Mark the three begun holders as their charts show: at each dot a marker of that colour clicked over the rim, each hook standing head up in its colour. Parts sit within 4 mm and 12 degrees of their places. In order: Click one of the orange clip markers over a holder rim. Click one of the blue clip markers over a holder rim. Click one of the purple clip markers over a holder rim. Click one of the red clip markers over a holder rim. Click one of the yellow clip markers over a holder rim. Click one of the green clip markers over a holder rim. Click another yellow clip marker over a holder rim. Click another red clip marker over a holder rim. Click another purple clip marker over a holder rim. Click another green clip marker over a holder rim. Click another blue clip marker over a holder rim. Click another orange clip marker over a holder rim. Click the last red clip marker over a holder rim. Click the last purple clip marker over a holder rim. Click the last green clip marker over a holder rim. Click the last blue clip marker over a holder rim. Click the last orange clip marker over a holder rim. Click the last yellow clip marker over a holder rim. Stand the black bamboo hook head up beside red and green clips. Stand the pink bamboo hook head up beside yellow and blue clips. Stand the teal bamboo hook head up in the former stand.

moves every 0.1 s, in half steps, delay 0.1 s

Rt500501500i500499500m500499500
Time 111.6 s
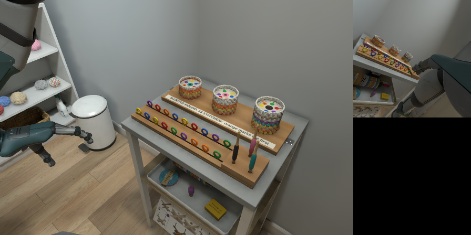C541 R427608354543588520584453528096t515488623i521606624m504606625e440512354

Rt502511501m500484500
Rt503512502i501485504m500480501
Rt502512501i502480504m499484502
Ri503480503m500481497
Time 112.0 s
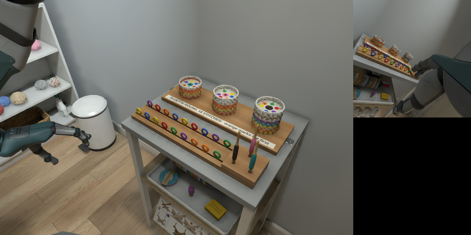C541 R427608354543588520584453528081t517498625i522598626m504591626e440512354

Ri501479502m500481497
Ri500480499m501481496
Ri498480498m501482494
Ri498480497m501483493
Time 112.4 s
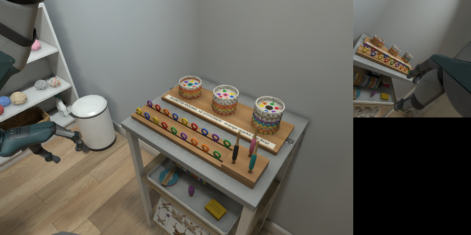C541 R427608354543588520584453528052t517503625i523571629m504569623e440512354

Ri498481495m500484492
Ri499485495m500485490
Ri499492496m500486489
Ri499495497m501487489
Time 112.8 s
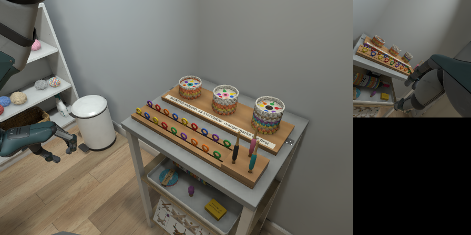C541 R427608354543588520584453528031t517503625i521549623m504549612e440512354

Ri499496497m501488488
Ri500496496m500490487 B502500497
Ri500496497m500491487 B508500487
Ri500496496m500495489 B516500474
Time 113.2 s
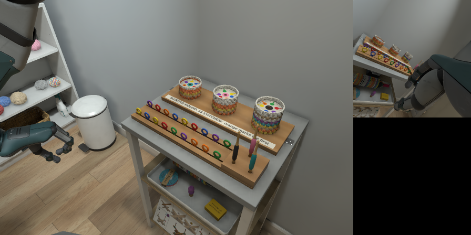C541 R428608353543588520584453527021t517503625i520544619m505534597e441512354

Ri500496496m500498491 B524499460
Ri500497496m500500493 B531499449
Ri499497496m500501494 B537498439
R501500498i499497495m500502494 B542497432
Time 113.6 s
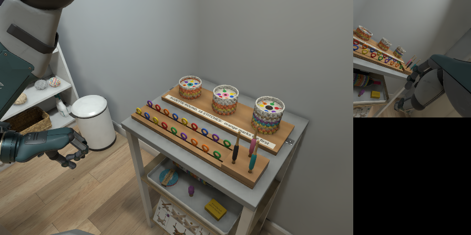C541 R442608347545588515587453517017t517503625i520539614m505531585e452512347

Ri499497496m500502495 B545497425
Ri500497495m500502495 B548497423
R501500498m500502496 B549496421
B548496421
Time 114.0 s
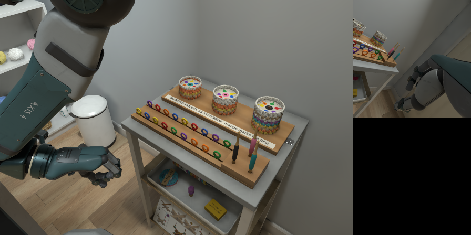C541 R464608330547588504588453498017t517503625i519536608m505533578e474512329

B546497425
B543497432
B539497438
B533498447
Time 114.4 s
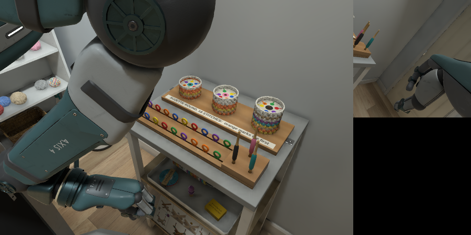C541 R482608309547588494586453478017t517503625i519535607m505534576e492512305

B526499459
B518499471
B510499482
B504499496
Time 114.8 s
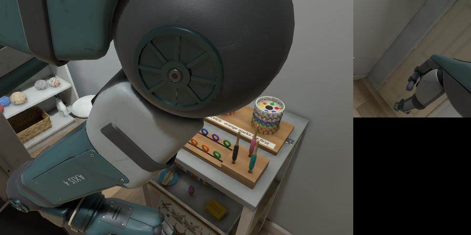C541 R490609296546588489583453469017t517503625i519535607m505534576e500512290

R499500502 B501499510
R499500502 B501499523
B503499535
B504500546
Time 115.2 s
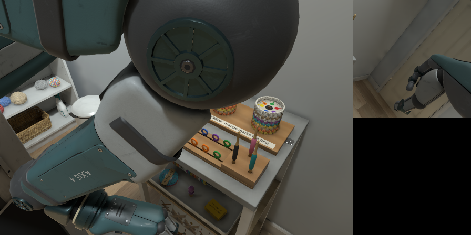C541 R491608300547588491584453472017t517503625i519535607m505534576e502512291

R500500500 B505500558
R499500502 B505500567
B506500573
B507500577
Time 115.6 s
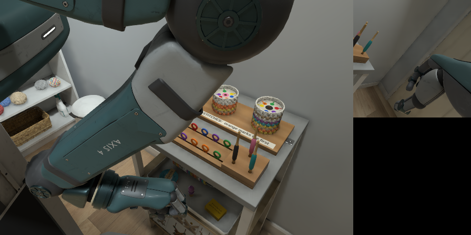C541 R495609314547588499587453487017t517503625i519535607m505534576e507512306

R502500501 B508500580
B507500582
B507500580
B507500576
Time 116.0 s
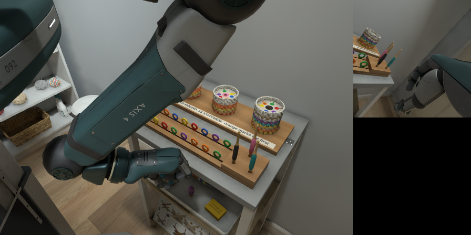C541 R497609333546588510588453507017t517503625i519535607m505534576e510512328

R498498499500500500500 B506500570
B505500562
R500500500 B505500552
B504499540
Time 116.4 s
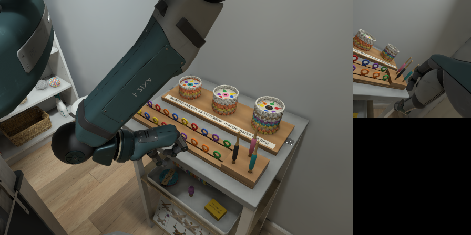C541 R494608350543588519585453524017t517503625i519535607m505534576e508512348

B503499529
R501500498 B502499515
hold
hold
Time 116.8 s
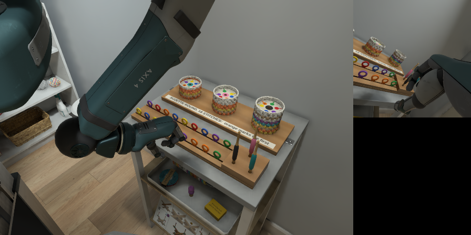C541 R493608356542588522583453530017t517503625i519535607m505534576e506512357

hold
R508506510498498503500 B500500500
R519516522496496509500
R535526545493490517500
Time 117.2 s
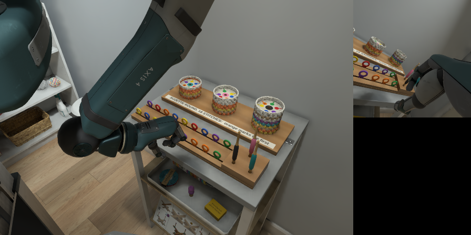C541 R494610357540589521583455532017t517503625i519535607m505534576e506511357

R548532568489486527500
R555528590485482533500
R554516606483480537500
R546496615480480537500
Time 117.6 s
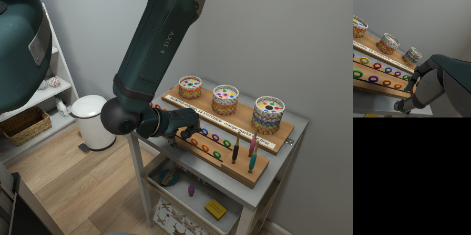C541 R504616372520596517586474543017t517503625i519535607m505534576e504496365

R533474616477480538500
R518452613475480537500
R504436609475480534500
R492422598474482531500
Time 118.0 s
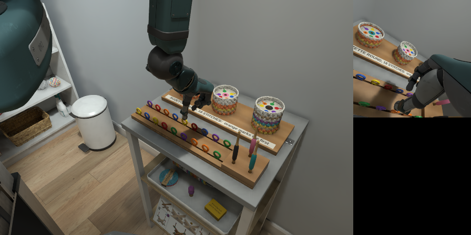C541 R509610395494600502582504557017t517503625i519535607m505534576e494471375

R481410589475484529500
R472402578476484525500
R464398568477484523500
R459394557478486522500
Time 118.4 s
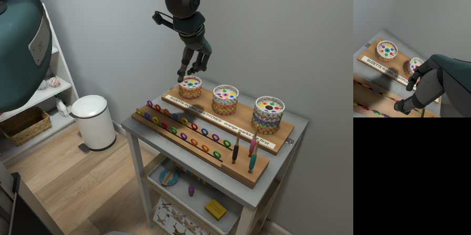C541 R505591412476596484571529564017t517503625i519535607m505534576e481451378

R454390546477488520500
R451388537478488519500
R451388530479488517500
R452394521481490514500
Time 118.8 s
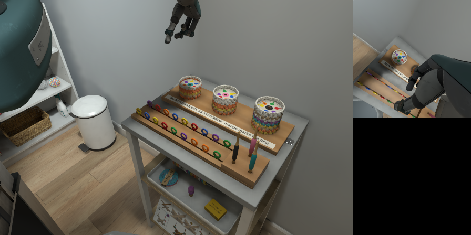C541 R495567421466588467560547564017t517503625i519535607m505534576e469437375

R456406511482492512500
R467430507486494510500
R477454502490496508500
R487476501
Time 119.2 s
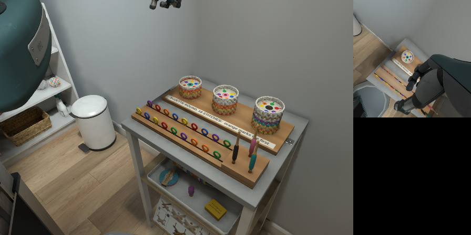C541 R487549423462582456553558562017t517503625i519535607m505534576e460429371

R493488500496498502500
R498494499
hold
hold
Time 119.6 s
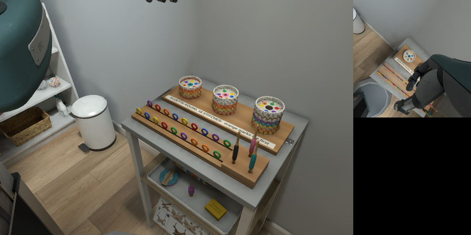C541 R486546423461580454551560561017t517503625i519535607m505534576e459428371

hold
R500504500
R500508500e500508500
R500518500e500518500
R500526500e498528499
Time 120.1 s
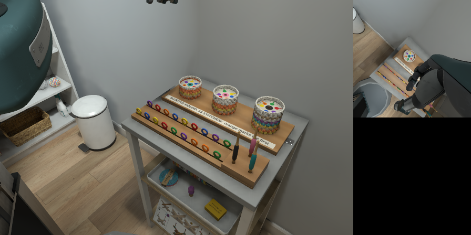C541 R486547423461580454551560561017t517503625i519535607m505534576e459429371

R500536500e498536499
R500544500e500544500
R500552500e501548503
R500554500e502548504
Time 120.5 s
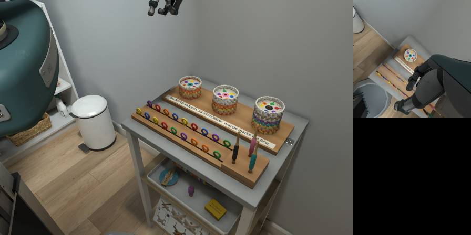C541 R486556423461580454551560561017t517503625i519535607m505534576e459436371

R500550500e501546503
R500544500e500544500
R499542497e498542499
R499542497e500542500
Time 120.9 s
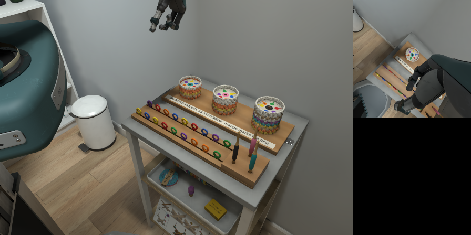C541 R486566423461580454551560561017t517503625i519535607m505534576e459446372

R500540500e500542500
R500542500e500544500
R500546500e500544500
R500544500e500544500
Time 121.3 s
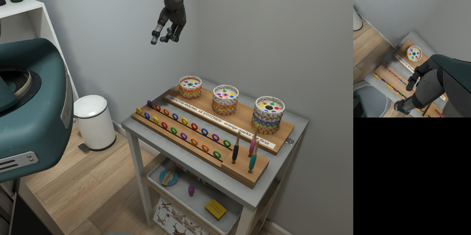C541 R486575423461580454551560561017t517503625i519535607m505534576e459455372

R500542500e500544500
R500542500e498542499
R500544500e500542500
R500542500e500542500
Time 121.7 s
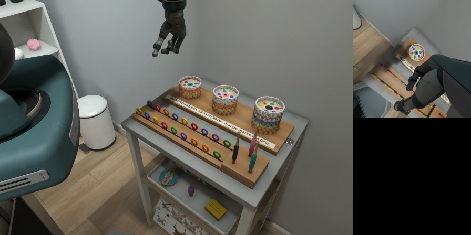C541 R486584423461580454551560561017t517503625i519535607m505534576e459464372

R501542498e500542500
R501542498e500542500
R500542500e500542500
R500540500e500542500
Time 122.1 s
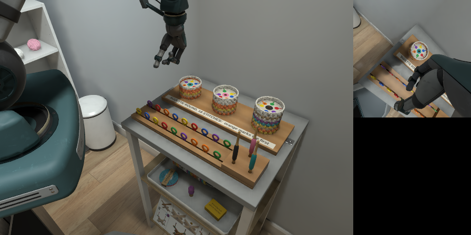C541 R486593423461580454551560561017t517503625i519535607m505534576e459473372

R500538500e498540499
R500540500e498540499
R500542500e500542500
R500542500e500542500
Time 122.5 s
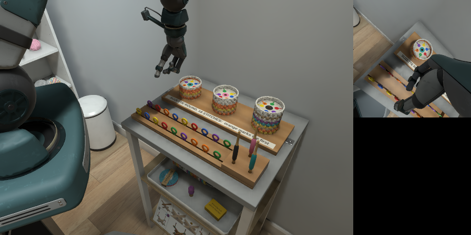C541 R486602423461580454551560561017t517503625i519535607m505534576e459482372

R500542500e500542500
R500536500e499540497
R500528500e497536493
R500518500e496524495
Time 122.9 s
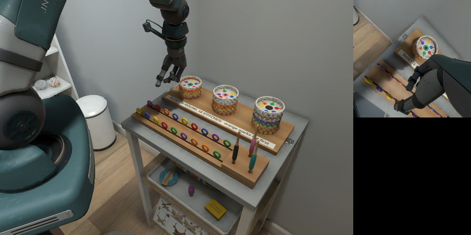C541 R486610423461580454551560561017t517503625i519535607m505534576e459490372

hold
R500502500
hold
hold
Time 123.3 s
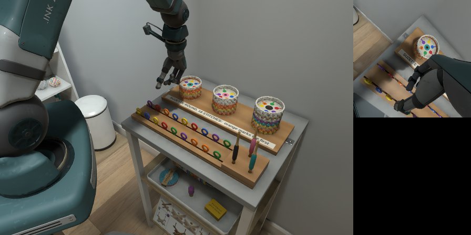C541 R486611423461580454551560561017t517503625i519535607m505534576e459493371

hold
Ri500504506
hold
Ri500504506
Ri500505505
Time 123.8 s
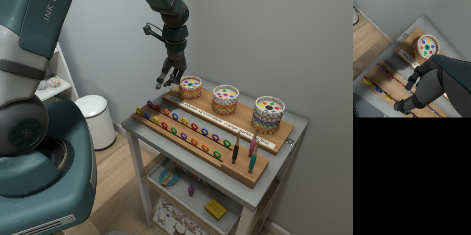C541 R486611423461580454551560561019t517503625i520538612m505534576e459493371

Ri500505505
Ri501505505
hold
hold
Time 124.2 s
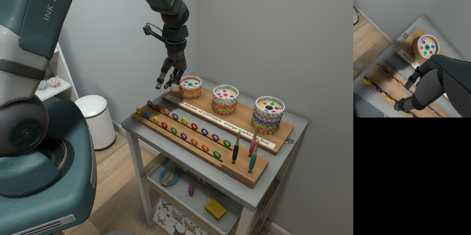C541 R486611423461580454551560561021t517503625i520544619m505534576e459493371

hold
R501512498
R502526497
R504550493
R507570493
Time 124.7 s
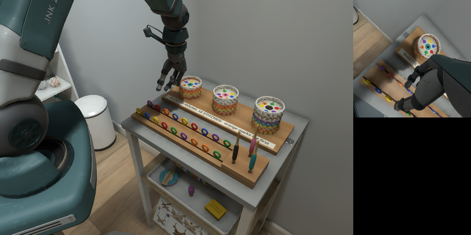C541 R486614423461580454551560561022t517503625i521545619m505534576e460494372

R507578493
R506572494
R503554495
R501536498
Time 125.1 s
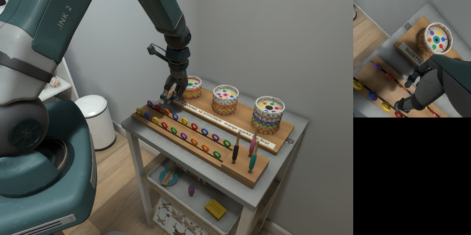C541 R487629422461580454551560561022t517503625i521545619m505534576e464502378

R500522500
R500512500
hold
hold
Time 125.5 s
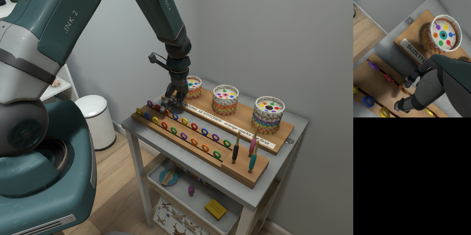C541 R487634421461580454551560561022t517503625i521545619m505534576e466505380

hold
R496500495500498500500
R495500489
R493500488500498500500
R492500490
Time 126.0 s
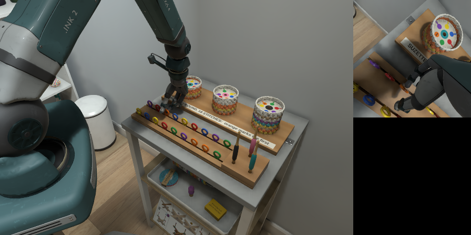C541 R487634420462580454551560562022t517503625i521545619m505534576e466505380

R489500488
R489500488
R488500485
R490500486
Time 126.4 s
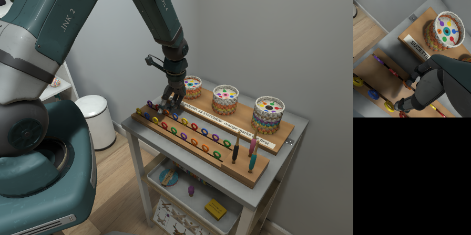C541 R485634418462580453550560562022t517503625i521545619m505534576e465503379

Ri499500500
Ri499500500
R500500500
hold
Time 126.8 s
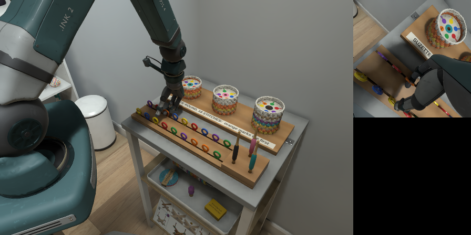C541 R484634416462580453550560562022t517503625i520545620m505534576e465502378

Ri501500500
hold
R500498500
R500488500
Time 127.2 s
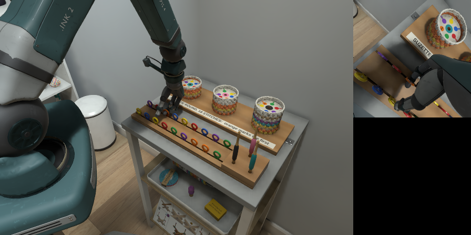C541 R484634416462580453550560562022t517503625i521545620m505534576e465502378

R500478500
R505464511500494500500
R511452527500486500500
R519446554500466500500
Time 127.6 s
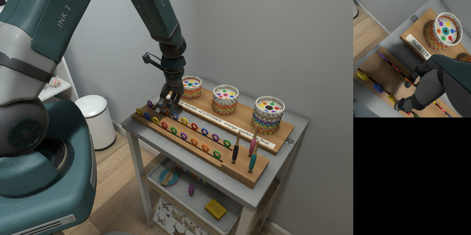C541 R484630417463580453550560563022t517503625i521545620m505534576e463500377

R526448576500446500500
R529456589500430500500
R529462589500426500500
R527468581500432500500
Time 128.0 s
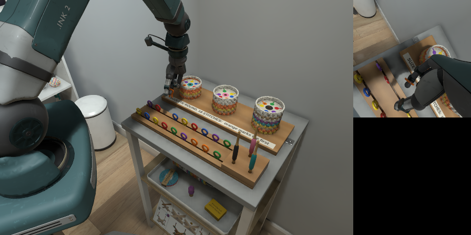C541 R490619431481580443525560576022t517503625i521545620m505534576e462502380

R526472573500442500500
R521480555500460500500
R513488538500476500500
R508498520500488500500
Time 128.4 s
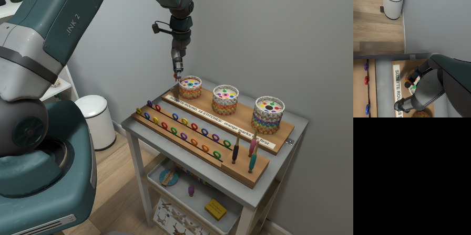C541 R496614446506580440492560579022t517503625i521545620m505534576e463511387

R506502509
hold
R500500500
hold
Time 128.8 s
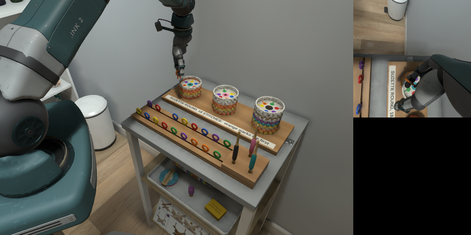C541 R497613449509580440488560579022t517503625i521545620m505534576e463513388

hold
hold
R502518497
R505532496
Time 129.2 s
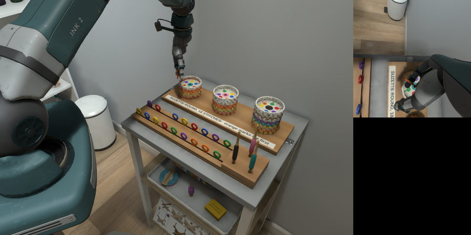C541 R497614449509580440488560579022t517503625i521545620m505534576e463513388

R504536498
R502526501
R499522502
R498520503
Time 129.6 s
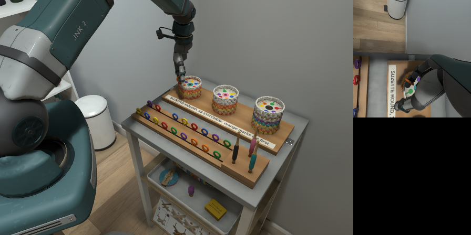C541 R498620449509580440488560579022t517503625i521545620m505534576e464516390

R498520503
R499520502i500505503
R501516498i500511506
Ri499518509
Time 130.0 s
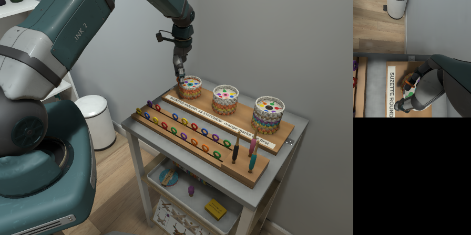C541 R497623450509580440488560579018t517503625i520537615m505534576e465518391

R502512497500500500500i499518509
R502510497
R503502495i501518509
R504492493i503518509
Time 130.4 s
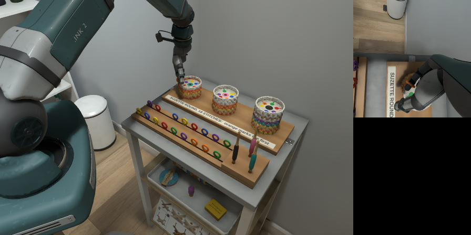C541 R497622449509580441488560579018t517503625i520538616m505534576e464518391

R503486495i503517508
R501486498i505515506
Ri504512503
Ri502506500
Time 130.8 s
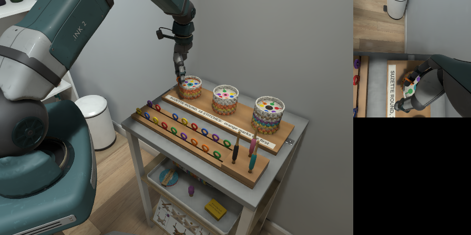C541 R498620449509580441488560579024t517503625i522551623m505534576e464516390

Ri499502499
R497500501i497495496
Ri497490495
Ri498487495
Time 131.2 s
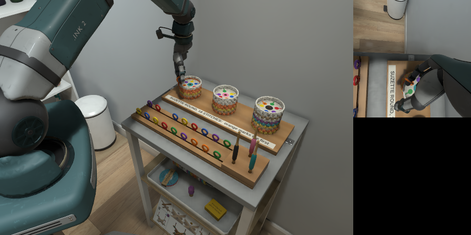C541 R498620449509580440488560579024t517503625i521550620m505534576e464516390

Ri500490498
hold
Ri501491497
R501500498
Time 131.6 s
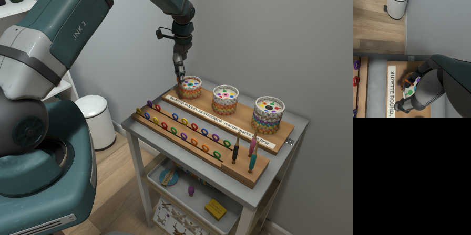C541 R498620449509580440488560579022t517503625i521545621m505534576e464516390

R500504500i498491495
R500504507i500495496
R499500516i500502499
R495496525i500508501
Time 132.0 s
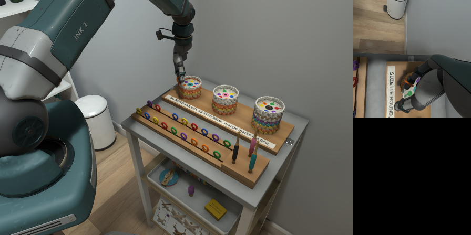C541 R498621450509580440488560579020t517503625i521541618m505534576e464517390

R493490532i500509502
R496472517500502500500i498509502
R498454492500508500500i500500501
R501458452501524498500i500496500
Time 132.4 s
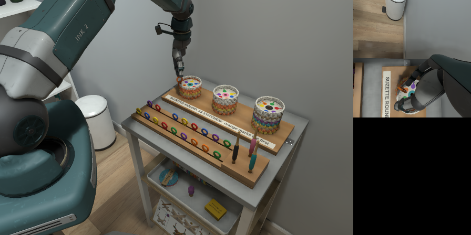C541 R497617454508580440489560579025t517503625i520551620m505534576e464520392

R503480420500542500500i501494499
R505504400500560500500
R503522391500570500500
R501534387500574500500
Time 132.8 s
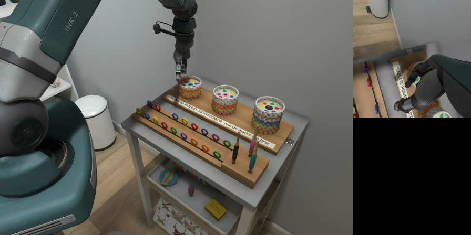C541 R496614438488580441516560579022t517503625i521546620m505534576e464507383

R502542390499570502500
R503556410499554502500
R502570436500534500500
R501566467500516500500
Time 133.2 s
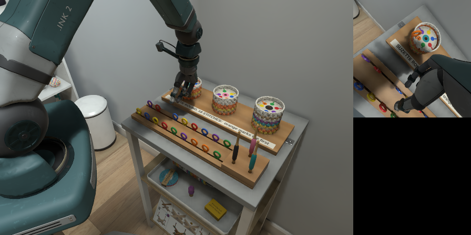C541 R496624417464580452548560564022t517503625i521545620m505534576e467500374

R499550487
R499530497
R500516500
hold
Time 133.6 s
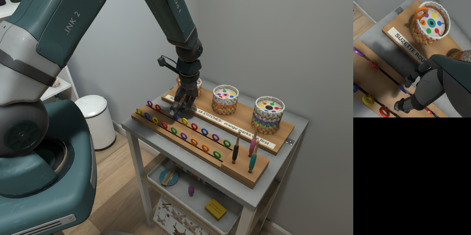C541 R495634415462580454551560562022t517503625i521545620m505534576e470504376

hold
hold
R498498499
R496498495
R491498492
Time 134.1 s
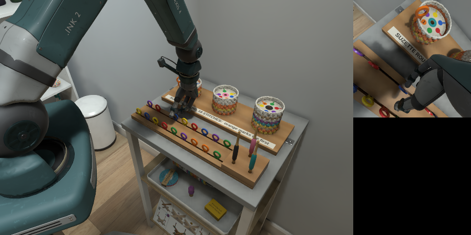C541 R495634415462580454551560562022t517503625i521545620m505534576e470505376

R489500488
R488500485
R490500486
R490500486
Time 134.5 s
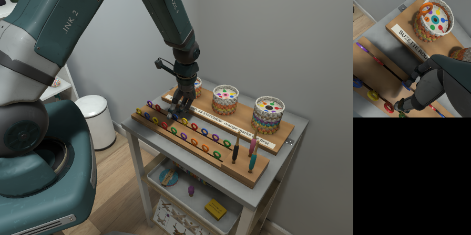C541 R493634412462580454551560562022t517503625i521545620m505534576e470503375

R489500488
hold
Ri499499500
hold
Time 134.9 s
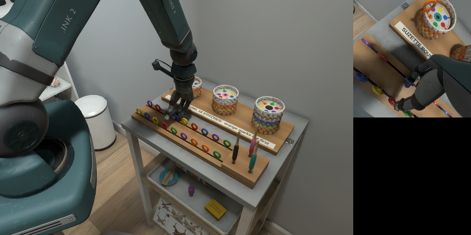C541 R491634410462580454551560562022t517503625i521546620m505534576e469502375

hold
hold
R499488497i501500500
R502472501500504500500
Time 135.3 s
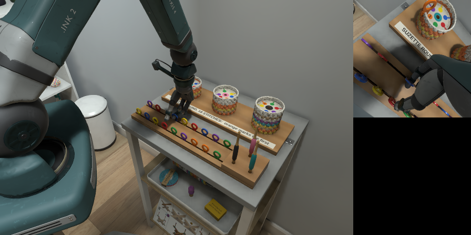C541 R491634410462580454551560562022t517503625i520545620m505534576e469502375

R510454514500516500500
R519444529500532500500
R529448546499558502500
R537460556499580502500
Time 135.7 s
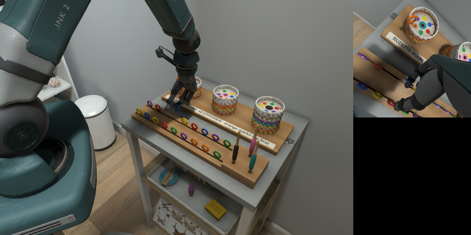C541 R494624415455580461560560553022t517503625i521545620m505534576e467498372

R539472557500594500500
R535478552500598500500
R529482546500600500500
R528484545500598500500
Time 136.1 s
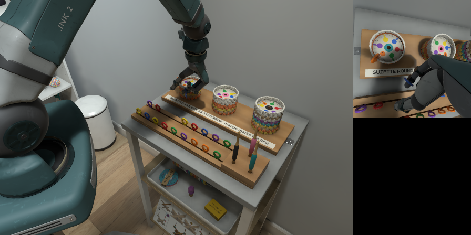C541 R501618427440580497580560504022t517503625i521545620m505534576e468500372

R525484546500600500500
R524482547500600500500
R524482550501598498500
R525482553501598498500
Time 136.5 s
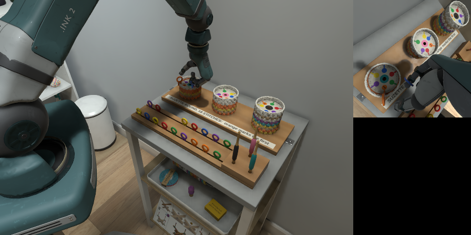C541 R507615439453580537562560450022t517503625i521545620m505534576e468501374

R524486554500592500500
R524488557500584500500
R521496548500562500500
R516504537501540498500
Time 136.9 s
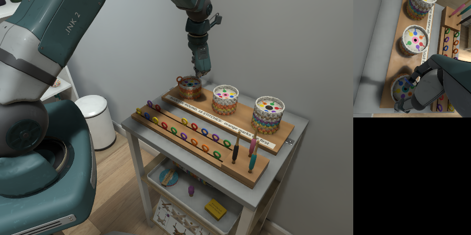C541 R513612451484580558521560423022t517503625i521545620m505534576e468506379

R508508520501520498500
R503510507
hold
R501502498500500500500
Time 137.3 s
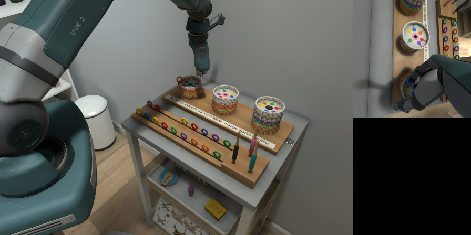C541 R515614455491580560511560421022t517503625i521545620m505534576e469510382

hold
hold
hold
hold
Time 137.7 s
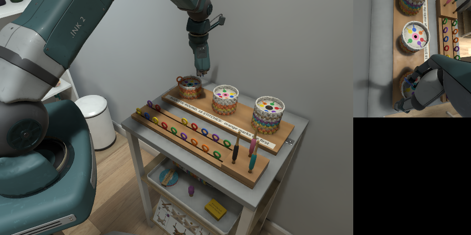C541 R515614455491580560511560421022t517503625i521545620m505534576e469510382

hold
R500502500
R497508501
R493516503500498500500
R494520501
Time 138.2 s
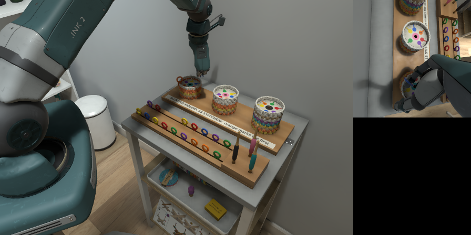C541 R515614455491580560511560421022t517503625i521545620m505534576e469510382

R497518501
R501518498
R501522498
R504524498
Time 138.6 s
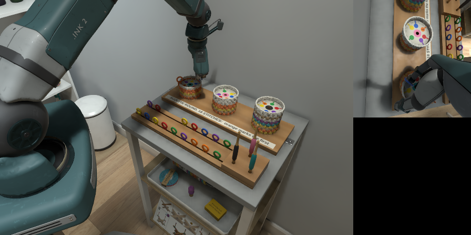C541 R514618455491580559512560421022t517503625i521545620m505534576e470512384

R502522497
R502520497i499503501
R499520497i499508503
R498518499i499514506
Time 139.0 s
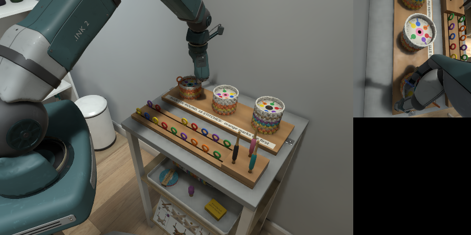C541 R515622454491580560512560421019t517503625i520539616m505534576e471514384

hold
Ri501517509
R496510499i502517509
R496502502i503517509
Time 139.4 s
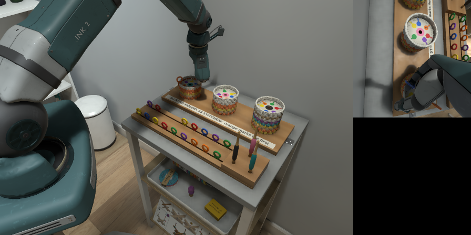C541 R515623454491580560512561421018t517503625i520537615m505534576e471514384

R498492503i504517509
R499486502i505517509
R500486500i504518508
Ri501516505
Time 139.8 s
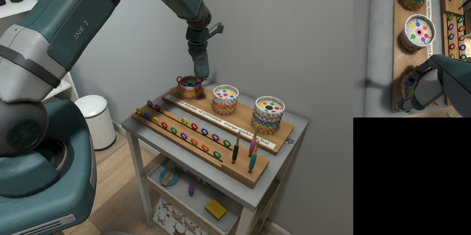C541 R514620455491580560512560421023t517503625i522548622m505534576e470513384

R501498498i498510502
Ri498504499
Ri498497497
Ri499491495
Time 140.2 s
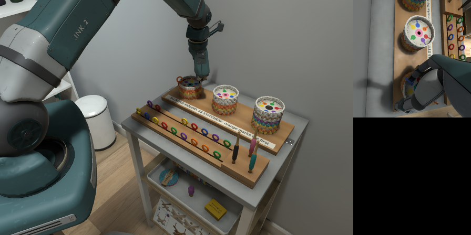C541 R515620455491580560512560421025t517503625i521551621m505534576e470513384

Ri499487494
Ri500488495
hold
Ri501490497
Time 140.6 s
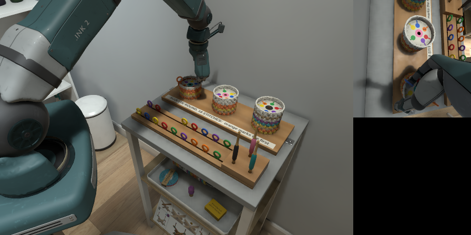C541 R515620454491580559512560421022t517503625i518545619m505534576e470513384

R496498499
R497502498i501492498
R500502493i500495497
R501500484i501500498
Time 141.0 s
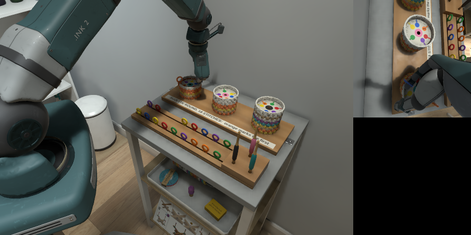C541 R515621454491580559512560421020t517503625i519541619m505534576e470513384

R503496473i502509502
R502494465500496500500i503508502
R487488469500480500500i502509502
R467488478500460500500i500502500
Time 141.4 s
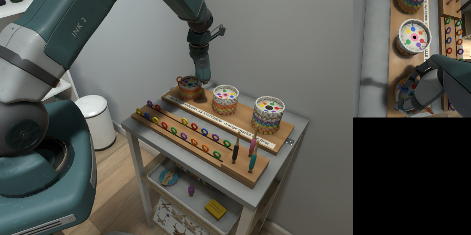C541 R515620449489580559514560421023t517503625i522548620m505534576e470510381

R453490483500438500500i498498500
R446496483500420500500
R448500484500410500500i499496500
R450502488499408502500i500498499
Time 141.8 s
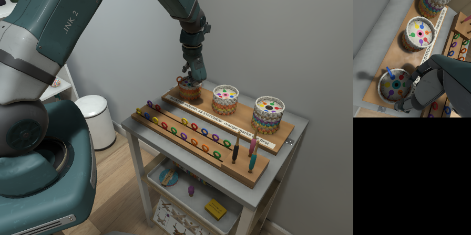C541 R504619445463580548549560437023t517503625i520547620m505534576e467505379

R453502490499408502500
R453502490500408500500
R453502490500408500500
R451502491500408500500
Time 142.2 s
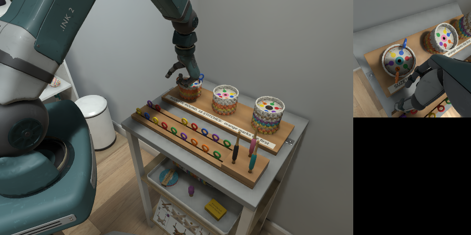C541 R493619441442580515577560480022t517503625i521545619m505534576e465503378

R448502491500408500500
R445504492500408500500
R440510489500408500500
R437520486500412500500
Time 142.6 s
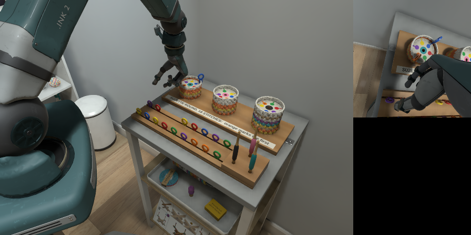C541 R482620438445580476573560532022t517503625i521545619m505534576e461502380

R442538485500430500500
R455554489500450500500
R476556493499474502500
R494544498
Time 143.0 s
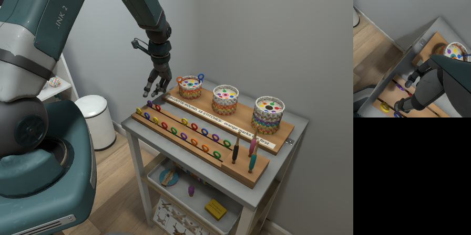C541 R472629434461580454551560561022t517503625i521545619m505534576e456503383

R500528500500500500500
R500514500
R500506500
hold
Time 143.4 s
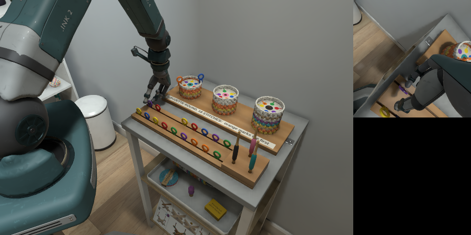C541 R472634435462580453550561562022t517503625i521545619m505534576e457507387

hold
hold
R498498496
R497498493
R495498489501502498500
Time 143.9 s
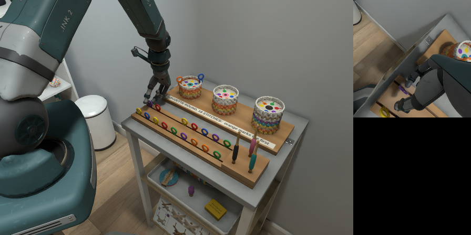C541 R472634434462580453550561562022t517503625i521545619m505534576e457507387

R492498487
R488498485500500500500
R488500485
R488500485
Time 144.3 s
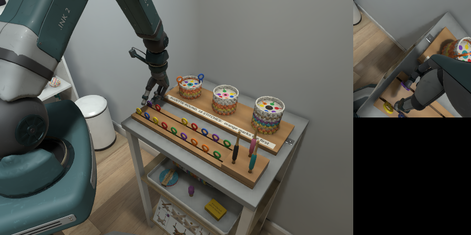C541 R470634432462580454551560562022t517503625i521546620m505534576e456505385

R489500488i500499500
R493500493i499499500
Ri500499500
hold
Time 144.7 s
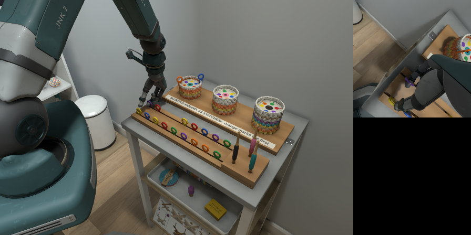C541 R468634429462580454551560562022t517503625i521545620m505534576e455504385

hold
R500490500
R500476500
R503460502
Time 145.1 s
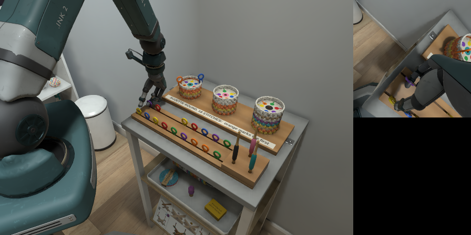C541 R468633429462580453551560562022t517503625i521545620m505534576e455504384

R510446509500502500500
R531436528500508500500
R554432548500512500500
R573440564500514500500
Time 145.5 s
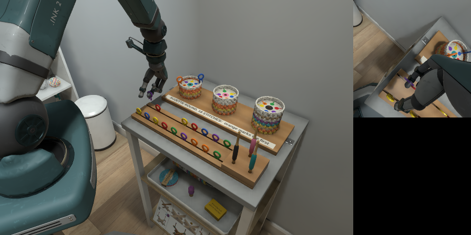C541 R470623432461580455552560561022t517503625i521545620m505534576e454499380

R580450571500516500500i500501500
R583456573500516500500
R582462572500516500500
R573480564500514500500
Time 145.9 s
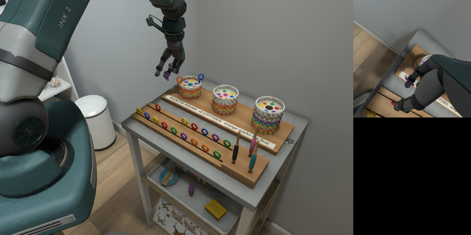C541 R486612446456580459559560554022t517503625i521545619m505534576e460505383

R559500552500510500500
R536518532
R514526514
R502522504
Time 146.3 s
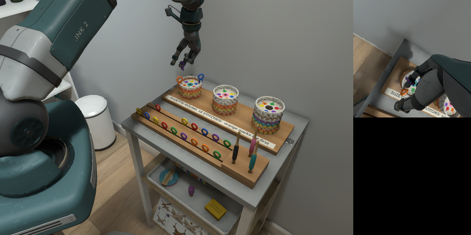C541 R499611457453579462562561549022t517503625i521546620m505534576e467517389

R500514500
hold
hold
hold
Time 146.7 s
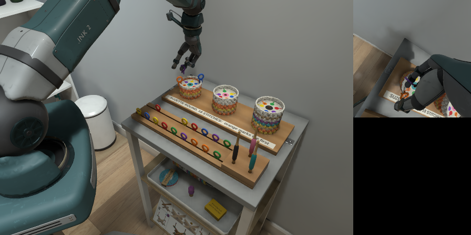C541 R499614458453580462562560550022t517503625i521546620m505534576e467519390

hold
R499514497
R501528496
R501532496
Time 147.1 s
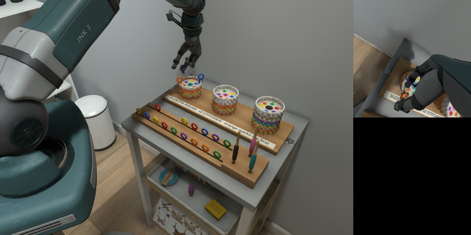C541 R499615458453580462562560550022t517503625i521546620m505534576e468519390

R500526500501502498500
R501522503
R501520503500500500500
R501520503
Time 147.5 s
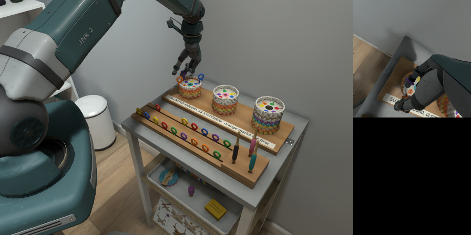C541 R499621457453580463563560550022t517503625i521545619m505534576e468522391

R500522500i500504503
R500518500500500500500i500510506
Ri500516508
Ri500518509
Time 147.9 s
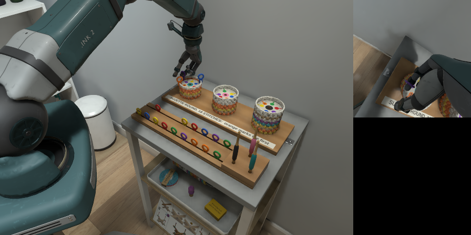C541 R500623458453580463563559550018t517503625i520537615m505534576e469524392

R498510496i501518509
R496502495i502518509
R494492494i503518509
R496486495i504517508
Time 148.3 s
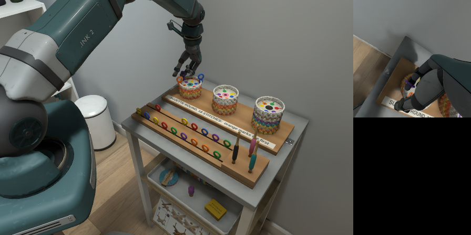C541 R500622458453581464563559550019t517503625i520540617m505534576e469523391

R498486499i504514506
R499492502i502511502
Ri500508501
Ri498504499
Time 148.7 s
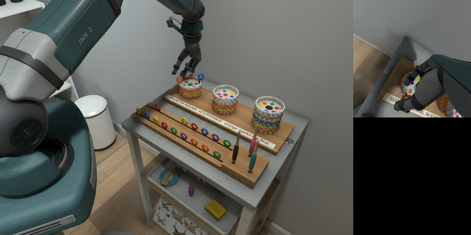C541 R499619457453580463563560550025t517503625i522551623m505534576e468521390

Ri498496497
Ri498490495
Ri499486494
R501498498i500490497
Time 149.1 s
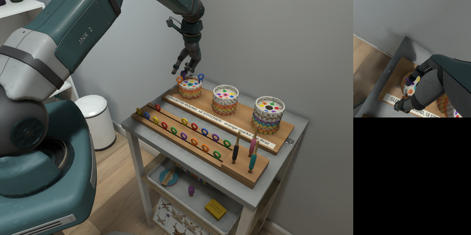C541 R499620458453580463563560550024t517503625i520549620m505534576e468521391

Ri500490497
Ri500490497
R500500500
R498502503i496491495
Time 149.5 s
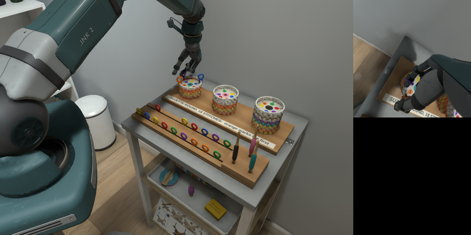C541 R500620457453580463563560549022t517503625i524545621m505534576e468521391

R503502507i497494495
R512498511i499500498
R522494517i500506501
R527488521i500509502
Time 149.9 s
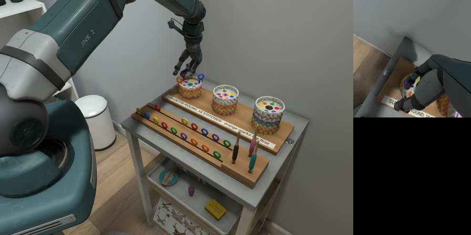C541 R500621459453580463563560550020t517503625i521541618m505534576e469524392

R516470508i499509501
R496450488500498500500i499503501
R468454454500492500500i500498500
R445474427500488500500i500495500
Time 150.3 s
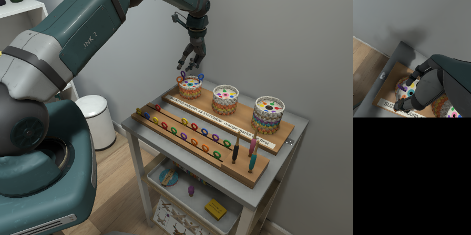C541 R503615460453580463563560550024t517503625i520551620m505534576e470524391

R432500408500484500500
R426516399500480500500
R426532399499480502500
R432544408499482502500
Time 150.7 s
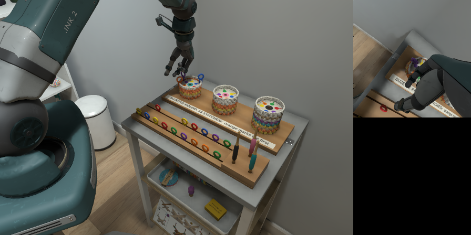C541 R490614443458581458557559557022t517503625i520546620m505534576e462504382

R453566434499488502500
R474578463
R490572486499498502500
R498554496
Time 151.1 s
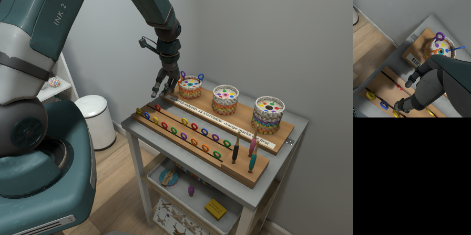C541 R480626428462580454551560562022t517503625i520546620m505534576e460501380

R498532499500500500500
R500516500
R502506501
hold
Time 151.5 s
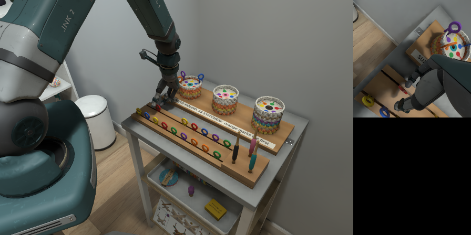C541 R480634428462580454551560562022t517503625i520546620m505534576e461506383

hold
hold
R495498497
R492498494
R490498491500498500500
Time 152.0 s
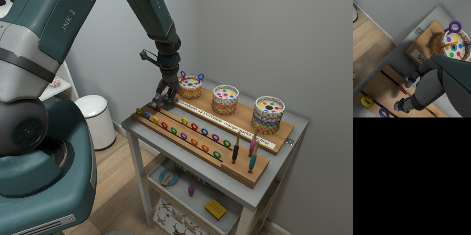C541 R480634428462580454551560562022t517503625i520546620m505534576e461506383

R489498488
R490498486
R490500486
R488500485
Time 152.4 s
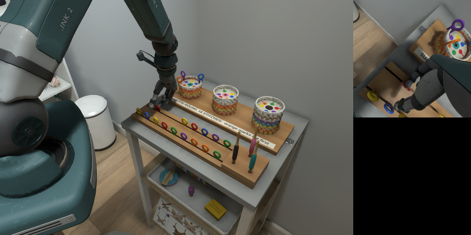C541 R477634426462580454551560562022t517503625i520546620m505534576e460504382

R490500486i501498499
R494500491i501497498
Ri501498499
Ri499500500
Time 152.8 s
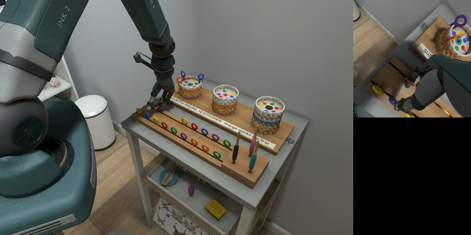C541 R475634423462580454551560562022t517503625i521545619m505534576e460503381

Ri499501501
hold
hold
hold
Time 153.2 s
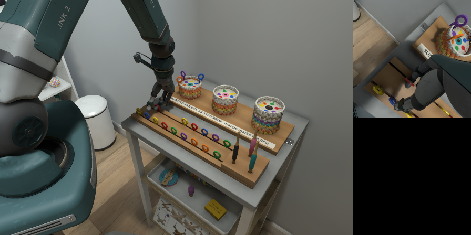C541 R475634423462580454551560562022t517503625i520545620m505534576e460503381

R500488500
R502476501
R513460506500504500500
R530452513500506500500
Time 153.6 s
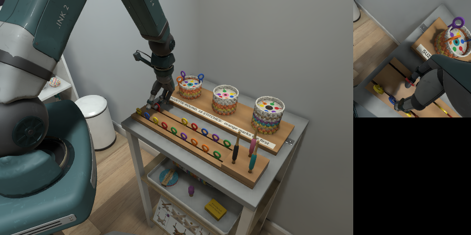C541 R476632423462580454551560562022t517503625i520545620m505534576e459501380

R560446529500512500500
R585448543499516502500
R601454551499518502500
R605460551500516500500
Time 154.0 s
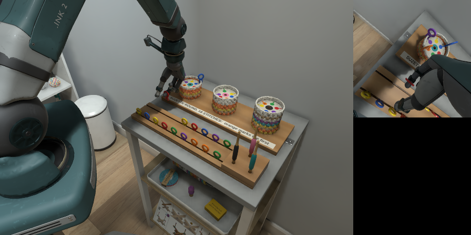C541 R487621429458580457555560558022t517503625i520545620m505534576e462500378

R597466549500514500500
R585474543500512500500
R565486532500510500500
R543494522
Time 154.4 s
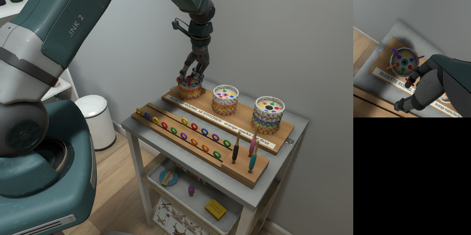C541 R507614439454580461561561551022t517503625i520545620m505534576e471509380

R520502509
R507506504
R502506501501502498500
hold
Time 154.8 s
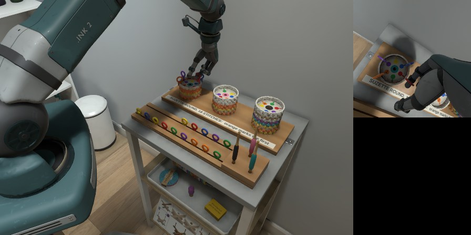C541 R513614442453579462562561550022t517503625i520545620m505534576e474514382

R498500499500500500500
hold
R500500500
hold
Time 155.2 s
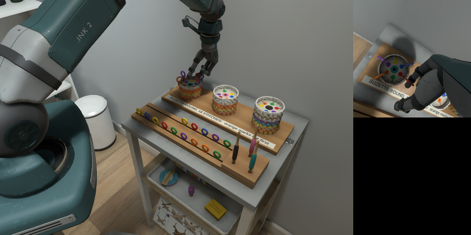C541 R512614442453580462562560549022t517503625i520545620m505534576e474514382

R500502500
R500512500
R498524499
R501528498
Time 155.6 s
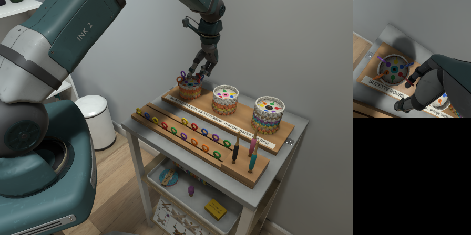C541 R513615442453580462562560550022t517503625i520545620m505534576e474514382

R501526498
R502522501
R502522501
R502520501
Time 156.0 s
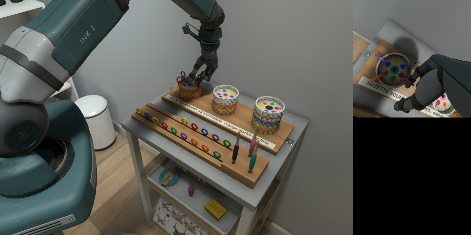C541 R513620442453580462562561549022t517503625i520545620m505534576e475517383

R503520499i501504502
R499516497500500500500i502510505
Ri503515507
Ri503517509
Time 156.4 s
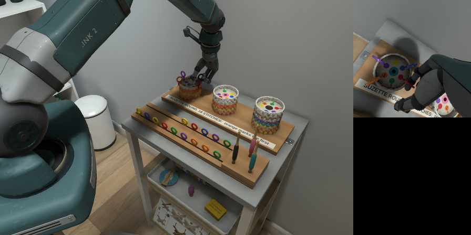C541 R514623443453580463563560550018t517503625i520537615m505534576e476519384

R497508498i503518509
R495500497i501518509
R495492497i500518508
R497486498i499518508
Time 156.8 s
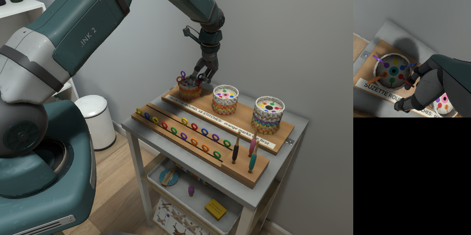C541 R513622442453580463563560550020t517503625i520541618m505534576e475518384

R498486499i498516506
R501492498i499512504
Ri501505500
Ri503500499
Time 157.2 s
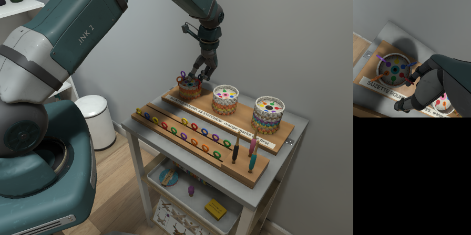C541 R512619442453580463563560550025t517503625i519552623m505534576e475516383

Ri502495497
R502498501i500489494
Ri498485491
R500498500i497485491
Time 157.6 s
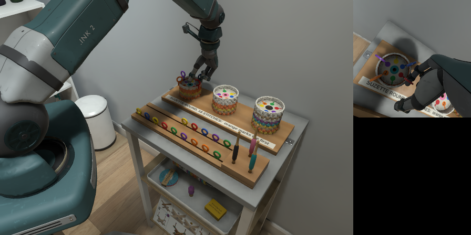C541 R513619442453580463563560550024t517503625i522549621m505534576e475516383

Ri498487493
Ri498488495
R500498500
R502502501i499490496
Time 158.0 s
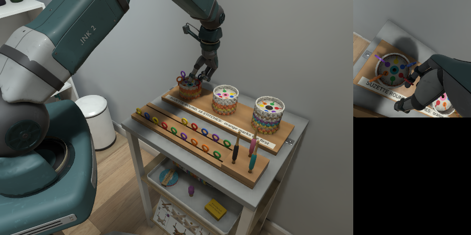C541 R513620442453580462562560549022t517503625i521545620m505534576e475517383

R507502504
R513498509i500494497
R520496513i500498497
R525492517i501505500
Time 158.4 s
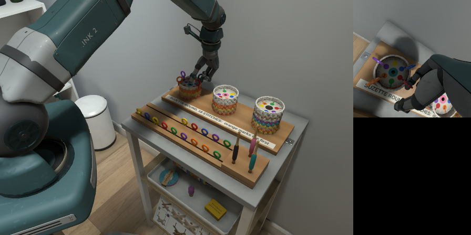C541 R514621444453580462562561550020t517503625i519541619m505534576e476519384

R521474512i501509502
R508460498i501509503
R492464473500496500500i501502502
R479484445500492500500i501497500
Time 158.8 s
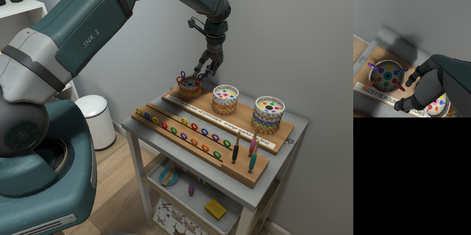C541 R517615445453580463563560550024t517503625i520549620m505534577e477520384

R470512419500486500500
R463536405500482500500
R459550400500480500500
R460552401500480500500
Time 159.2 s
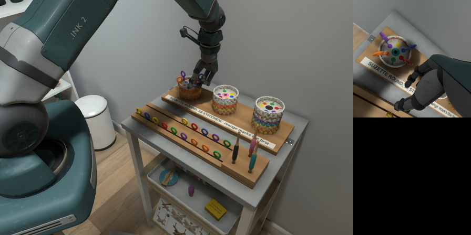C541 R511619428457580458557560556022t517503625i521546620m505534577e474508377

R465552412500484500500
R471550428499490502500
R482544452
R491534474500498500500
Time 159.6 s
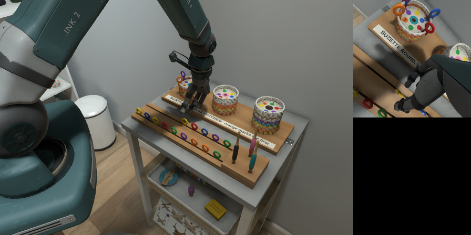C541 R504630410462580454551560561022t517503625i521546620m505534577e473503372

R497522491
R499514497
hold
hold
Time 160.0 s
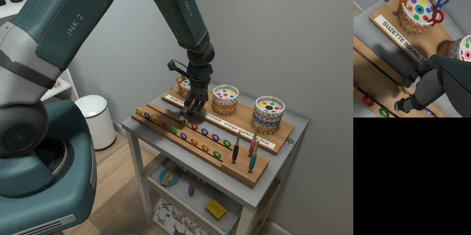C541 R503634408462580454551560562022t517503625i521546620m505534577e475504373

hold
R495498497
R493498493499500502500
R491498489
R491500489
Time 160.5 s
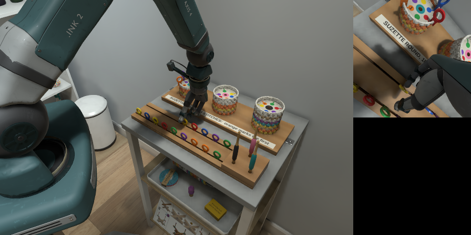C541 R503634408462580454551560562022t517503625i521546620m505534577e474504372

R491500489
R489500488
R488500485
R490498486i499498499
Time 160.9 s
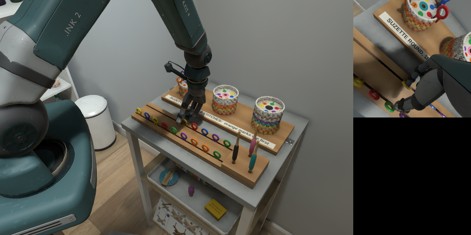C541 R501634405462580453551560562023t517503625i521546620m505534577e474503372

R494498491i499498498
Ri499497497
Ri500499499
Ri500501501
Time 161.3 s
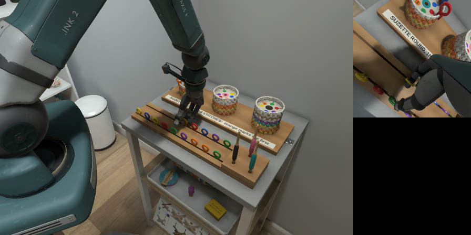C541 R499634403462580453551560562021t517503625i520544618m505534577e473502371

hold
hold
hold
hold
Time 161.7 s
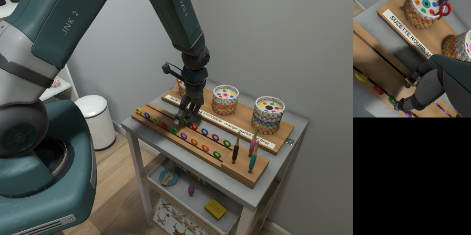C541 R499634404462580453551560562022t517503625i520545619m505534577e473502371

R500490500
R501476503
R502458511500494500500
R505446525500484500500
R508446553500460500500
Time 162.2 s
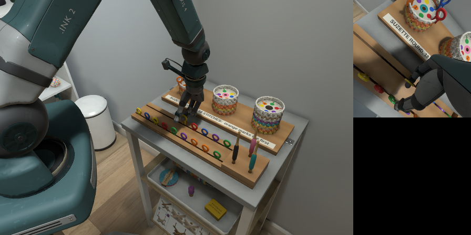C541 R499629404462580453550560562022t517503625i520545619m505534577e471499369

R510454579500438500500
R511468592500424500500
R510478589500416500500
R509482583500412500500
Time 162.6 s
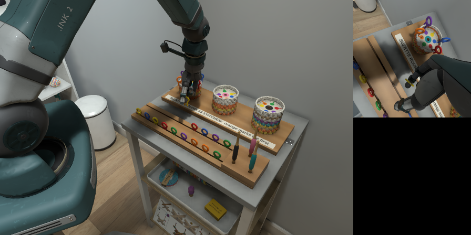C541 R502619418483580442522560577022t517503625i520545619m505534577e468501374

R509484580500412500500
R508484578500412500500
R509484576500412500500
R511482577501412498500
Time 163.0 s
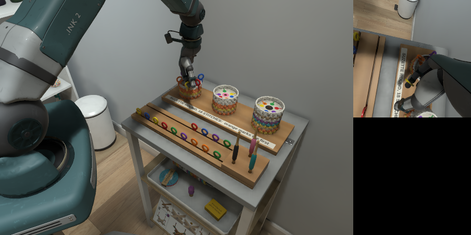C541 R506616436521580443472560574022t517503625i520545619m505534577e467508382

R511482580501414498500
R514486579500424500500
R513492574500436500500
R513500557500456500500
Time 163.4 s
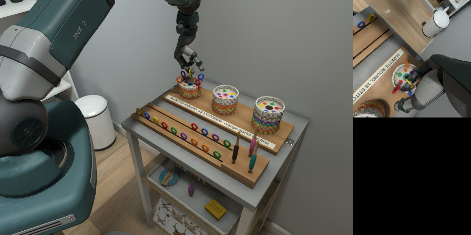C541 R509612453549580465434560545022t517503625i520545619m505534577e465517390

R509508537501474498500
R505512518501488498500
R501510506
R500504500500500500500
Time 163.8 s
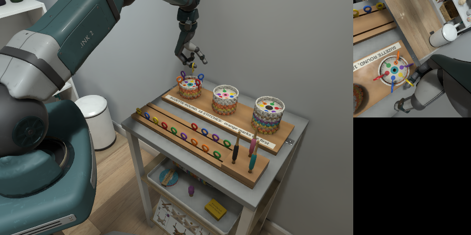C541 R511614462556580478426560529022t517503625i520545619m505534577e466526394

hold
hold
R503514499
R503528499
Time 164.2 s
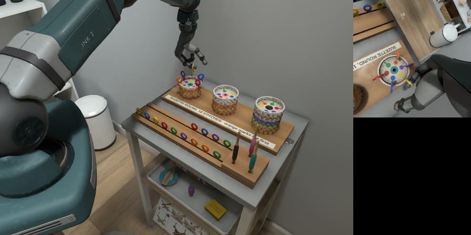C541 R511614462556580478426560529022t517503625i520545619m505534577e466526394

R501532498
R500526500
R499522502
R496522502
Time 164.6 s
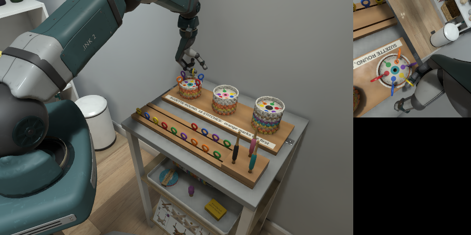C541 R511620462556580477426560529022t517503625i520545619m505534577e467529395

R497520501i501501501
R498520499i502506504
Ri503512507
R503512499500500500500i504517509
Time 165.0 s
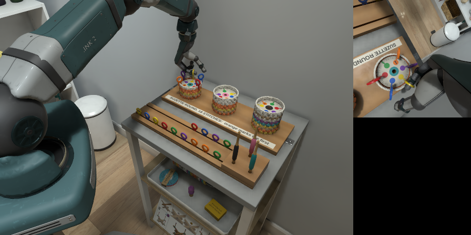C541 R511623463556580478426560530018t517503625i520538616m505534577e467531396

Ri503518509
R502512497i501518509
R504504498i500517508
R505494496i499517508
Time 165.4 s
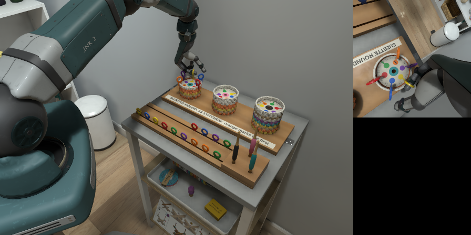C541 R511622463556580478426560530018t517503625i520538617m505534577e467531396

R504488498i498515506
R503486499i499513504
R500490500i501510502
Ri503506500
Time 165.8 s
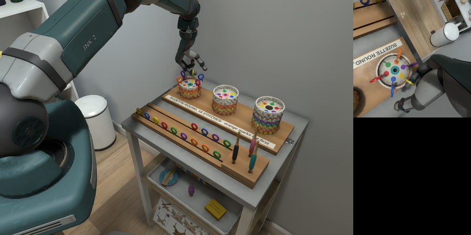C541 R511620462556580478426560530024t517503625i519549622m505534577e467529395

Ri502499498
Ri501493497
Ri499488496
Ri499490498
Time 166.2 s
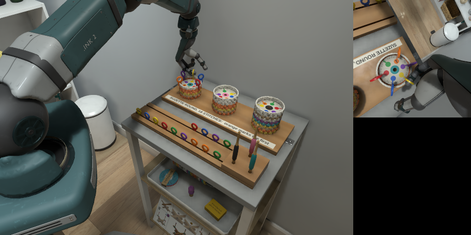C541 R512620462556580478426560530024t517503625i521550620m505534577e467529395

Ri499491498
Ri498489496
R501498498i498489494
R501502498i497490494
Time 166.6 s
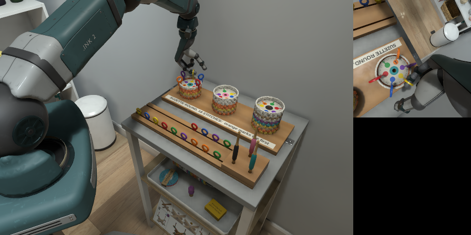C541 R511620463556580478426560530022t517503625i522545621m505534577e466529395

R499504497i498496496
R493502503i499501498
R484498506i499505500
R474496509i499508501
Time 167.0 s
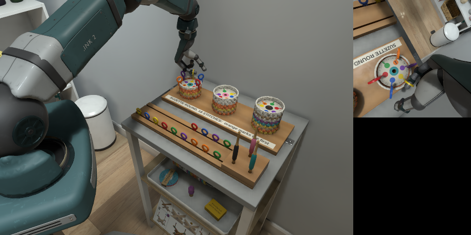C541 R511621463556580478426560530020t517503625i520542618m505534577e466530396

R472488510i499508502
R479466503500502500500i500504502
R489446488500508500500i501498501
R491450456500526500500i501495500
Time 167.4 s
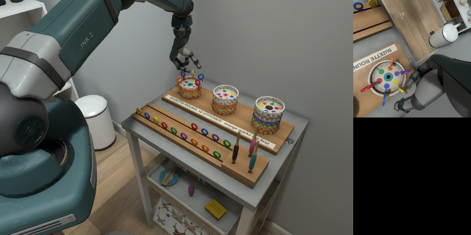C541 R506618465556580478426560530025t517503625i519551620m505534577e464527396

R490470426500546500500
R488494410500564500500
R489510406500576500500
R489518408499582502500
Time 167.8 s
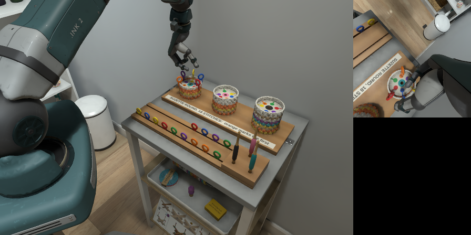C541 R503611451547580463438560551022t517503625i520546620m505534577e462512388

R493518411499586502500
R493518411500588500500
R493516411500588500500
R493516411500586500500
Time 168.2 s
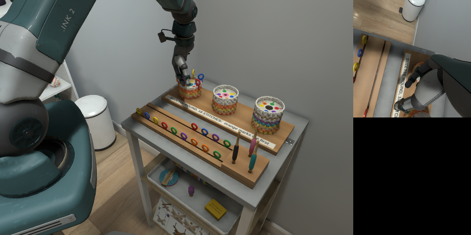C541 R500615431517580443478560577022t517503625i520546620m505534577e464503379

R492518408499586502500
R493522403499584502500
R492530401500578500500
R492546412500562500500
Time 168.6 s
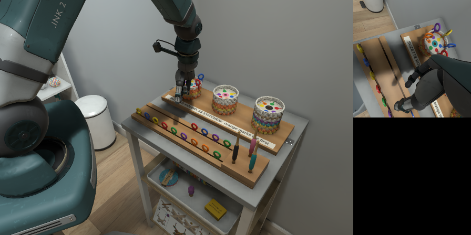C541 R497619412480580444527560575022t517503625i520546620m505534577e465496370

R493560432500544500500
R494558462499524502500
R497546486
R499530497500500500500
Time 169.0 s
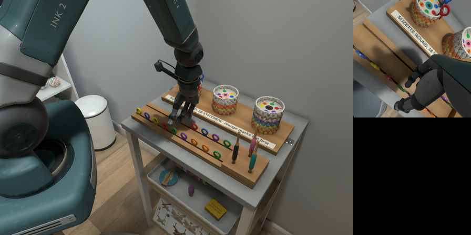C541 R495630398462580454551560562022t517503625i520546620m505534577e470496367

R502516501
hold
R500502500
hold
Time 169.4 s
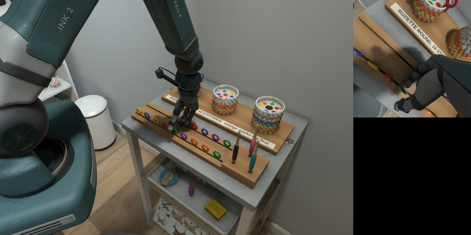C541 R495634398462580454551560562022t517503625i520546620m505534577e472499369

hold
R497498498
R494498494
R490498491
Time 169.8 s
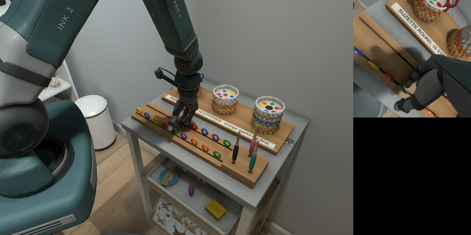C541 R494634397462580454551560562022t517503625i520546620m505534577e471499368

R489500488
R488500485
R488500485
R490500486
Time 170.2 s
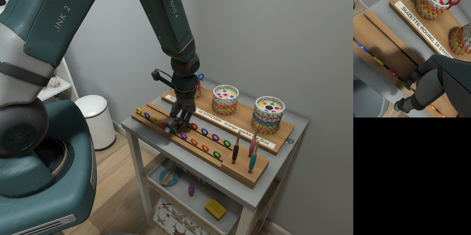C541 R492634395462580454551560562022t517503625i520546620m505534577e471497368

R489500488
Ri500499499
hold
hold
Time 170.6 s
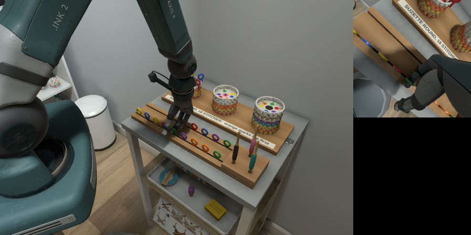C541 R490634393462580454551560562022t517503625i520545619m505534577e470496367

hold
hold
R500488500
R501476503500502500500
R505462518500508500500
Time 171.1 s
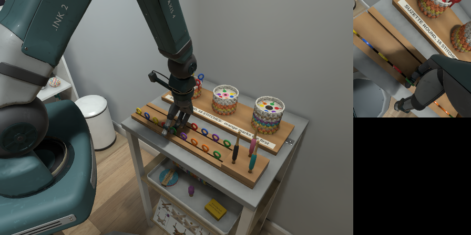C541 R490633393462580454551560562022t517503625i520545619m505534577e470496366

R511456541500518500500
R517456567500540500500
R524460586500562500500
R525466592500576500500
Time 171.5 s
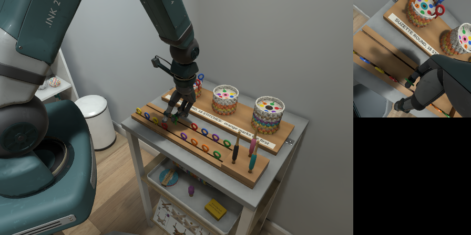C541 R492625401455580460559560554022t517503625i520545619m505534577e466493365

R525472589500582500500
R521476587500586500500
R521476584500586500500
R519476583500576500500
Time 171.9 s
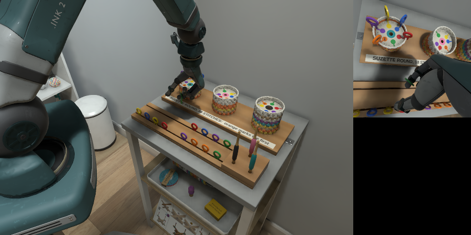C541 R497618421440580491579560512022t517503625i520545619m505534577e466496370

R517478579500564500500
R512486561500546500500
R510492543501528498500
R505498525501514498500
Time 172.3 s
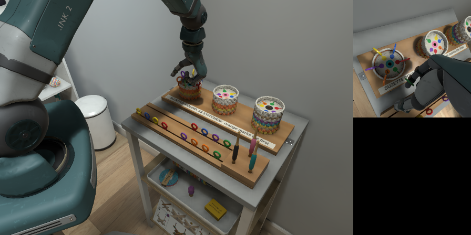C541 R500614438442580518576560475022t517503625i520545619m505534577e466500375

R502502511
R502502504500502500500
hold
R500500500
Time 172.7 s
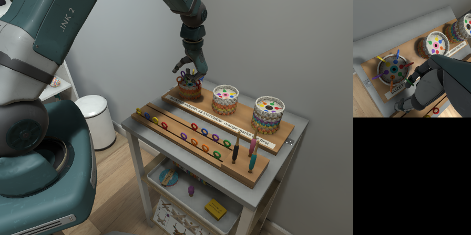C541 R501614441444580522574560471022t517503625i520545619m505534577e467502377

hold
hold
hold
hold
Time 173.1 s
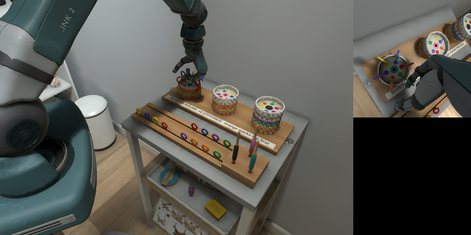C541 R501614441444580522574560470022t517503625i520545619m505534577e467502377

R498512499
R498526499
R500530500
R502524501
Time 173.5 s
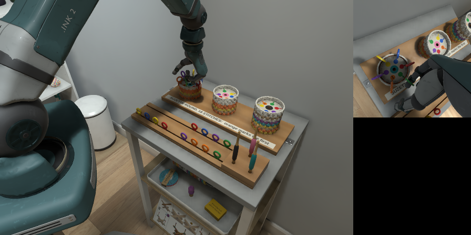C541 R501617441444580522574560471022t517503625i520545619m505534577e467503377

R503522499
R501522498
R503520499i500501501
R501520498i501505504
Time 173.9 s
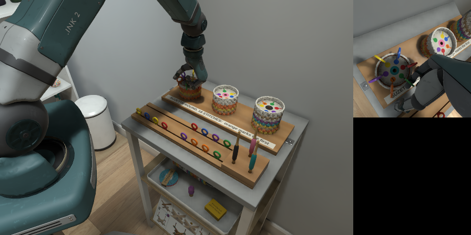C541 R501621441444580522574560471020t517503625i520542617m505534577e468506379

R498516499500498500500i502511507
Ri503518509
Ri502518509
R496510502
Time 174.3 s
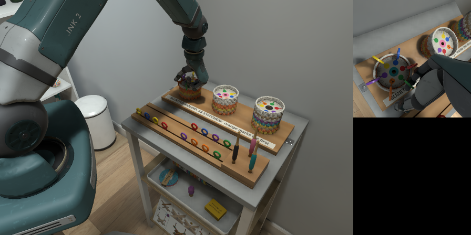C541 R502623441444580522575560471018t517503625i520537616m505534577e469506379

R494502501i501518509
R493492503i500518508
R494486501
R497486501
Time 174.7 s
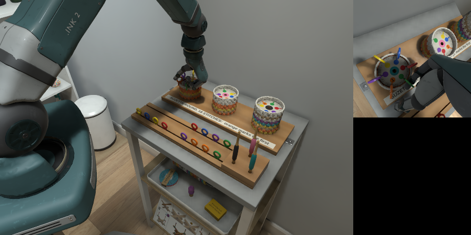C541 R501621441444580522575560471021t517503625i520543620m505534577e468506379

Ri501511503
R501496498i502505500
Ri502500498
Ri501494496
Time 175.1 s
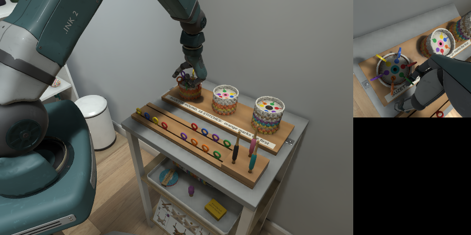C541 R501619441444580521575560471025t517503625i521552622m505534577e468505378

Ri499489495
Ri498488496
hold
Ri499491498
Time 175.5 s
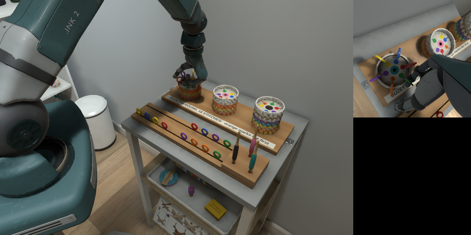C541 R501620441444580521574560471023t517503625i520546620m505534577e468505378

Ri500490496
R498500499i499489495
R500504500i499490493
R508504496i500494495
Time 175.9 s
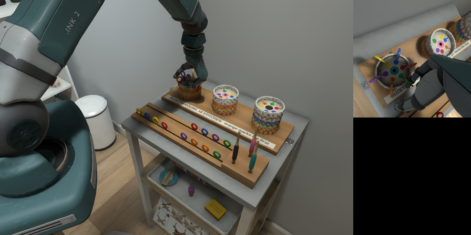C541 R501620441444580521574560471021t517503625i520543620m505534577e468505378

R514500493i500500498
R524496490i501503500
R529492488i501506501
R519474489i501507502
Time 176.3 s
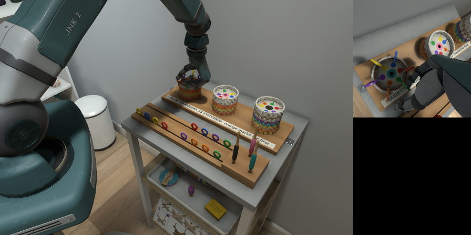C541 R505620440444580521575560471021t517503625i521544618m505534577e469506378

R500458493500494500500i500503502
R470462487500480500500i499499501
R443482481500462500500
R424508477500444500500
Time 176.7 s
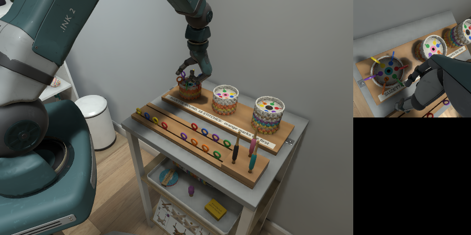C541 R502614437442580516577560479023t517503625i521547620m505534577e468502375

R415526476500430500500
R412536477500422500500i500499500
R414538478500420500500
R412540477500420500500
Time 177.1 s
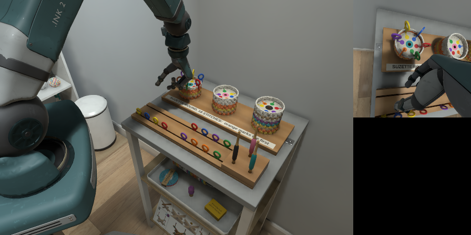C541 R485619431442580486578560519022t517503625i520546620m505534577e462498375

R411540474500422500500
R417540476500432500500
R428542478500446500500
R451538484500466500500
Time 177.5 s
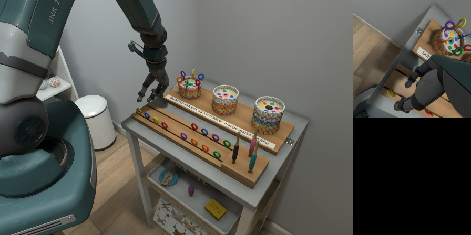C541 R468628425457580459558560556022t517503625i520545620m505534577e455498379

R472532491500482500500
R491522496
R498514499
hold
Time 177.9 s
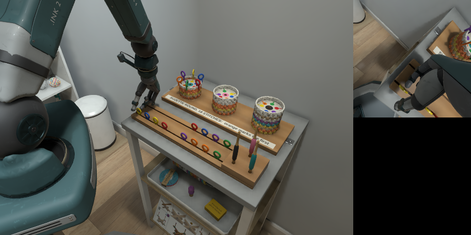C541 R462634424462580454550560562022t517503625i520545620m505534577e453500382

hold
hold
R498500496
R497498493497502501500
R494498491
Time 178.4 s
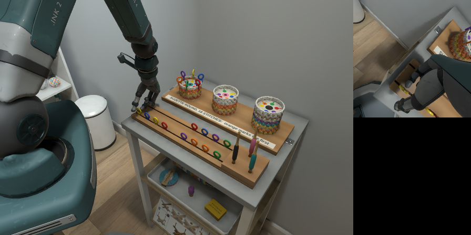C541 R462634423462580454551560562022t517503625i520545620m505534577e453501382

R494498491
R491500489
R489500488
R487500487
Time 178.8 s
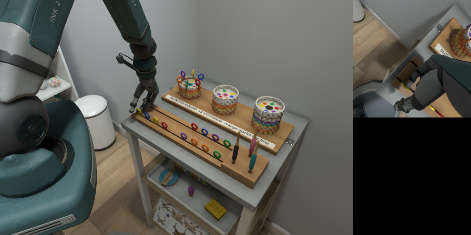C541 R461634421461580453551561561022t517503625i520545620m505534577e452500382

R489500488
R494500491i500500499
hold
hold
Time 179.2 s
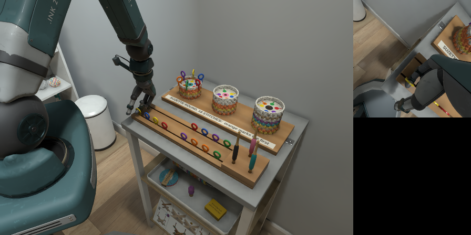C541 R459634419461580453551561561022t517503625i520545620m505534577e451499381

hold
hold
hold
R500488500
R503474499500502500500
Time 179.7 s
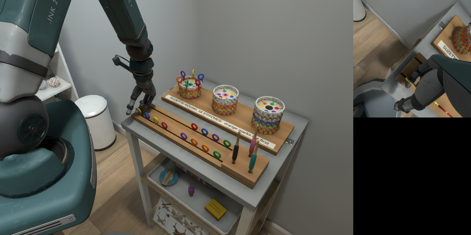C541 R459634419461579453551561561022t517503625i520545619m505534577e451499381

R521460502500512500500
R545450504500526500500
R578452506500548500500
R598460508500568500500
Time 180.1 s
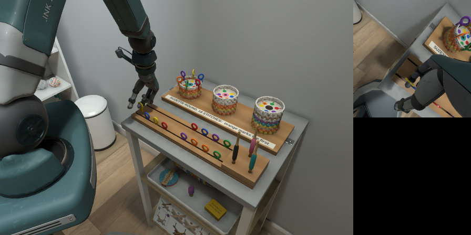C541 R463626420457580457556560556022t517503625i520545619m505534577e452495376

R608470508500582500500
R608474508500586500500
R605476505500590500500
R600478505500590500500
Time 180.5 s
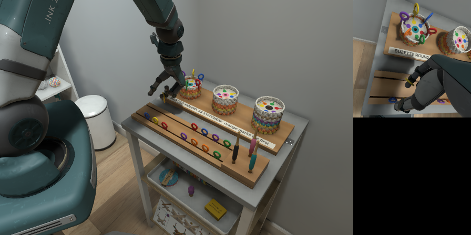C541 R484619422441580486578560518022t517503625i520545619m505534577e460494371

R598478505500590500500
R596478507501590498500
R596476507501590498500
R598476508500588500500
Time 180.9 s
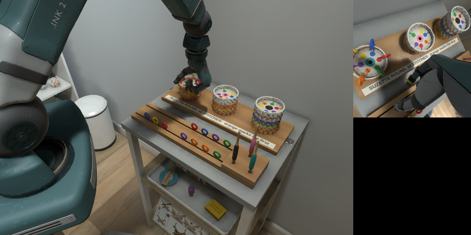C541 R505614425445580524573560467022t517503625i520545619m505534577e468496368

R600476509500586500500
R601478510501584498500
R600478512501576498500
R596482512500566500500
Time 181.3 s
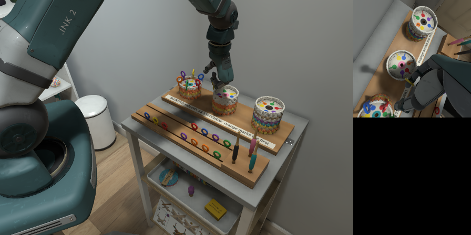C541 R527609428470580552540560431022t517503625i520545619m505534577e475501368

R577494511500546500500
R552504509500528500500
R525510505501514498500
R509510501
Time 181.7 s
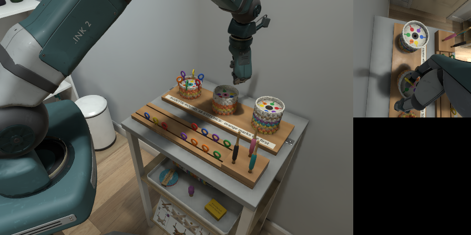C541 R544608430489580559513560421022t517503625i520545619m505534577e482508370

hold
hold
hold
R498516499
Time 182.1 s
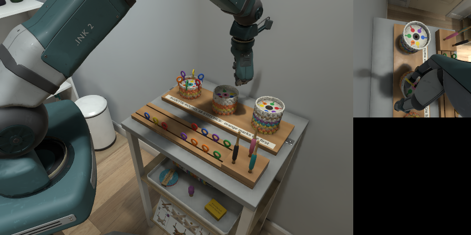C541 R545609430491580560512560421022t517503625i520545619m505534577e482509370

R497530498
R497534498
R498526499
R501522498
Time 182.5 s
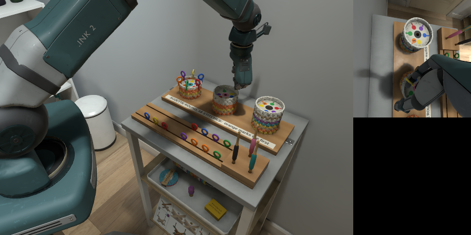C541 R544614430491580560512560421022t517503625i520545619m505534577e483511371

R501522498
R501520498
R499520497i501504503
R500518500i501508506
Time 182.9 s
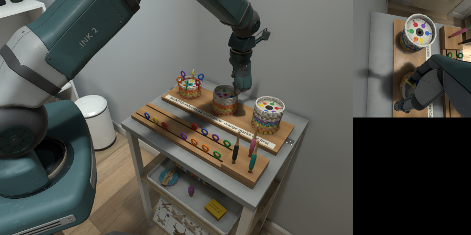C541 R545617430492580560512560421020t517503625i520541616m505534577e484513371

R499512502499498502500i502512507
Ri503517509
R499510504i503518509
R499502504i502518509
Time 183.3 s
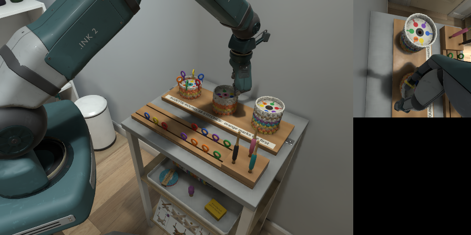C541 R545618429491580560512560421018t517503625i520538616m505534577e485513371

R500492507i501517508
R501488506i500516506
R501488503i499512504
R501492498i499509501
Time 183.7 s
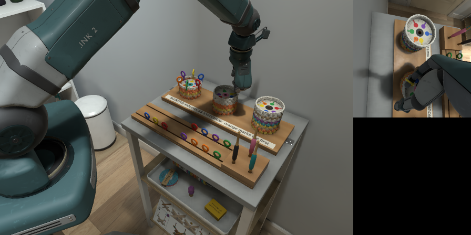C541 R544616430491580560513560421023t517503625i520547622m505534577e484512371

R499496497i500504500
Ri501498498
Ri501492496
Ri500486494
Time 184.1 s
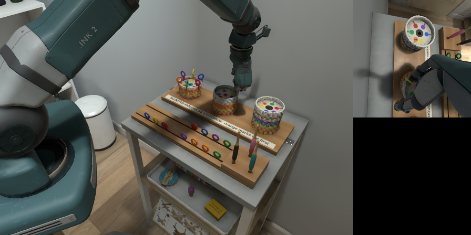C541 R544615431491580559512560421025t517503625i520552621m505534577e484512371

Ri499487494
Ri498488495
Ri498489495
Ri498489495
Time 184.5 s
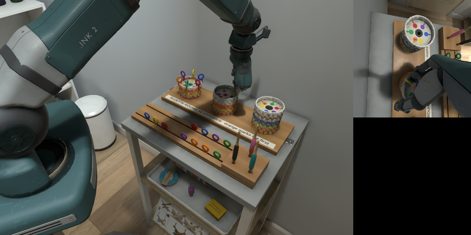C541 R544616430490580559512560421022t517503625i521545620m505534577e484512371

R502498501i498490495
R503502499i498491495
R503502492i499494495
R503498485i499499498
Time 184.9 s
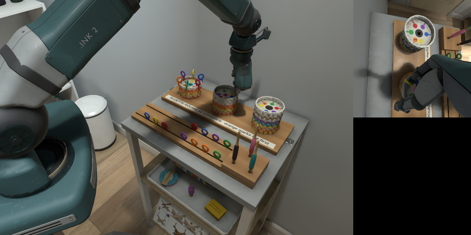C541 R545616429491580559512560421020t517503625i520541619m505534577e484512371

R503494473i499504500
R502490465i499507501
R490480469500490500500i500508502
R471476478500476500500i501504502
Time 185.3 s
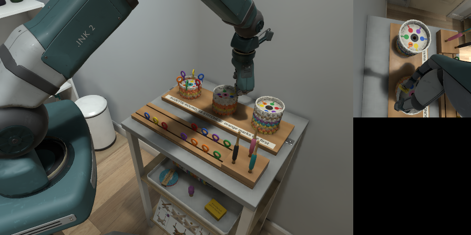C541 R545615424490580559513560421022t517503625i519546618m505534577e484510368

R447488481500452500500i501499501
R431504478500432500500i501496500
R427516475500418500500
R431520478500412500500
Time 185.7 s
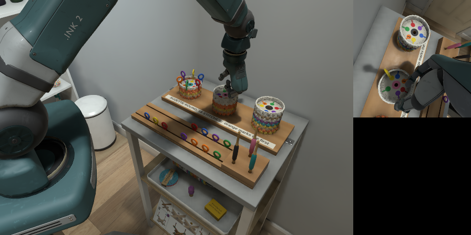C541 R533614419469580552541560432023t517503625i520546620m505534577e479503365

R433522481500408500500
R434522484499408502500
R435522485499408502500
R435520485500408500500
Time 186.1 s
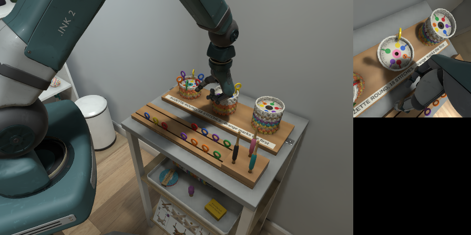C541 R518618415444580522574560471022t517503625i521545620m505534577e476499365

R434520484500408500500
R429520484500408500500
R425522483500410500500
R423524482500412500500
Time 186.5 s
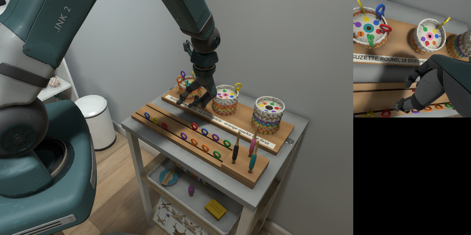C541 R503623410443580483577560523022t517503625i521545620m505534577e472497366

R421530481500420500500
R429536481500434500500
R450538485500456500500
R472534491499478502500
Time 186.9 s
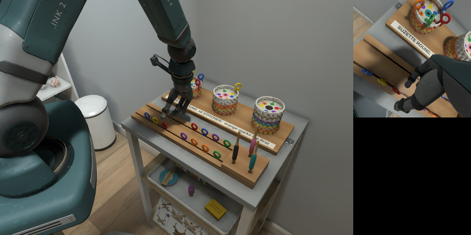C541 R489629405460580456554560559022t517503625i521545620m505534577e466496369

R489524495499492502500
R498514499
R500506500
hold
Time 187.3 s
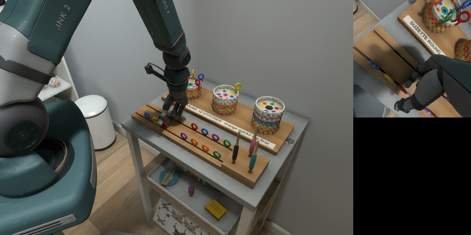C541 R486634404462580453550560562022t517503625i521545620m505534577e467499372

hold
R498500496500502500500
R494502491
R492502490
R492500490
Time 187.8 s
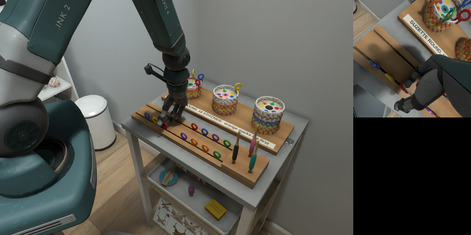C541 R486634403462580454551560561022t517503625i521545620m505534577e467499372

R491500489
R490500486
R488500485
R490500486
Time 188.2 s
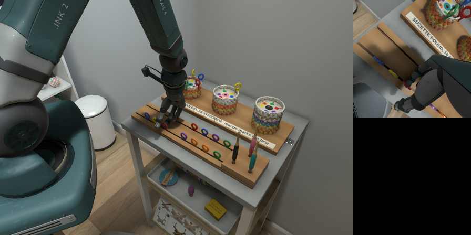C541 R484634401462580454551560562022t517503625i521545620m505534577e466498371

R493498493
hold
Ri500499499
hold
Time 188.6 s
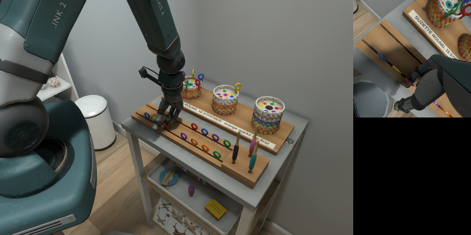C541 R482634399462580454551560562022t517503625i521546620m505534577e465497371

hold
R501490498
R506478502i500501501
R522464510500492500500
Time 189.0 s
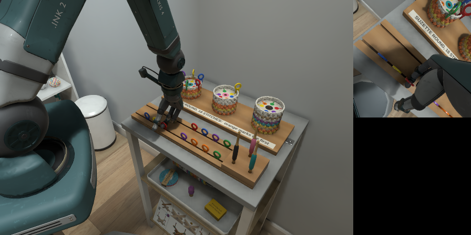C541 R482633399462580454551560561022t517503625i521545619m505534577e465496370

R542456521500482500500
R564452534500462500500
R579454544500442500500
R584458547500428500500
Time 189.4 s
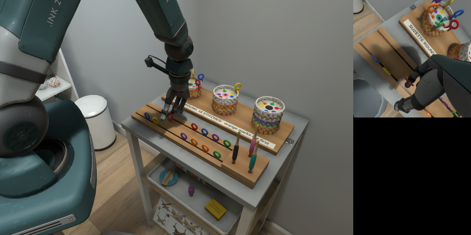C541 R491625403469580449542560568022t517503625i521546620m505534577e465494368

R584462544500420500500
R582462543500418500500
R583462541500420500500
R580466539500428500500
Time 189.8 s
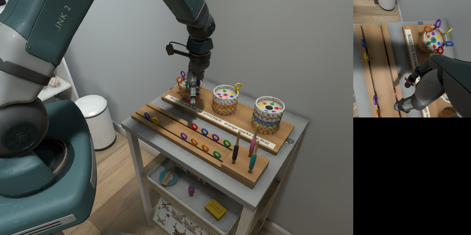C541 R509616412500580440500560580022t517503625i521546620m505534577e470499370

R573470535500438500500
R559476527500458500500
R543484519500474500500
R524496511
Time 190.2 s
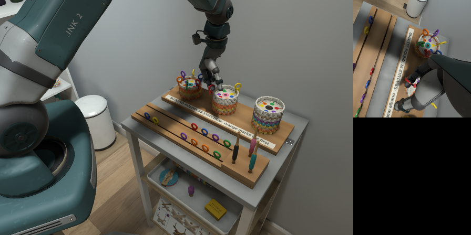C541 R526610420525580445466560572022t517503625i521546620m505534577e474505373

R511502505501494498500
hold
R500500500500500500500
hold
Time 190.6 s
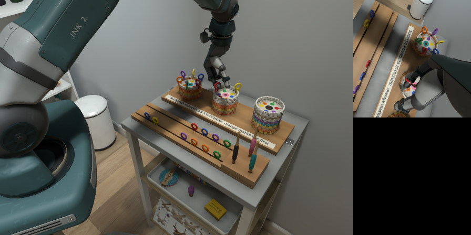C541 R529610421529580447462560570022t517503625i521546620m505534577e476507374

hold
hold
R500512500
R500524500
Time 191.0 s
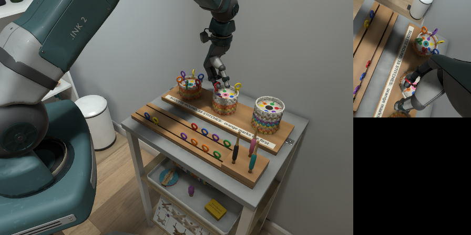C541 R529610421529580447462560570022t517503625i521546620m505534577e476507374

R500528500
R500526500
R497524501501500498500
R497522501
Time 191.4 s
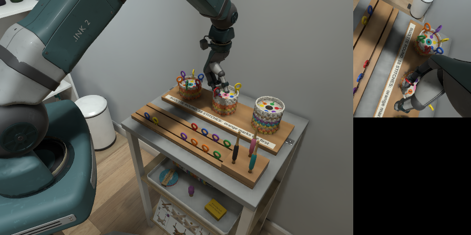C541 R529615422528580447462560570022t517503625i521546620m505534577e477509375

R496518502
R499520502i500504502
Ri501509505
Ri501516507
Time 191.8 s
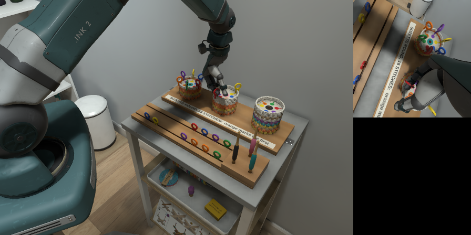C541 R528618422529580447462560571018t517503625i520538616m505534577e477511376

Ri501517509
Ri501518509
R502500497
R503492495i502518508
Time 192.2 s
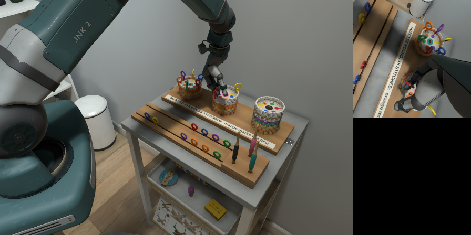C541 R528618422529580447462560571019t517503625i520540617m505534577e477511376

R503486495i502517507
R501486498i502515506
R497490501i502512504
R497496501i501505501
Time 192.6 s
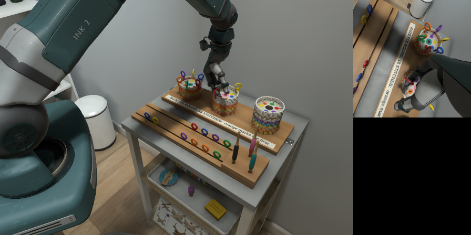C541 R529615421529580447462560571025t517503625i521551623m505534577e477509375

Ri500499498
Ri499494496
Ri499488493
Ri499484492
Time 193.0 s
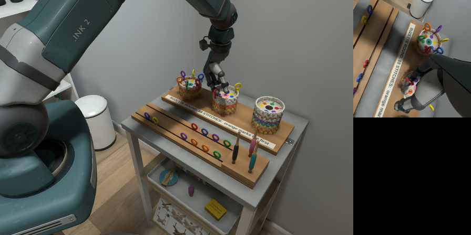C541 R529615421529580447462560570024t517503625i521550621m505534577e477509375

hold
hold
R500498500i500488494
R501502503i500488494
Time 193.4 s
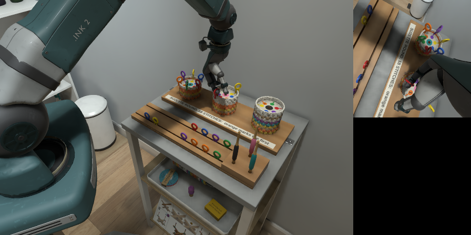C541 R529615422529580447462560570022t517503625i519545619m505534577e477509375

R496502509
R492498516i500493496
R487494523i500497498
R484486528i501502500
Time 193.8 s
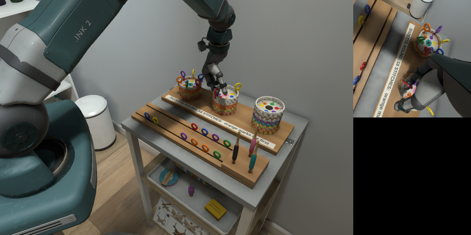C541 R528616423529580447462560570020t517503625i520541618m505534577e477510376

R488464518500502500500i502505500
R495448497500508500500i501507502
R503458463500526500500i500504502
R506478437499548502500i499501501
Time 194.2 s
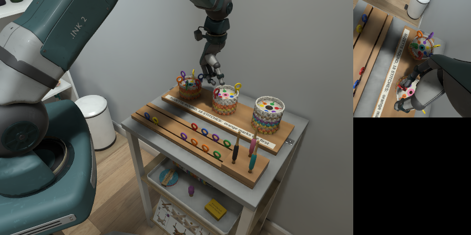C541 R526609425527580446465560572022t517503625i522546619m505534577e474508376

R508502421499570502500
R509518415500582500500i499499500
R510528413500586500500
R510532413500586500500
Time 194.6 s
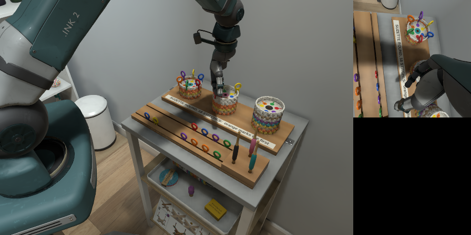C541 R526610409497580440505560580022t517503625i520546620m505534577e476501368

R510542413500584500500
R508556416500574500500
R505574438500550500500
R502582465500526500500
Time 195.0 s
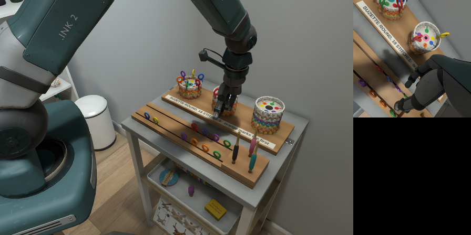C541 R527620392465580451547560565022t517503625i520545620m505534577e480500360

R502570487
R501550496
R500528500
R499516502
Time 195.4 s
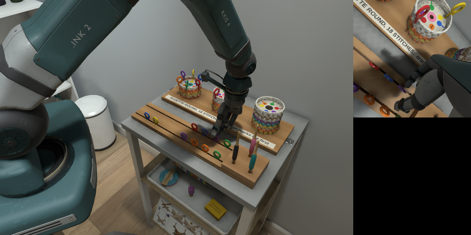C541 R527633389462580454551560561022t517503625i520545620m505534577e486506361

hold
R500502500
hold
hold
R498498496
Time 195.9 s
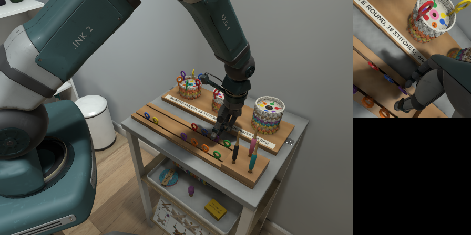C541 R527634389462580454551560562022t517503625i520545620m505534577e487508362

R496498492
R491498489
R489498488
R490498486
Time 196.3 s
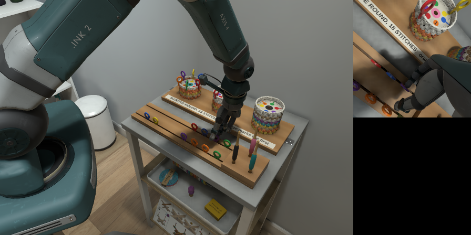C541 R526634387462580454551560562022t517503625i520545620m505534577e487507361

R488500485
R488500485
R489500488
R494500491i501499500
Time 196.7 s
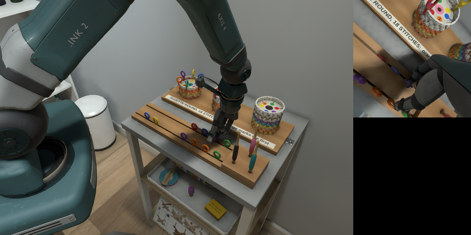C541 R523634384462580454551560562022t517503625i520546620m505534577e486505360

R498500496i501498499
hold
Ri499500500
hold
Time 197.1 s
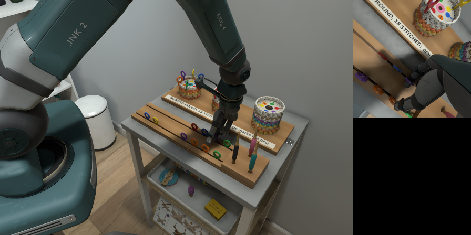C541 R523634384462580454551560562021t517503625i521544619m505534577e485504359

hold
hold
hold
R500488500
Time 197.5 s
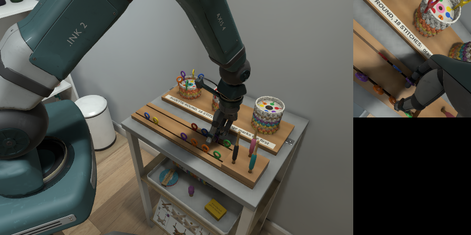C541 R523634384462580454551560562022t517503625i520545620m505534577e485504359

R499476502
R499458512500496500500
R501442527500492500500
R505430557499482502500
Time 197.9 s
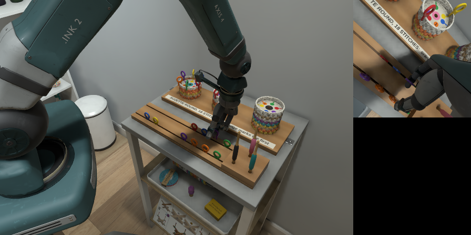C541 R523628385463580453550560563022t517503625i520545620m505534577e483502358

R506426584499472502500
R507428601499466502500
R507432608500462500500
R507438611500462500500
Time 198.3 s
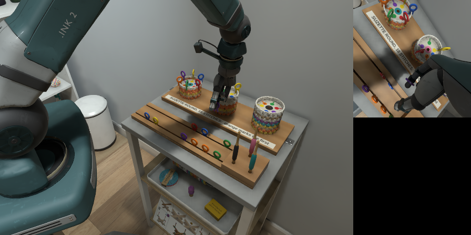C541 R525613403473580446536561571022t517503625i520545620m505534577e478499363

R507448608500464500500
R505470593500472500500
R504496573500480500500
R504520541500490500500
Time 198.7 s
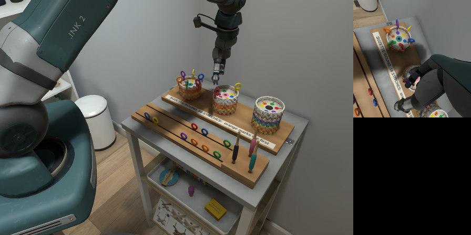C541 R526604423486580441518561577022t517503625i520545620m505534577e476505372

R503534517
R501528503
R500516500
R500506500
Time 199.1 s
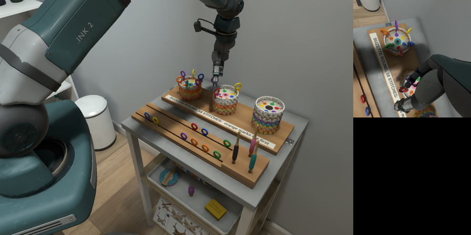C541 R527609427487579441516561578022t517503625i520545620m505534577e478511376

hold
hold
hold
R497512498500498500500
R495526497
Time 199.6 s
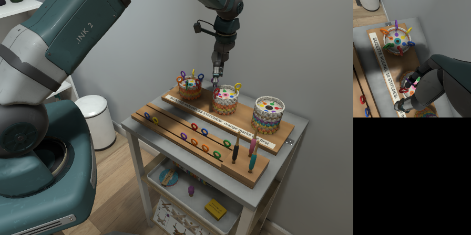C541 R527610427488580441516561578022t517503625i520545620m505534577e478512376

R497530498
R502526501501500498500
R503524502
R503522502
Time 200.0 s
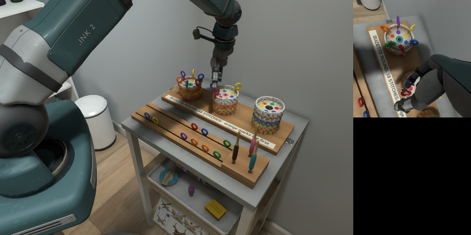C541 R526615427488580441515560578022t517503625i520545620m505534577e479513377

R501518503i501501500
R499520502i501505503
R500516500i503512506
Ri503516508
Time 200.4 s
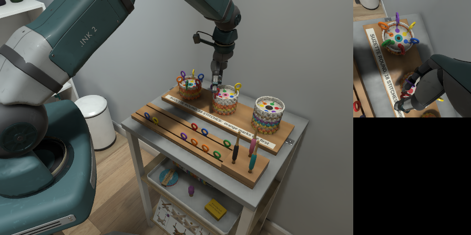C541 R527618428489580441516560579018t517503625i520538616m505534577e480515378

hold
Ri502518509
R498500496i501518509
R496490495i500518509
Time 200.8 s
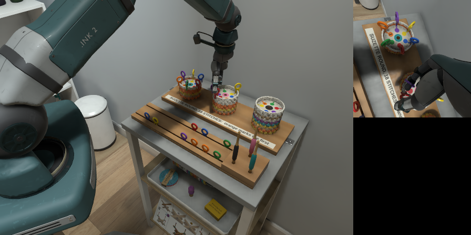C541 R527618428489580441516560579018t517503625i520538616m505534577e480516378

R498486496i498518508
R498486499i498516506
R500490500i500513504
R502496501i502506501
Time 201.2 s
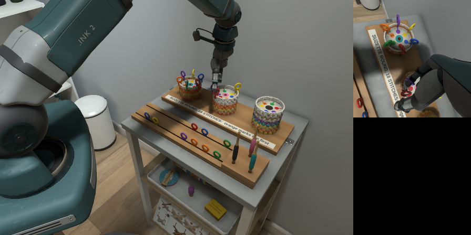C541 R526615427489580441516560578025t517503625i519552623m505534577e479513377

Ri503501499
Ri502494497
Ri500488493
Ri498484491
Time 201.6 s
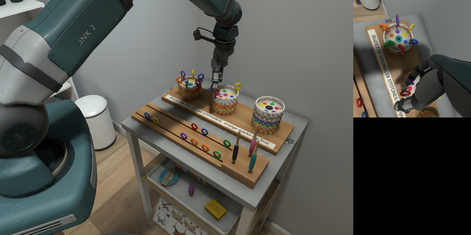C541 R527615427488580441516560578025t517503625i522551621m505534577e479513377

Ri497485492
Ri498487494
Ri498489495
R498498499i499490496
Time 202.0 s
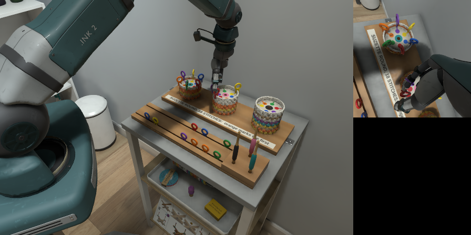C541 R527616427488580441516560578022t517503625i521544619m505534577e479514377

R499502502i500491496
R501500510i500493497
R503498517i501498498
R507496526i501502499
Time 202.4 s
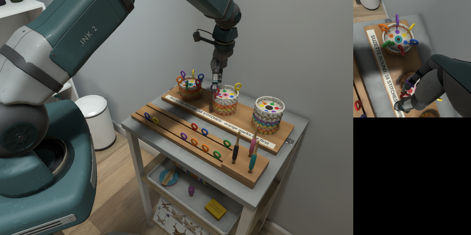C541 R527617428488580441515560578020t517503625i519541618m505534577e479515378

R508488532i501509502
R506468523i503508501
R504452501500502500500i502506502
R506454466500508500500i500499501
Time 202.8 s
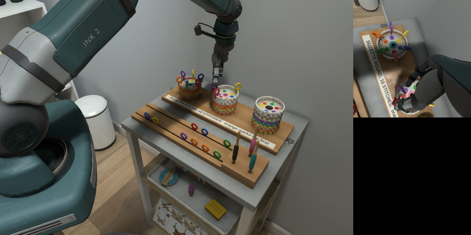C541 R528612433488580441516560578023t517503625i521548619m505534577e479518380

R510474432500516500500i499497500
R515504406500524500500
R517524389500528500500
R520536381499532502500i499499500
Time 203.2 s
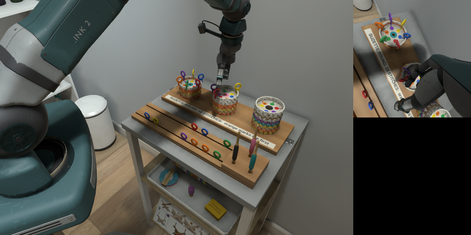C541 R530609418481580443526560576022t517503625i521546620m505534577e479509373

R518540380499534502500
R519546382500534500500
R517550389500532500500
R514562408500526500500
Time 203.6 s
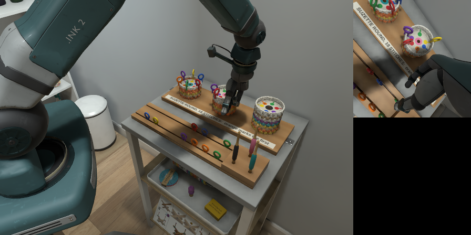C541 R533618394468580449543560567022t517503625i520545620m505534577e483503362

R510570435500518500500
R506562466
R502546487
R498528499500500500500
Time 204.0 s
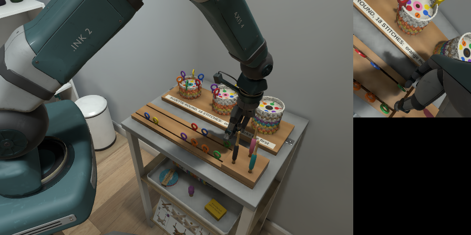C541 R535631382462580453550560562022t517503625i520545620m505534577e489507357

R499516502
hold
hold
hold
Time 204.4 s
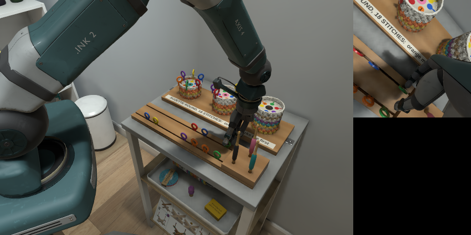C541 R535634382462580453550560562022t517503625i520545620m505534577e491509358

R496498495
R492500490501502498500
R491500489
R492500490
R491500489
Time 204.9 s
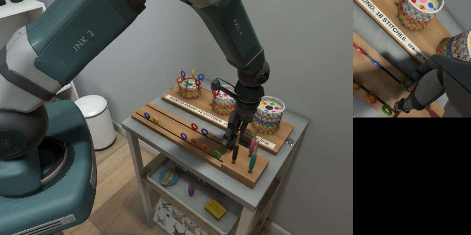C541 R534634381462580454551560562022t517503625i520545620m505534577e490508357

R489500488
R489498488
R490498486i501499499
R494500491i501498499
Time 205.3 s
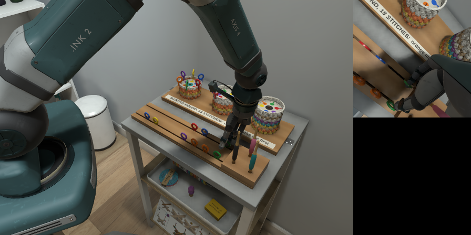C541 R531634378462580454551560562022t517503625i520546620m505534577e489506356

hold
Ri499500500
hold
hold
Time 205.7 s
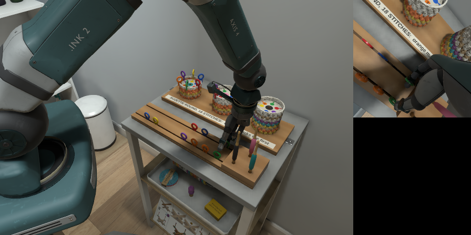C541 R531634377462580454551560562022t517503625i521544619m505534577e489506355

hold
R500488500
R500476500
R500454500
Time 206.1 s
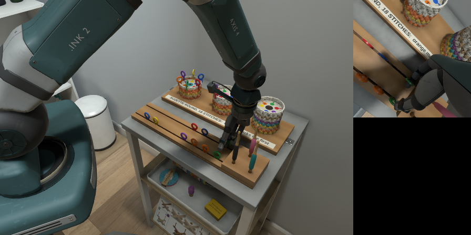C541 R531633377462580454551560562022t517503625i520545619m505534577e489505355

R500438507
R504430534500508500500
R505432564499516502500
R508448592499532502500
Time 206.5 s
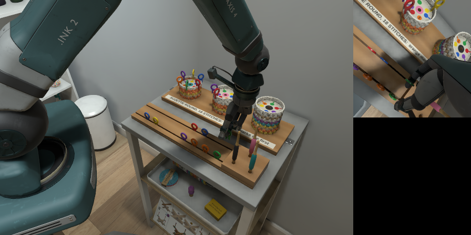C541 R531622380462581455553559561022t517503625i520545619m505534577e484500354

R510464608499546502500
R511474613500558500500
R512478612500564500500
R510478610500566500500
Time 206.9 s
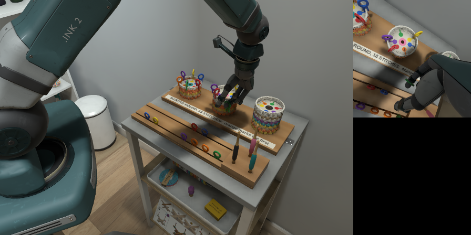C541 R532613402449580468568560542022t517503625i520545619m505534577e482502361

R510478608500564500500
R508482602500554500500
R505488593500544500500
R504500570501528498500
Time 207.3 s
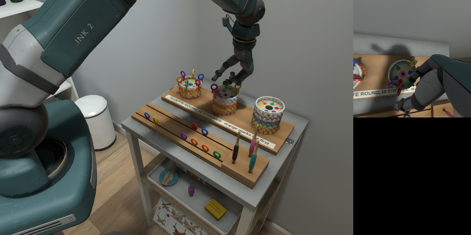C541 R534608425440579493579561509022t517503625i520545619m505534577e483510370

R504508544501514498500
R502510518500506500500
R501510506
hold
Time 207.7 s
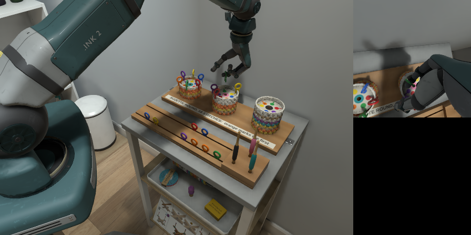C541 R535609436439580501579561498022t517503625i520545619m505534577e484517375

hold
hold
R496508502501500498500
R495514504
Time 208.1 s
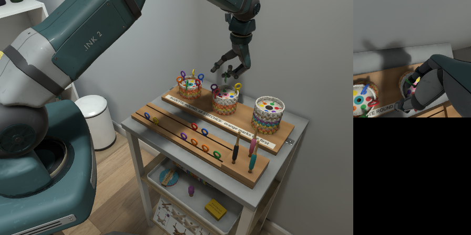C541 R535610436440580501580560498022t517503625i520545619m505534577e484517376

R498516503
R499516502
R500520500
R501522498
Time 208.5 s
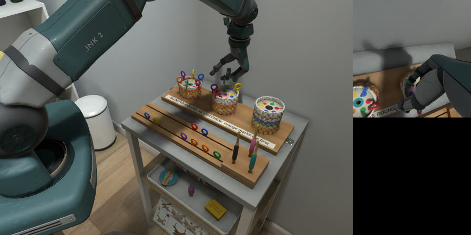C541 R534614437440580501580560498022t517503625i520545619m505534577e484518376

R504522498
R504522498
R503520499i501502501
R501520498i502507504
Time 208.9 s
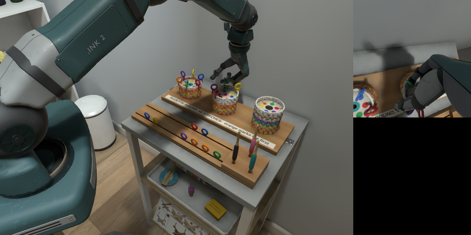C541 R535618436440580502580560498019t517503625i520540616m505534577e485520377

R500516500500500500500i503514508
Ri505517509
R496512502i504517509
R496512502i503518509
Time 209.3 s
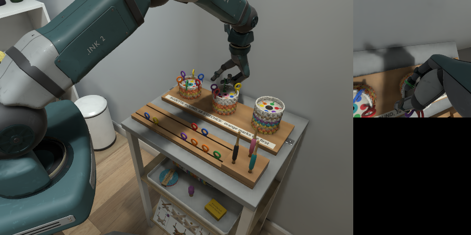C541 R535618436440580502580560499018t517503625i520537616m505534577e485521377

R496502502i501518509
R493492503
R494488501i499518508
R497486501i498516506
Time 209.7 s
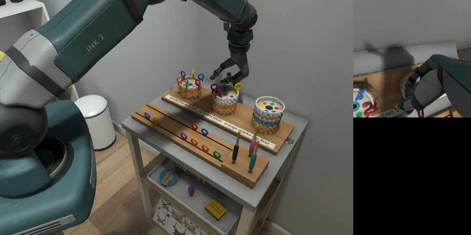C541 R535617436440580502580560498021t517503625i520544620m505534577e485520377

Ri499513504
Ri501508501
R503500499i503502499
Ri502497497
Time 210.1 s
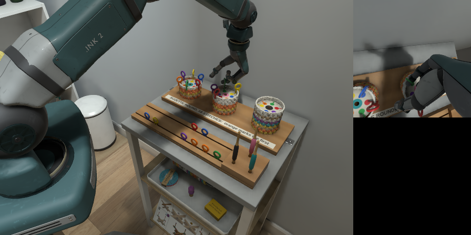C541 R534615436440580502580560498025t517503625i520552622m505534577e484519376

R502500501i501491495
Ri499487494
Ri498489497
hold
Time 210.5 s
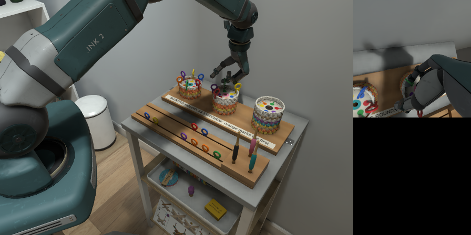C541 R535616436440580502580560498022t517503625i520546619m505534577e484519376

Ri501491498
R499500497
R501506498i501492496
R508504498i501495496
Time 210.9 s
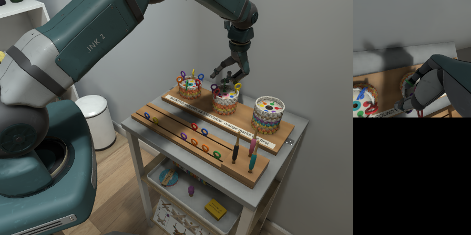C541 R535616437440580502580560498021t517503625i519543620m505534577e485520377

R518500498i501503500
R529492500i502509502
R532482500i502509502
R515460496i502507501
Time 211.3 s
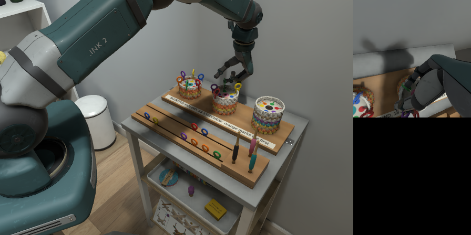C541 R539616437440580502580560498022t517503625i521546620m505534577e486522377

R489440495500496500500i499500500
R447448486500486500500i499496500
R412474477500474500500
R389504471500466500500
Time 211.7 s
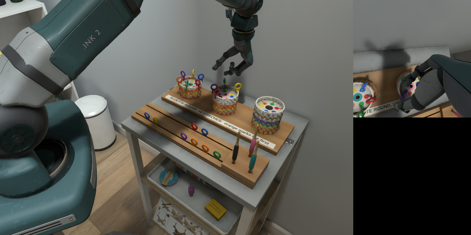C541 R534606434440580498580560504023t517503625i521547620m505534577e484516375

R378520471500458500500
R374528468499452502500
R374528468499450502500
R374528468499448502500
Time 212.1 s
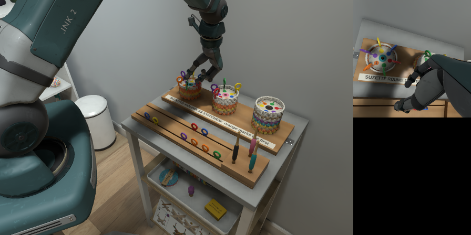C541 R508610427444580480575560528022t517503625i521546620m505534577e471501371

R373530470500448500500
R373534470500450500500
R380540470499452502500
R403558476499462502500
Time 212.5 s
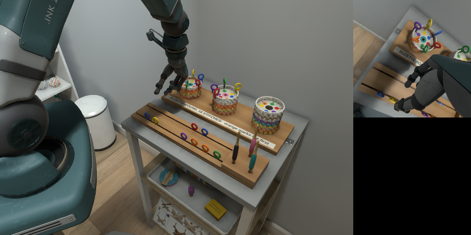C541 R482617420455580461560559553022t517503625i521546620m505534577e460494371

R432572483499476502500
R465570491500488500500
R489554495
R500534500
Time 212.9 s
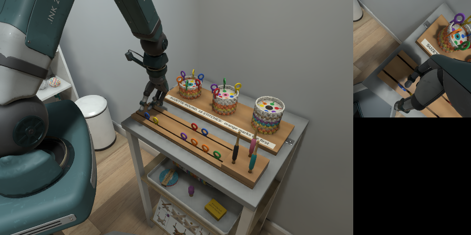C541 R470630417462580453550560562022t517503625i521546620m505534577e456497377

R502518501
R502508501
hold
hold
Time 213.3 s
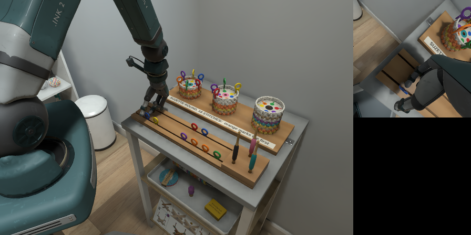C541 R470634417462580454551560562022t517503625i521546620m505534577e457500379

hold
R499498497
R497498493499502502500
R495498489
R492500487
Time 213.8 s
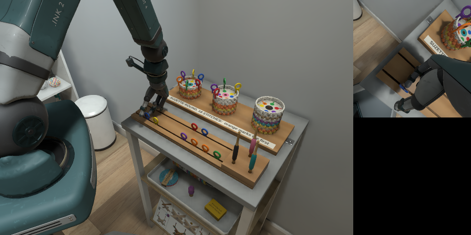C541 R470634416462580454551560561022t517503625i521546620m505534577e457499379

R489500488500500500500
R487500487
R487500487
R490500486i499499499
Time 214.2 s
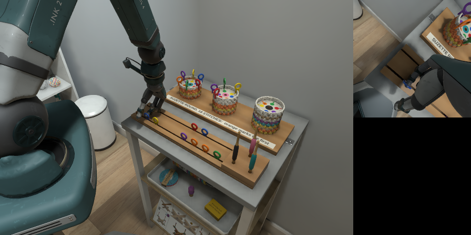C541 R468634414461580454551560561022t517503625i521546620m505534577e457498378

R494500491i499498498
hold
Ri501500500
Ri500501501
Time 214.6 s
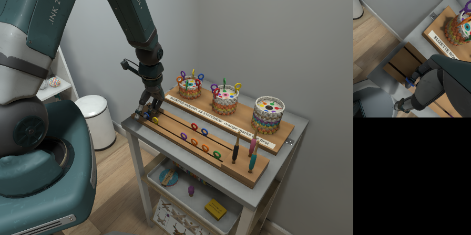C541 R467634412461580454551560561022t517503625i520544619m505534577e456497378

Ri500501501
hold
hold
R500488500
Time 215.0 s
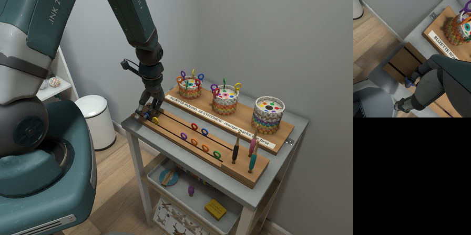C541 R467634412461580454551560561022t517503625i520545620m505534577e456497378

R503474499500502500500
R519458501500514500500
R539448502500530500500
R563446506500554500500
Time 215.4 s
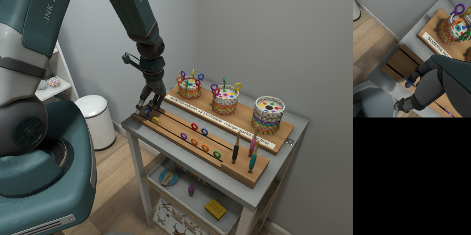C541 R469628412459580456555560558022t517503625i520545620m505534577e455495375

R582452507500576500500
R589460507500588500500
R586466505500592500500
R580470503500596500500
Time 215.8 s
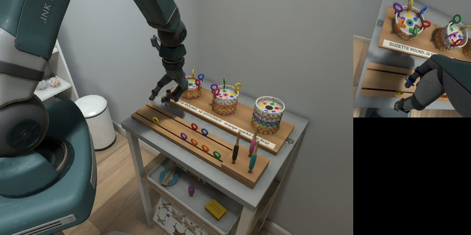C541 R485618415442580484577560521022t517503625i520545620m505534577e460492368

R575472503500596500500
R571472502500596500500
R568474503500596500500
R567474504501596498500
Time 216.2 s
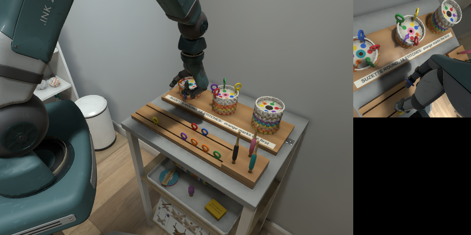C541 R501612417445580525572560466022t517503625i520545620m505534577e464491363

R568474507501596498500
R568472507500596500500
R567472509500596500500
R568472510500596500500
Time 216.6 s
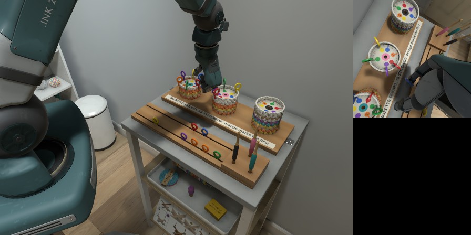C541 R516607419474580554534560428022t517503625i520545620m505534577e467491361

R572470512500596500500
R579472515500592500500
R583478517500588500500
R575502514500570500500
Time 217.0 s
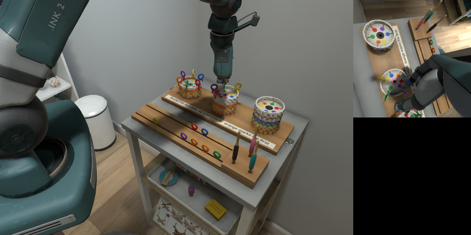C541 R533601422514580559481560422022t517503625i520545620m505534577e471495363

R560526511500550500500
R533542508501526498500
R512544503501510498500
R500532500
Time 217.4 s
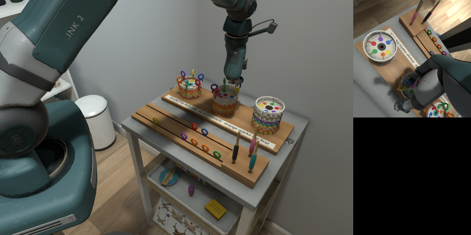C541 R544606424531580551459560432022t517503625i520545620m505534577e478503367

R500518500
R500508500
hold
hold
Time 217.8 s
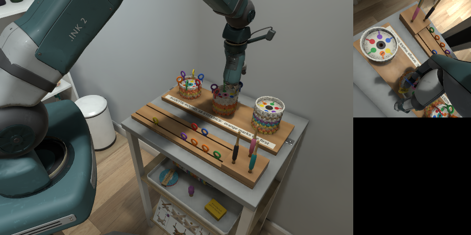C541 R544610424531580551458560432022t517503625i520545620m505534577e480505368

hold
hold
hold
R500510500
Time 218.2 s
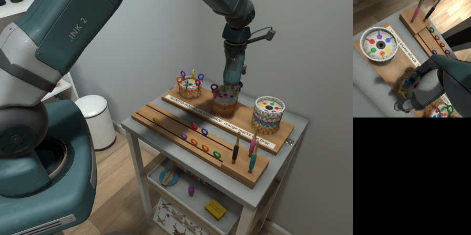C541 R544610424532580552459560432022t517503625i520545620m505534577e480505368

R502522501
R502528501
R501526498
R501522496
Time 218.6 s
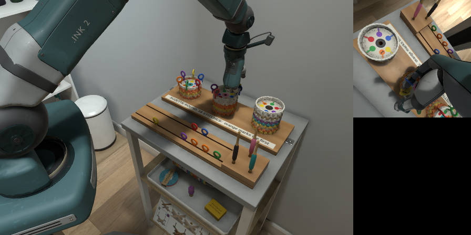C541 R545614424531580551459560432022t517503625i520545620m505534577e481507369

R499522494
R498520496
R499518497i501503502
R500516500i502509505
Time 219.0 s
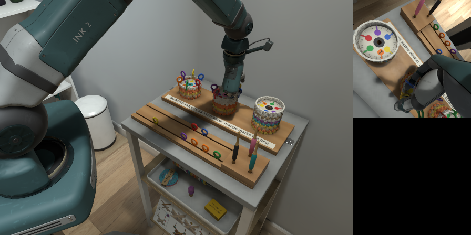C541 R544618423532580552459561432019t517503625i520540617m505534577e482508370

Ri503515507
Ri503516508
R503508499i503518509
R504500501i501518509
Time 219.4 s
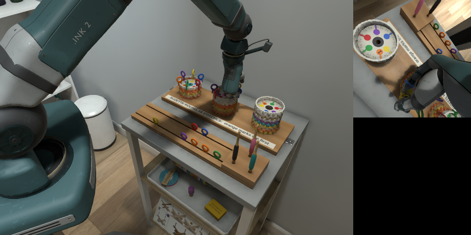C541 R544618424532579552459561432019t517503625i520540617m505534577e482509370

R503492502i500518508
R503488502i498516506
R501486498i498512504
Ri500509501
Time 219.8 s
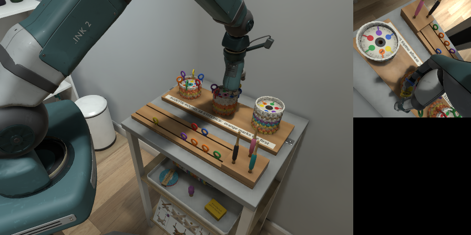C541 R545615424532580552459561432024t517503625i520550622m505534577e481508370

Ri502503499
Ri502497498
Ri501490495
Ri499486494
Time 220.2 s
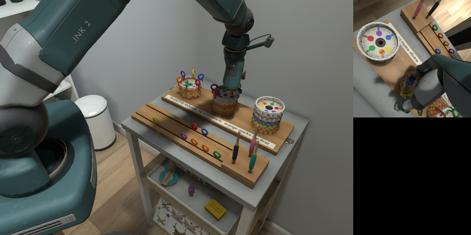C541 R545615424532580552459560432025t517503625i521551621m505534577e481508369

Ri498487494
Ri499488495
Ri498488495
hold
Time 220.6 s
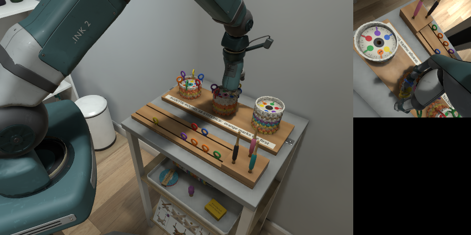C541 R544616424531580551458560432022t517503625i522545620m505534577e481508369

Ri499489494
R502496501i498490493
R501500498i498493495
R496500492i500495496
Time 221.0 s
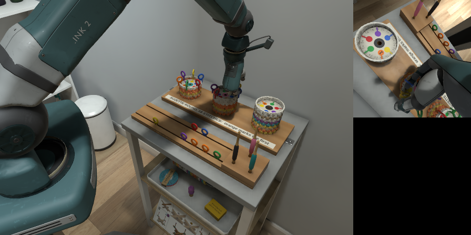C541 R544616424531580551458560432021t517503625i520543619m505534577e481508369

R491496484i499498497
R489492473i499501499
R482492466500496500500i499503500
R477490458500476500500i500504501
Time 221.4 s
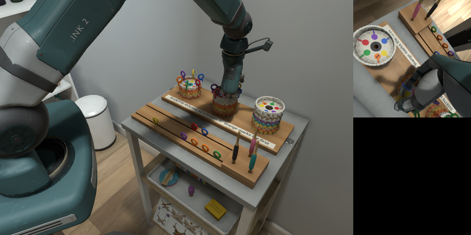C541 R543616420531580552459561432021t517503625i520543618m505534577e480506368

R480494455500450500500i500503502
R482502452499428502500i501500502
R482510452499414502500i501499501
R482516454500406500500
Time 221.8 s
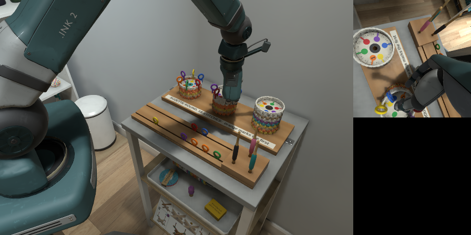C541 R537615411509580560488560421022t517503625i520546620m505534577e478500362

R485516458500404500500
R486516464500402500500
R486514467500402500500
R487514469500404500500
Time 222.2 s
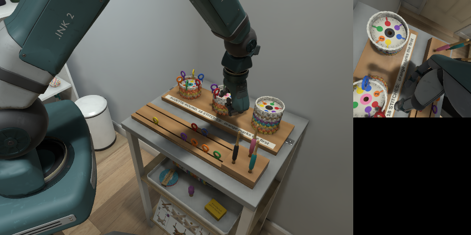C541 R533618402469580552541560432022t517503625i521546620m505534577e480498358

R484516470500404500500
R483516472500404500500
R483514472500402500500
R481514471500402500500
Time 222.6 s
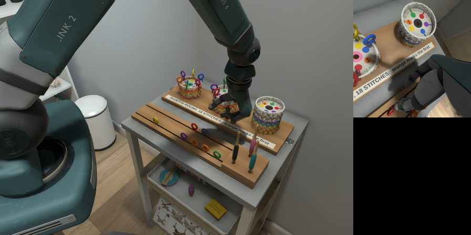C541 R528622395443580520575560474022t517503625i521546620m505534577e482499356

R477516470500404500500
R474518468500404500500
R473520465500404500500
R471524461500410500500
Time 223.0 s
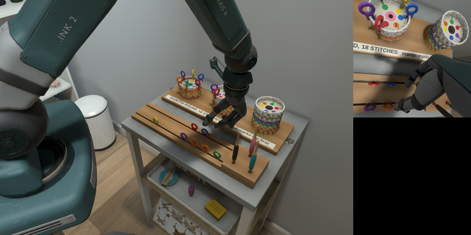C541 R523625387444580479575560528022t517503625i521546620m505534577e482499356

R471528461500422500500
R476530467500446500500
R486528478499468502500
R493522488499486502500
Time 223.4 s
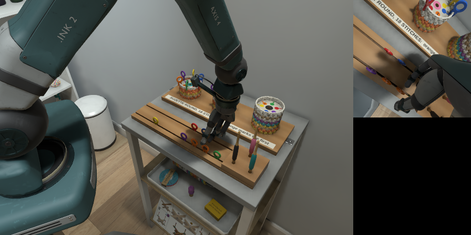C541 R519631379460580455553560560022t517503625i521546620m505534577e483500356

R498516496
hold
hold
hold
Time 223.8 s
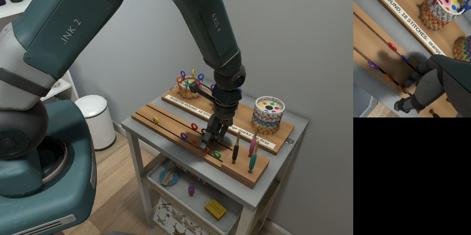C541 R518634378461580453551561561022t517503625i521546620m505534577e484501357

R497500498
R493502496501500498500
R491502492
R491500489
R488500485
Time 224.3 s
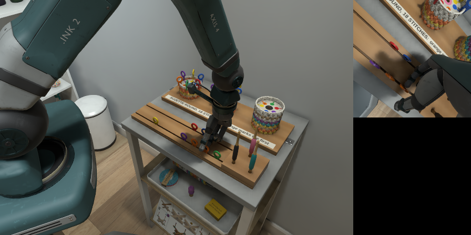C541 R517634377462580454551560562022t517503625i521546620m505534577e484501356

R488500485
R488500485
R489500488
R493500493i499499499
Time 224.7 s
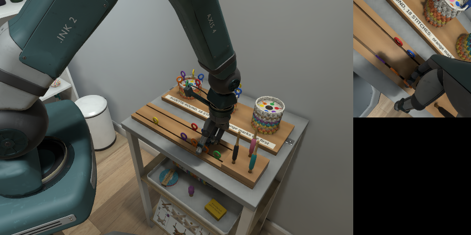C541 R515634374462580454551560562022t517503625i521546620m505534577e483499355

hold
hold
hold
hold
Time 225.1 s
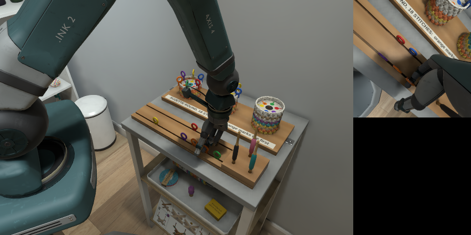C541 R514634373462580454551560562022t517503625i520545619m505534577e483499355

R500490500
R503478502500502500500
R507466514500504500500
R516460530500510500500
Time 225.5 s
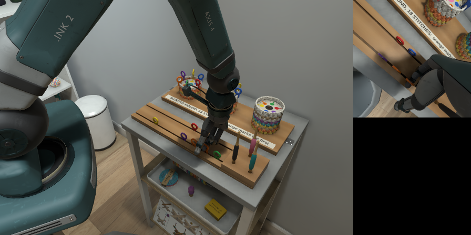C541 R514632373462580454551560562022t517503625i520545619m505534577e482498354

R529454553500526500500
R540454573500542500500
R545454583499556502500
R547458585499564502500
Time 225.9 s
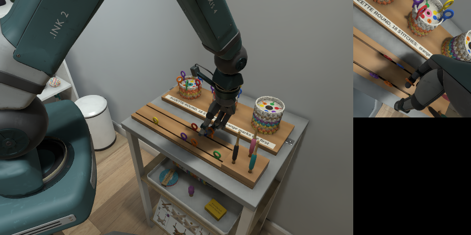C541 R519623384455580461561560552022t517503625i520545619m505534577e479496355

R547458585500568500500
R545460583501566498500
R541464578501558498500
R534470568500546500500
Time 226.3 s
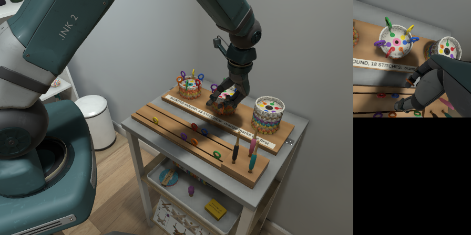C541 R529614402441580486578560519022t517503625i520545619m505534577e481500360

R526478551500530500500
R517488536500518500500
R509496518
R504502508
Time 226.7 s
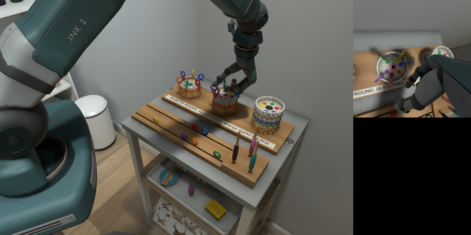C541 R534609414440580501580560499022t517503625i520545619m505534577e482505364

R503502502501502498500
hold
R500500500500500500500
hold
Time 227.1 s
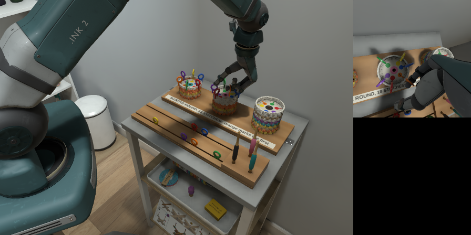C541 R535610416440580502580560498022t517503625i520545619m505534577e483505365

hold
hold
R497514501
R496526502
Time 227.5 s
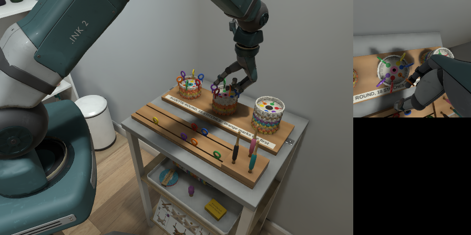C541 R535610416440580502580560498022t517503625i520545619m505534577e483505365

R497530501
R498526499
R501522498
R503520499
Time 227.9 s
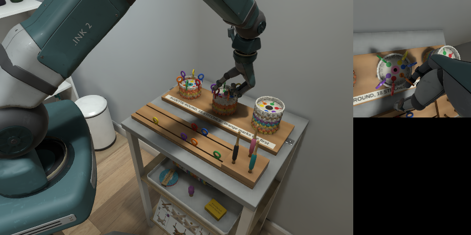C541 R534615416440580501580560498022t517503625i520545619m505534577e484508366

R503520499
R501520498i501504503
Ri503511507
Ri504516509
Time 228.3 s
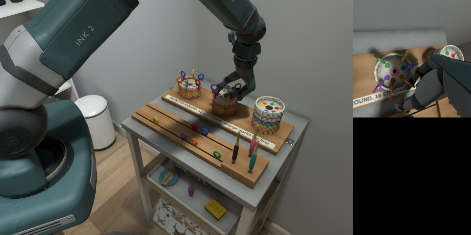C541 R535618416440580502580560498018t517503625i520538615m505534577e485510367

R496510499i505517509
R496510502i504517509
R494502501i502517508
R493492503i501517508
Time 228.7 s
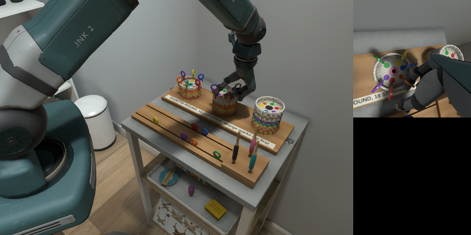C541 R535618415440580502580560498018t517503625i520538617m505534577e485509367

R494486501i500514506
R499486502i498512504
R502490501i498509501
hold
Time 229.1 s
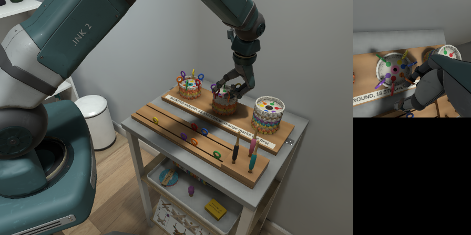C541 R534615416440580502580560498024t517503625i520550622m505534577e484508366

Ri501500498
Ri502493496
Ri501486494
Ri500488496
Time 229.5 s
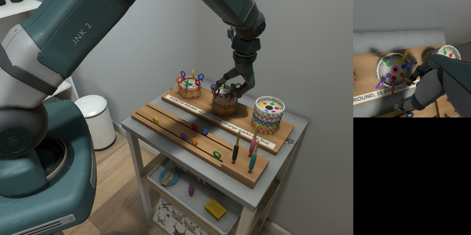C541 R534615416440580501580560498025t517503625i520551620m505534577e484508366

Ri499491498
Ri497491498
Ri497490496
R499502502i498488494
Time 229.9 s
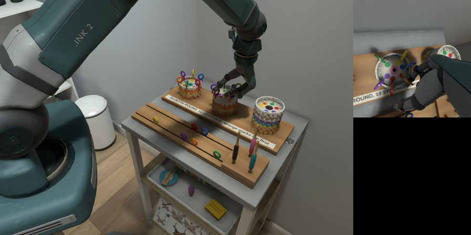C541 R535615415440580502580560498023t517503625i522547621m505534577e484508366

R500506500i499489493
R507502500i498494495
R517498500i499500498
R527494499i500504500
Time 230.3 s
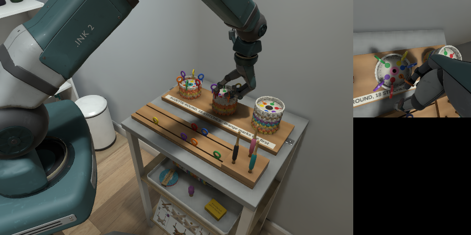C541 R535616416440580501580560498020t517503625i520541618m505534577e485509366

R533488498i501507501
R516468494500496500500i502507501
R490452491500486500500i502503502
R456460483500464500500i501498501
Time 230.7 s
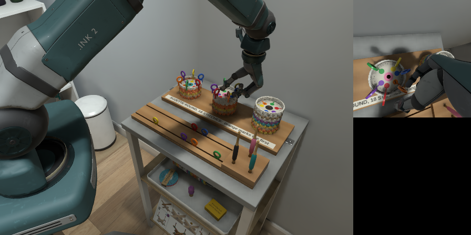C541 R540613415440580501580560499023t517503625i520548619m505535577e486510366

R429484474500440500500
R413508468500422500500
R410522466500416500500
R411540467499420502500
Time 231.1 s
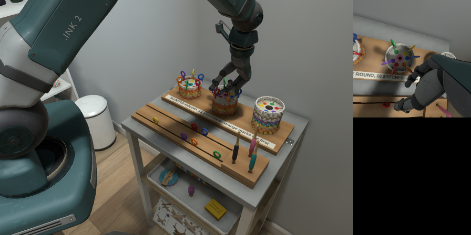C541 R528609409444580479575560529022t517503625i521546620m505535577e479501363

R419558467499428502500
R444578476499454502500
R472588488500480500500
R491578496500494500500
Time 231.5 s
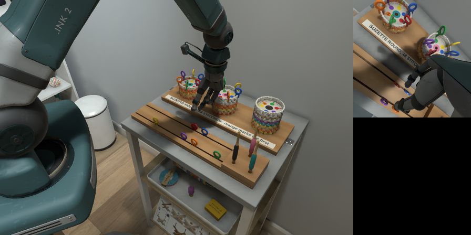C541 R512620402461580455552560560022t517503625i521546620m505534577e475498365

R498556499
R500532500
R500518500
hold
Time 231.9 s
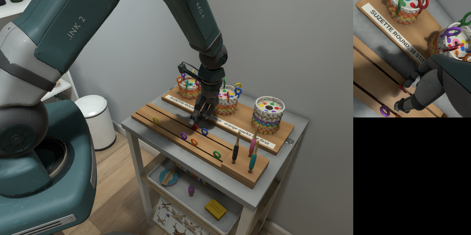C541 R511633402462580453551560562022t517503625i521546620m505534577e479505369

hold
hold
R496500495
R494500491
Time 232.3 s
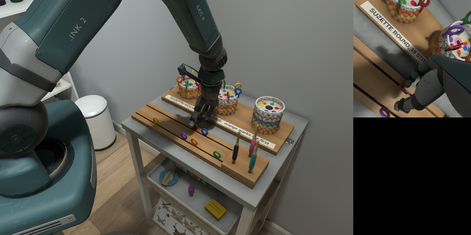C541 R511634402462580453551560562022t517503625i521546620m505534577e479505369

R493498488
R493498488
R491500489
R489500488
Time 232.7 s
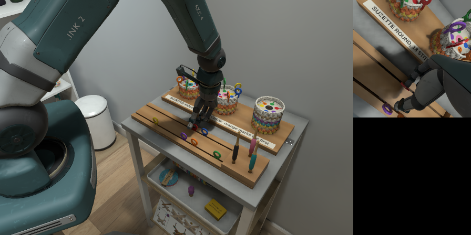C541 R510634400462580454551560562022t517503625i521546620m505534577e478504368

R487500487
R488500485i499499500
Ri499498499
hold
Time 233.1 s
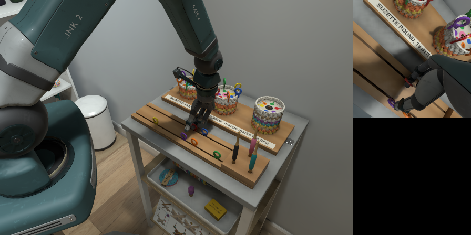C541 R507634397462580454551560562022t517503625i521546620m505534577e478502367

Ri500500499
Ri500501500
hold
hold
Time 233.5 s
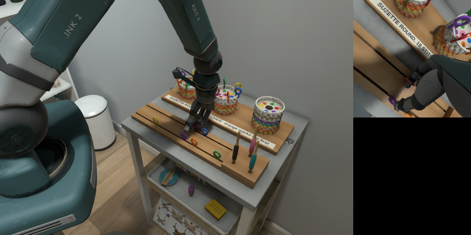C541 R507634397462580454551560562022t517503625i520545619m505534577e478502367

R500488500
R500474500
R507452500500506500500
R519436501500514500500
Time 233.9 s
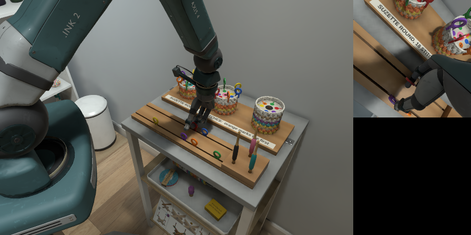C541 R507632397462580453551560562022t517503625i520545619m505534577e477501366

R548432501500538500500
R574438501500564500500
R587452500500582500500
R585466499500588500500
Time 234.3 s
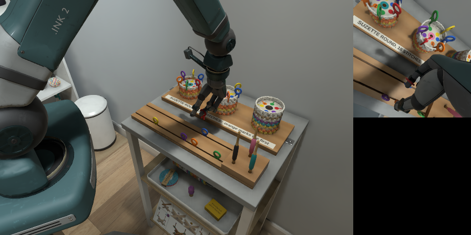C541 R516618397451580465565560546022t517503625i520545619m505534577e476496360

R578474499500590500500
R575476500500592500500
R570480499500594500500
R568480500501594498500
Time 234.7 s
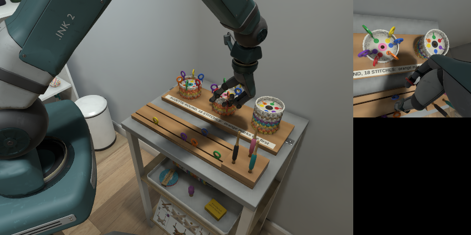C541 R532612399440580502580560497022t517503625i520545619m505534577e481499357

R564478498501594498500
R563478499500594500500
R565478500500594500500
R565478503500594500500
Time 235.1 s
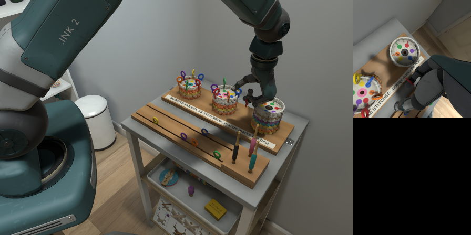C541 R546608400455580539560560448022t517503625i520545619m505534577e485501355

R567476504500592500500
R572476505500590500500
R575482507501582498500
R571490509501572498500
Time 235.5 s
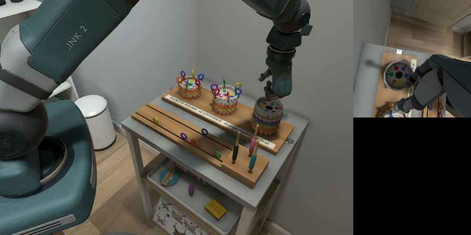C541 R562603401488580559515560422022t517503625i520545619m505534577e489506355

R553504507500550500500
R534516503500528500500
R516518501
R504514501
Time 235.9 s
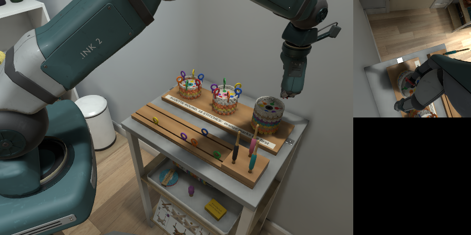C541 R574603403511580559485560421022t517503625i520545619m505534577e495514357

hold
hold
hold
hold
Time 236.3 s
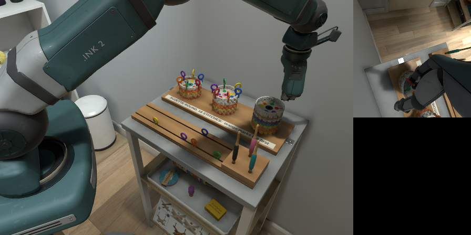C541 R575605403512580559484560422022t517503625i520545619m505534577e495515357

hold
hold
R500516500500502500500
R500532500
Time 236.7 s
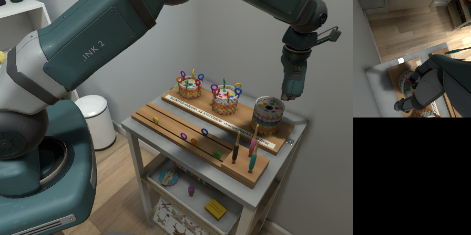C541 R575605403512580559484560422022t517503625i520545619m505534577e495515357

R500534500
R500526500
R499522497
R499522497
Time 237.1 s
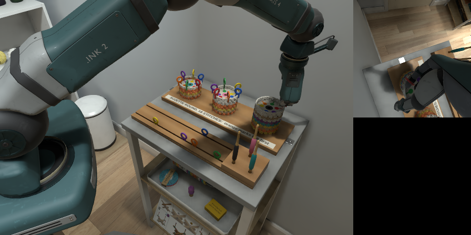C541 R575611403512580559484560422022t517503625i520545619m505534577e496517358

R499520497i501501501
R501520498i502505504
R500518500i503511507
Ri504517509
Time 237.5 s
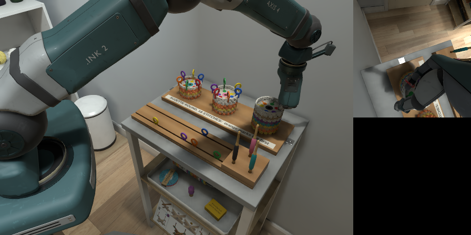C541 R575614402513580559484560422018t517503625i520538616m505534577e497518358

Ri503518509
R502510504i501518509
R502502504i500518508
R501494506
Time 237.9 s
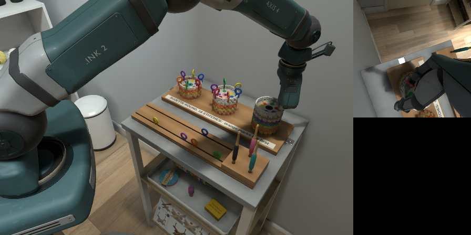C541 R575614402513580559484561422019t517503625i520539617m505534577e497518358

R501490503i498515506
R500488500i499514505
R500492500i501512503
Ri503506501
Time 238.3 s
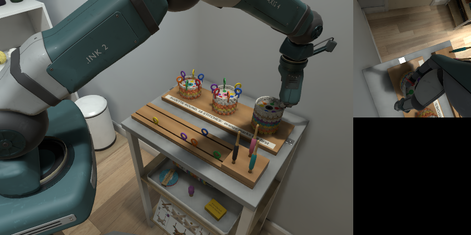C541 R575611403513580559484560422024t517503625i519549622m505534577e496518358

R498500499i503500498
Ri501493496
Ri499487494
Ri498489496
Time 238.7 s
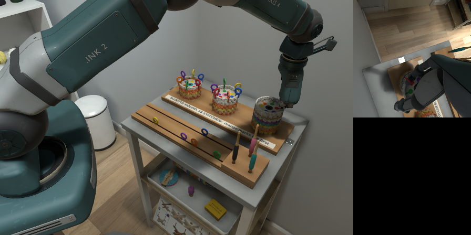C541 R575611403512580559484560422025t517503625i522550620m505534577e496517358

Ri498491498
Ri497492498
Ri499491498
R502500501i499492497
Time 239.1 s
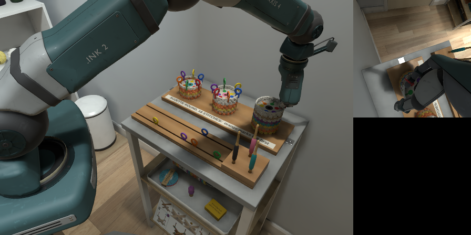C541 R575611402512580559483560422022t517503625i520545620m505534577e496517358

R498504499i501492495
R497504493i501499498
R496500485i501505501
R495496472i502509502
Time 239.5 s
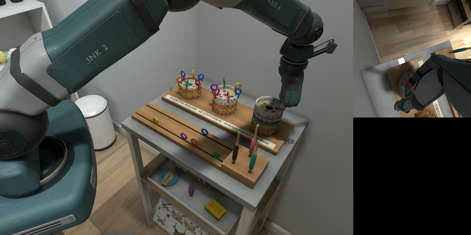C541 R575612402512580559484560422020t517503625i520541619m505534577e497517358

R490492464500498500500i503508501
R477484473500488500500i503508501
R461478486500476500500i501500500
R441488494500452500500i498496500
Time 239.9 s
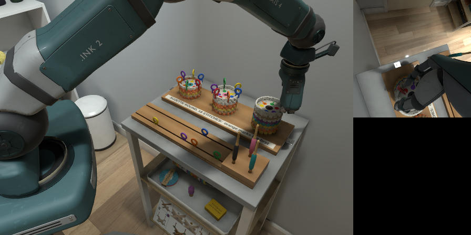C541 R572610396511580559487560421024t517503625i522550620m505534577e495512355

R427506494500430500500i498494499
R422520494499418502500
R424524495499412502500
R429524498500408500500
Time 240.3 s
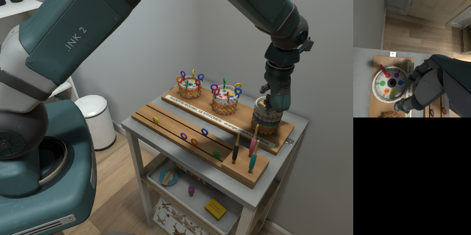C541 R557611395484580558522560423023t517503625i521546620m505534577e489504353

R432522500500408500500
R432524500500408500500
R434522501500408500500
R431522502500406500500
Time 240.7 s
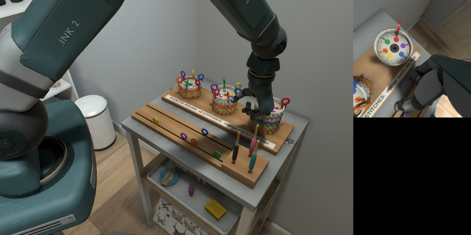C541 R542616394452580536564560452022t517503625i521546620m505534577e485500353

R430522501499406502500
R428522502499408502500
R426522503500408500500
R420524501500408500500
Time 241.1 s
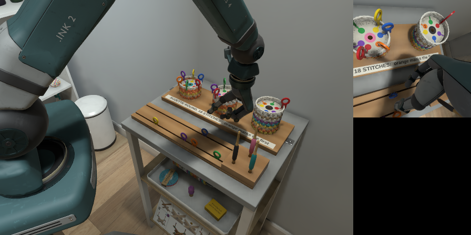C541 R527620393440580498580560502022t517503625i521546620m505534577e482499356

R415528501500412500500
R416534499500422500500
R422538498500434500500
R446538498500456500500
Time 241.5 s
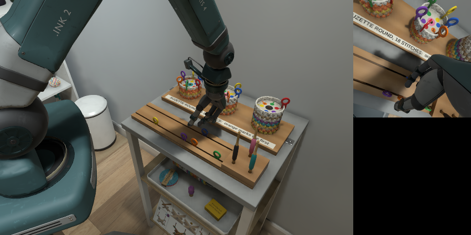C541 R510626392453580463563560549022t517503625i521546620m505534577e476497360

R469534499499476502500
R488526499
R498516499500498500500
hold
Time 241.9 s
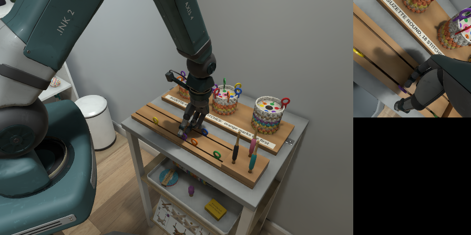C541 R502633391461580453551560561022t517503625i521546620m505534577e476499364

hold
R500500500
hold
R498500499
R496500495
R491498492
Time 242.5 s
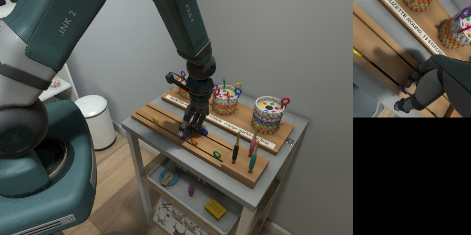C541 R502634391462580454551560562022t517503625i521546620m505534577e476499365

R490498491
R491500492
R492500490
R490500486
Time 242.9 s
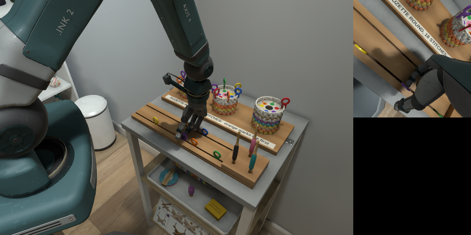C541 R500634389462580454551560562022t517503625i521546620m505534577e475498364

R488500485
R490500486
R494500491i500499500
hold
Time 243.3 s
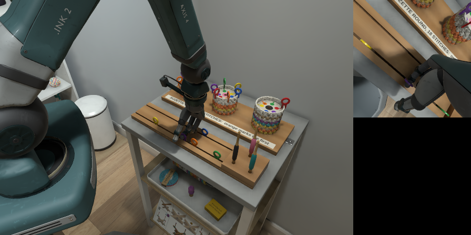C541 R498634386462580454551560562022t517503625i521546620m505534577e475497363

hold
hold
R500488500
R503476499i499499499
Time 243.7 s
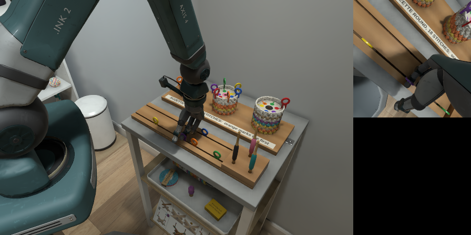C541 R498634386462580454551560562022t517503625i521545620m505534577e474497363

R519462501500504500500
R542454502500510500500i500501500
R576450505500520500500i500501501
R602450506499528502500
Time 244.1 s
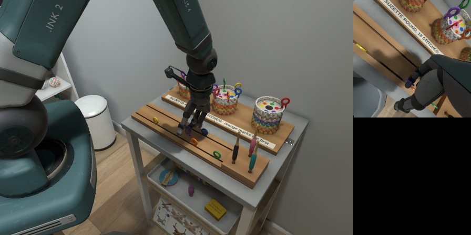C541 R504626386460580456554560559022t517503625i520545619m505534577e473494359

R618454507499530502500
R624458506500530500500
R624458506500530500500
R621458507500530500500
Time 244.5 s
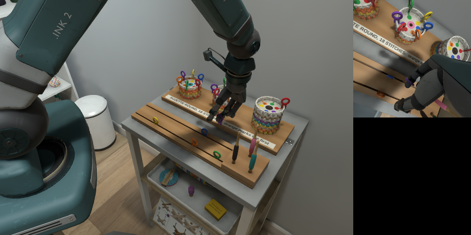C541 R528616388450580465565561546022t517503625i520545620m505534577e480497356

R623460508501528498500
R621460507501526498500
R614464507501524498500
R602470506500520500500
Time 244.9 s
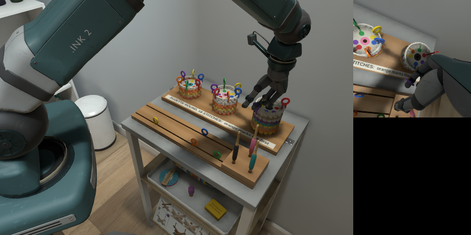C541 R553608390444580476573561531022t517503625i520545620m505534577e490507355

R579480505500512500500
R553492504501506498500
R525500502501504498500
R509504501
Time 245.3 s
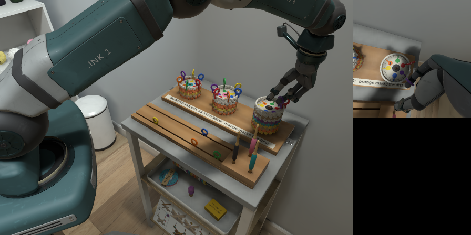C541 R568604391442579481575561525022t517503625i520545620m505534577e499519355

R503504499
hold
R500500500
hold
hold
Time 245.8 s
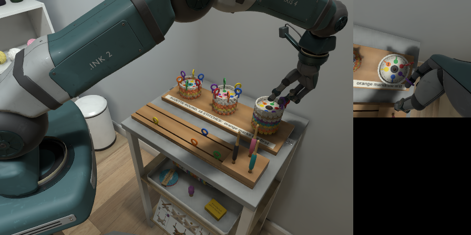C541 R568605391442580481576561525022t517503625i520545620m505534577e500521355

R498514503
R498528503501498498500
R499532502
R500526500
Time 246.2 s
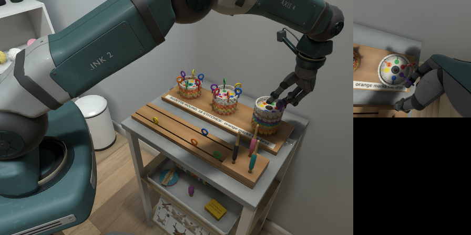C541 R568609391443580481576560526022t517503625i520545620m505534577e500522356

R503522499
R503522499
R503520499i501500500
R502520501i501504502
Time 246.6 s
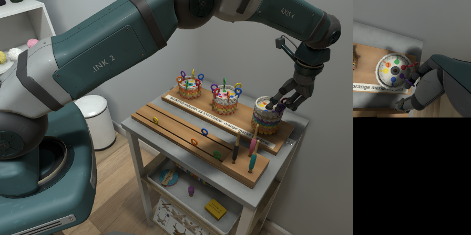C541 R569613391443580481576560526020t517503625i520541618m505534577e501524356

Ri502510504
R497512501i503514506
Ri503516508
Ri502517509
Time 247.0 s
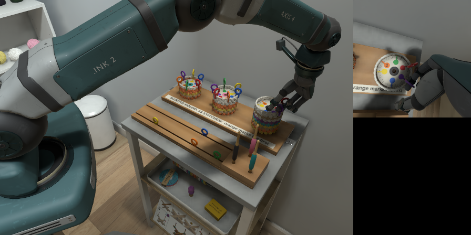C541 R569614391444580481576559526018t517503625i520538615m505534577e501525356

R494502501i501518509
R494492501i499518509
R494486501i498518508
R499486502i498518507
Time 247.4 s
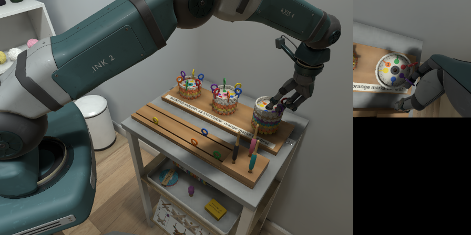C541 R568612391443580481576560526022t517503625i520545620m505534577e501524356

R502492501i500514505
Ri503507502
Ri503499498
Ri502495497
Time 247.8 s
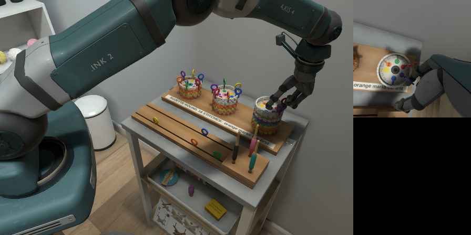C541 R568610391443580481576560526026t517503625i520552623m505534577e500523356

Ri500490494
R499498502i498486492
Ri497485492
Ri498487494
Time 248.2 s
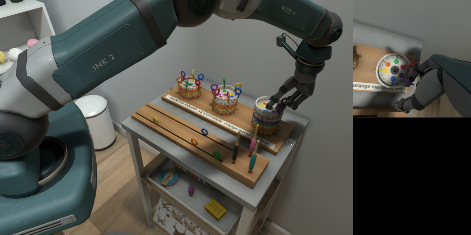C541 R568611391443580481576560525022t517503625i522546619m505534577e501523356

Ri498489495
R499496502i498490496
R502500501i500492497
R509500504i500494497
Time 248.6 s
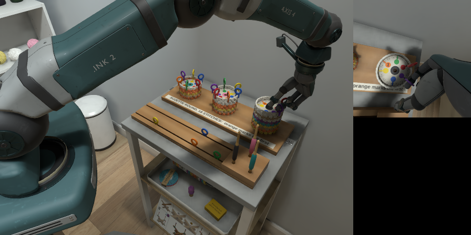C541 R569612391443580481576560525021t517503625i520542619m505534577e501524356

R517498507i500498498
R526494508i501505501
R530488508i501509502
R518466505i502509502
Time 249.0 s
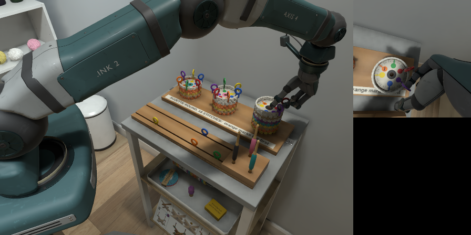C541 R573611393443580481576560526021t517503625i520543619m505534577e503528357

R495450497500498500500i502503501
R461456483500490500500i501498500
R426482470500480500500i500496499
R401510460500468500500i499497499
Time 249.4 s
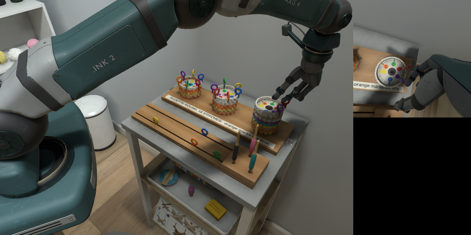C541 R569604391444580478575560529023t517503625i521548620m505534577e501524356

R389530454500462500500
R385540452499458502500
R384544451499456502500
R385550452499458502500
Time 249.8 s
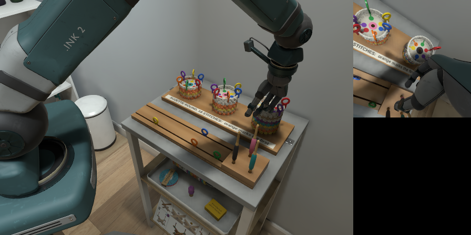C541 R547610381453580464564559549022t517503625i521546620m505534577e489504352

R393560455499464502500
R420574465499476502500
R451584479499488502500
R478574490
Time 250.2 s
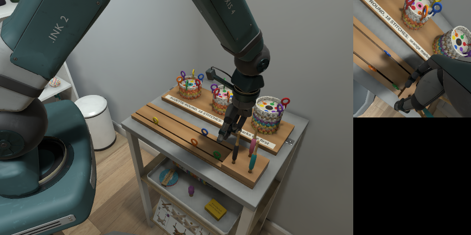C541 R528623372462580454551560562022t517503625i520546620m505534577e483497350

R492556497
R498532499
R500516500
R501506498
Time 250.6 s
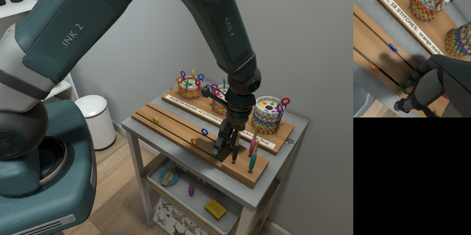C541 R526633372462580453551560562022t517503625i520546620m505534577e487502353

hold
R500500500
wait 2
R496500495
R492500490
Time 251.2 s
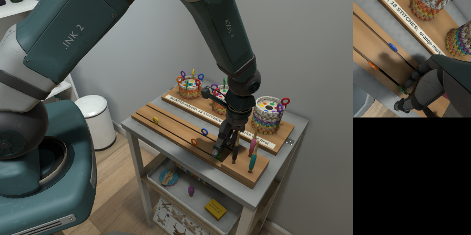C541 R526634372462580454551560562022t517503625i520546620m505534577e488503353

R492500487
R491500489
R491500489
R489500488
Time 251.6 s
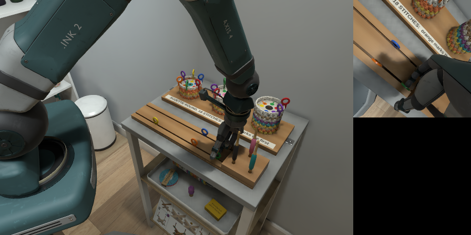C541 R524634369462580454551560562022t517503625i520546620m505534577e487502352

R490500486
R490500486i500499500
hold
Ri500498500
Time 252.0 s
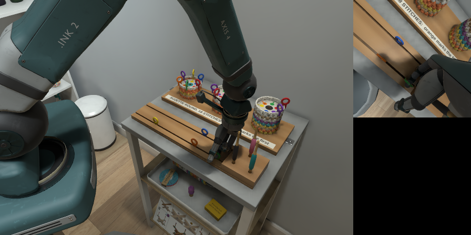C541 R522634367462580454551560562022t517503625i521546620m505534577e487501351

Ri500499500
hold
Ri500501500
R500498500
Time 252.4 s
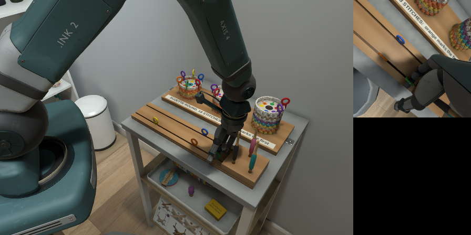C541 R522634367462580454551560562022t517503625i521544620m505534577e486501350

R500488500
R500474500
R500454500
R506438506500496500500
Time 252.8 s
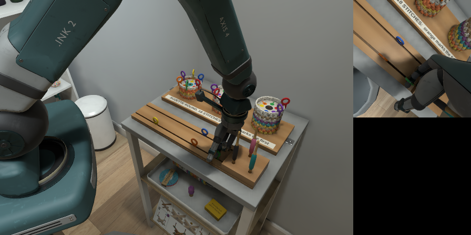C541 R522632367462580454551560562022t517503625i521545620m505534577e485499350

R527428525500482500500
R551428546500466500500
R569444563499446502500
R575460572499432502500
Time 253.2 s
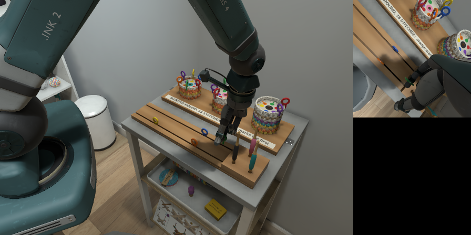C541 R527617371468580449543560568022t517503625i521545620m505534577e480494349

R578470574500424500500
R576472570500420500500
R572474568500420500500
R573474566500418500500
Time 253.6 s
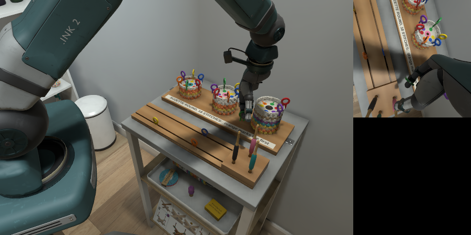C541 R544610386498580440503560580022t517503625i521545620m505534577e485502357

R577474569500420500500
R578474567500424500500
R576478566501432498500
R572484561501444498500
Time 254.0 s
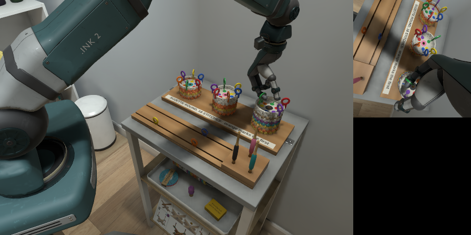C541 R561605400530580448459560568022t517503625i521545620m505534577e491515364

R555498544501462498500
R534512528501480498500
R517514514501492498500
R507510504
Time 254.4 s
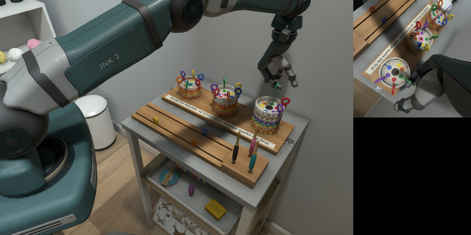C541 R573604410544580459441560554022t517503625i521545620m505534577e497532370

hold
R501502498
hold
hold
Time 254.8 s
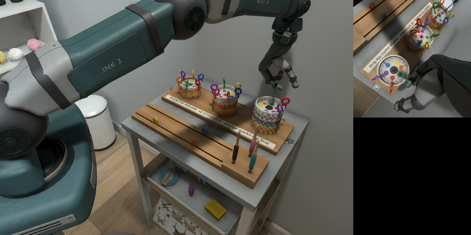C541 R574605411545580460440560553022t517503625i521545620m505534577e497534370

R503506499
R505510496
R505516496
R503516499
R500520500
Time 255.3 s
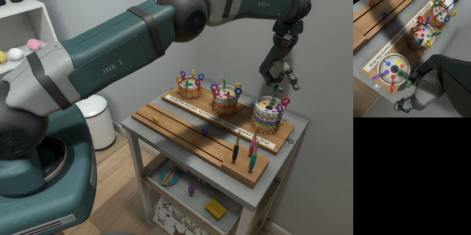C541 R575607410545580460440560553022t517503625i521545620m505534577e498536370

R497522501
R496522499
R497522501
R497520501
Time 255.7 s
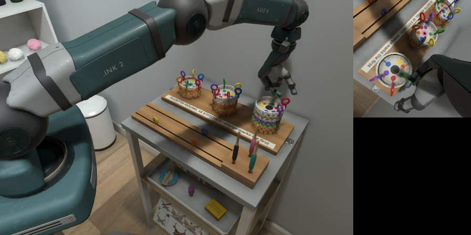C541 R575612410545580460440560553022t517503625i521545620m505534577e498537370

R499520502i500504502
R500516500i501509505
Ri501516508
Ri501518509
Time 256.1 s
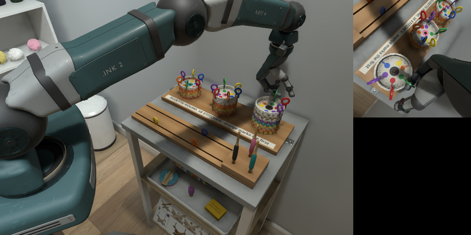C541 R574614411545580460440560553018t517503625i520538616m505534577e498538371

hold
R504502498i501518508
R505494496
R504488498i502517507
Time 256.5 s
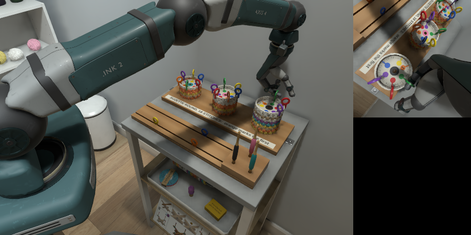C541 R574613411545580460440560553020t517503625i520541618m505534577e498537370

R501486498i503516506
Ri503512504
Ri502505501
Ri500497497
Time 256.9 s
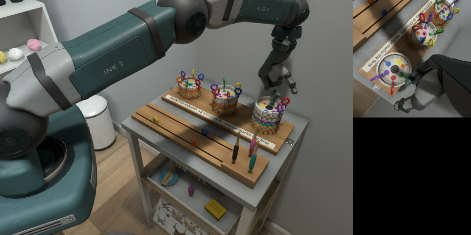C541 R575610410545580460440560553026t517503625i522553623m505534577e498536370

R497500501i498491495
Ri498485492
Ri498486493
Ri500487493
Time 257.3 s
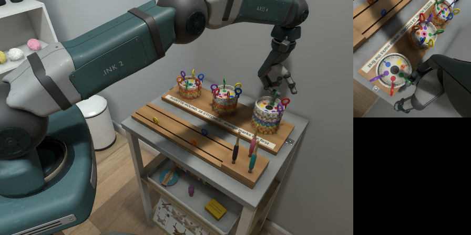C541 R574611411545580460440560553023t517503625i520548620m505534577e498537370

Ri500488494
R501494498i499489495
R500498500i499490496
R499502502i499491496
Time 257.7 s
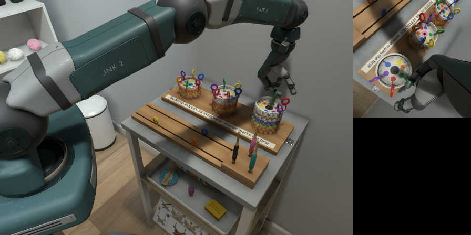C541 R574611411545580460440560553021t517503625i520544619m505534577e498536370

R494500506i499493497
R486498510i499497497
R479496517i499503499
R469494520500502500500i500509502
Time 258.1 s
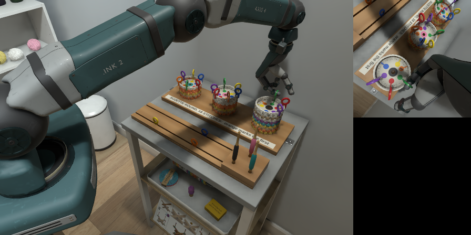C541 R573612412545580460440560553020t517503625i520541618m505534577e497536371

R453492509500516500500i499509501
R438492488500534500500i500506502
R424492473500556500500i500499501
R417496469500576500500i501496500
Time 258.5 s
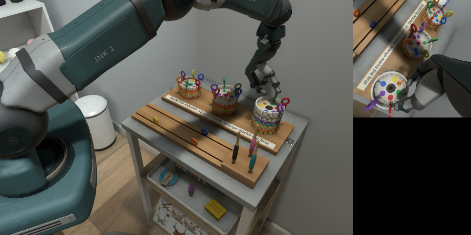C541 R562611412538580453450560563024t517503625i520550620m505534577e493526371

R417498469500586500500
R421500466499590502500
R424500466499590502500
R424500466500592500500i500499500
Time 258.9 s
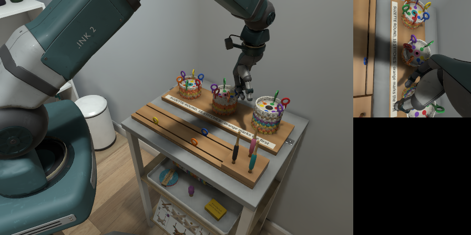C541 R544610405504580440495560580022t517503625i521546620m505534577e486510367

R418502464500588500500
R416510460500582500500
R424530466500564500500
R439554473499544502500
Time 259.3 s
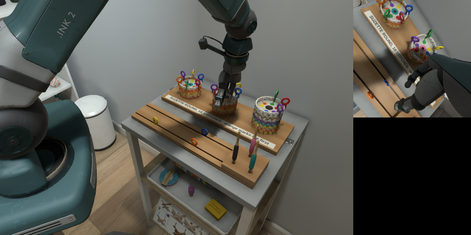C541 R525612398469580449542560569022t517503625i521545620m505534577e478499361

R466578487499522502500
R489590495
R498578499
R500554500
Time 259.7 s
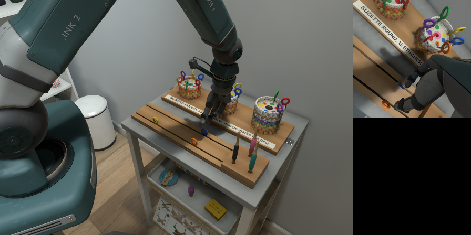C541 R519628395462580453551560561022t517503625i521545620m505534577e480501363

R500530500
R501516498
R501506498
R500502500
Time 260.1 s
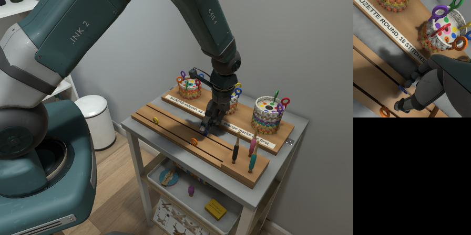C541 R519634395462580453551560562022t517503625i521545620m505534577e483506365

hold
hold
R498500496
R494500491
R492500490
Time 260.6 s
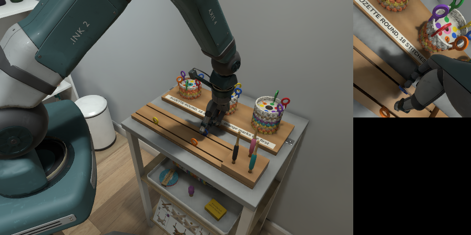C541 R519634395462580453551560562022t517503625i521545620m505534577e483506365

R492500490
R491500489
R490498486
R490498486
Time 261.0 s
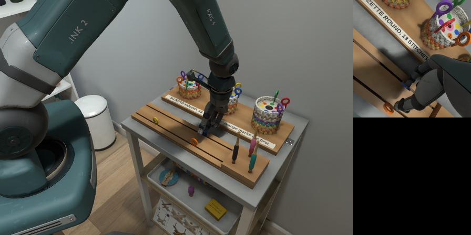C541 R517634393462580453551560562022t517503625i521545620m505534577e482505364

R489500488
R493500493
hold
hold
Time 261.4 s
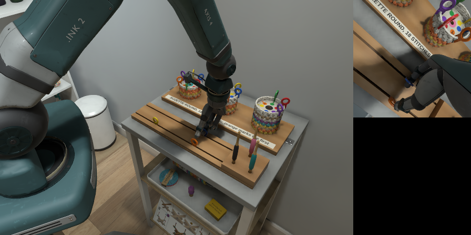C541 R515634391462580454551560562022t517503625i521545620m505534577e482503363

R500500500
hold
R500498500
R500490500
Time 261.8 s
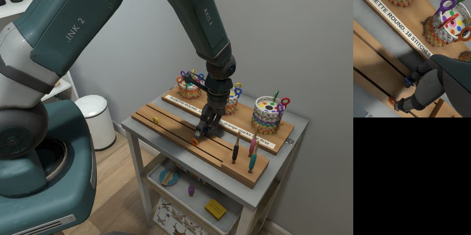C541 R515634390462580453551560562022t517503625i521545620m505534577e482503363

R503478499500502500500
R512464501500508500500
R524452500500520500500
R548446501500542500500
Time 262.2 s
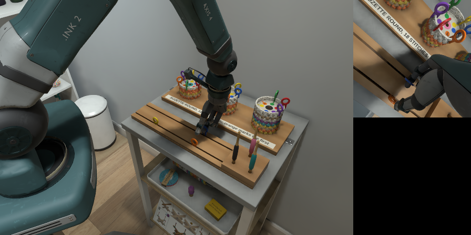C541 R516630391461580454552560561022t517503625i521545620m505534577e480501362

R567446501500562500500
R577452501500578500500
R575460500500584500500
R570466499500586500500
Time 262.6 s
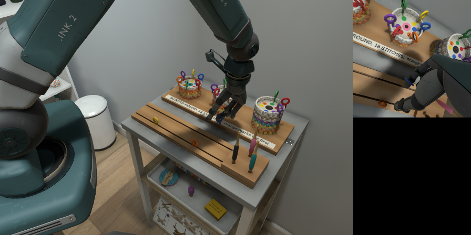C541 R528619392446580474572560535022t517503625i521545620m505534577e482499357

R567468497500588500500
R567466497500588500500
R568464500500586500500
R565466500500578500500
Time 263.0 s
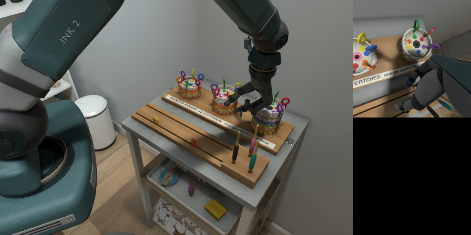C541 R542612393441580511579560486022t517503625i521545620m505534577e486501354

R559472501500566500500
R548480501500546500500
R535486502501528498500
R521494502501516498500
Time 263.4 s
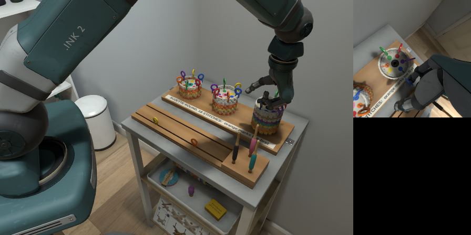C541 R555606394452580536563560451022t517503625i521545620m505534577e489504352

R509500501
hold
R500502500500500500500
hold
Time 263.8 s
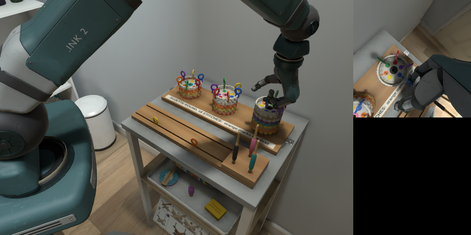C541 R557605394455580540560560447022t517503625i521545620m505534577e490505352

hold
R497506501
R494514501
R494518501
R499518502
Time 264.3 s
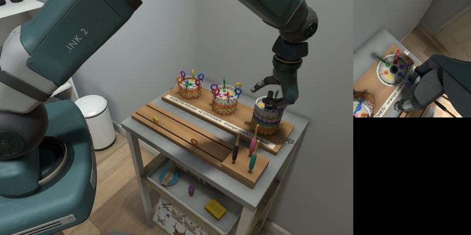C541 R557607394455580540560560447022t517503625i521545620m505534577e490505352

R502520501
R503522499
R501522498
R502520497
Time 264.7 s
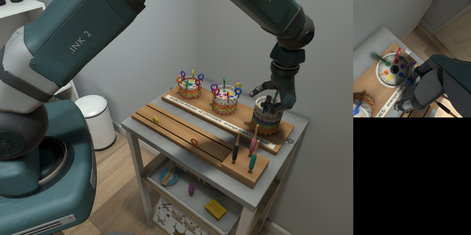C541 R557611394455580540560560447022t517503625i521545620m505534577e491507353

R502520497
R501522498i500506503
Ri500512506
Ri500516508
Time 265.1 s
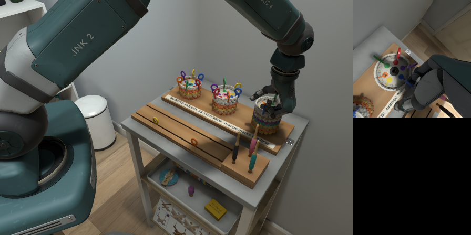C541 R558614394456580540560560447018t517503625i520538615m505534577e493509353

R496512499i500518509
R496510499i501518509
R494502501i502518509
R494494501i503518509
R494488501i504517508
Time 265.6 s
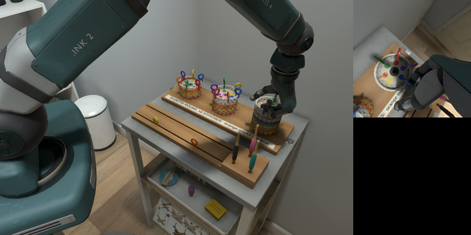C541 R558613394456580540560560447019t517503625i520540617m505534577e492508353

R497486501i504515506
Ri503512504
R503498499i500507501
Ri498503499
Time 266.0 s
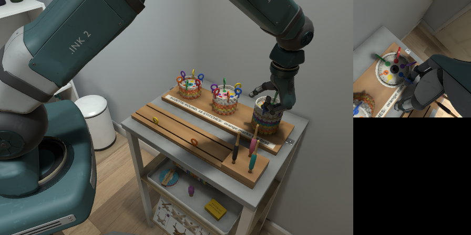C541 R557611394455580540560560447025t517503625i523551623m505534577e491507353

Ri498499498
R501500498i498493495
Ri499488494
Ri500488495
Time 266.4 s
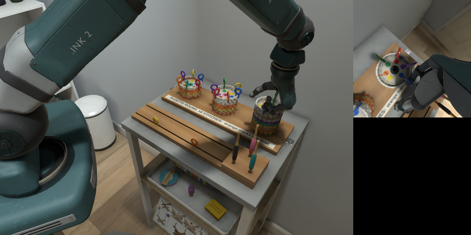C541 R557611394455580540560560447024t517503625i520549620m505534577e491507353

Ri500490498
Ri501491498
R497500498
R499504497
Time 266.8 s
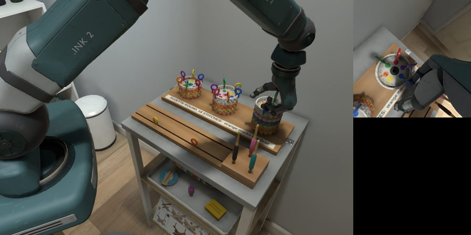C541 R558611394455580540560560447022t517503625i518545620m505534577e492507353

R506504492i501494496
R512500486i501499498
R519494479i501506501
R524484475500498500500i501509502
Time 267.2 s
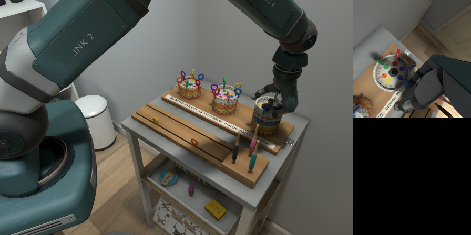C541 R559612393455580540560560447019t517503625i519540618m505534577e493508353

R516462477501494498500i501509502
R492452480500486500500i503510503
R450476493500464500500i501501501
R421508500500440500500i500498501
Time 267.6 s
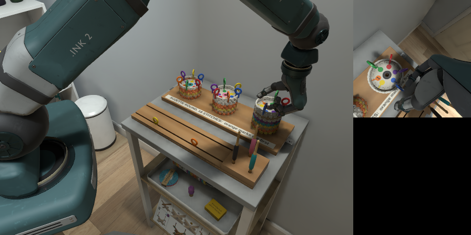C541 R560607389453580538562560450024t517503625i521549619m505534577e492506350

R412532499500422500500i499495499
R412542499500412500500i499496499
R411548500500408500500
R411548500500408500500
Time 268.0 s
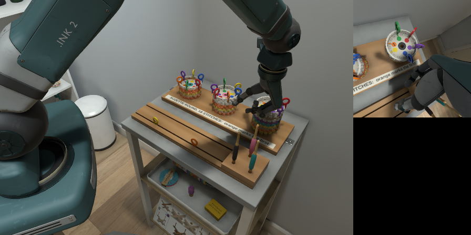C541 R542611388441580510579560487023t517503625i521546620m505534577e485500351

R413548497499408502500
R411548496499410502500
R408552496500418500500
R414554495500430500500
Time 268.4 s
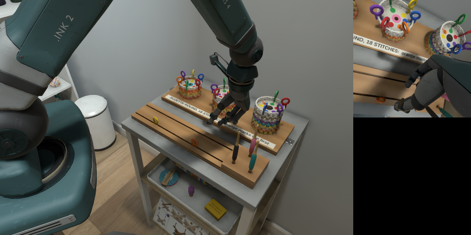C541 R524622386447580471570560538022t517503625i520545620m505534577e481498355

R436550495500452500500
R463542497500474500500
R484528499
R496516499500498500500
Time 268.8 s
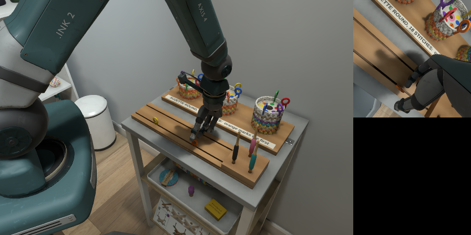C541 R511632385462580454551560561022t517503625i520545620m505534577e479499360

hold
hold
hold
R496502495
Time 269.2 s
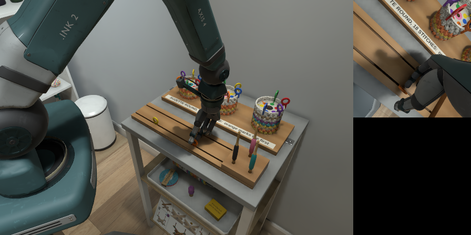C541 R510634385462580453551560562022t517503625i520545620m505534577e480500361

R494502491500502500500
R492500490
R492500490
R491500489
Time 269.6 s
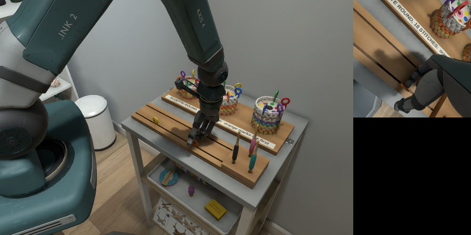C541 R509634383462580454551560562022t517503625i520545620m505534577e480500360

R490500486
R488498485
R489500488
R493500493
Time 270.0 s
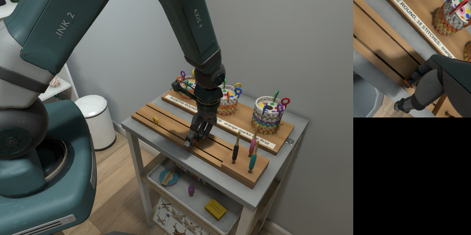C541 R507634380462580454551560562022t517503625i520546620m505534577e479498359

R498500496
hold
hold
R500488500
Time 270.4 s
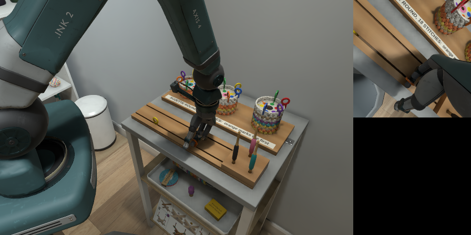C541 R506634379462580454551560562022t517503625i520545620m505534577e479498359

R503474502500496500500
R517460511500486500500
R534452525500470500500
R552452537500446500500
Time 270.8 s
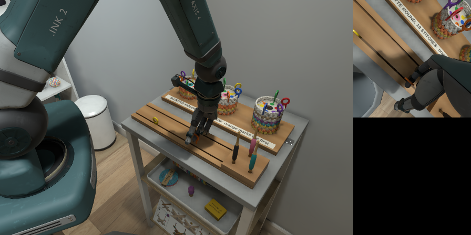C541 R508628381465580451547560565022t517503625i520545620m505534577e477496357

R564456545500424500500
R565464546499410502500
R559470545500404500500
R555474540500402500500
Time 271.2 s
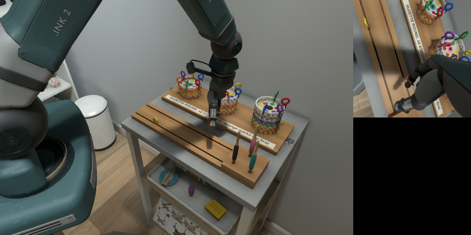C541 R522620390496580440505560580022t517503625i520545620m505534577e477497360

R553474536500404500500
R553476533500402500500
R552476530500402500500
R553474529500402500500
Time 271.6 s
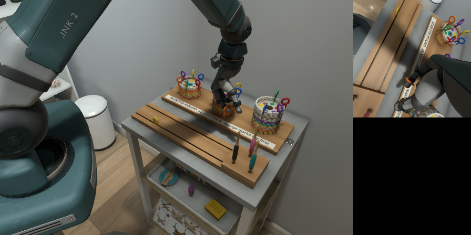C541 R535614397536580452453560564022t517503625i520545620m505534577e478500363

R558474529501402498500
R561472531501404498500
R564472534500404500500
R569474534500410500500
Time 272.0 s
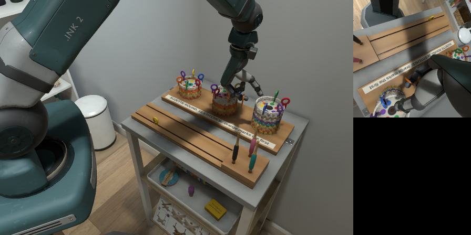C541 R548609405559580486423560519022t517503625i520545620m505534577e480503364

R569476534500420500500
R559482527501442498500
R542492521501462498500
R523500513501480498500
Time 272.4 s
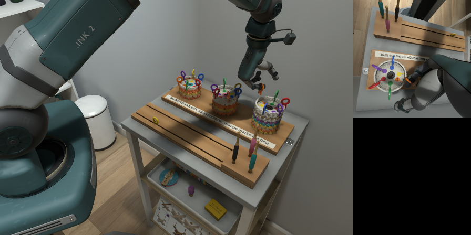C541 R561604413558580516423560479022t517503625i520545620m505534577e486509365

R508506506
hold
R500502500500500500500
hold
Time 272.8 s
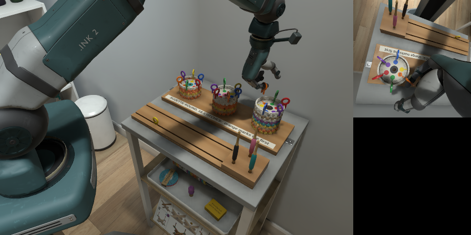C541 R563605414557580520425561475022t517503625i520545620m505534577e487512366

hold
hold
R502514501
R503526502
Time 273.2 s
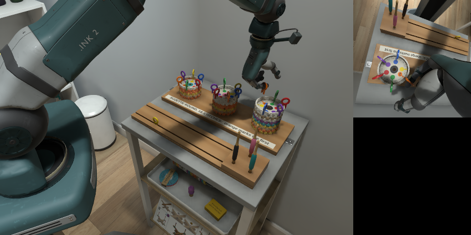C541 R563605414557580520425561474022t517503625i520545620m505534577e487512366

R502532501
R501526498
R498522496
R498522496
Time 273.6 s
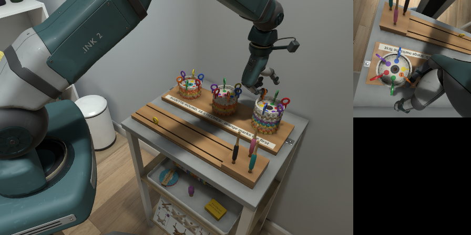C541 R563611414557580520425561474022t517503625i520545620m505534577e489515367

R497520498
R498520499i501505503
R500518500499500502500i502511506
Ri503518509
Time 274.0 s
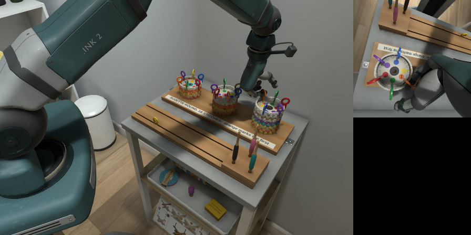C541 R562614414557579520425561475018t517503625i520538616m505534577e489515368

Ri502518509
R503510499
R504502501i501518509
R506494502i500518508
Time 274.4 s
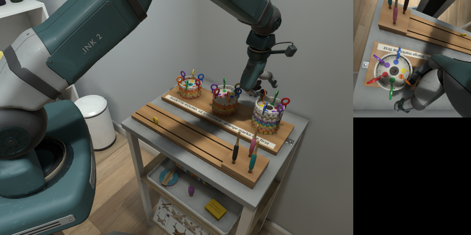C541 R562613414557580519425560474019t517503625i520540617m505534577e489515368

R504488501i499517507
R501488498
R498492499i501511503
Ri502504500
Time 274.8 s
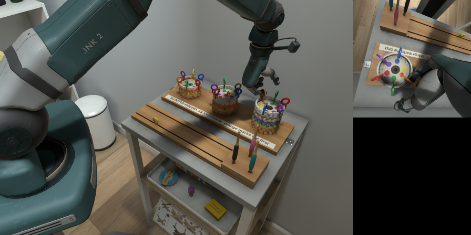C541 R563611414557580519424560474025t517503625i519551623m505534577e489515367

Ri503499498
Ri501492495
Ri499487493
Ri498487494
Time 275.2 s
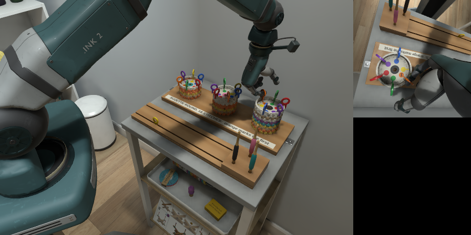C541 R563611414557580519424560474024t517503625i522549620m505534577e489515367

Ri497489496
hold
Ri499491498
R501498498i497491497
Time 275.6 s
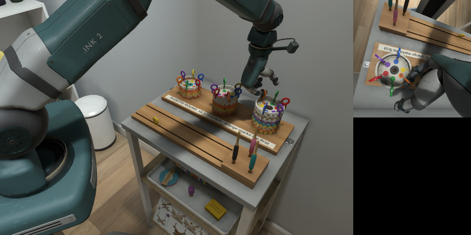C541 R563611414557580519424560474022t517503625i522545620m505534577e489515367

R501502496i498492496
R492502497i500495496
R484500494i499502499
R473494489i499508501
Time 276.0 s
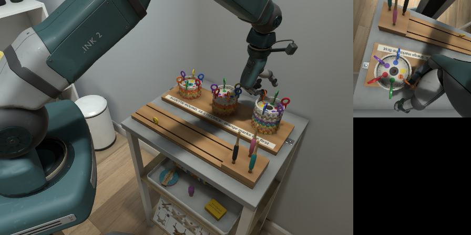C541 R562612414557580519424560474020t517503625i520541619m505534577e488514367

R465486488500502500500i499509501
R461470493500508500500i500508501
R458460498500518500500i501500501
R438474502500540500500i501496500
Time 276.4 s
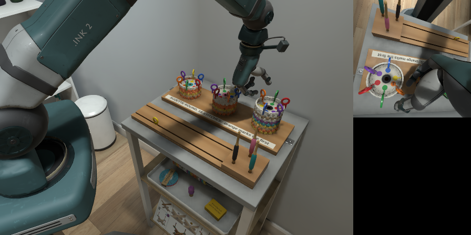C541 R555608412558580517424561478024t517503625i520550620m505534577e484508366

R416498504499562502500
R406518507499580502500
R411526507499588502500
R417528505500594500500i500499500
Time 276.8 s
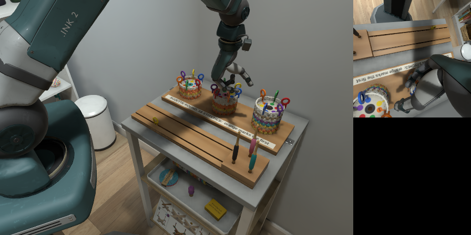C541 R538608412559580489422560514022t517503625i520546620m505534577e476501366

R423528504500596500500
R425526505500596500500
R427526504500596500500
R431526502500596500500
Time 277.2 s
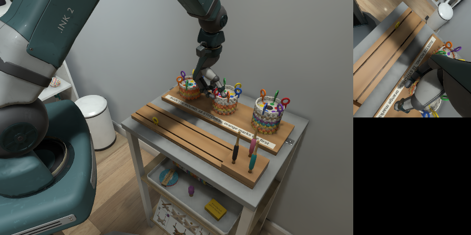C541 R521614411539580454448560561022t517503625i520545620m505534577e472499369

R430526501500594500500
R428526500500594500500
R426528499500594500500
R420530497500592500500
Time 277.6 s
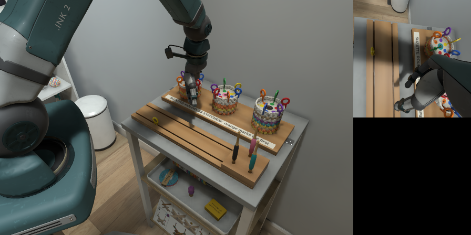C541 R505619411502580440498560580022t517503625i520545620m505534577e468498370

R414532495500588500500
R412538494500576500500
R417542495500560500500
R437544496500538500500
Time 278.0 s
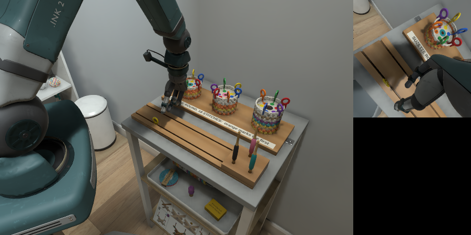C541 R485627411468580449542560568022t517503625i520545620m505534577e464496372

R465540498500520500500
R486528500
R497516501
R500506500
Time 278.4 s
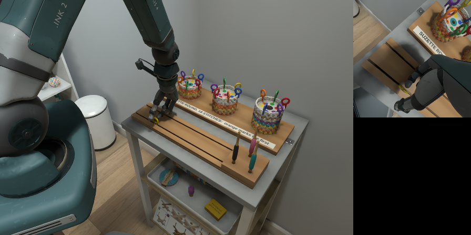C541 R478634411462580454551560561022t517503625i520545620m505534577e462499376

hold
hold
R498500496
R494500491
R492500490
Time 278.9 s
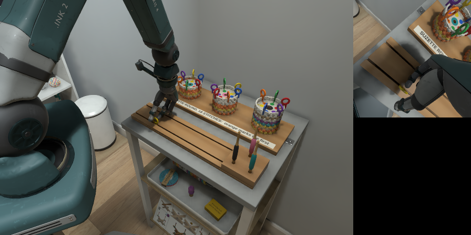C541 R478634410462580454551560562022t517503625i520545620m505534577e462499376

R492500490
R491500489
R490500486
R490500486
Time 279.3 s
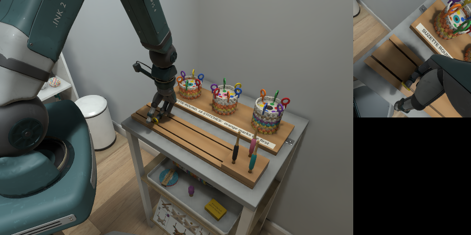C541 R476634408462580454551560562022t517503625i520545620m505534577e462498375

R489500488
R493500493
hold
hold
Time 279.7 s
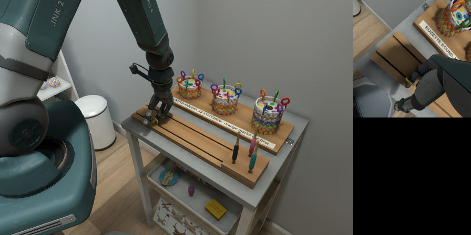C541 R474634406462580454551560562022t517503625i520545620m505534577e461497375

R501488498
R503476499500502500500
R516462498500512500500
R534454499500526500500
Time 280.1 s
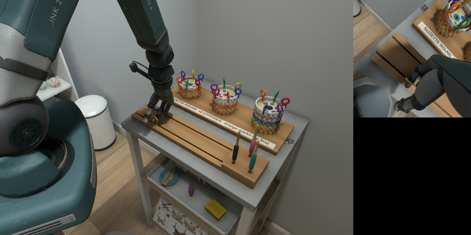C541 R475632406462580454551560561022t517503625i520545620m505534577e460496373

R560454500500548500500
R580458499500568500500
R589468497500582500500
R586474498500588500500
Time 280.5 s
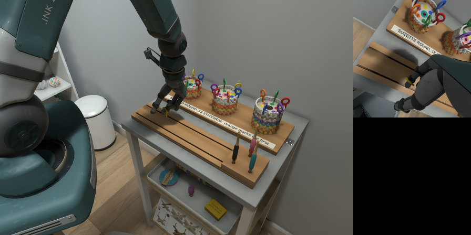C541 R485623406449580468568560542022t517503625i520545620m505534577e463492366

R580480496500590500500
R575480495500590500500
R573482496500590500500
R570482496500590500500
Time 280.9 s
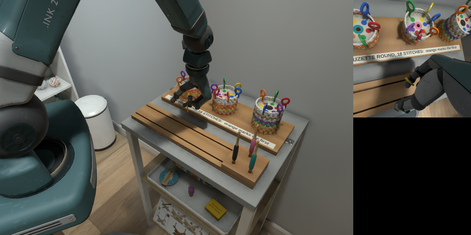C541 R502618407440580505579560493022t517503625i520545620m505534577e468492362

R568482495500590500500
R567480497500590500500
R566480499500590500500
R566482499500590500500
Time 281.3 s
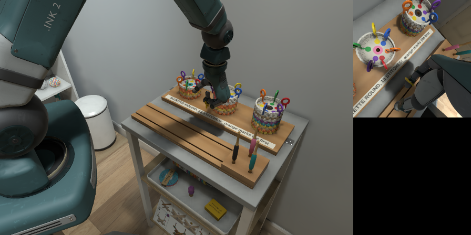C541 R517614407456580541559560446022t517503625i520545620m505534577e472493359

R568482503501590498500
R570480504501590498500
R573478503500588500500
R576478505500586500500
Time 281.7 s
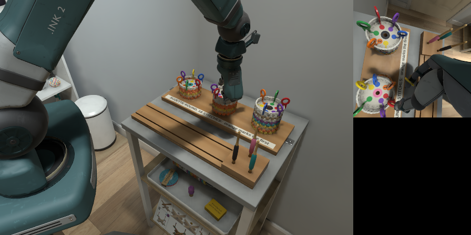C541 R533610408490580559514560421022t517503625i520545620m505534577e475495358

R578478506500578500500
R573482506500568500500
R557488505500548500500
R541492504500530500500
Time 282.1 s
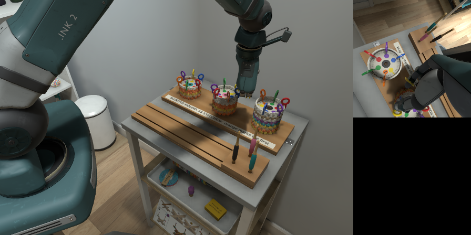C541 R550606409522580556470560426022t517503625i520545620m505534577e481500360

R523498501501516498500
R512502501501508498500
hold
hold
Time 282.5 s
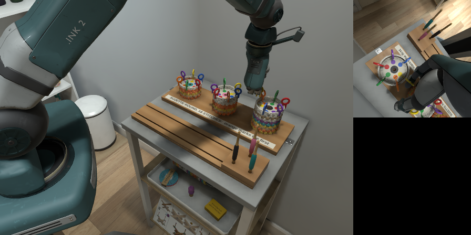C541 R556605409531580552459560432022t517503625i520545620m505534577e484504361

hold
hold
hold
hold
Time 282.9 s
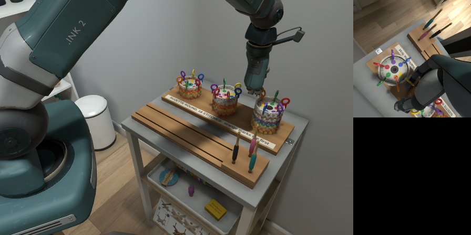C541 R556605409531580552459560432022t517503625i520545620m505534577e484504361

R499516502
R498530503500502500500
R499534502
R500526500
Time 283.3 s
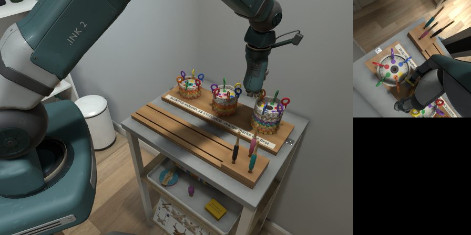C541 R556608410531580552459560432022t517503625i520545620m505534577e485505361

R501522496
R501522496
R499520497
R499520497i501506503
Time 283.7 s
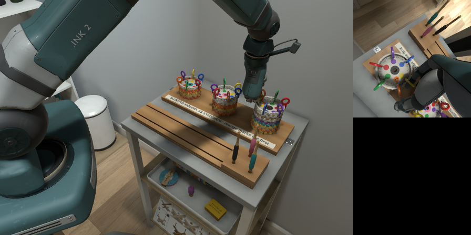C541 R556613409532580551458560432020t517503625i520542618m505534577e486507362

Ri502513506
Ri502517509
hold
hold
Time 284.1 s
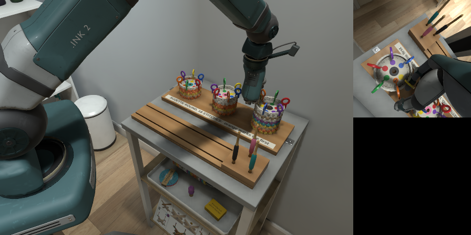C541 R556614409532579552459561432018t517503625i520537615m505534577e486507362

R502502504i501518509
R504494505
R502488504i500517508
R502486501i500515505
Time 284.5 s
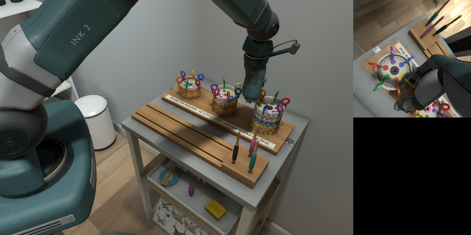C541 R556613409532580552459561432021t517503625i520543619m505534577e486507362

Ri501511503
Ri502507501
Ri502501499
Ri501495497
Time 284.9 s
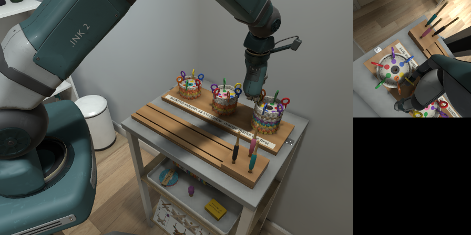C541 R556611410532580552459560432025t517503625i521552622m505534577e485506362

Ri499490494
Ri498486493
Ri498487494
R500496500i499490496
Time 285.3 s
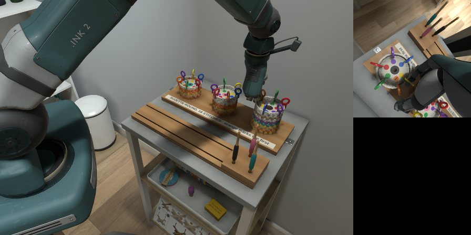C541 R556611410531580551458560432022t517503625i521546619m505534577e486506362

Ri499491497
R500498500i499492498
R498504499i500494498
R497502493i500496497
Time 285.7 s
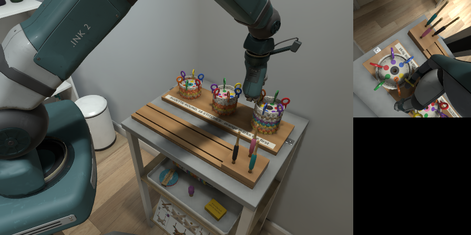C541 R556612409532580551458560432021t517503625i520543620m505534577e486506362

R495500487i499502499
R487498479i499508502
R483496474i499509502
R485486476
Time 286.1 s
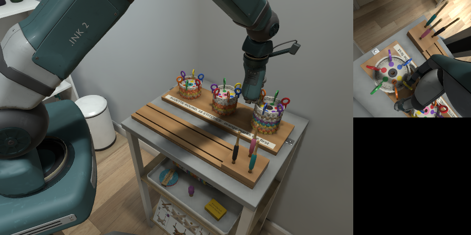C541 R555612407532580551458560432021t517503625i520543619m505534577e485505361

R487476479i501500500
R492462487i501497500
R496454495i501496500
R500468500i500497499
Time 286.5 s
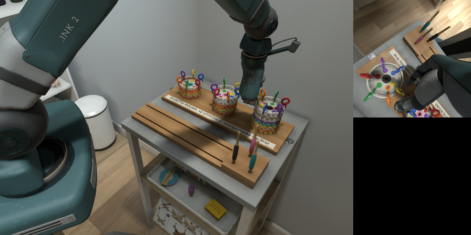C541 R552607403532580552459561432023t517503625i520548620m505534577e482500357

hold
hold
hold
R495494489501490498500t498507500i501517505m500504519
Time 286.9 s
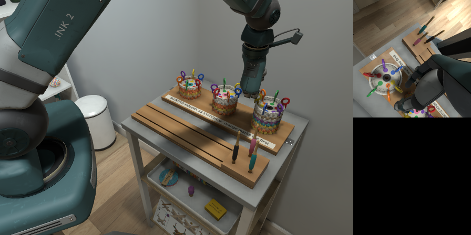C541 R552603403532580551458560432022t517503625i520545619m505534577e480498357

R491490477502478497500t498513500i501523506m499534549
R486488459504458491500t498514500
R484490448504436483500t499517500
R482490444504420476500t500507499i500501500m500510505
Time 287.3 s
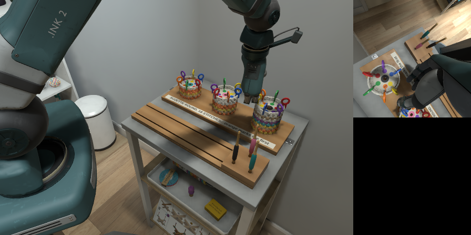C541 R550602399525578557472563427033t515513625i521565625m505557620e478494353

R481490446499412473500t501512498i499494499m500499500
R483492450495408472500t500504500i500501500m500501500
R484492453490408469500
R484492456486410467500
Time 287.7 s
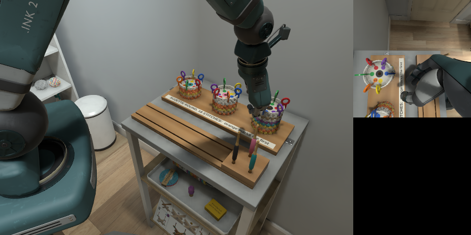C541 R545600388501576565529562428024t516525624i521564625m504566625e471487344

R483492457482412466500
R481492461477412466500
R481490461474414463500
R479490459470416463500
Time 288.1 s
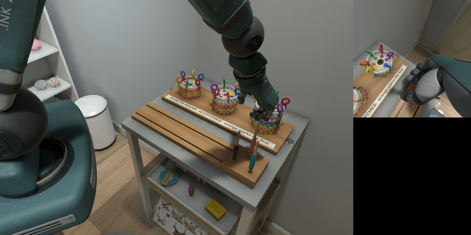C541 R541598379482585549581541458028t515525625i521568625m504568625e465482338

R476490457466418460500
R472492455465424462500
R471496454465434467500
R476500460472452474500
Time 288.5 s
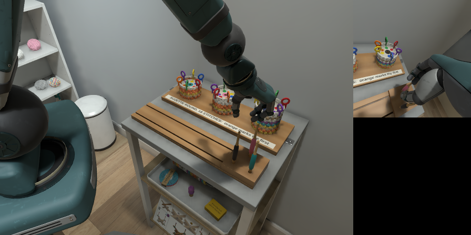C541 R536597369488598518599511506028t515525625i521568625m504568625e457478334

R482504469479468481500
R489508481490484491500
R496508492495494497500
R499506497
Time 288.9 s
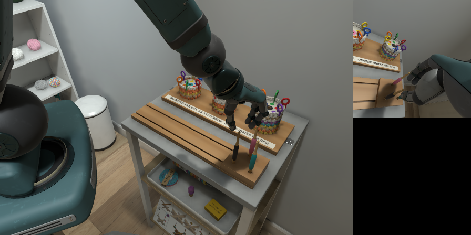C541 R533598361501600501595499530028t515525625i521568625m504568625e453477332

hold
hold
hold
R502516501t500504499i500498500m500499500
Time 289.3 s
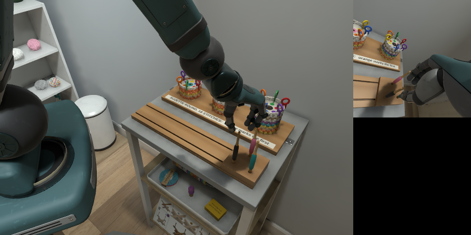C541 R533598361501600500595499531028t515525625i521568625m504568625e454477332

R502536501501502503500t501516496i499491498m500496499
R500562500t500506499i500497500m500499500
R500576500t501516495i499490497m500495498
R500572500t500499501i500499500m500499500
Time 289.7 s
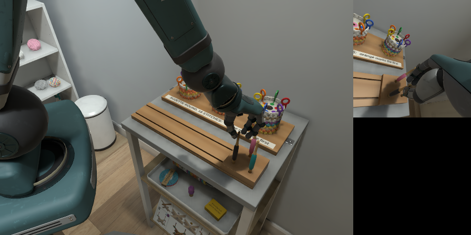C541 R533607361499600500595501530015t516535623i521563625m504566625e460479334

R500556500t501509497i500493498m500496499
R500534500t499494502i500503501m500501501
R500516500t499491502i500505502m500500501
R501506498t499488503i500506502
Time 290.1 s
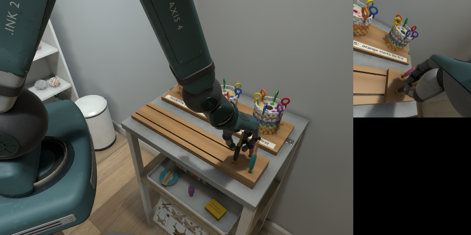C541 R533617361499600500595500530009t516537622i521560624m504564624e471485337

Rt500493502
Rt500498501
hold
Rt500507500i500495500m500495500
hold
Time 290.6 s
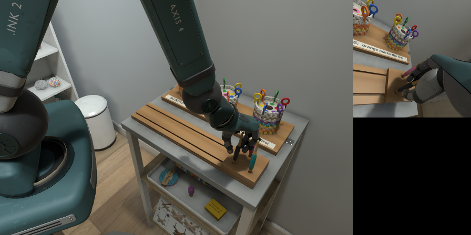C541 R533618361500600500595500530020t515529625i521565626m504564625e471485337

Rt500506500i500494500m500495500
Rt500505500i500494500m500495500
Rt500505500i500494500m500495500
Rt500503500i500494500m500495500
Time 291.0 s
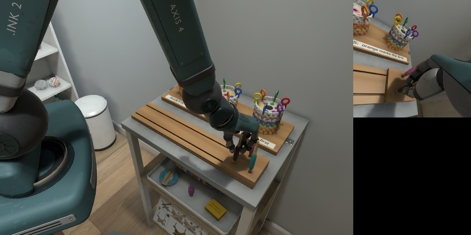C541 R533618361500600500595500530007t515536625i521558626m504558625e471485337

Rt500504499i500498499m500500499
Rt501508497i500496498m500499499
Rt501509497
Rt501509497i500494498m500496499
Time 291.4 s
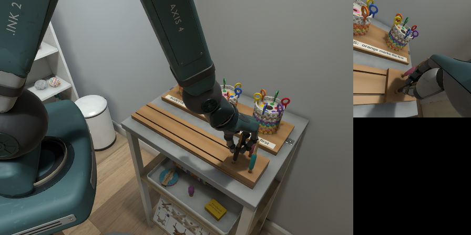C541 R533618361500600500595500530005t515537625i521556626m504557625e471485337

Rt500507498
R500500500t500506499i499495499m500497499
hold
R500498500i499497499
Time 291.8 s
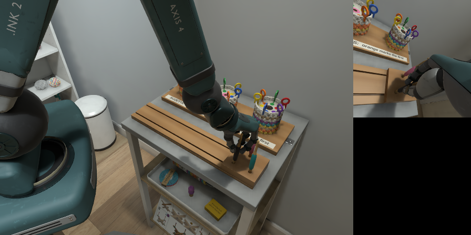C541 R533618361500600500595500530004t515537625i521555626m504557626e471485338

R500488500t501507498
R500476500
R500462500
R502448501
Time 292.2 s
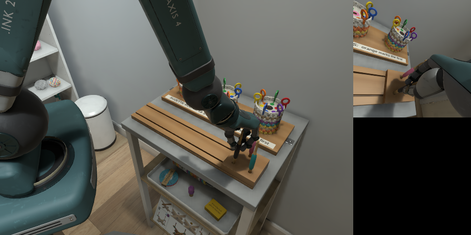C541 R533615361500600500595500530004t515537625i521556626m504557626e469484337

R509430511500498500500
R523416527500494500500i500495499m500497499
R542418552500490500500
R558430575500488500500
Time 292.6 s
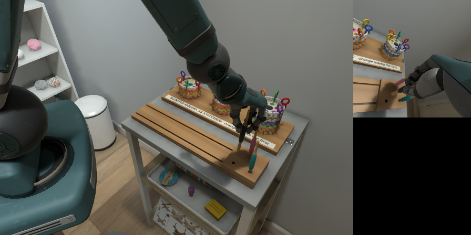C541 R536600365500600500595500533004t515537625i521556626m504557626e459479334

R571442589500486500500i499495498
R572450594500486500500
R573452595501488498500
R572456594501490498500t500508497m501496498
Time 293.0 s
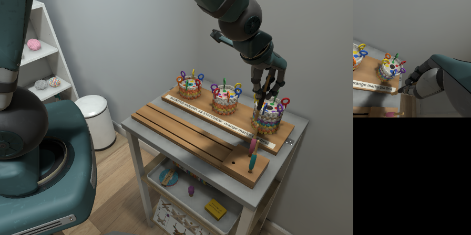C541 R550588383499600499591501541004t515537625i521555626m504557626e461480338

R568470589501490498500
R560488579501492498500
R541520554
R522548532501498498500t501508498
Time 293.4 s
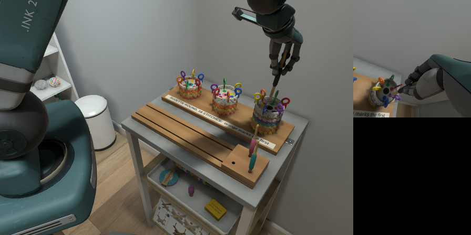C541 R564583400500600500588500547004t515537625i521555626m504556626e471487346

R508554513
R502546504
R498530499500500500500
R498516499
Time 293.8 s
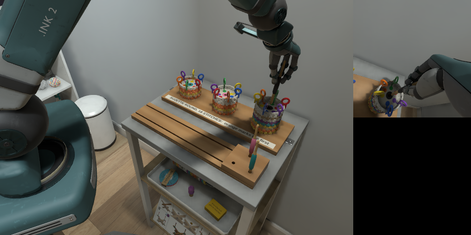C541 R566593402500600500588500548004t515537625i521555626m504556625e477492350

hold
hold
hold
R502504501
R501510503
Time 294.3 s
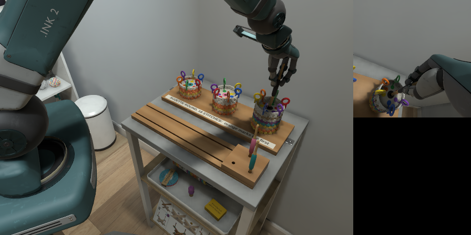C541 R566594402500600500588500548004t515537625i521555626m504556625e478493350

R501512503
R500510500
R500508500
R500506500
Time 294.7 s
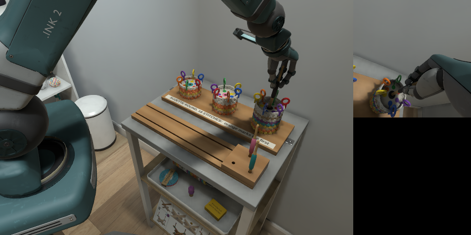C541 R566596403500600500588500548004t515537625i521555626m504556625e479494351

R500504500
hold
hold
hold
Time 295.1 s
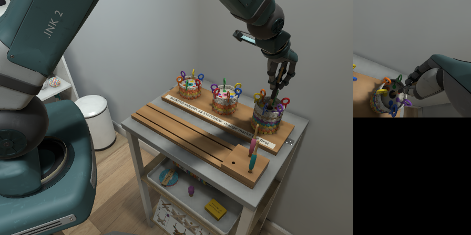C541 R566597403500600500588500548004t515537625i521555626m504556625e479494351

R497512501499498497500
R497522501498496496500
R496532502499494494500
R494532501499494494500
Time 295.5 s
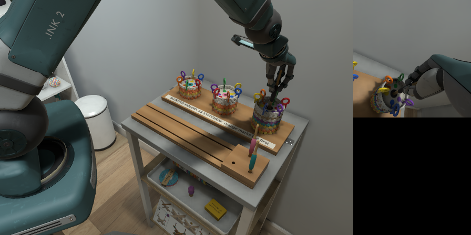C541 R566600403502600499587499550004t515537625i521555626m504556625e479495351

R496524499
R497514501499498497500
hold
hold
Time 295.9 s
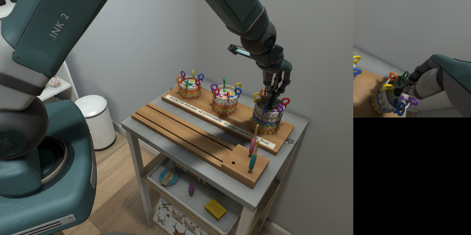C541 R565605403505600499585497552004t515537625i521555626m504556625e481496352

hold
Rt500504499i500498499m500498499
Rt500501500i500499500m500499500
Rt500498500i500502500m500502500
Rt500496500i500504500m500504500
Rt500490499i500512499m500511499
Rt500488499i500514499m500513499
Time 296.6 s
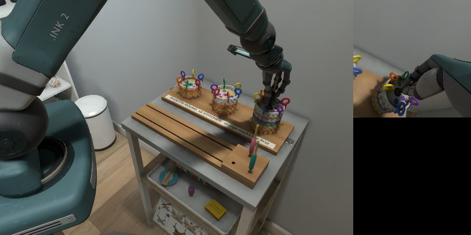C541 R565605403505600499585497552008t515535625i521557626m504558626e481496353

Rt500492500i500509500m500508500
hold
hold
Rt500501500m500499500
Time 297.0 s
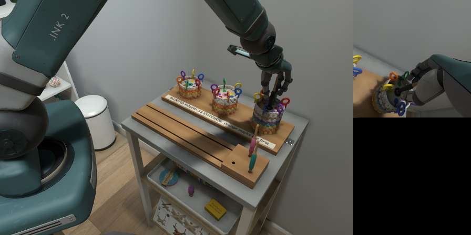C541 R565605403505600499585497552030t515524625i521569625m504569625e481496353

hold
hold
R500492500
R500478500
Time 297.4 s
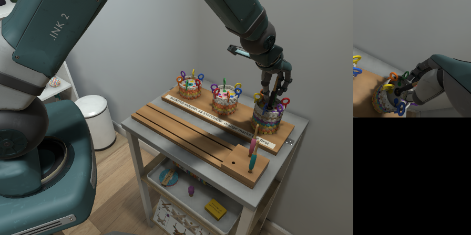C541 R565605403505600499585497552028t515525625i521569626m504569625e481496353

R500450500
R500418500
R499402494
R495410487499502502500
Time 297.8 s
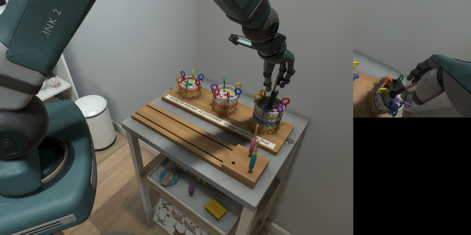C541 R565595403505600499585496552028t515525625i521569626m504568625e477492350

R482444466499504502500
R468484437501510503500
R455520412501514503500
R447544399501518506500
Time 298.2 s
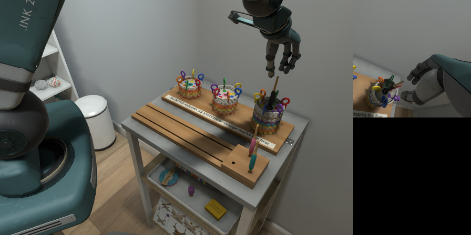C541 R561583396504600499587497549028t515525625i521569626m504568625e469485344

R448556398501518506500
R452556403499518504500
R459546417499516504500
R471532439501512503500
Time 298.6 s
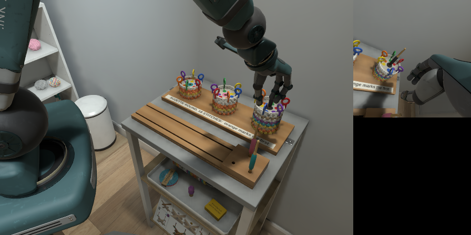C541 R550593376501600500593499538028t515525625i521569626m504568625e464481338

R482520462
R491512477499504502500
R496506488
hold
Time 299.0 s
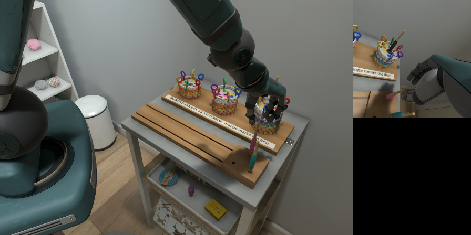C541 R546598367500600500595500532028t515525625i521569626m504568625e463481335

hold
hold
R500516500t500503500i500498500m500499500
R500536500499498497500t500507498i500496499m500498499
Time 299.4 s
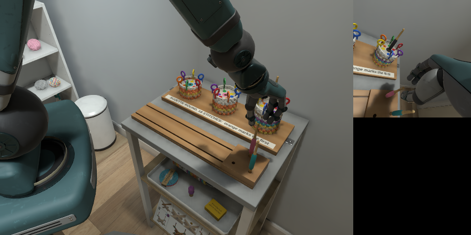C541 R546598367499600500595501531028t515525625i521569626m504568625e463481335

R502562501t500502500i500498500m500499500
R502578501t500505499i500497499m500498500
R500572500t500499500i500500501m500501500
R498554499t500504499i500497499m500499499
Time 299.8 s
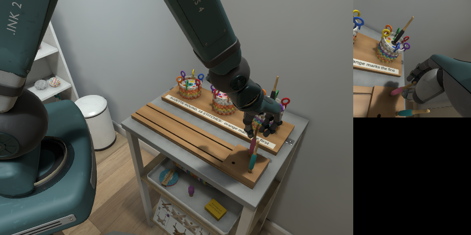C541 R546612367500600499595500532021t515530624i521565625m504567625e471485338

R498532499t500499500i500501500m500499500
R500518500t500503499i500498499m500498500
Rt500504499i500498499
R500502500i500498500
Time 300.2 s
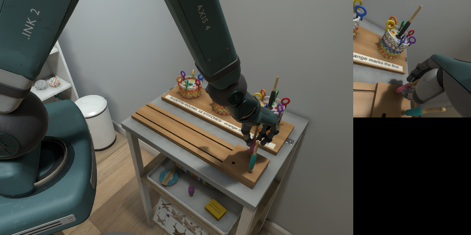C541 R546618367500600500595500532018t515532623i521564625m504566625e477489340

hold
Ri500499500m500499500
Rt500496501i500502500m500500501
Rt500494502i500502501m500499501
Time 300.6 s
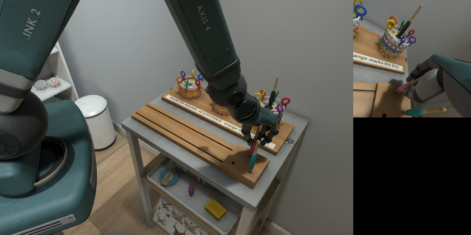C541 R546618367500600500595500532014t515535623i521562624m504565625e477489340

Ri500502501
Rt500502501i500498501m500495500
Ri500495500m500494500
Rt500505500i500494500m500494500
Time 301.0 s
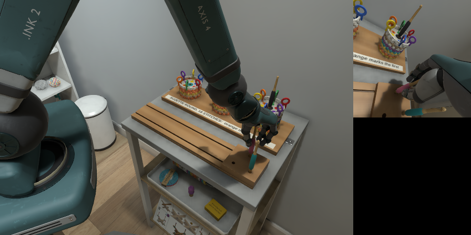C541 R546618367500600500595500532017t515531624i521564626m504562626e477489340

Rt500505500i500494500m500494500
Rt500504500i500494500m500494500
Rt500500499i500499500m500494500
Rt500502499i500497499m500499499
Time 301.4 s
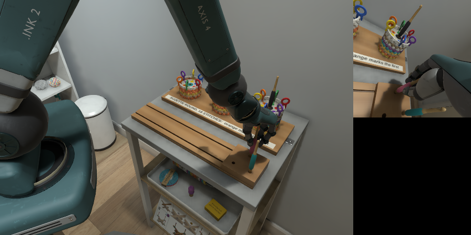C541 R546618367500600500595500532007t515535625i521558626m504555626e477489340

Rt501506498i500495498m500499499
Rt501509498i499494498m500500499
hold
Rt501507498i499494498
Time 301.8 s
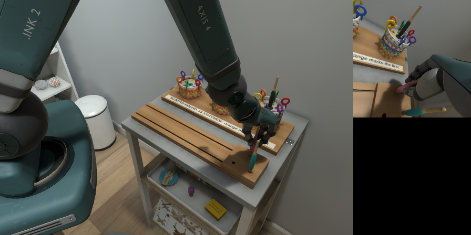C541 R546618367500600500595500532005t515536624i521558626m504553625e477489340

hold
hold
R500488500
R498474499
R498460499
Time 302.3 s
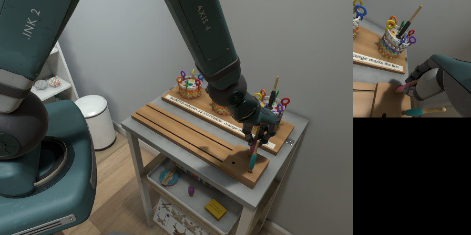C541 R546617367500600500595500532004t515536624i521558626m504553625e477489340

R499450504
R497434527500494500500
R492424555500488500500
R485430586500482500500
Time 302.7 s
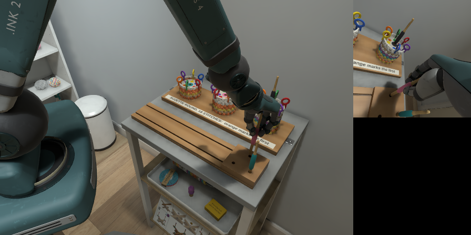C541 R545607369500600500594500534004t515536624i521558626m504553625e469484338

R481446610502478501500
R481458622502474501500
R478462625500474500500
R477464627500476500500
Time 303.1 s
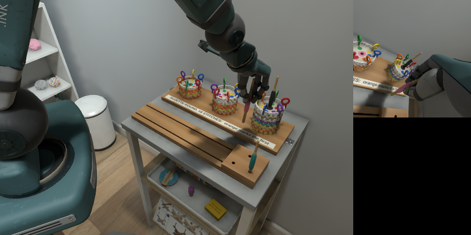C541 R542595389500600500588500547004t515536624i521558626m504553625e462482342

R477466627502478501500
R477474624502478501500
R478486615500480500500
R482516587500486500500
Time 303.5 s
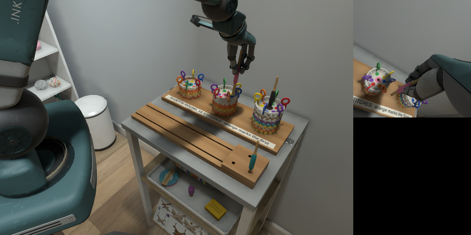C541 R538588414500600500579500562004t515536624i521558626m504553625e462483349

R489544555502492501500
R494552527
R496544509
R497530501
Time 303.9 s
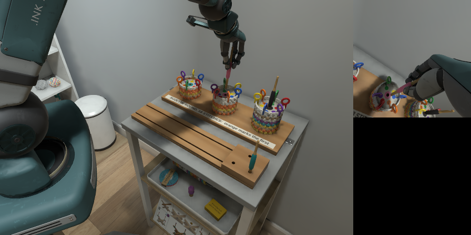C541 R536594427499600500574501567004t515536624i521558626m504553625e466488357

R498518499
hold
hold
hold
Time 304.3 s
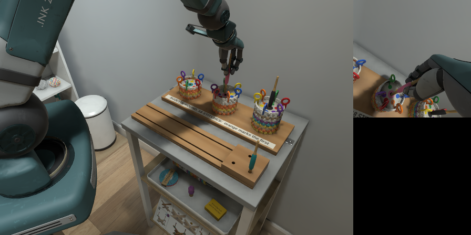C541 R536599427499600500574500567004t515536624i521558626m504553625e467490359

hold
R506502502
R509504504
R508504503
R502504501
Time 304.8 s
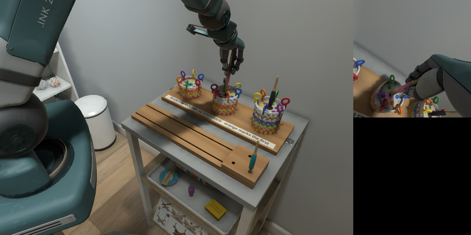C541 R537599427499600500574500567004t515536624i521558626m504553625e468491359

R500506500
R500510500
R500510500
R500506500
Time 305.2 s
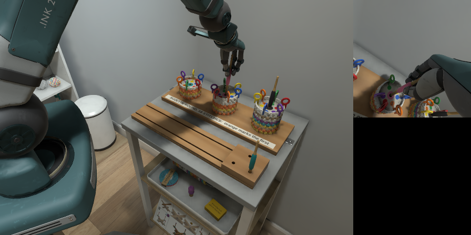C541 R537600428500600500574500567004t515536624i521558626m504553625e468491360

R500502500
hold
hold
R498512496502498497500
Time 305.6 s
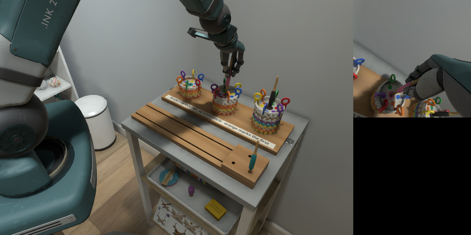C541 R537601428499600500574500567004t515536624i521558626m504553625e469492360

R496524495503498495500
R495532497503498495500
R495532497503500495500
R495526497502500497500
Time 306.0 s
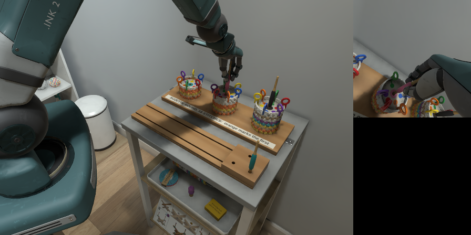C541 R537606427503600502573497568004t515536624i521558626m504553625e470493361

R497516498502500497500
hold
hold
hold
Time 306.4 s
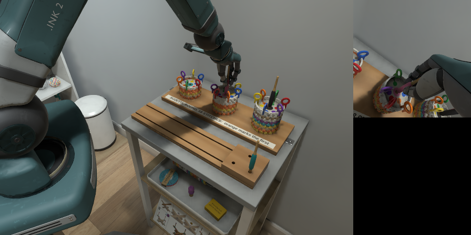C541 R536609427504600503573494568004t515536624i521558626m504553625e471494362

Rt501503500i500496499
Rt500501500i500499500
Rt500498500i500502500m500502500
Rt500496500i500504500m500505500
Rt500489499i500510499m500513500
Rt501489499i500510499m500513500
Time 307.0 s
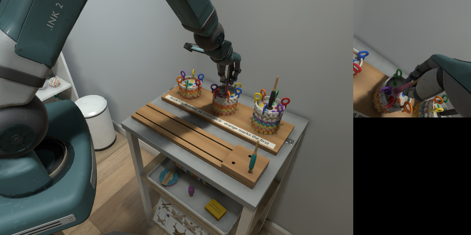C541 R536609427504600503573494568010t514533624i521561626m504556625e471494362

Rt501493500i500506500
Ri500502500
Rt500500501
hold
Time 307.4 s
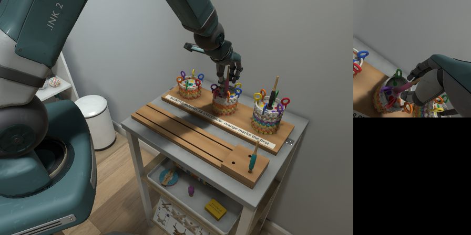C541 R536609427504600503573494568029t515525624i521569626m504568625e471494362

hold
hold
R500490500
R500476500
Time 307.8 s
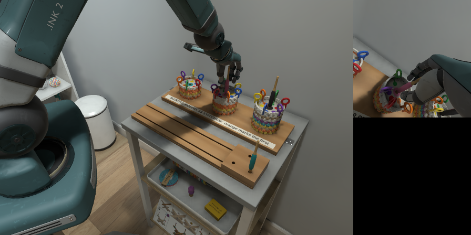C541 R536609427504600503573494568028t515525625i521569625m504568625e471494362

R500450500
R501418498
R500400493
R501406481500502500500
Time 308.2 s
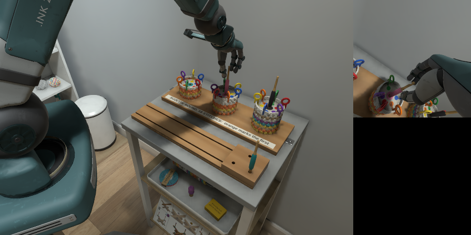C541 R536596427505600504573494568028t515525625i521569625m504568625e467490358

R505434453499508502500
R510468417499514502500
R511498387499520502500
R513518374498522503500
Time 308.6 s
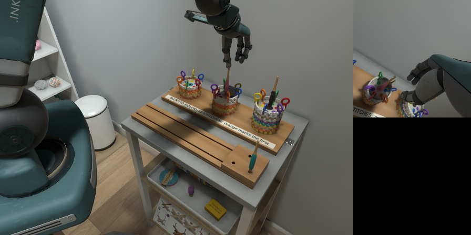C541 R537585415504600503578495563028t515525625i521569625m504568625e460482349

R514528367498524503500
R516530366498526503500
R515530363498528503500
R517530364498528503500
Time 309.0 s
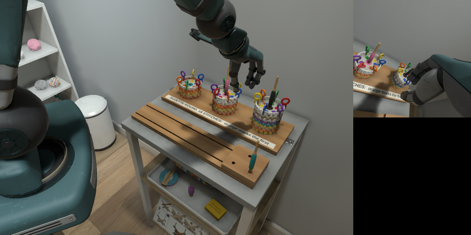C541 R539590388502600502588497548028t515525625i521569625m504568625e457479340

R517530367498528503500
R514528375498528503500
R512522392499524502500
R510516420499518502500
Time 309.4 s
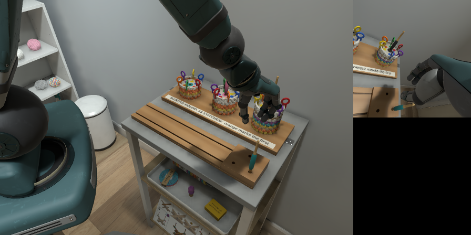C541 R541596363500600501596500529028t515525625i521569625m504568625e458478334

R507512447499512502500
R505508467
R502504482498502499500
hold
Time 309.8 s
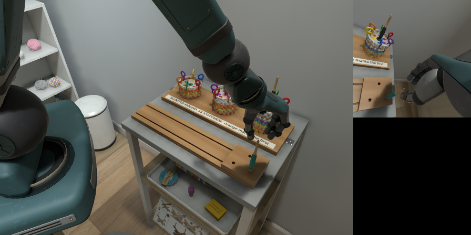C541 R542598354500600500598500522028t515525625i521569625m504568625e459479331

hold
hold
R501516498t500504499i500499499
R501534498t500508498i500496499m500499500
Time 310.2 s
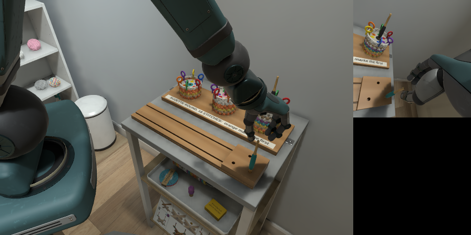C541 R542598353500600500598500522028t515525625i521568625m504568625e459479331

R500562500t500503499i500499500m500501500
R500578500t500504499i500498500m500499500
R500572500t500503500i500498500
R501554498
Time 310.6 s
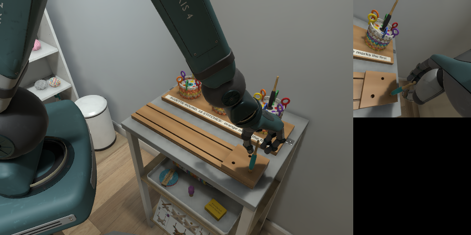C541 R543612353500600500598500522021t515530623i521566625m504568625e468483333

R500532500t500503500m500499500
R500518500t500497501i500501501m500500501
Rt500501500i500499500m500499500
Rt500498500i500501500m500501500
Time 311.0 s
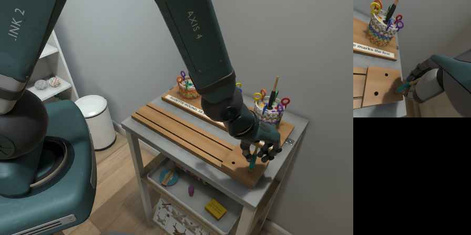C541 R543618353500600500598500522019t515532624i521565625m504567625e475487334

Rt500498501i500499500m500498500
Rt500497501
hold
hold
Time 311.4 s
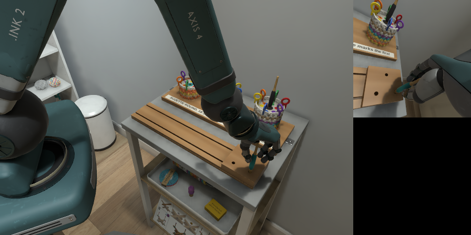C541 R543618353500600500598500522020t515530624i521564625m504565625e475487334

Rm500499500
Rt500505500i500496500m500495500
hold
Rt500506500i500495500m500495500
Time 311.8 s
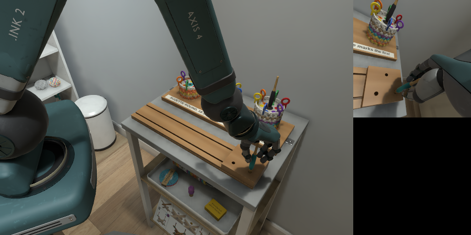C541 R543618353500600500598500522016t515532625i521562625m504562625e475487334

Rt500505500i500495500m500495500
Rt500505500i500495500m500495500
Rt500500499i500500499m500495500
Ri500501500m500495500
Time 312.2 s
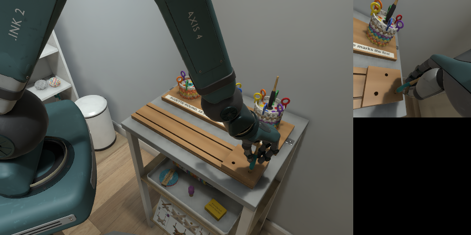C541 R543618353500600500598500522007t515535625i521559626m504556625e475487334

Rm500495500
Rt500506499i500496499m500500499
Rt501509498i499493498m500501499
hold
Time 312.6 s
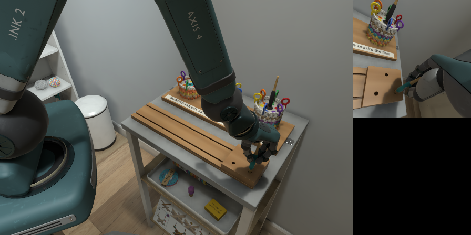C541 R543618353500600500598500522005t515536624i521559626m504552625e475487334

hold
R500488500
R498476499
R498460499
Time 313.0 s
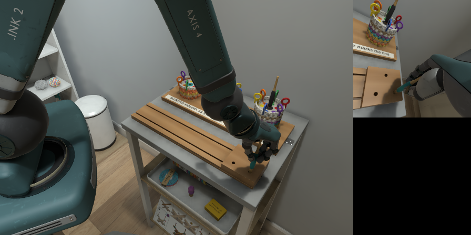C541 R543616353500600500598500522004t515537624i521560626m504554625e475487334

R498450503
R490438525500494500500
R481436553499486502500
R470448584499478502500
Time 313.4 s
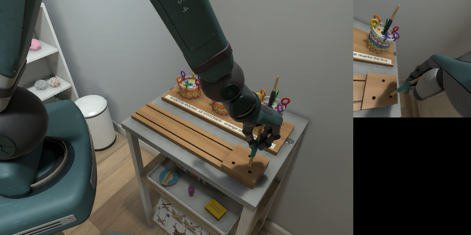C541 R541605356500600500597500525004t515537624i521560626m504554625e466482333

R462468607500472500500
R456480620500470500500
R453486623502470501500
R453486623502470501500
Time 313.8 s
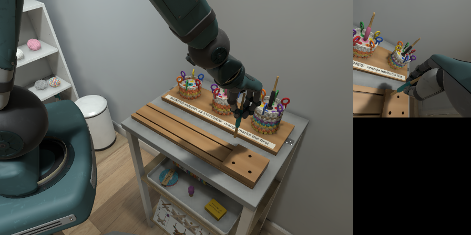C541 R534599377500600499590500543004t515537624i521560626m504554625e458479336

R454488626502470501500
R453488627502470501500
R451488626502470501500
R451488626502472501500
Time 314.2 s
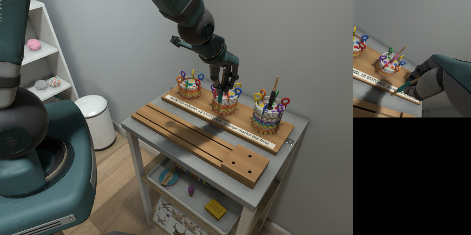C541 R525596402500600499579501561004t515537624i521560626m504554625e456480343

R451488626502474501500
R451488626503474499500
R452488625503476499500
R451490623502478501500
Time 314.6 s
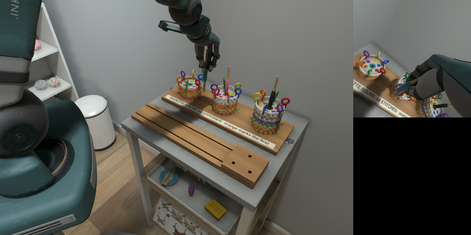C541 R516593426500600499566500575004t515537624i521560626m504554625e455482352

R453498620502478501500
R459520600502482501500
R470542574502488501500
R482548541
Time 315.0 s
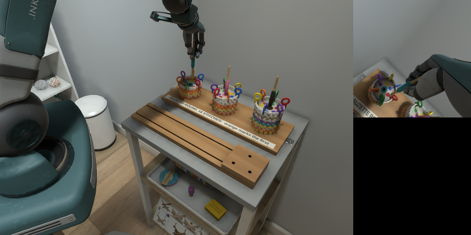C541 R508595448500600499555501583004t515537624i521560626m504554625e456487363

R492542516503498499500
R496530502
R497518501
hold
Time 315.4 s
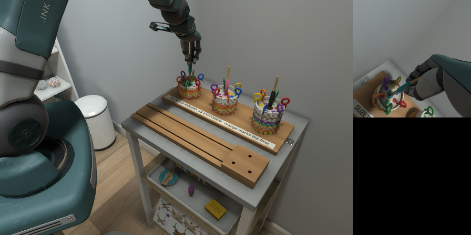C541 R506602451500600500554500584004t515537624i521560626m504554625e458492369

R500502500
hold
hold
R503504502
R507508504
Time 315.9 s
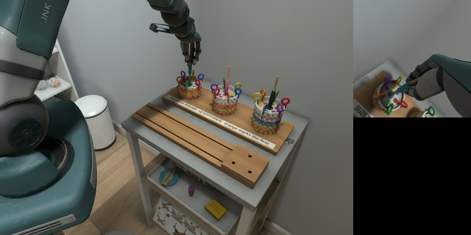C541 R506603452500600500554500584004t515537624i521560626m504554625e458492369

R505510503
R502510501
R500508500
R500506500
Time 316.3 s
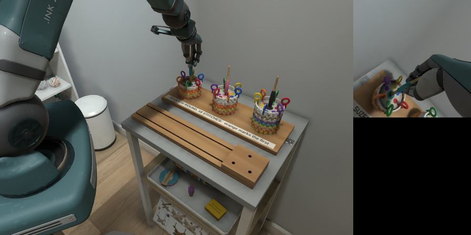C541 R507605452500600500554500584004t515537624i521560626m504554625e459493371

hold
hold
hold
R499512497501500498500
R499524494504500498500
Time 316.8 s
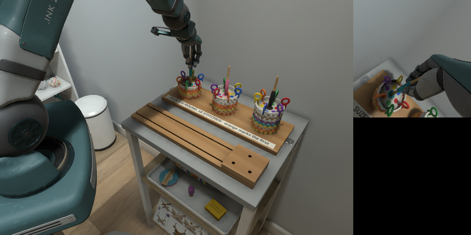C541 R507606452500600500554500584004t515537624i521560626m504554625e460494371

R497532493505500496500
R497532493507502497500
R498526496
R499516497503500499500
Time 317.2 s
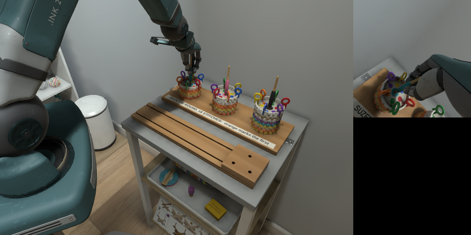C541 R507612451502600504555496584004t515537624i521560626m504554625e461496373

hold
hold
hold
R500500500500500500500t500503499i500497499
Rt499500500i500499500
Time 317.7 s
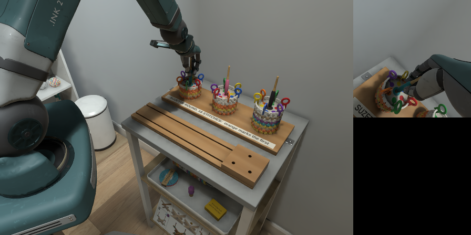C541 R507614451502600505555495584004t515537624i521560626m504554625e461496373

Rt500498500i500502500m500502500
Rt500496500i500504500m500505500
Rt501489500i500510499m500513500
Rm500512500
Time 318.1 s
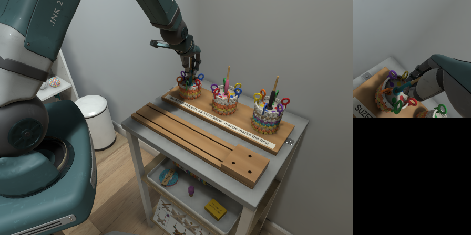C541 R507614451502600505555495584008t514535624i521561626m504555625e461496373

Ri500505500m500509501
hold
Ri500499500
Rm500501500
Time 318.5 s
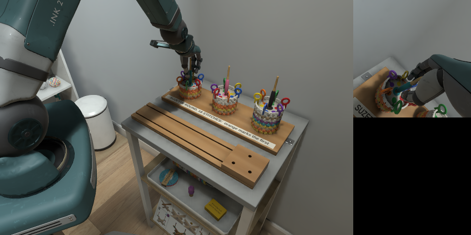C541 R507614451502600505555495584027t515526624i521569625m504567625e461496373

hold
hold
R500492500
R500480500
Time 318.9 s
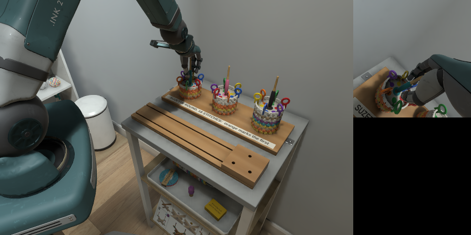C541 R507614451502600505555495584028t515525624i521568625m504568625e461496373

R500456500
R501428498
R499404497
R498394496
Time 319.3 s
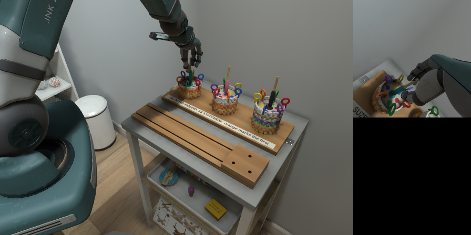C541 R507605451502600505555495584028t515525624i521568625m504568625e459492369

R490400483
R477414463
R465438440
R457462428
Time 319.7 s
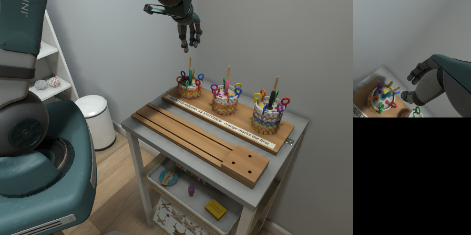C541 R504585448503600505555495584028t515525624i521568625m504568625e451483358

R459482432
R470490448
R481494468
R490498483
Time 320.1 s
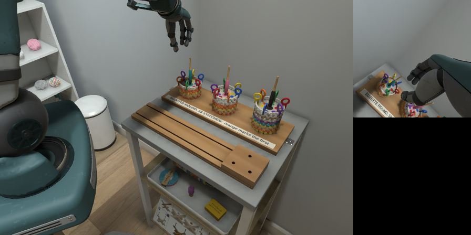C541 R496579434503600505555494584028t515525624i521568625m504568625e443477345

R496500492
hold
hold
hold
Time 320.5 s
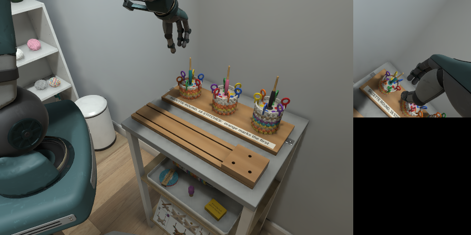C541 R495579432503600505555495584028t515525624i521568625m504568625e442476343

hold
hold
hold
hold
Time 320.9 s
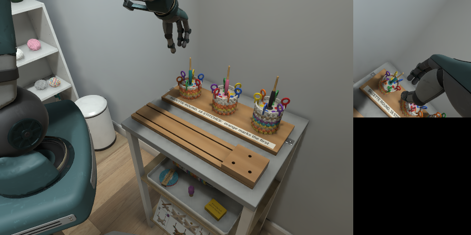C541 R495579432503600504555495584028t515525624i521568625m504568625e442476343

hold
hold
hold
hold
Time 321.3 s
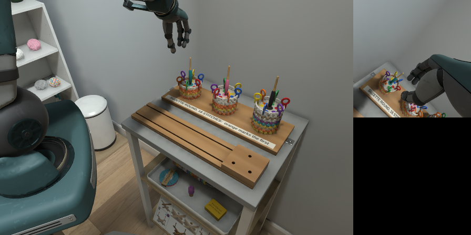C541 R495579432503600504555495584028t515525624i521568625m504568625e442476343

done
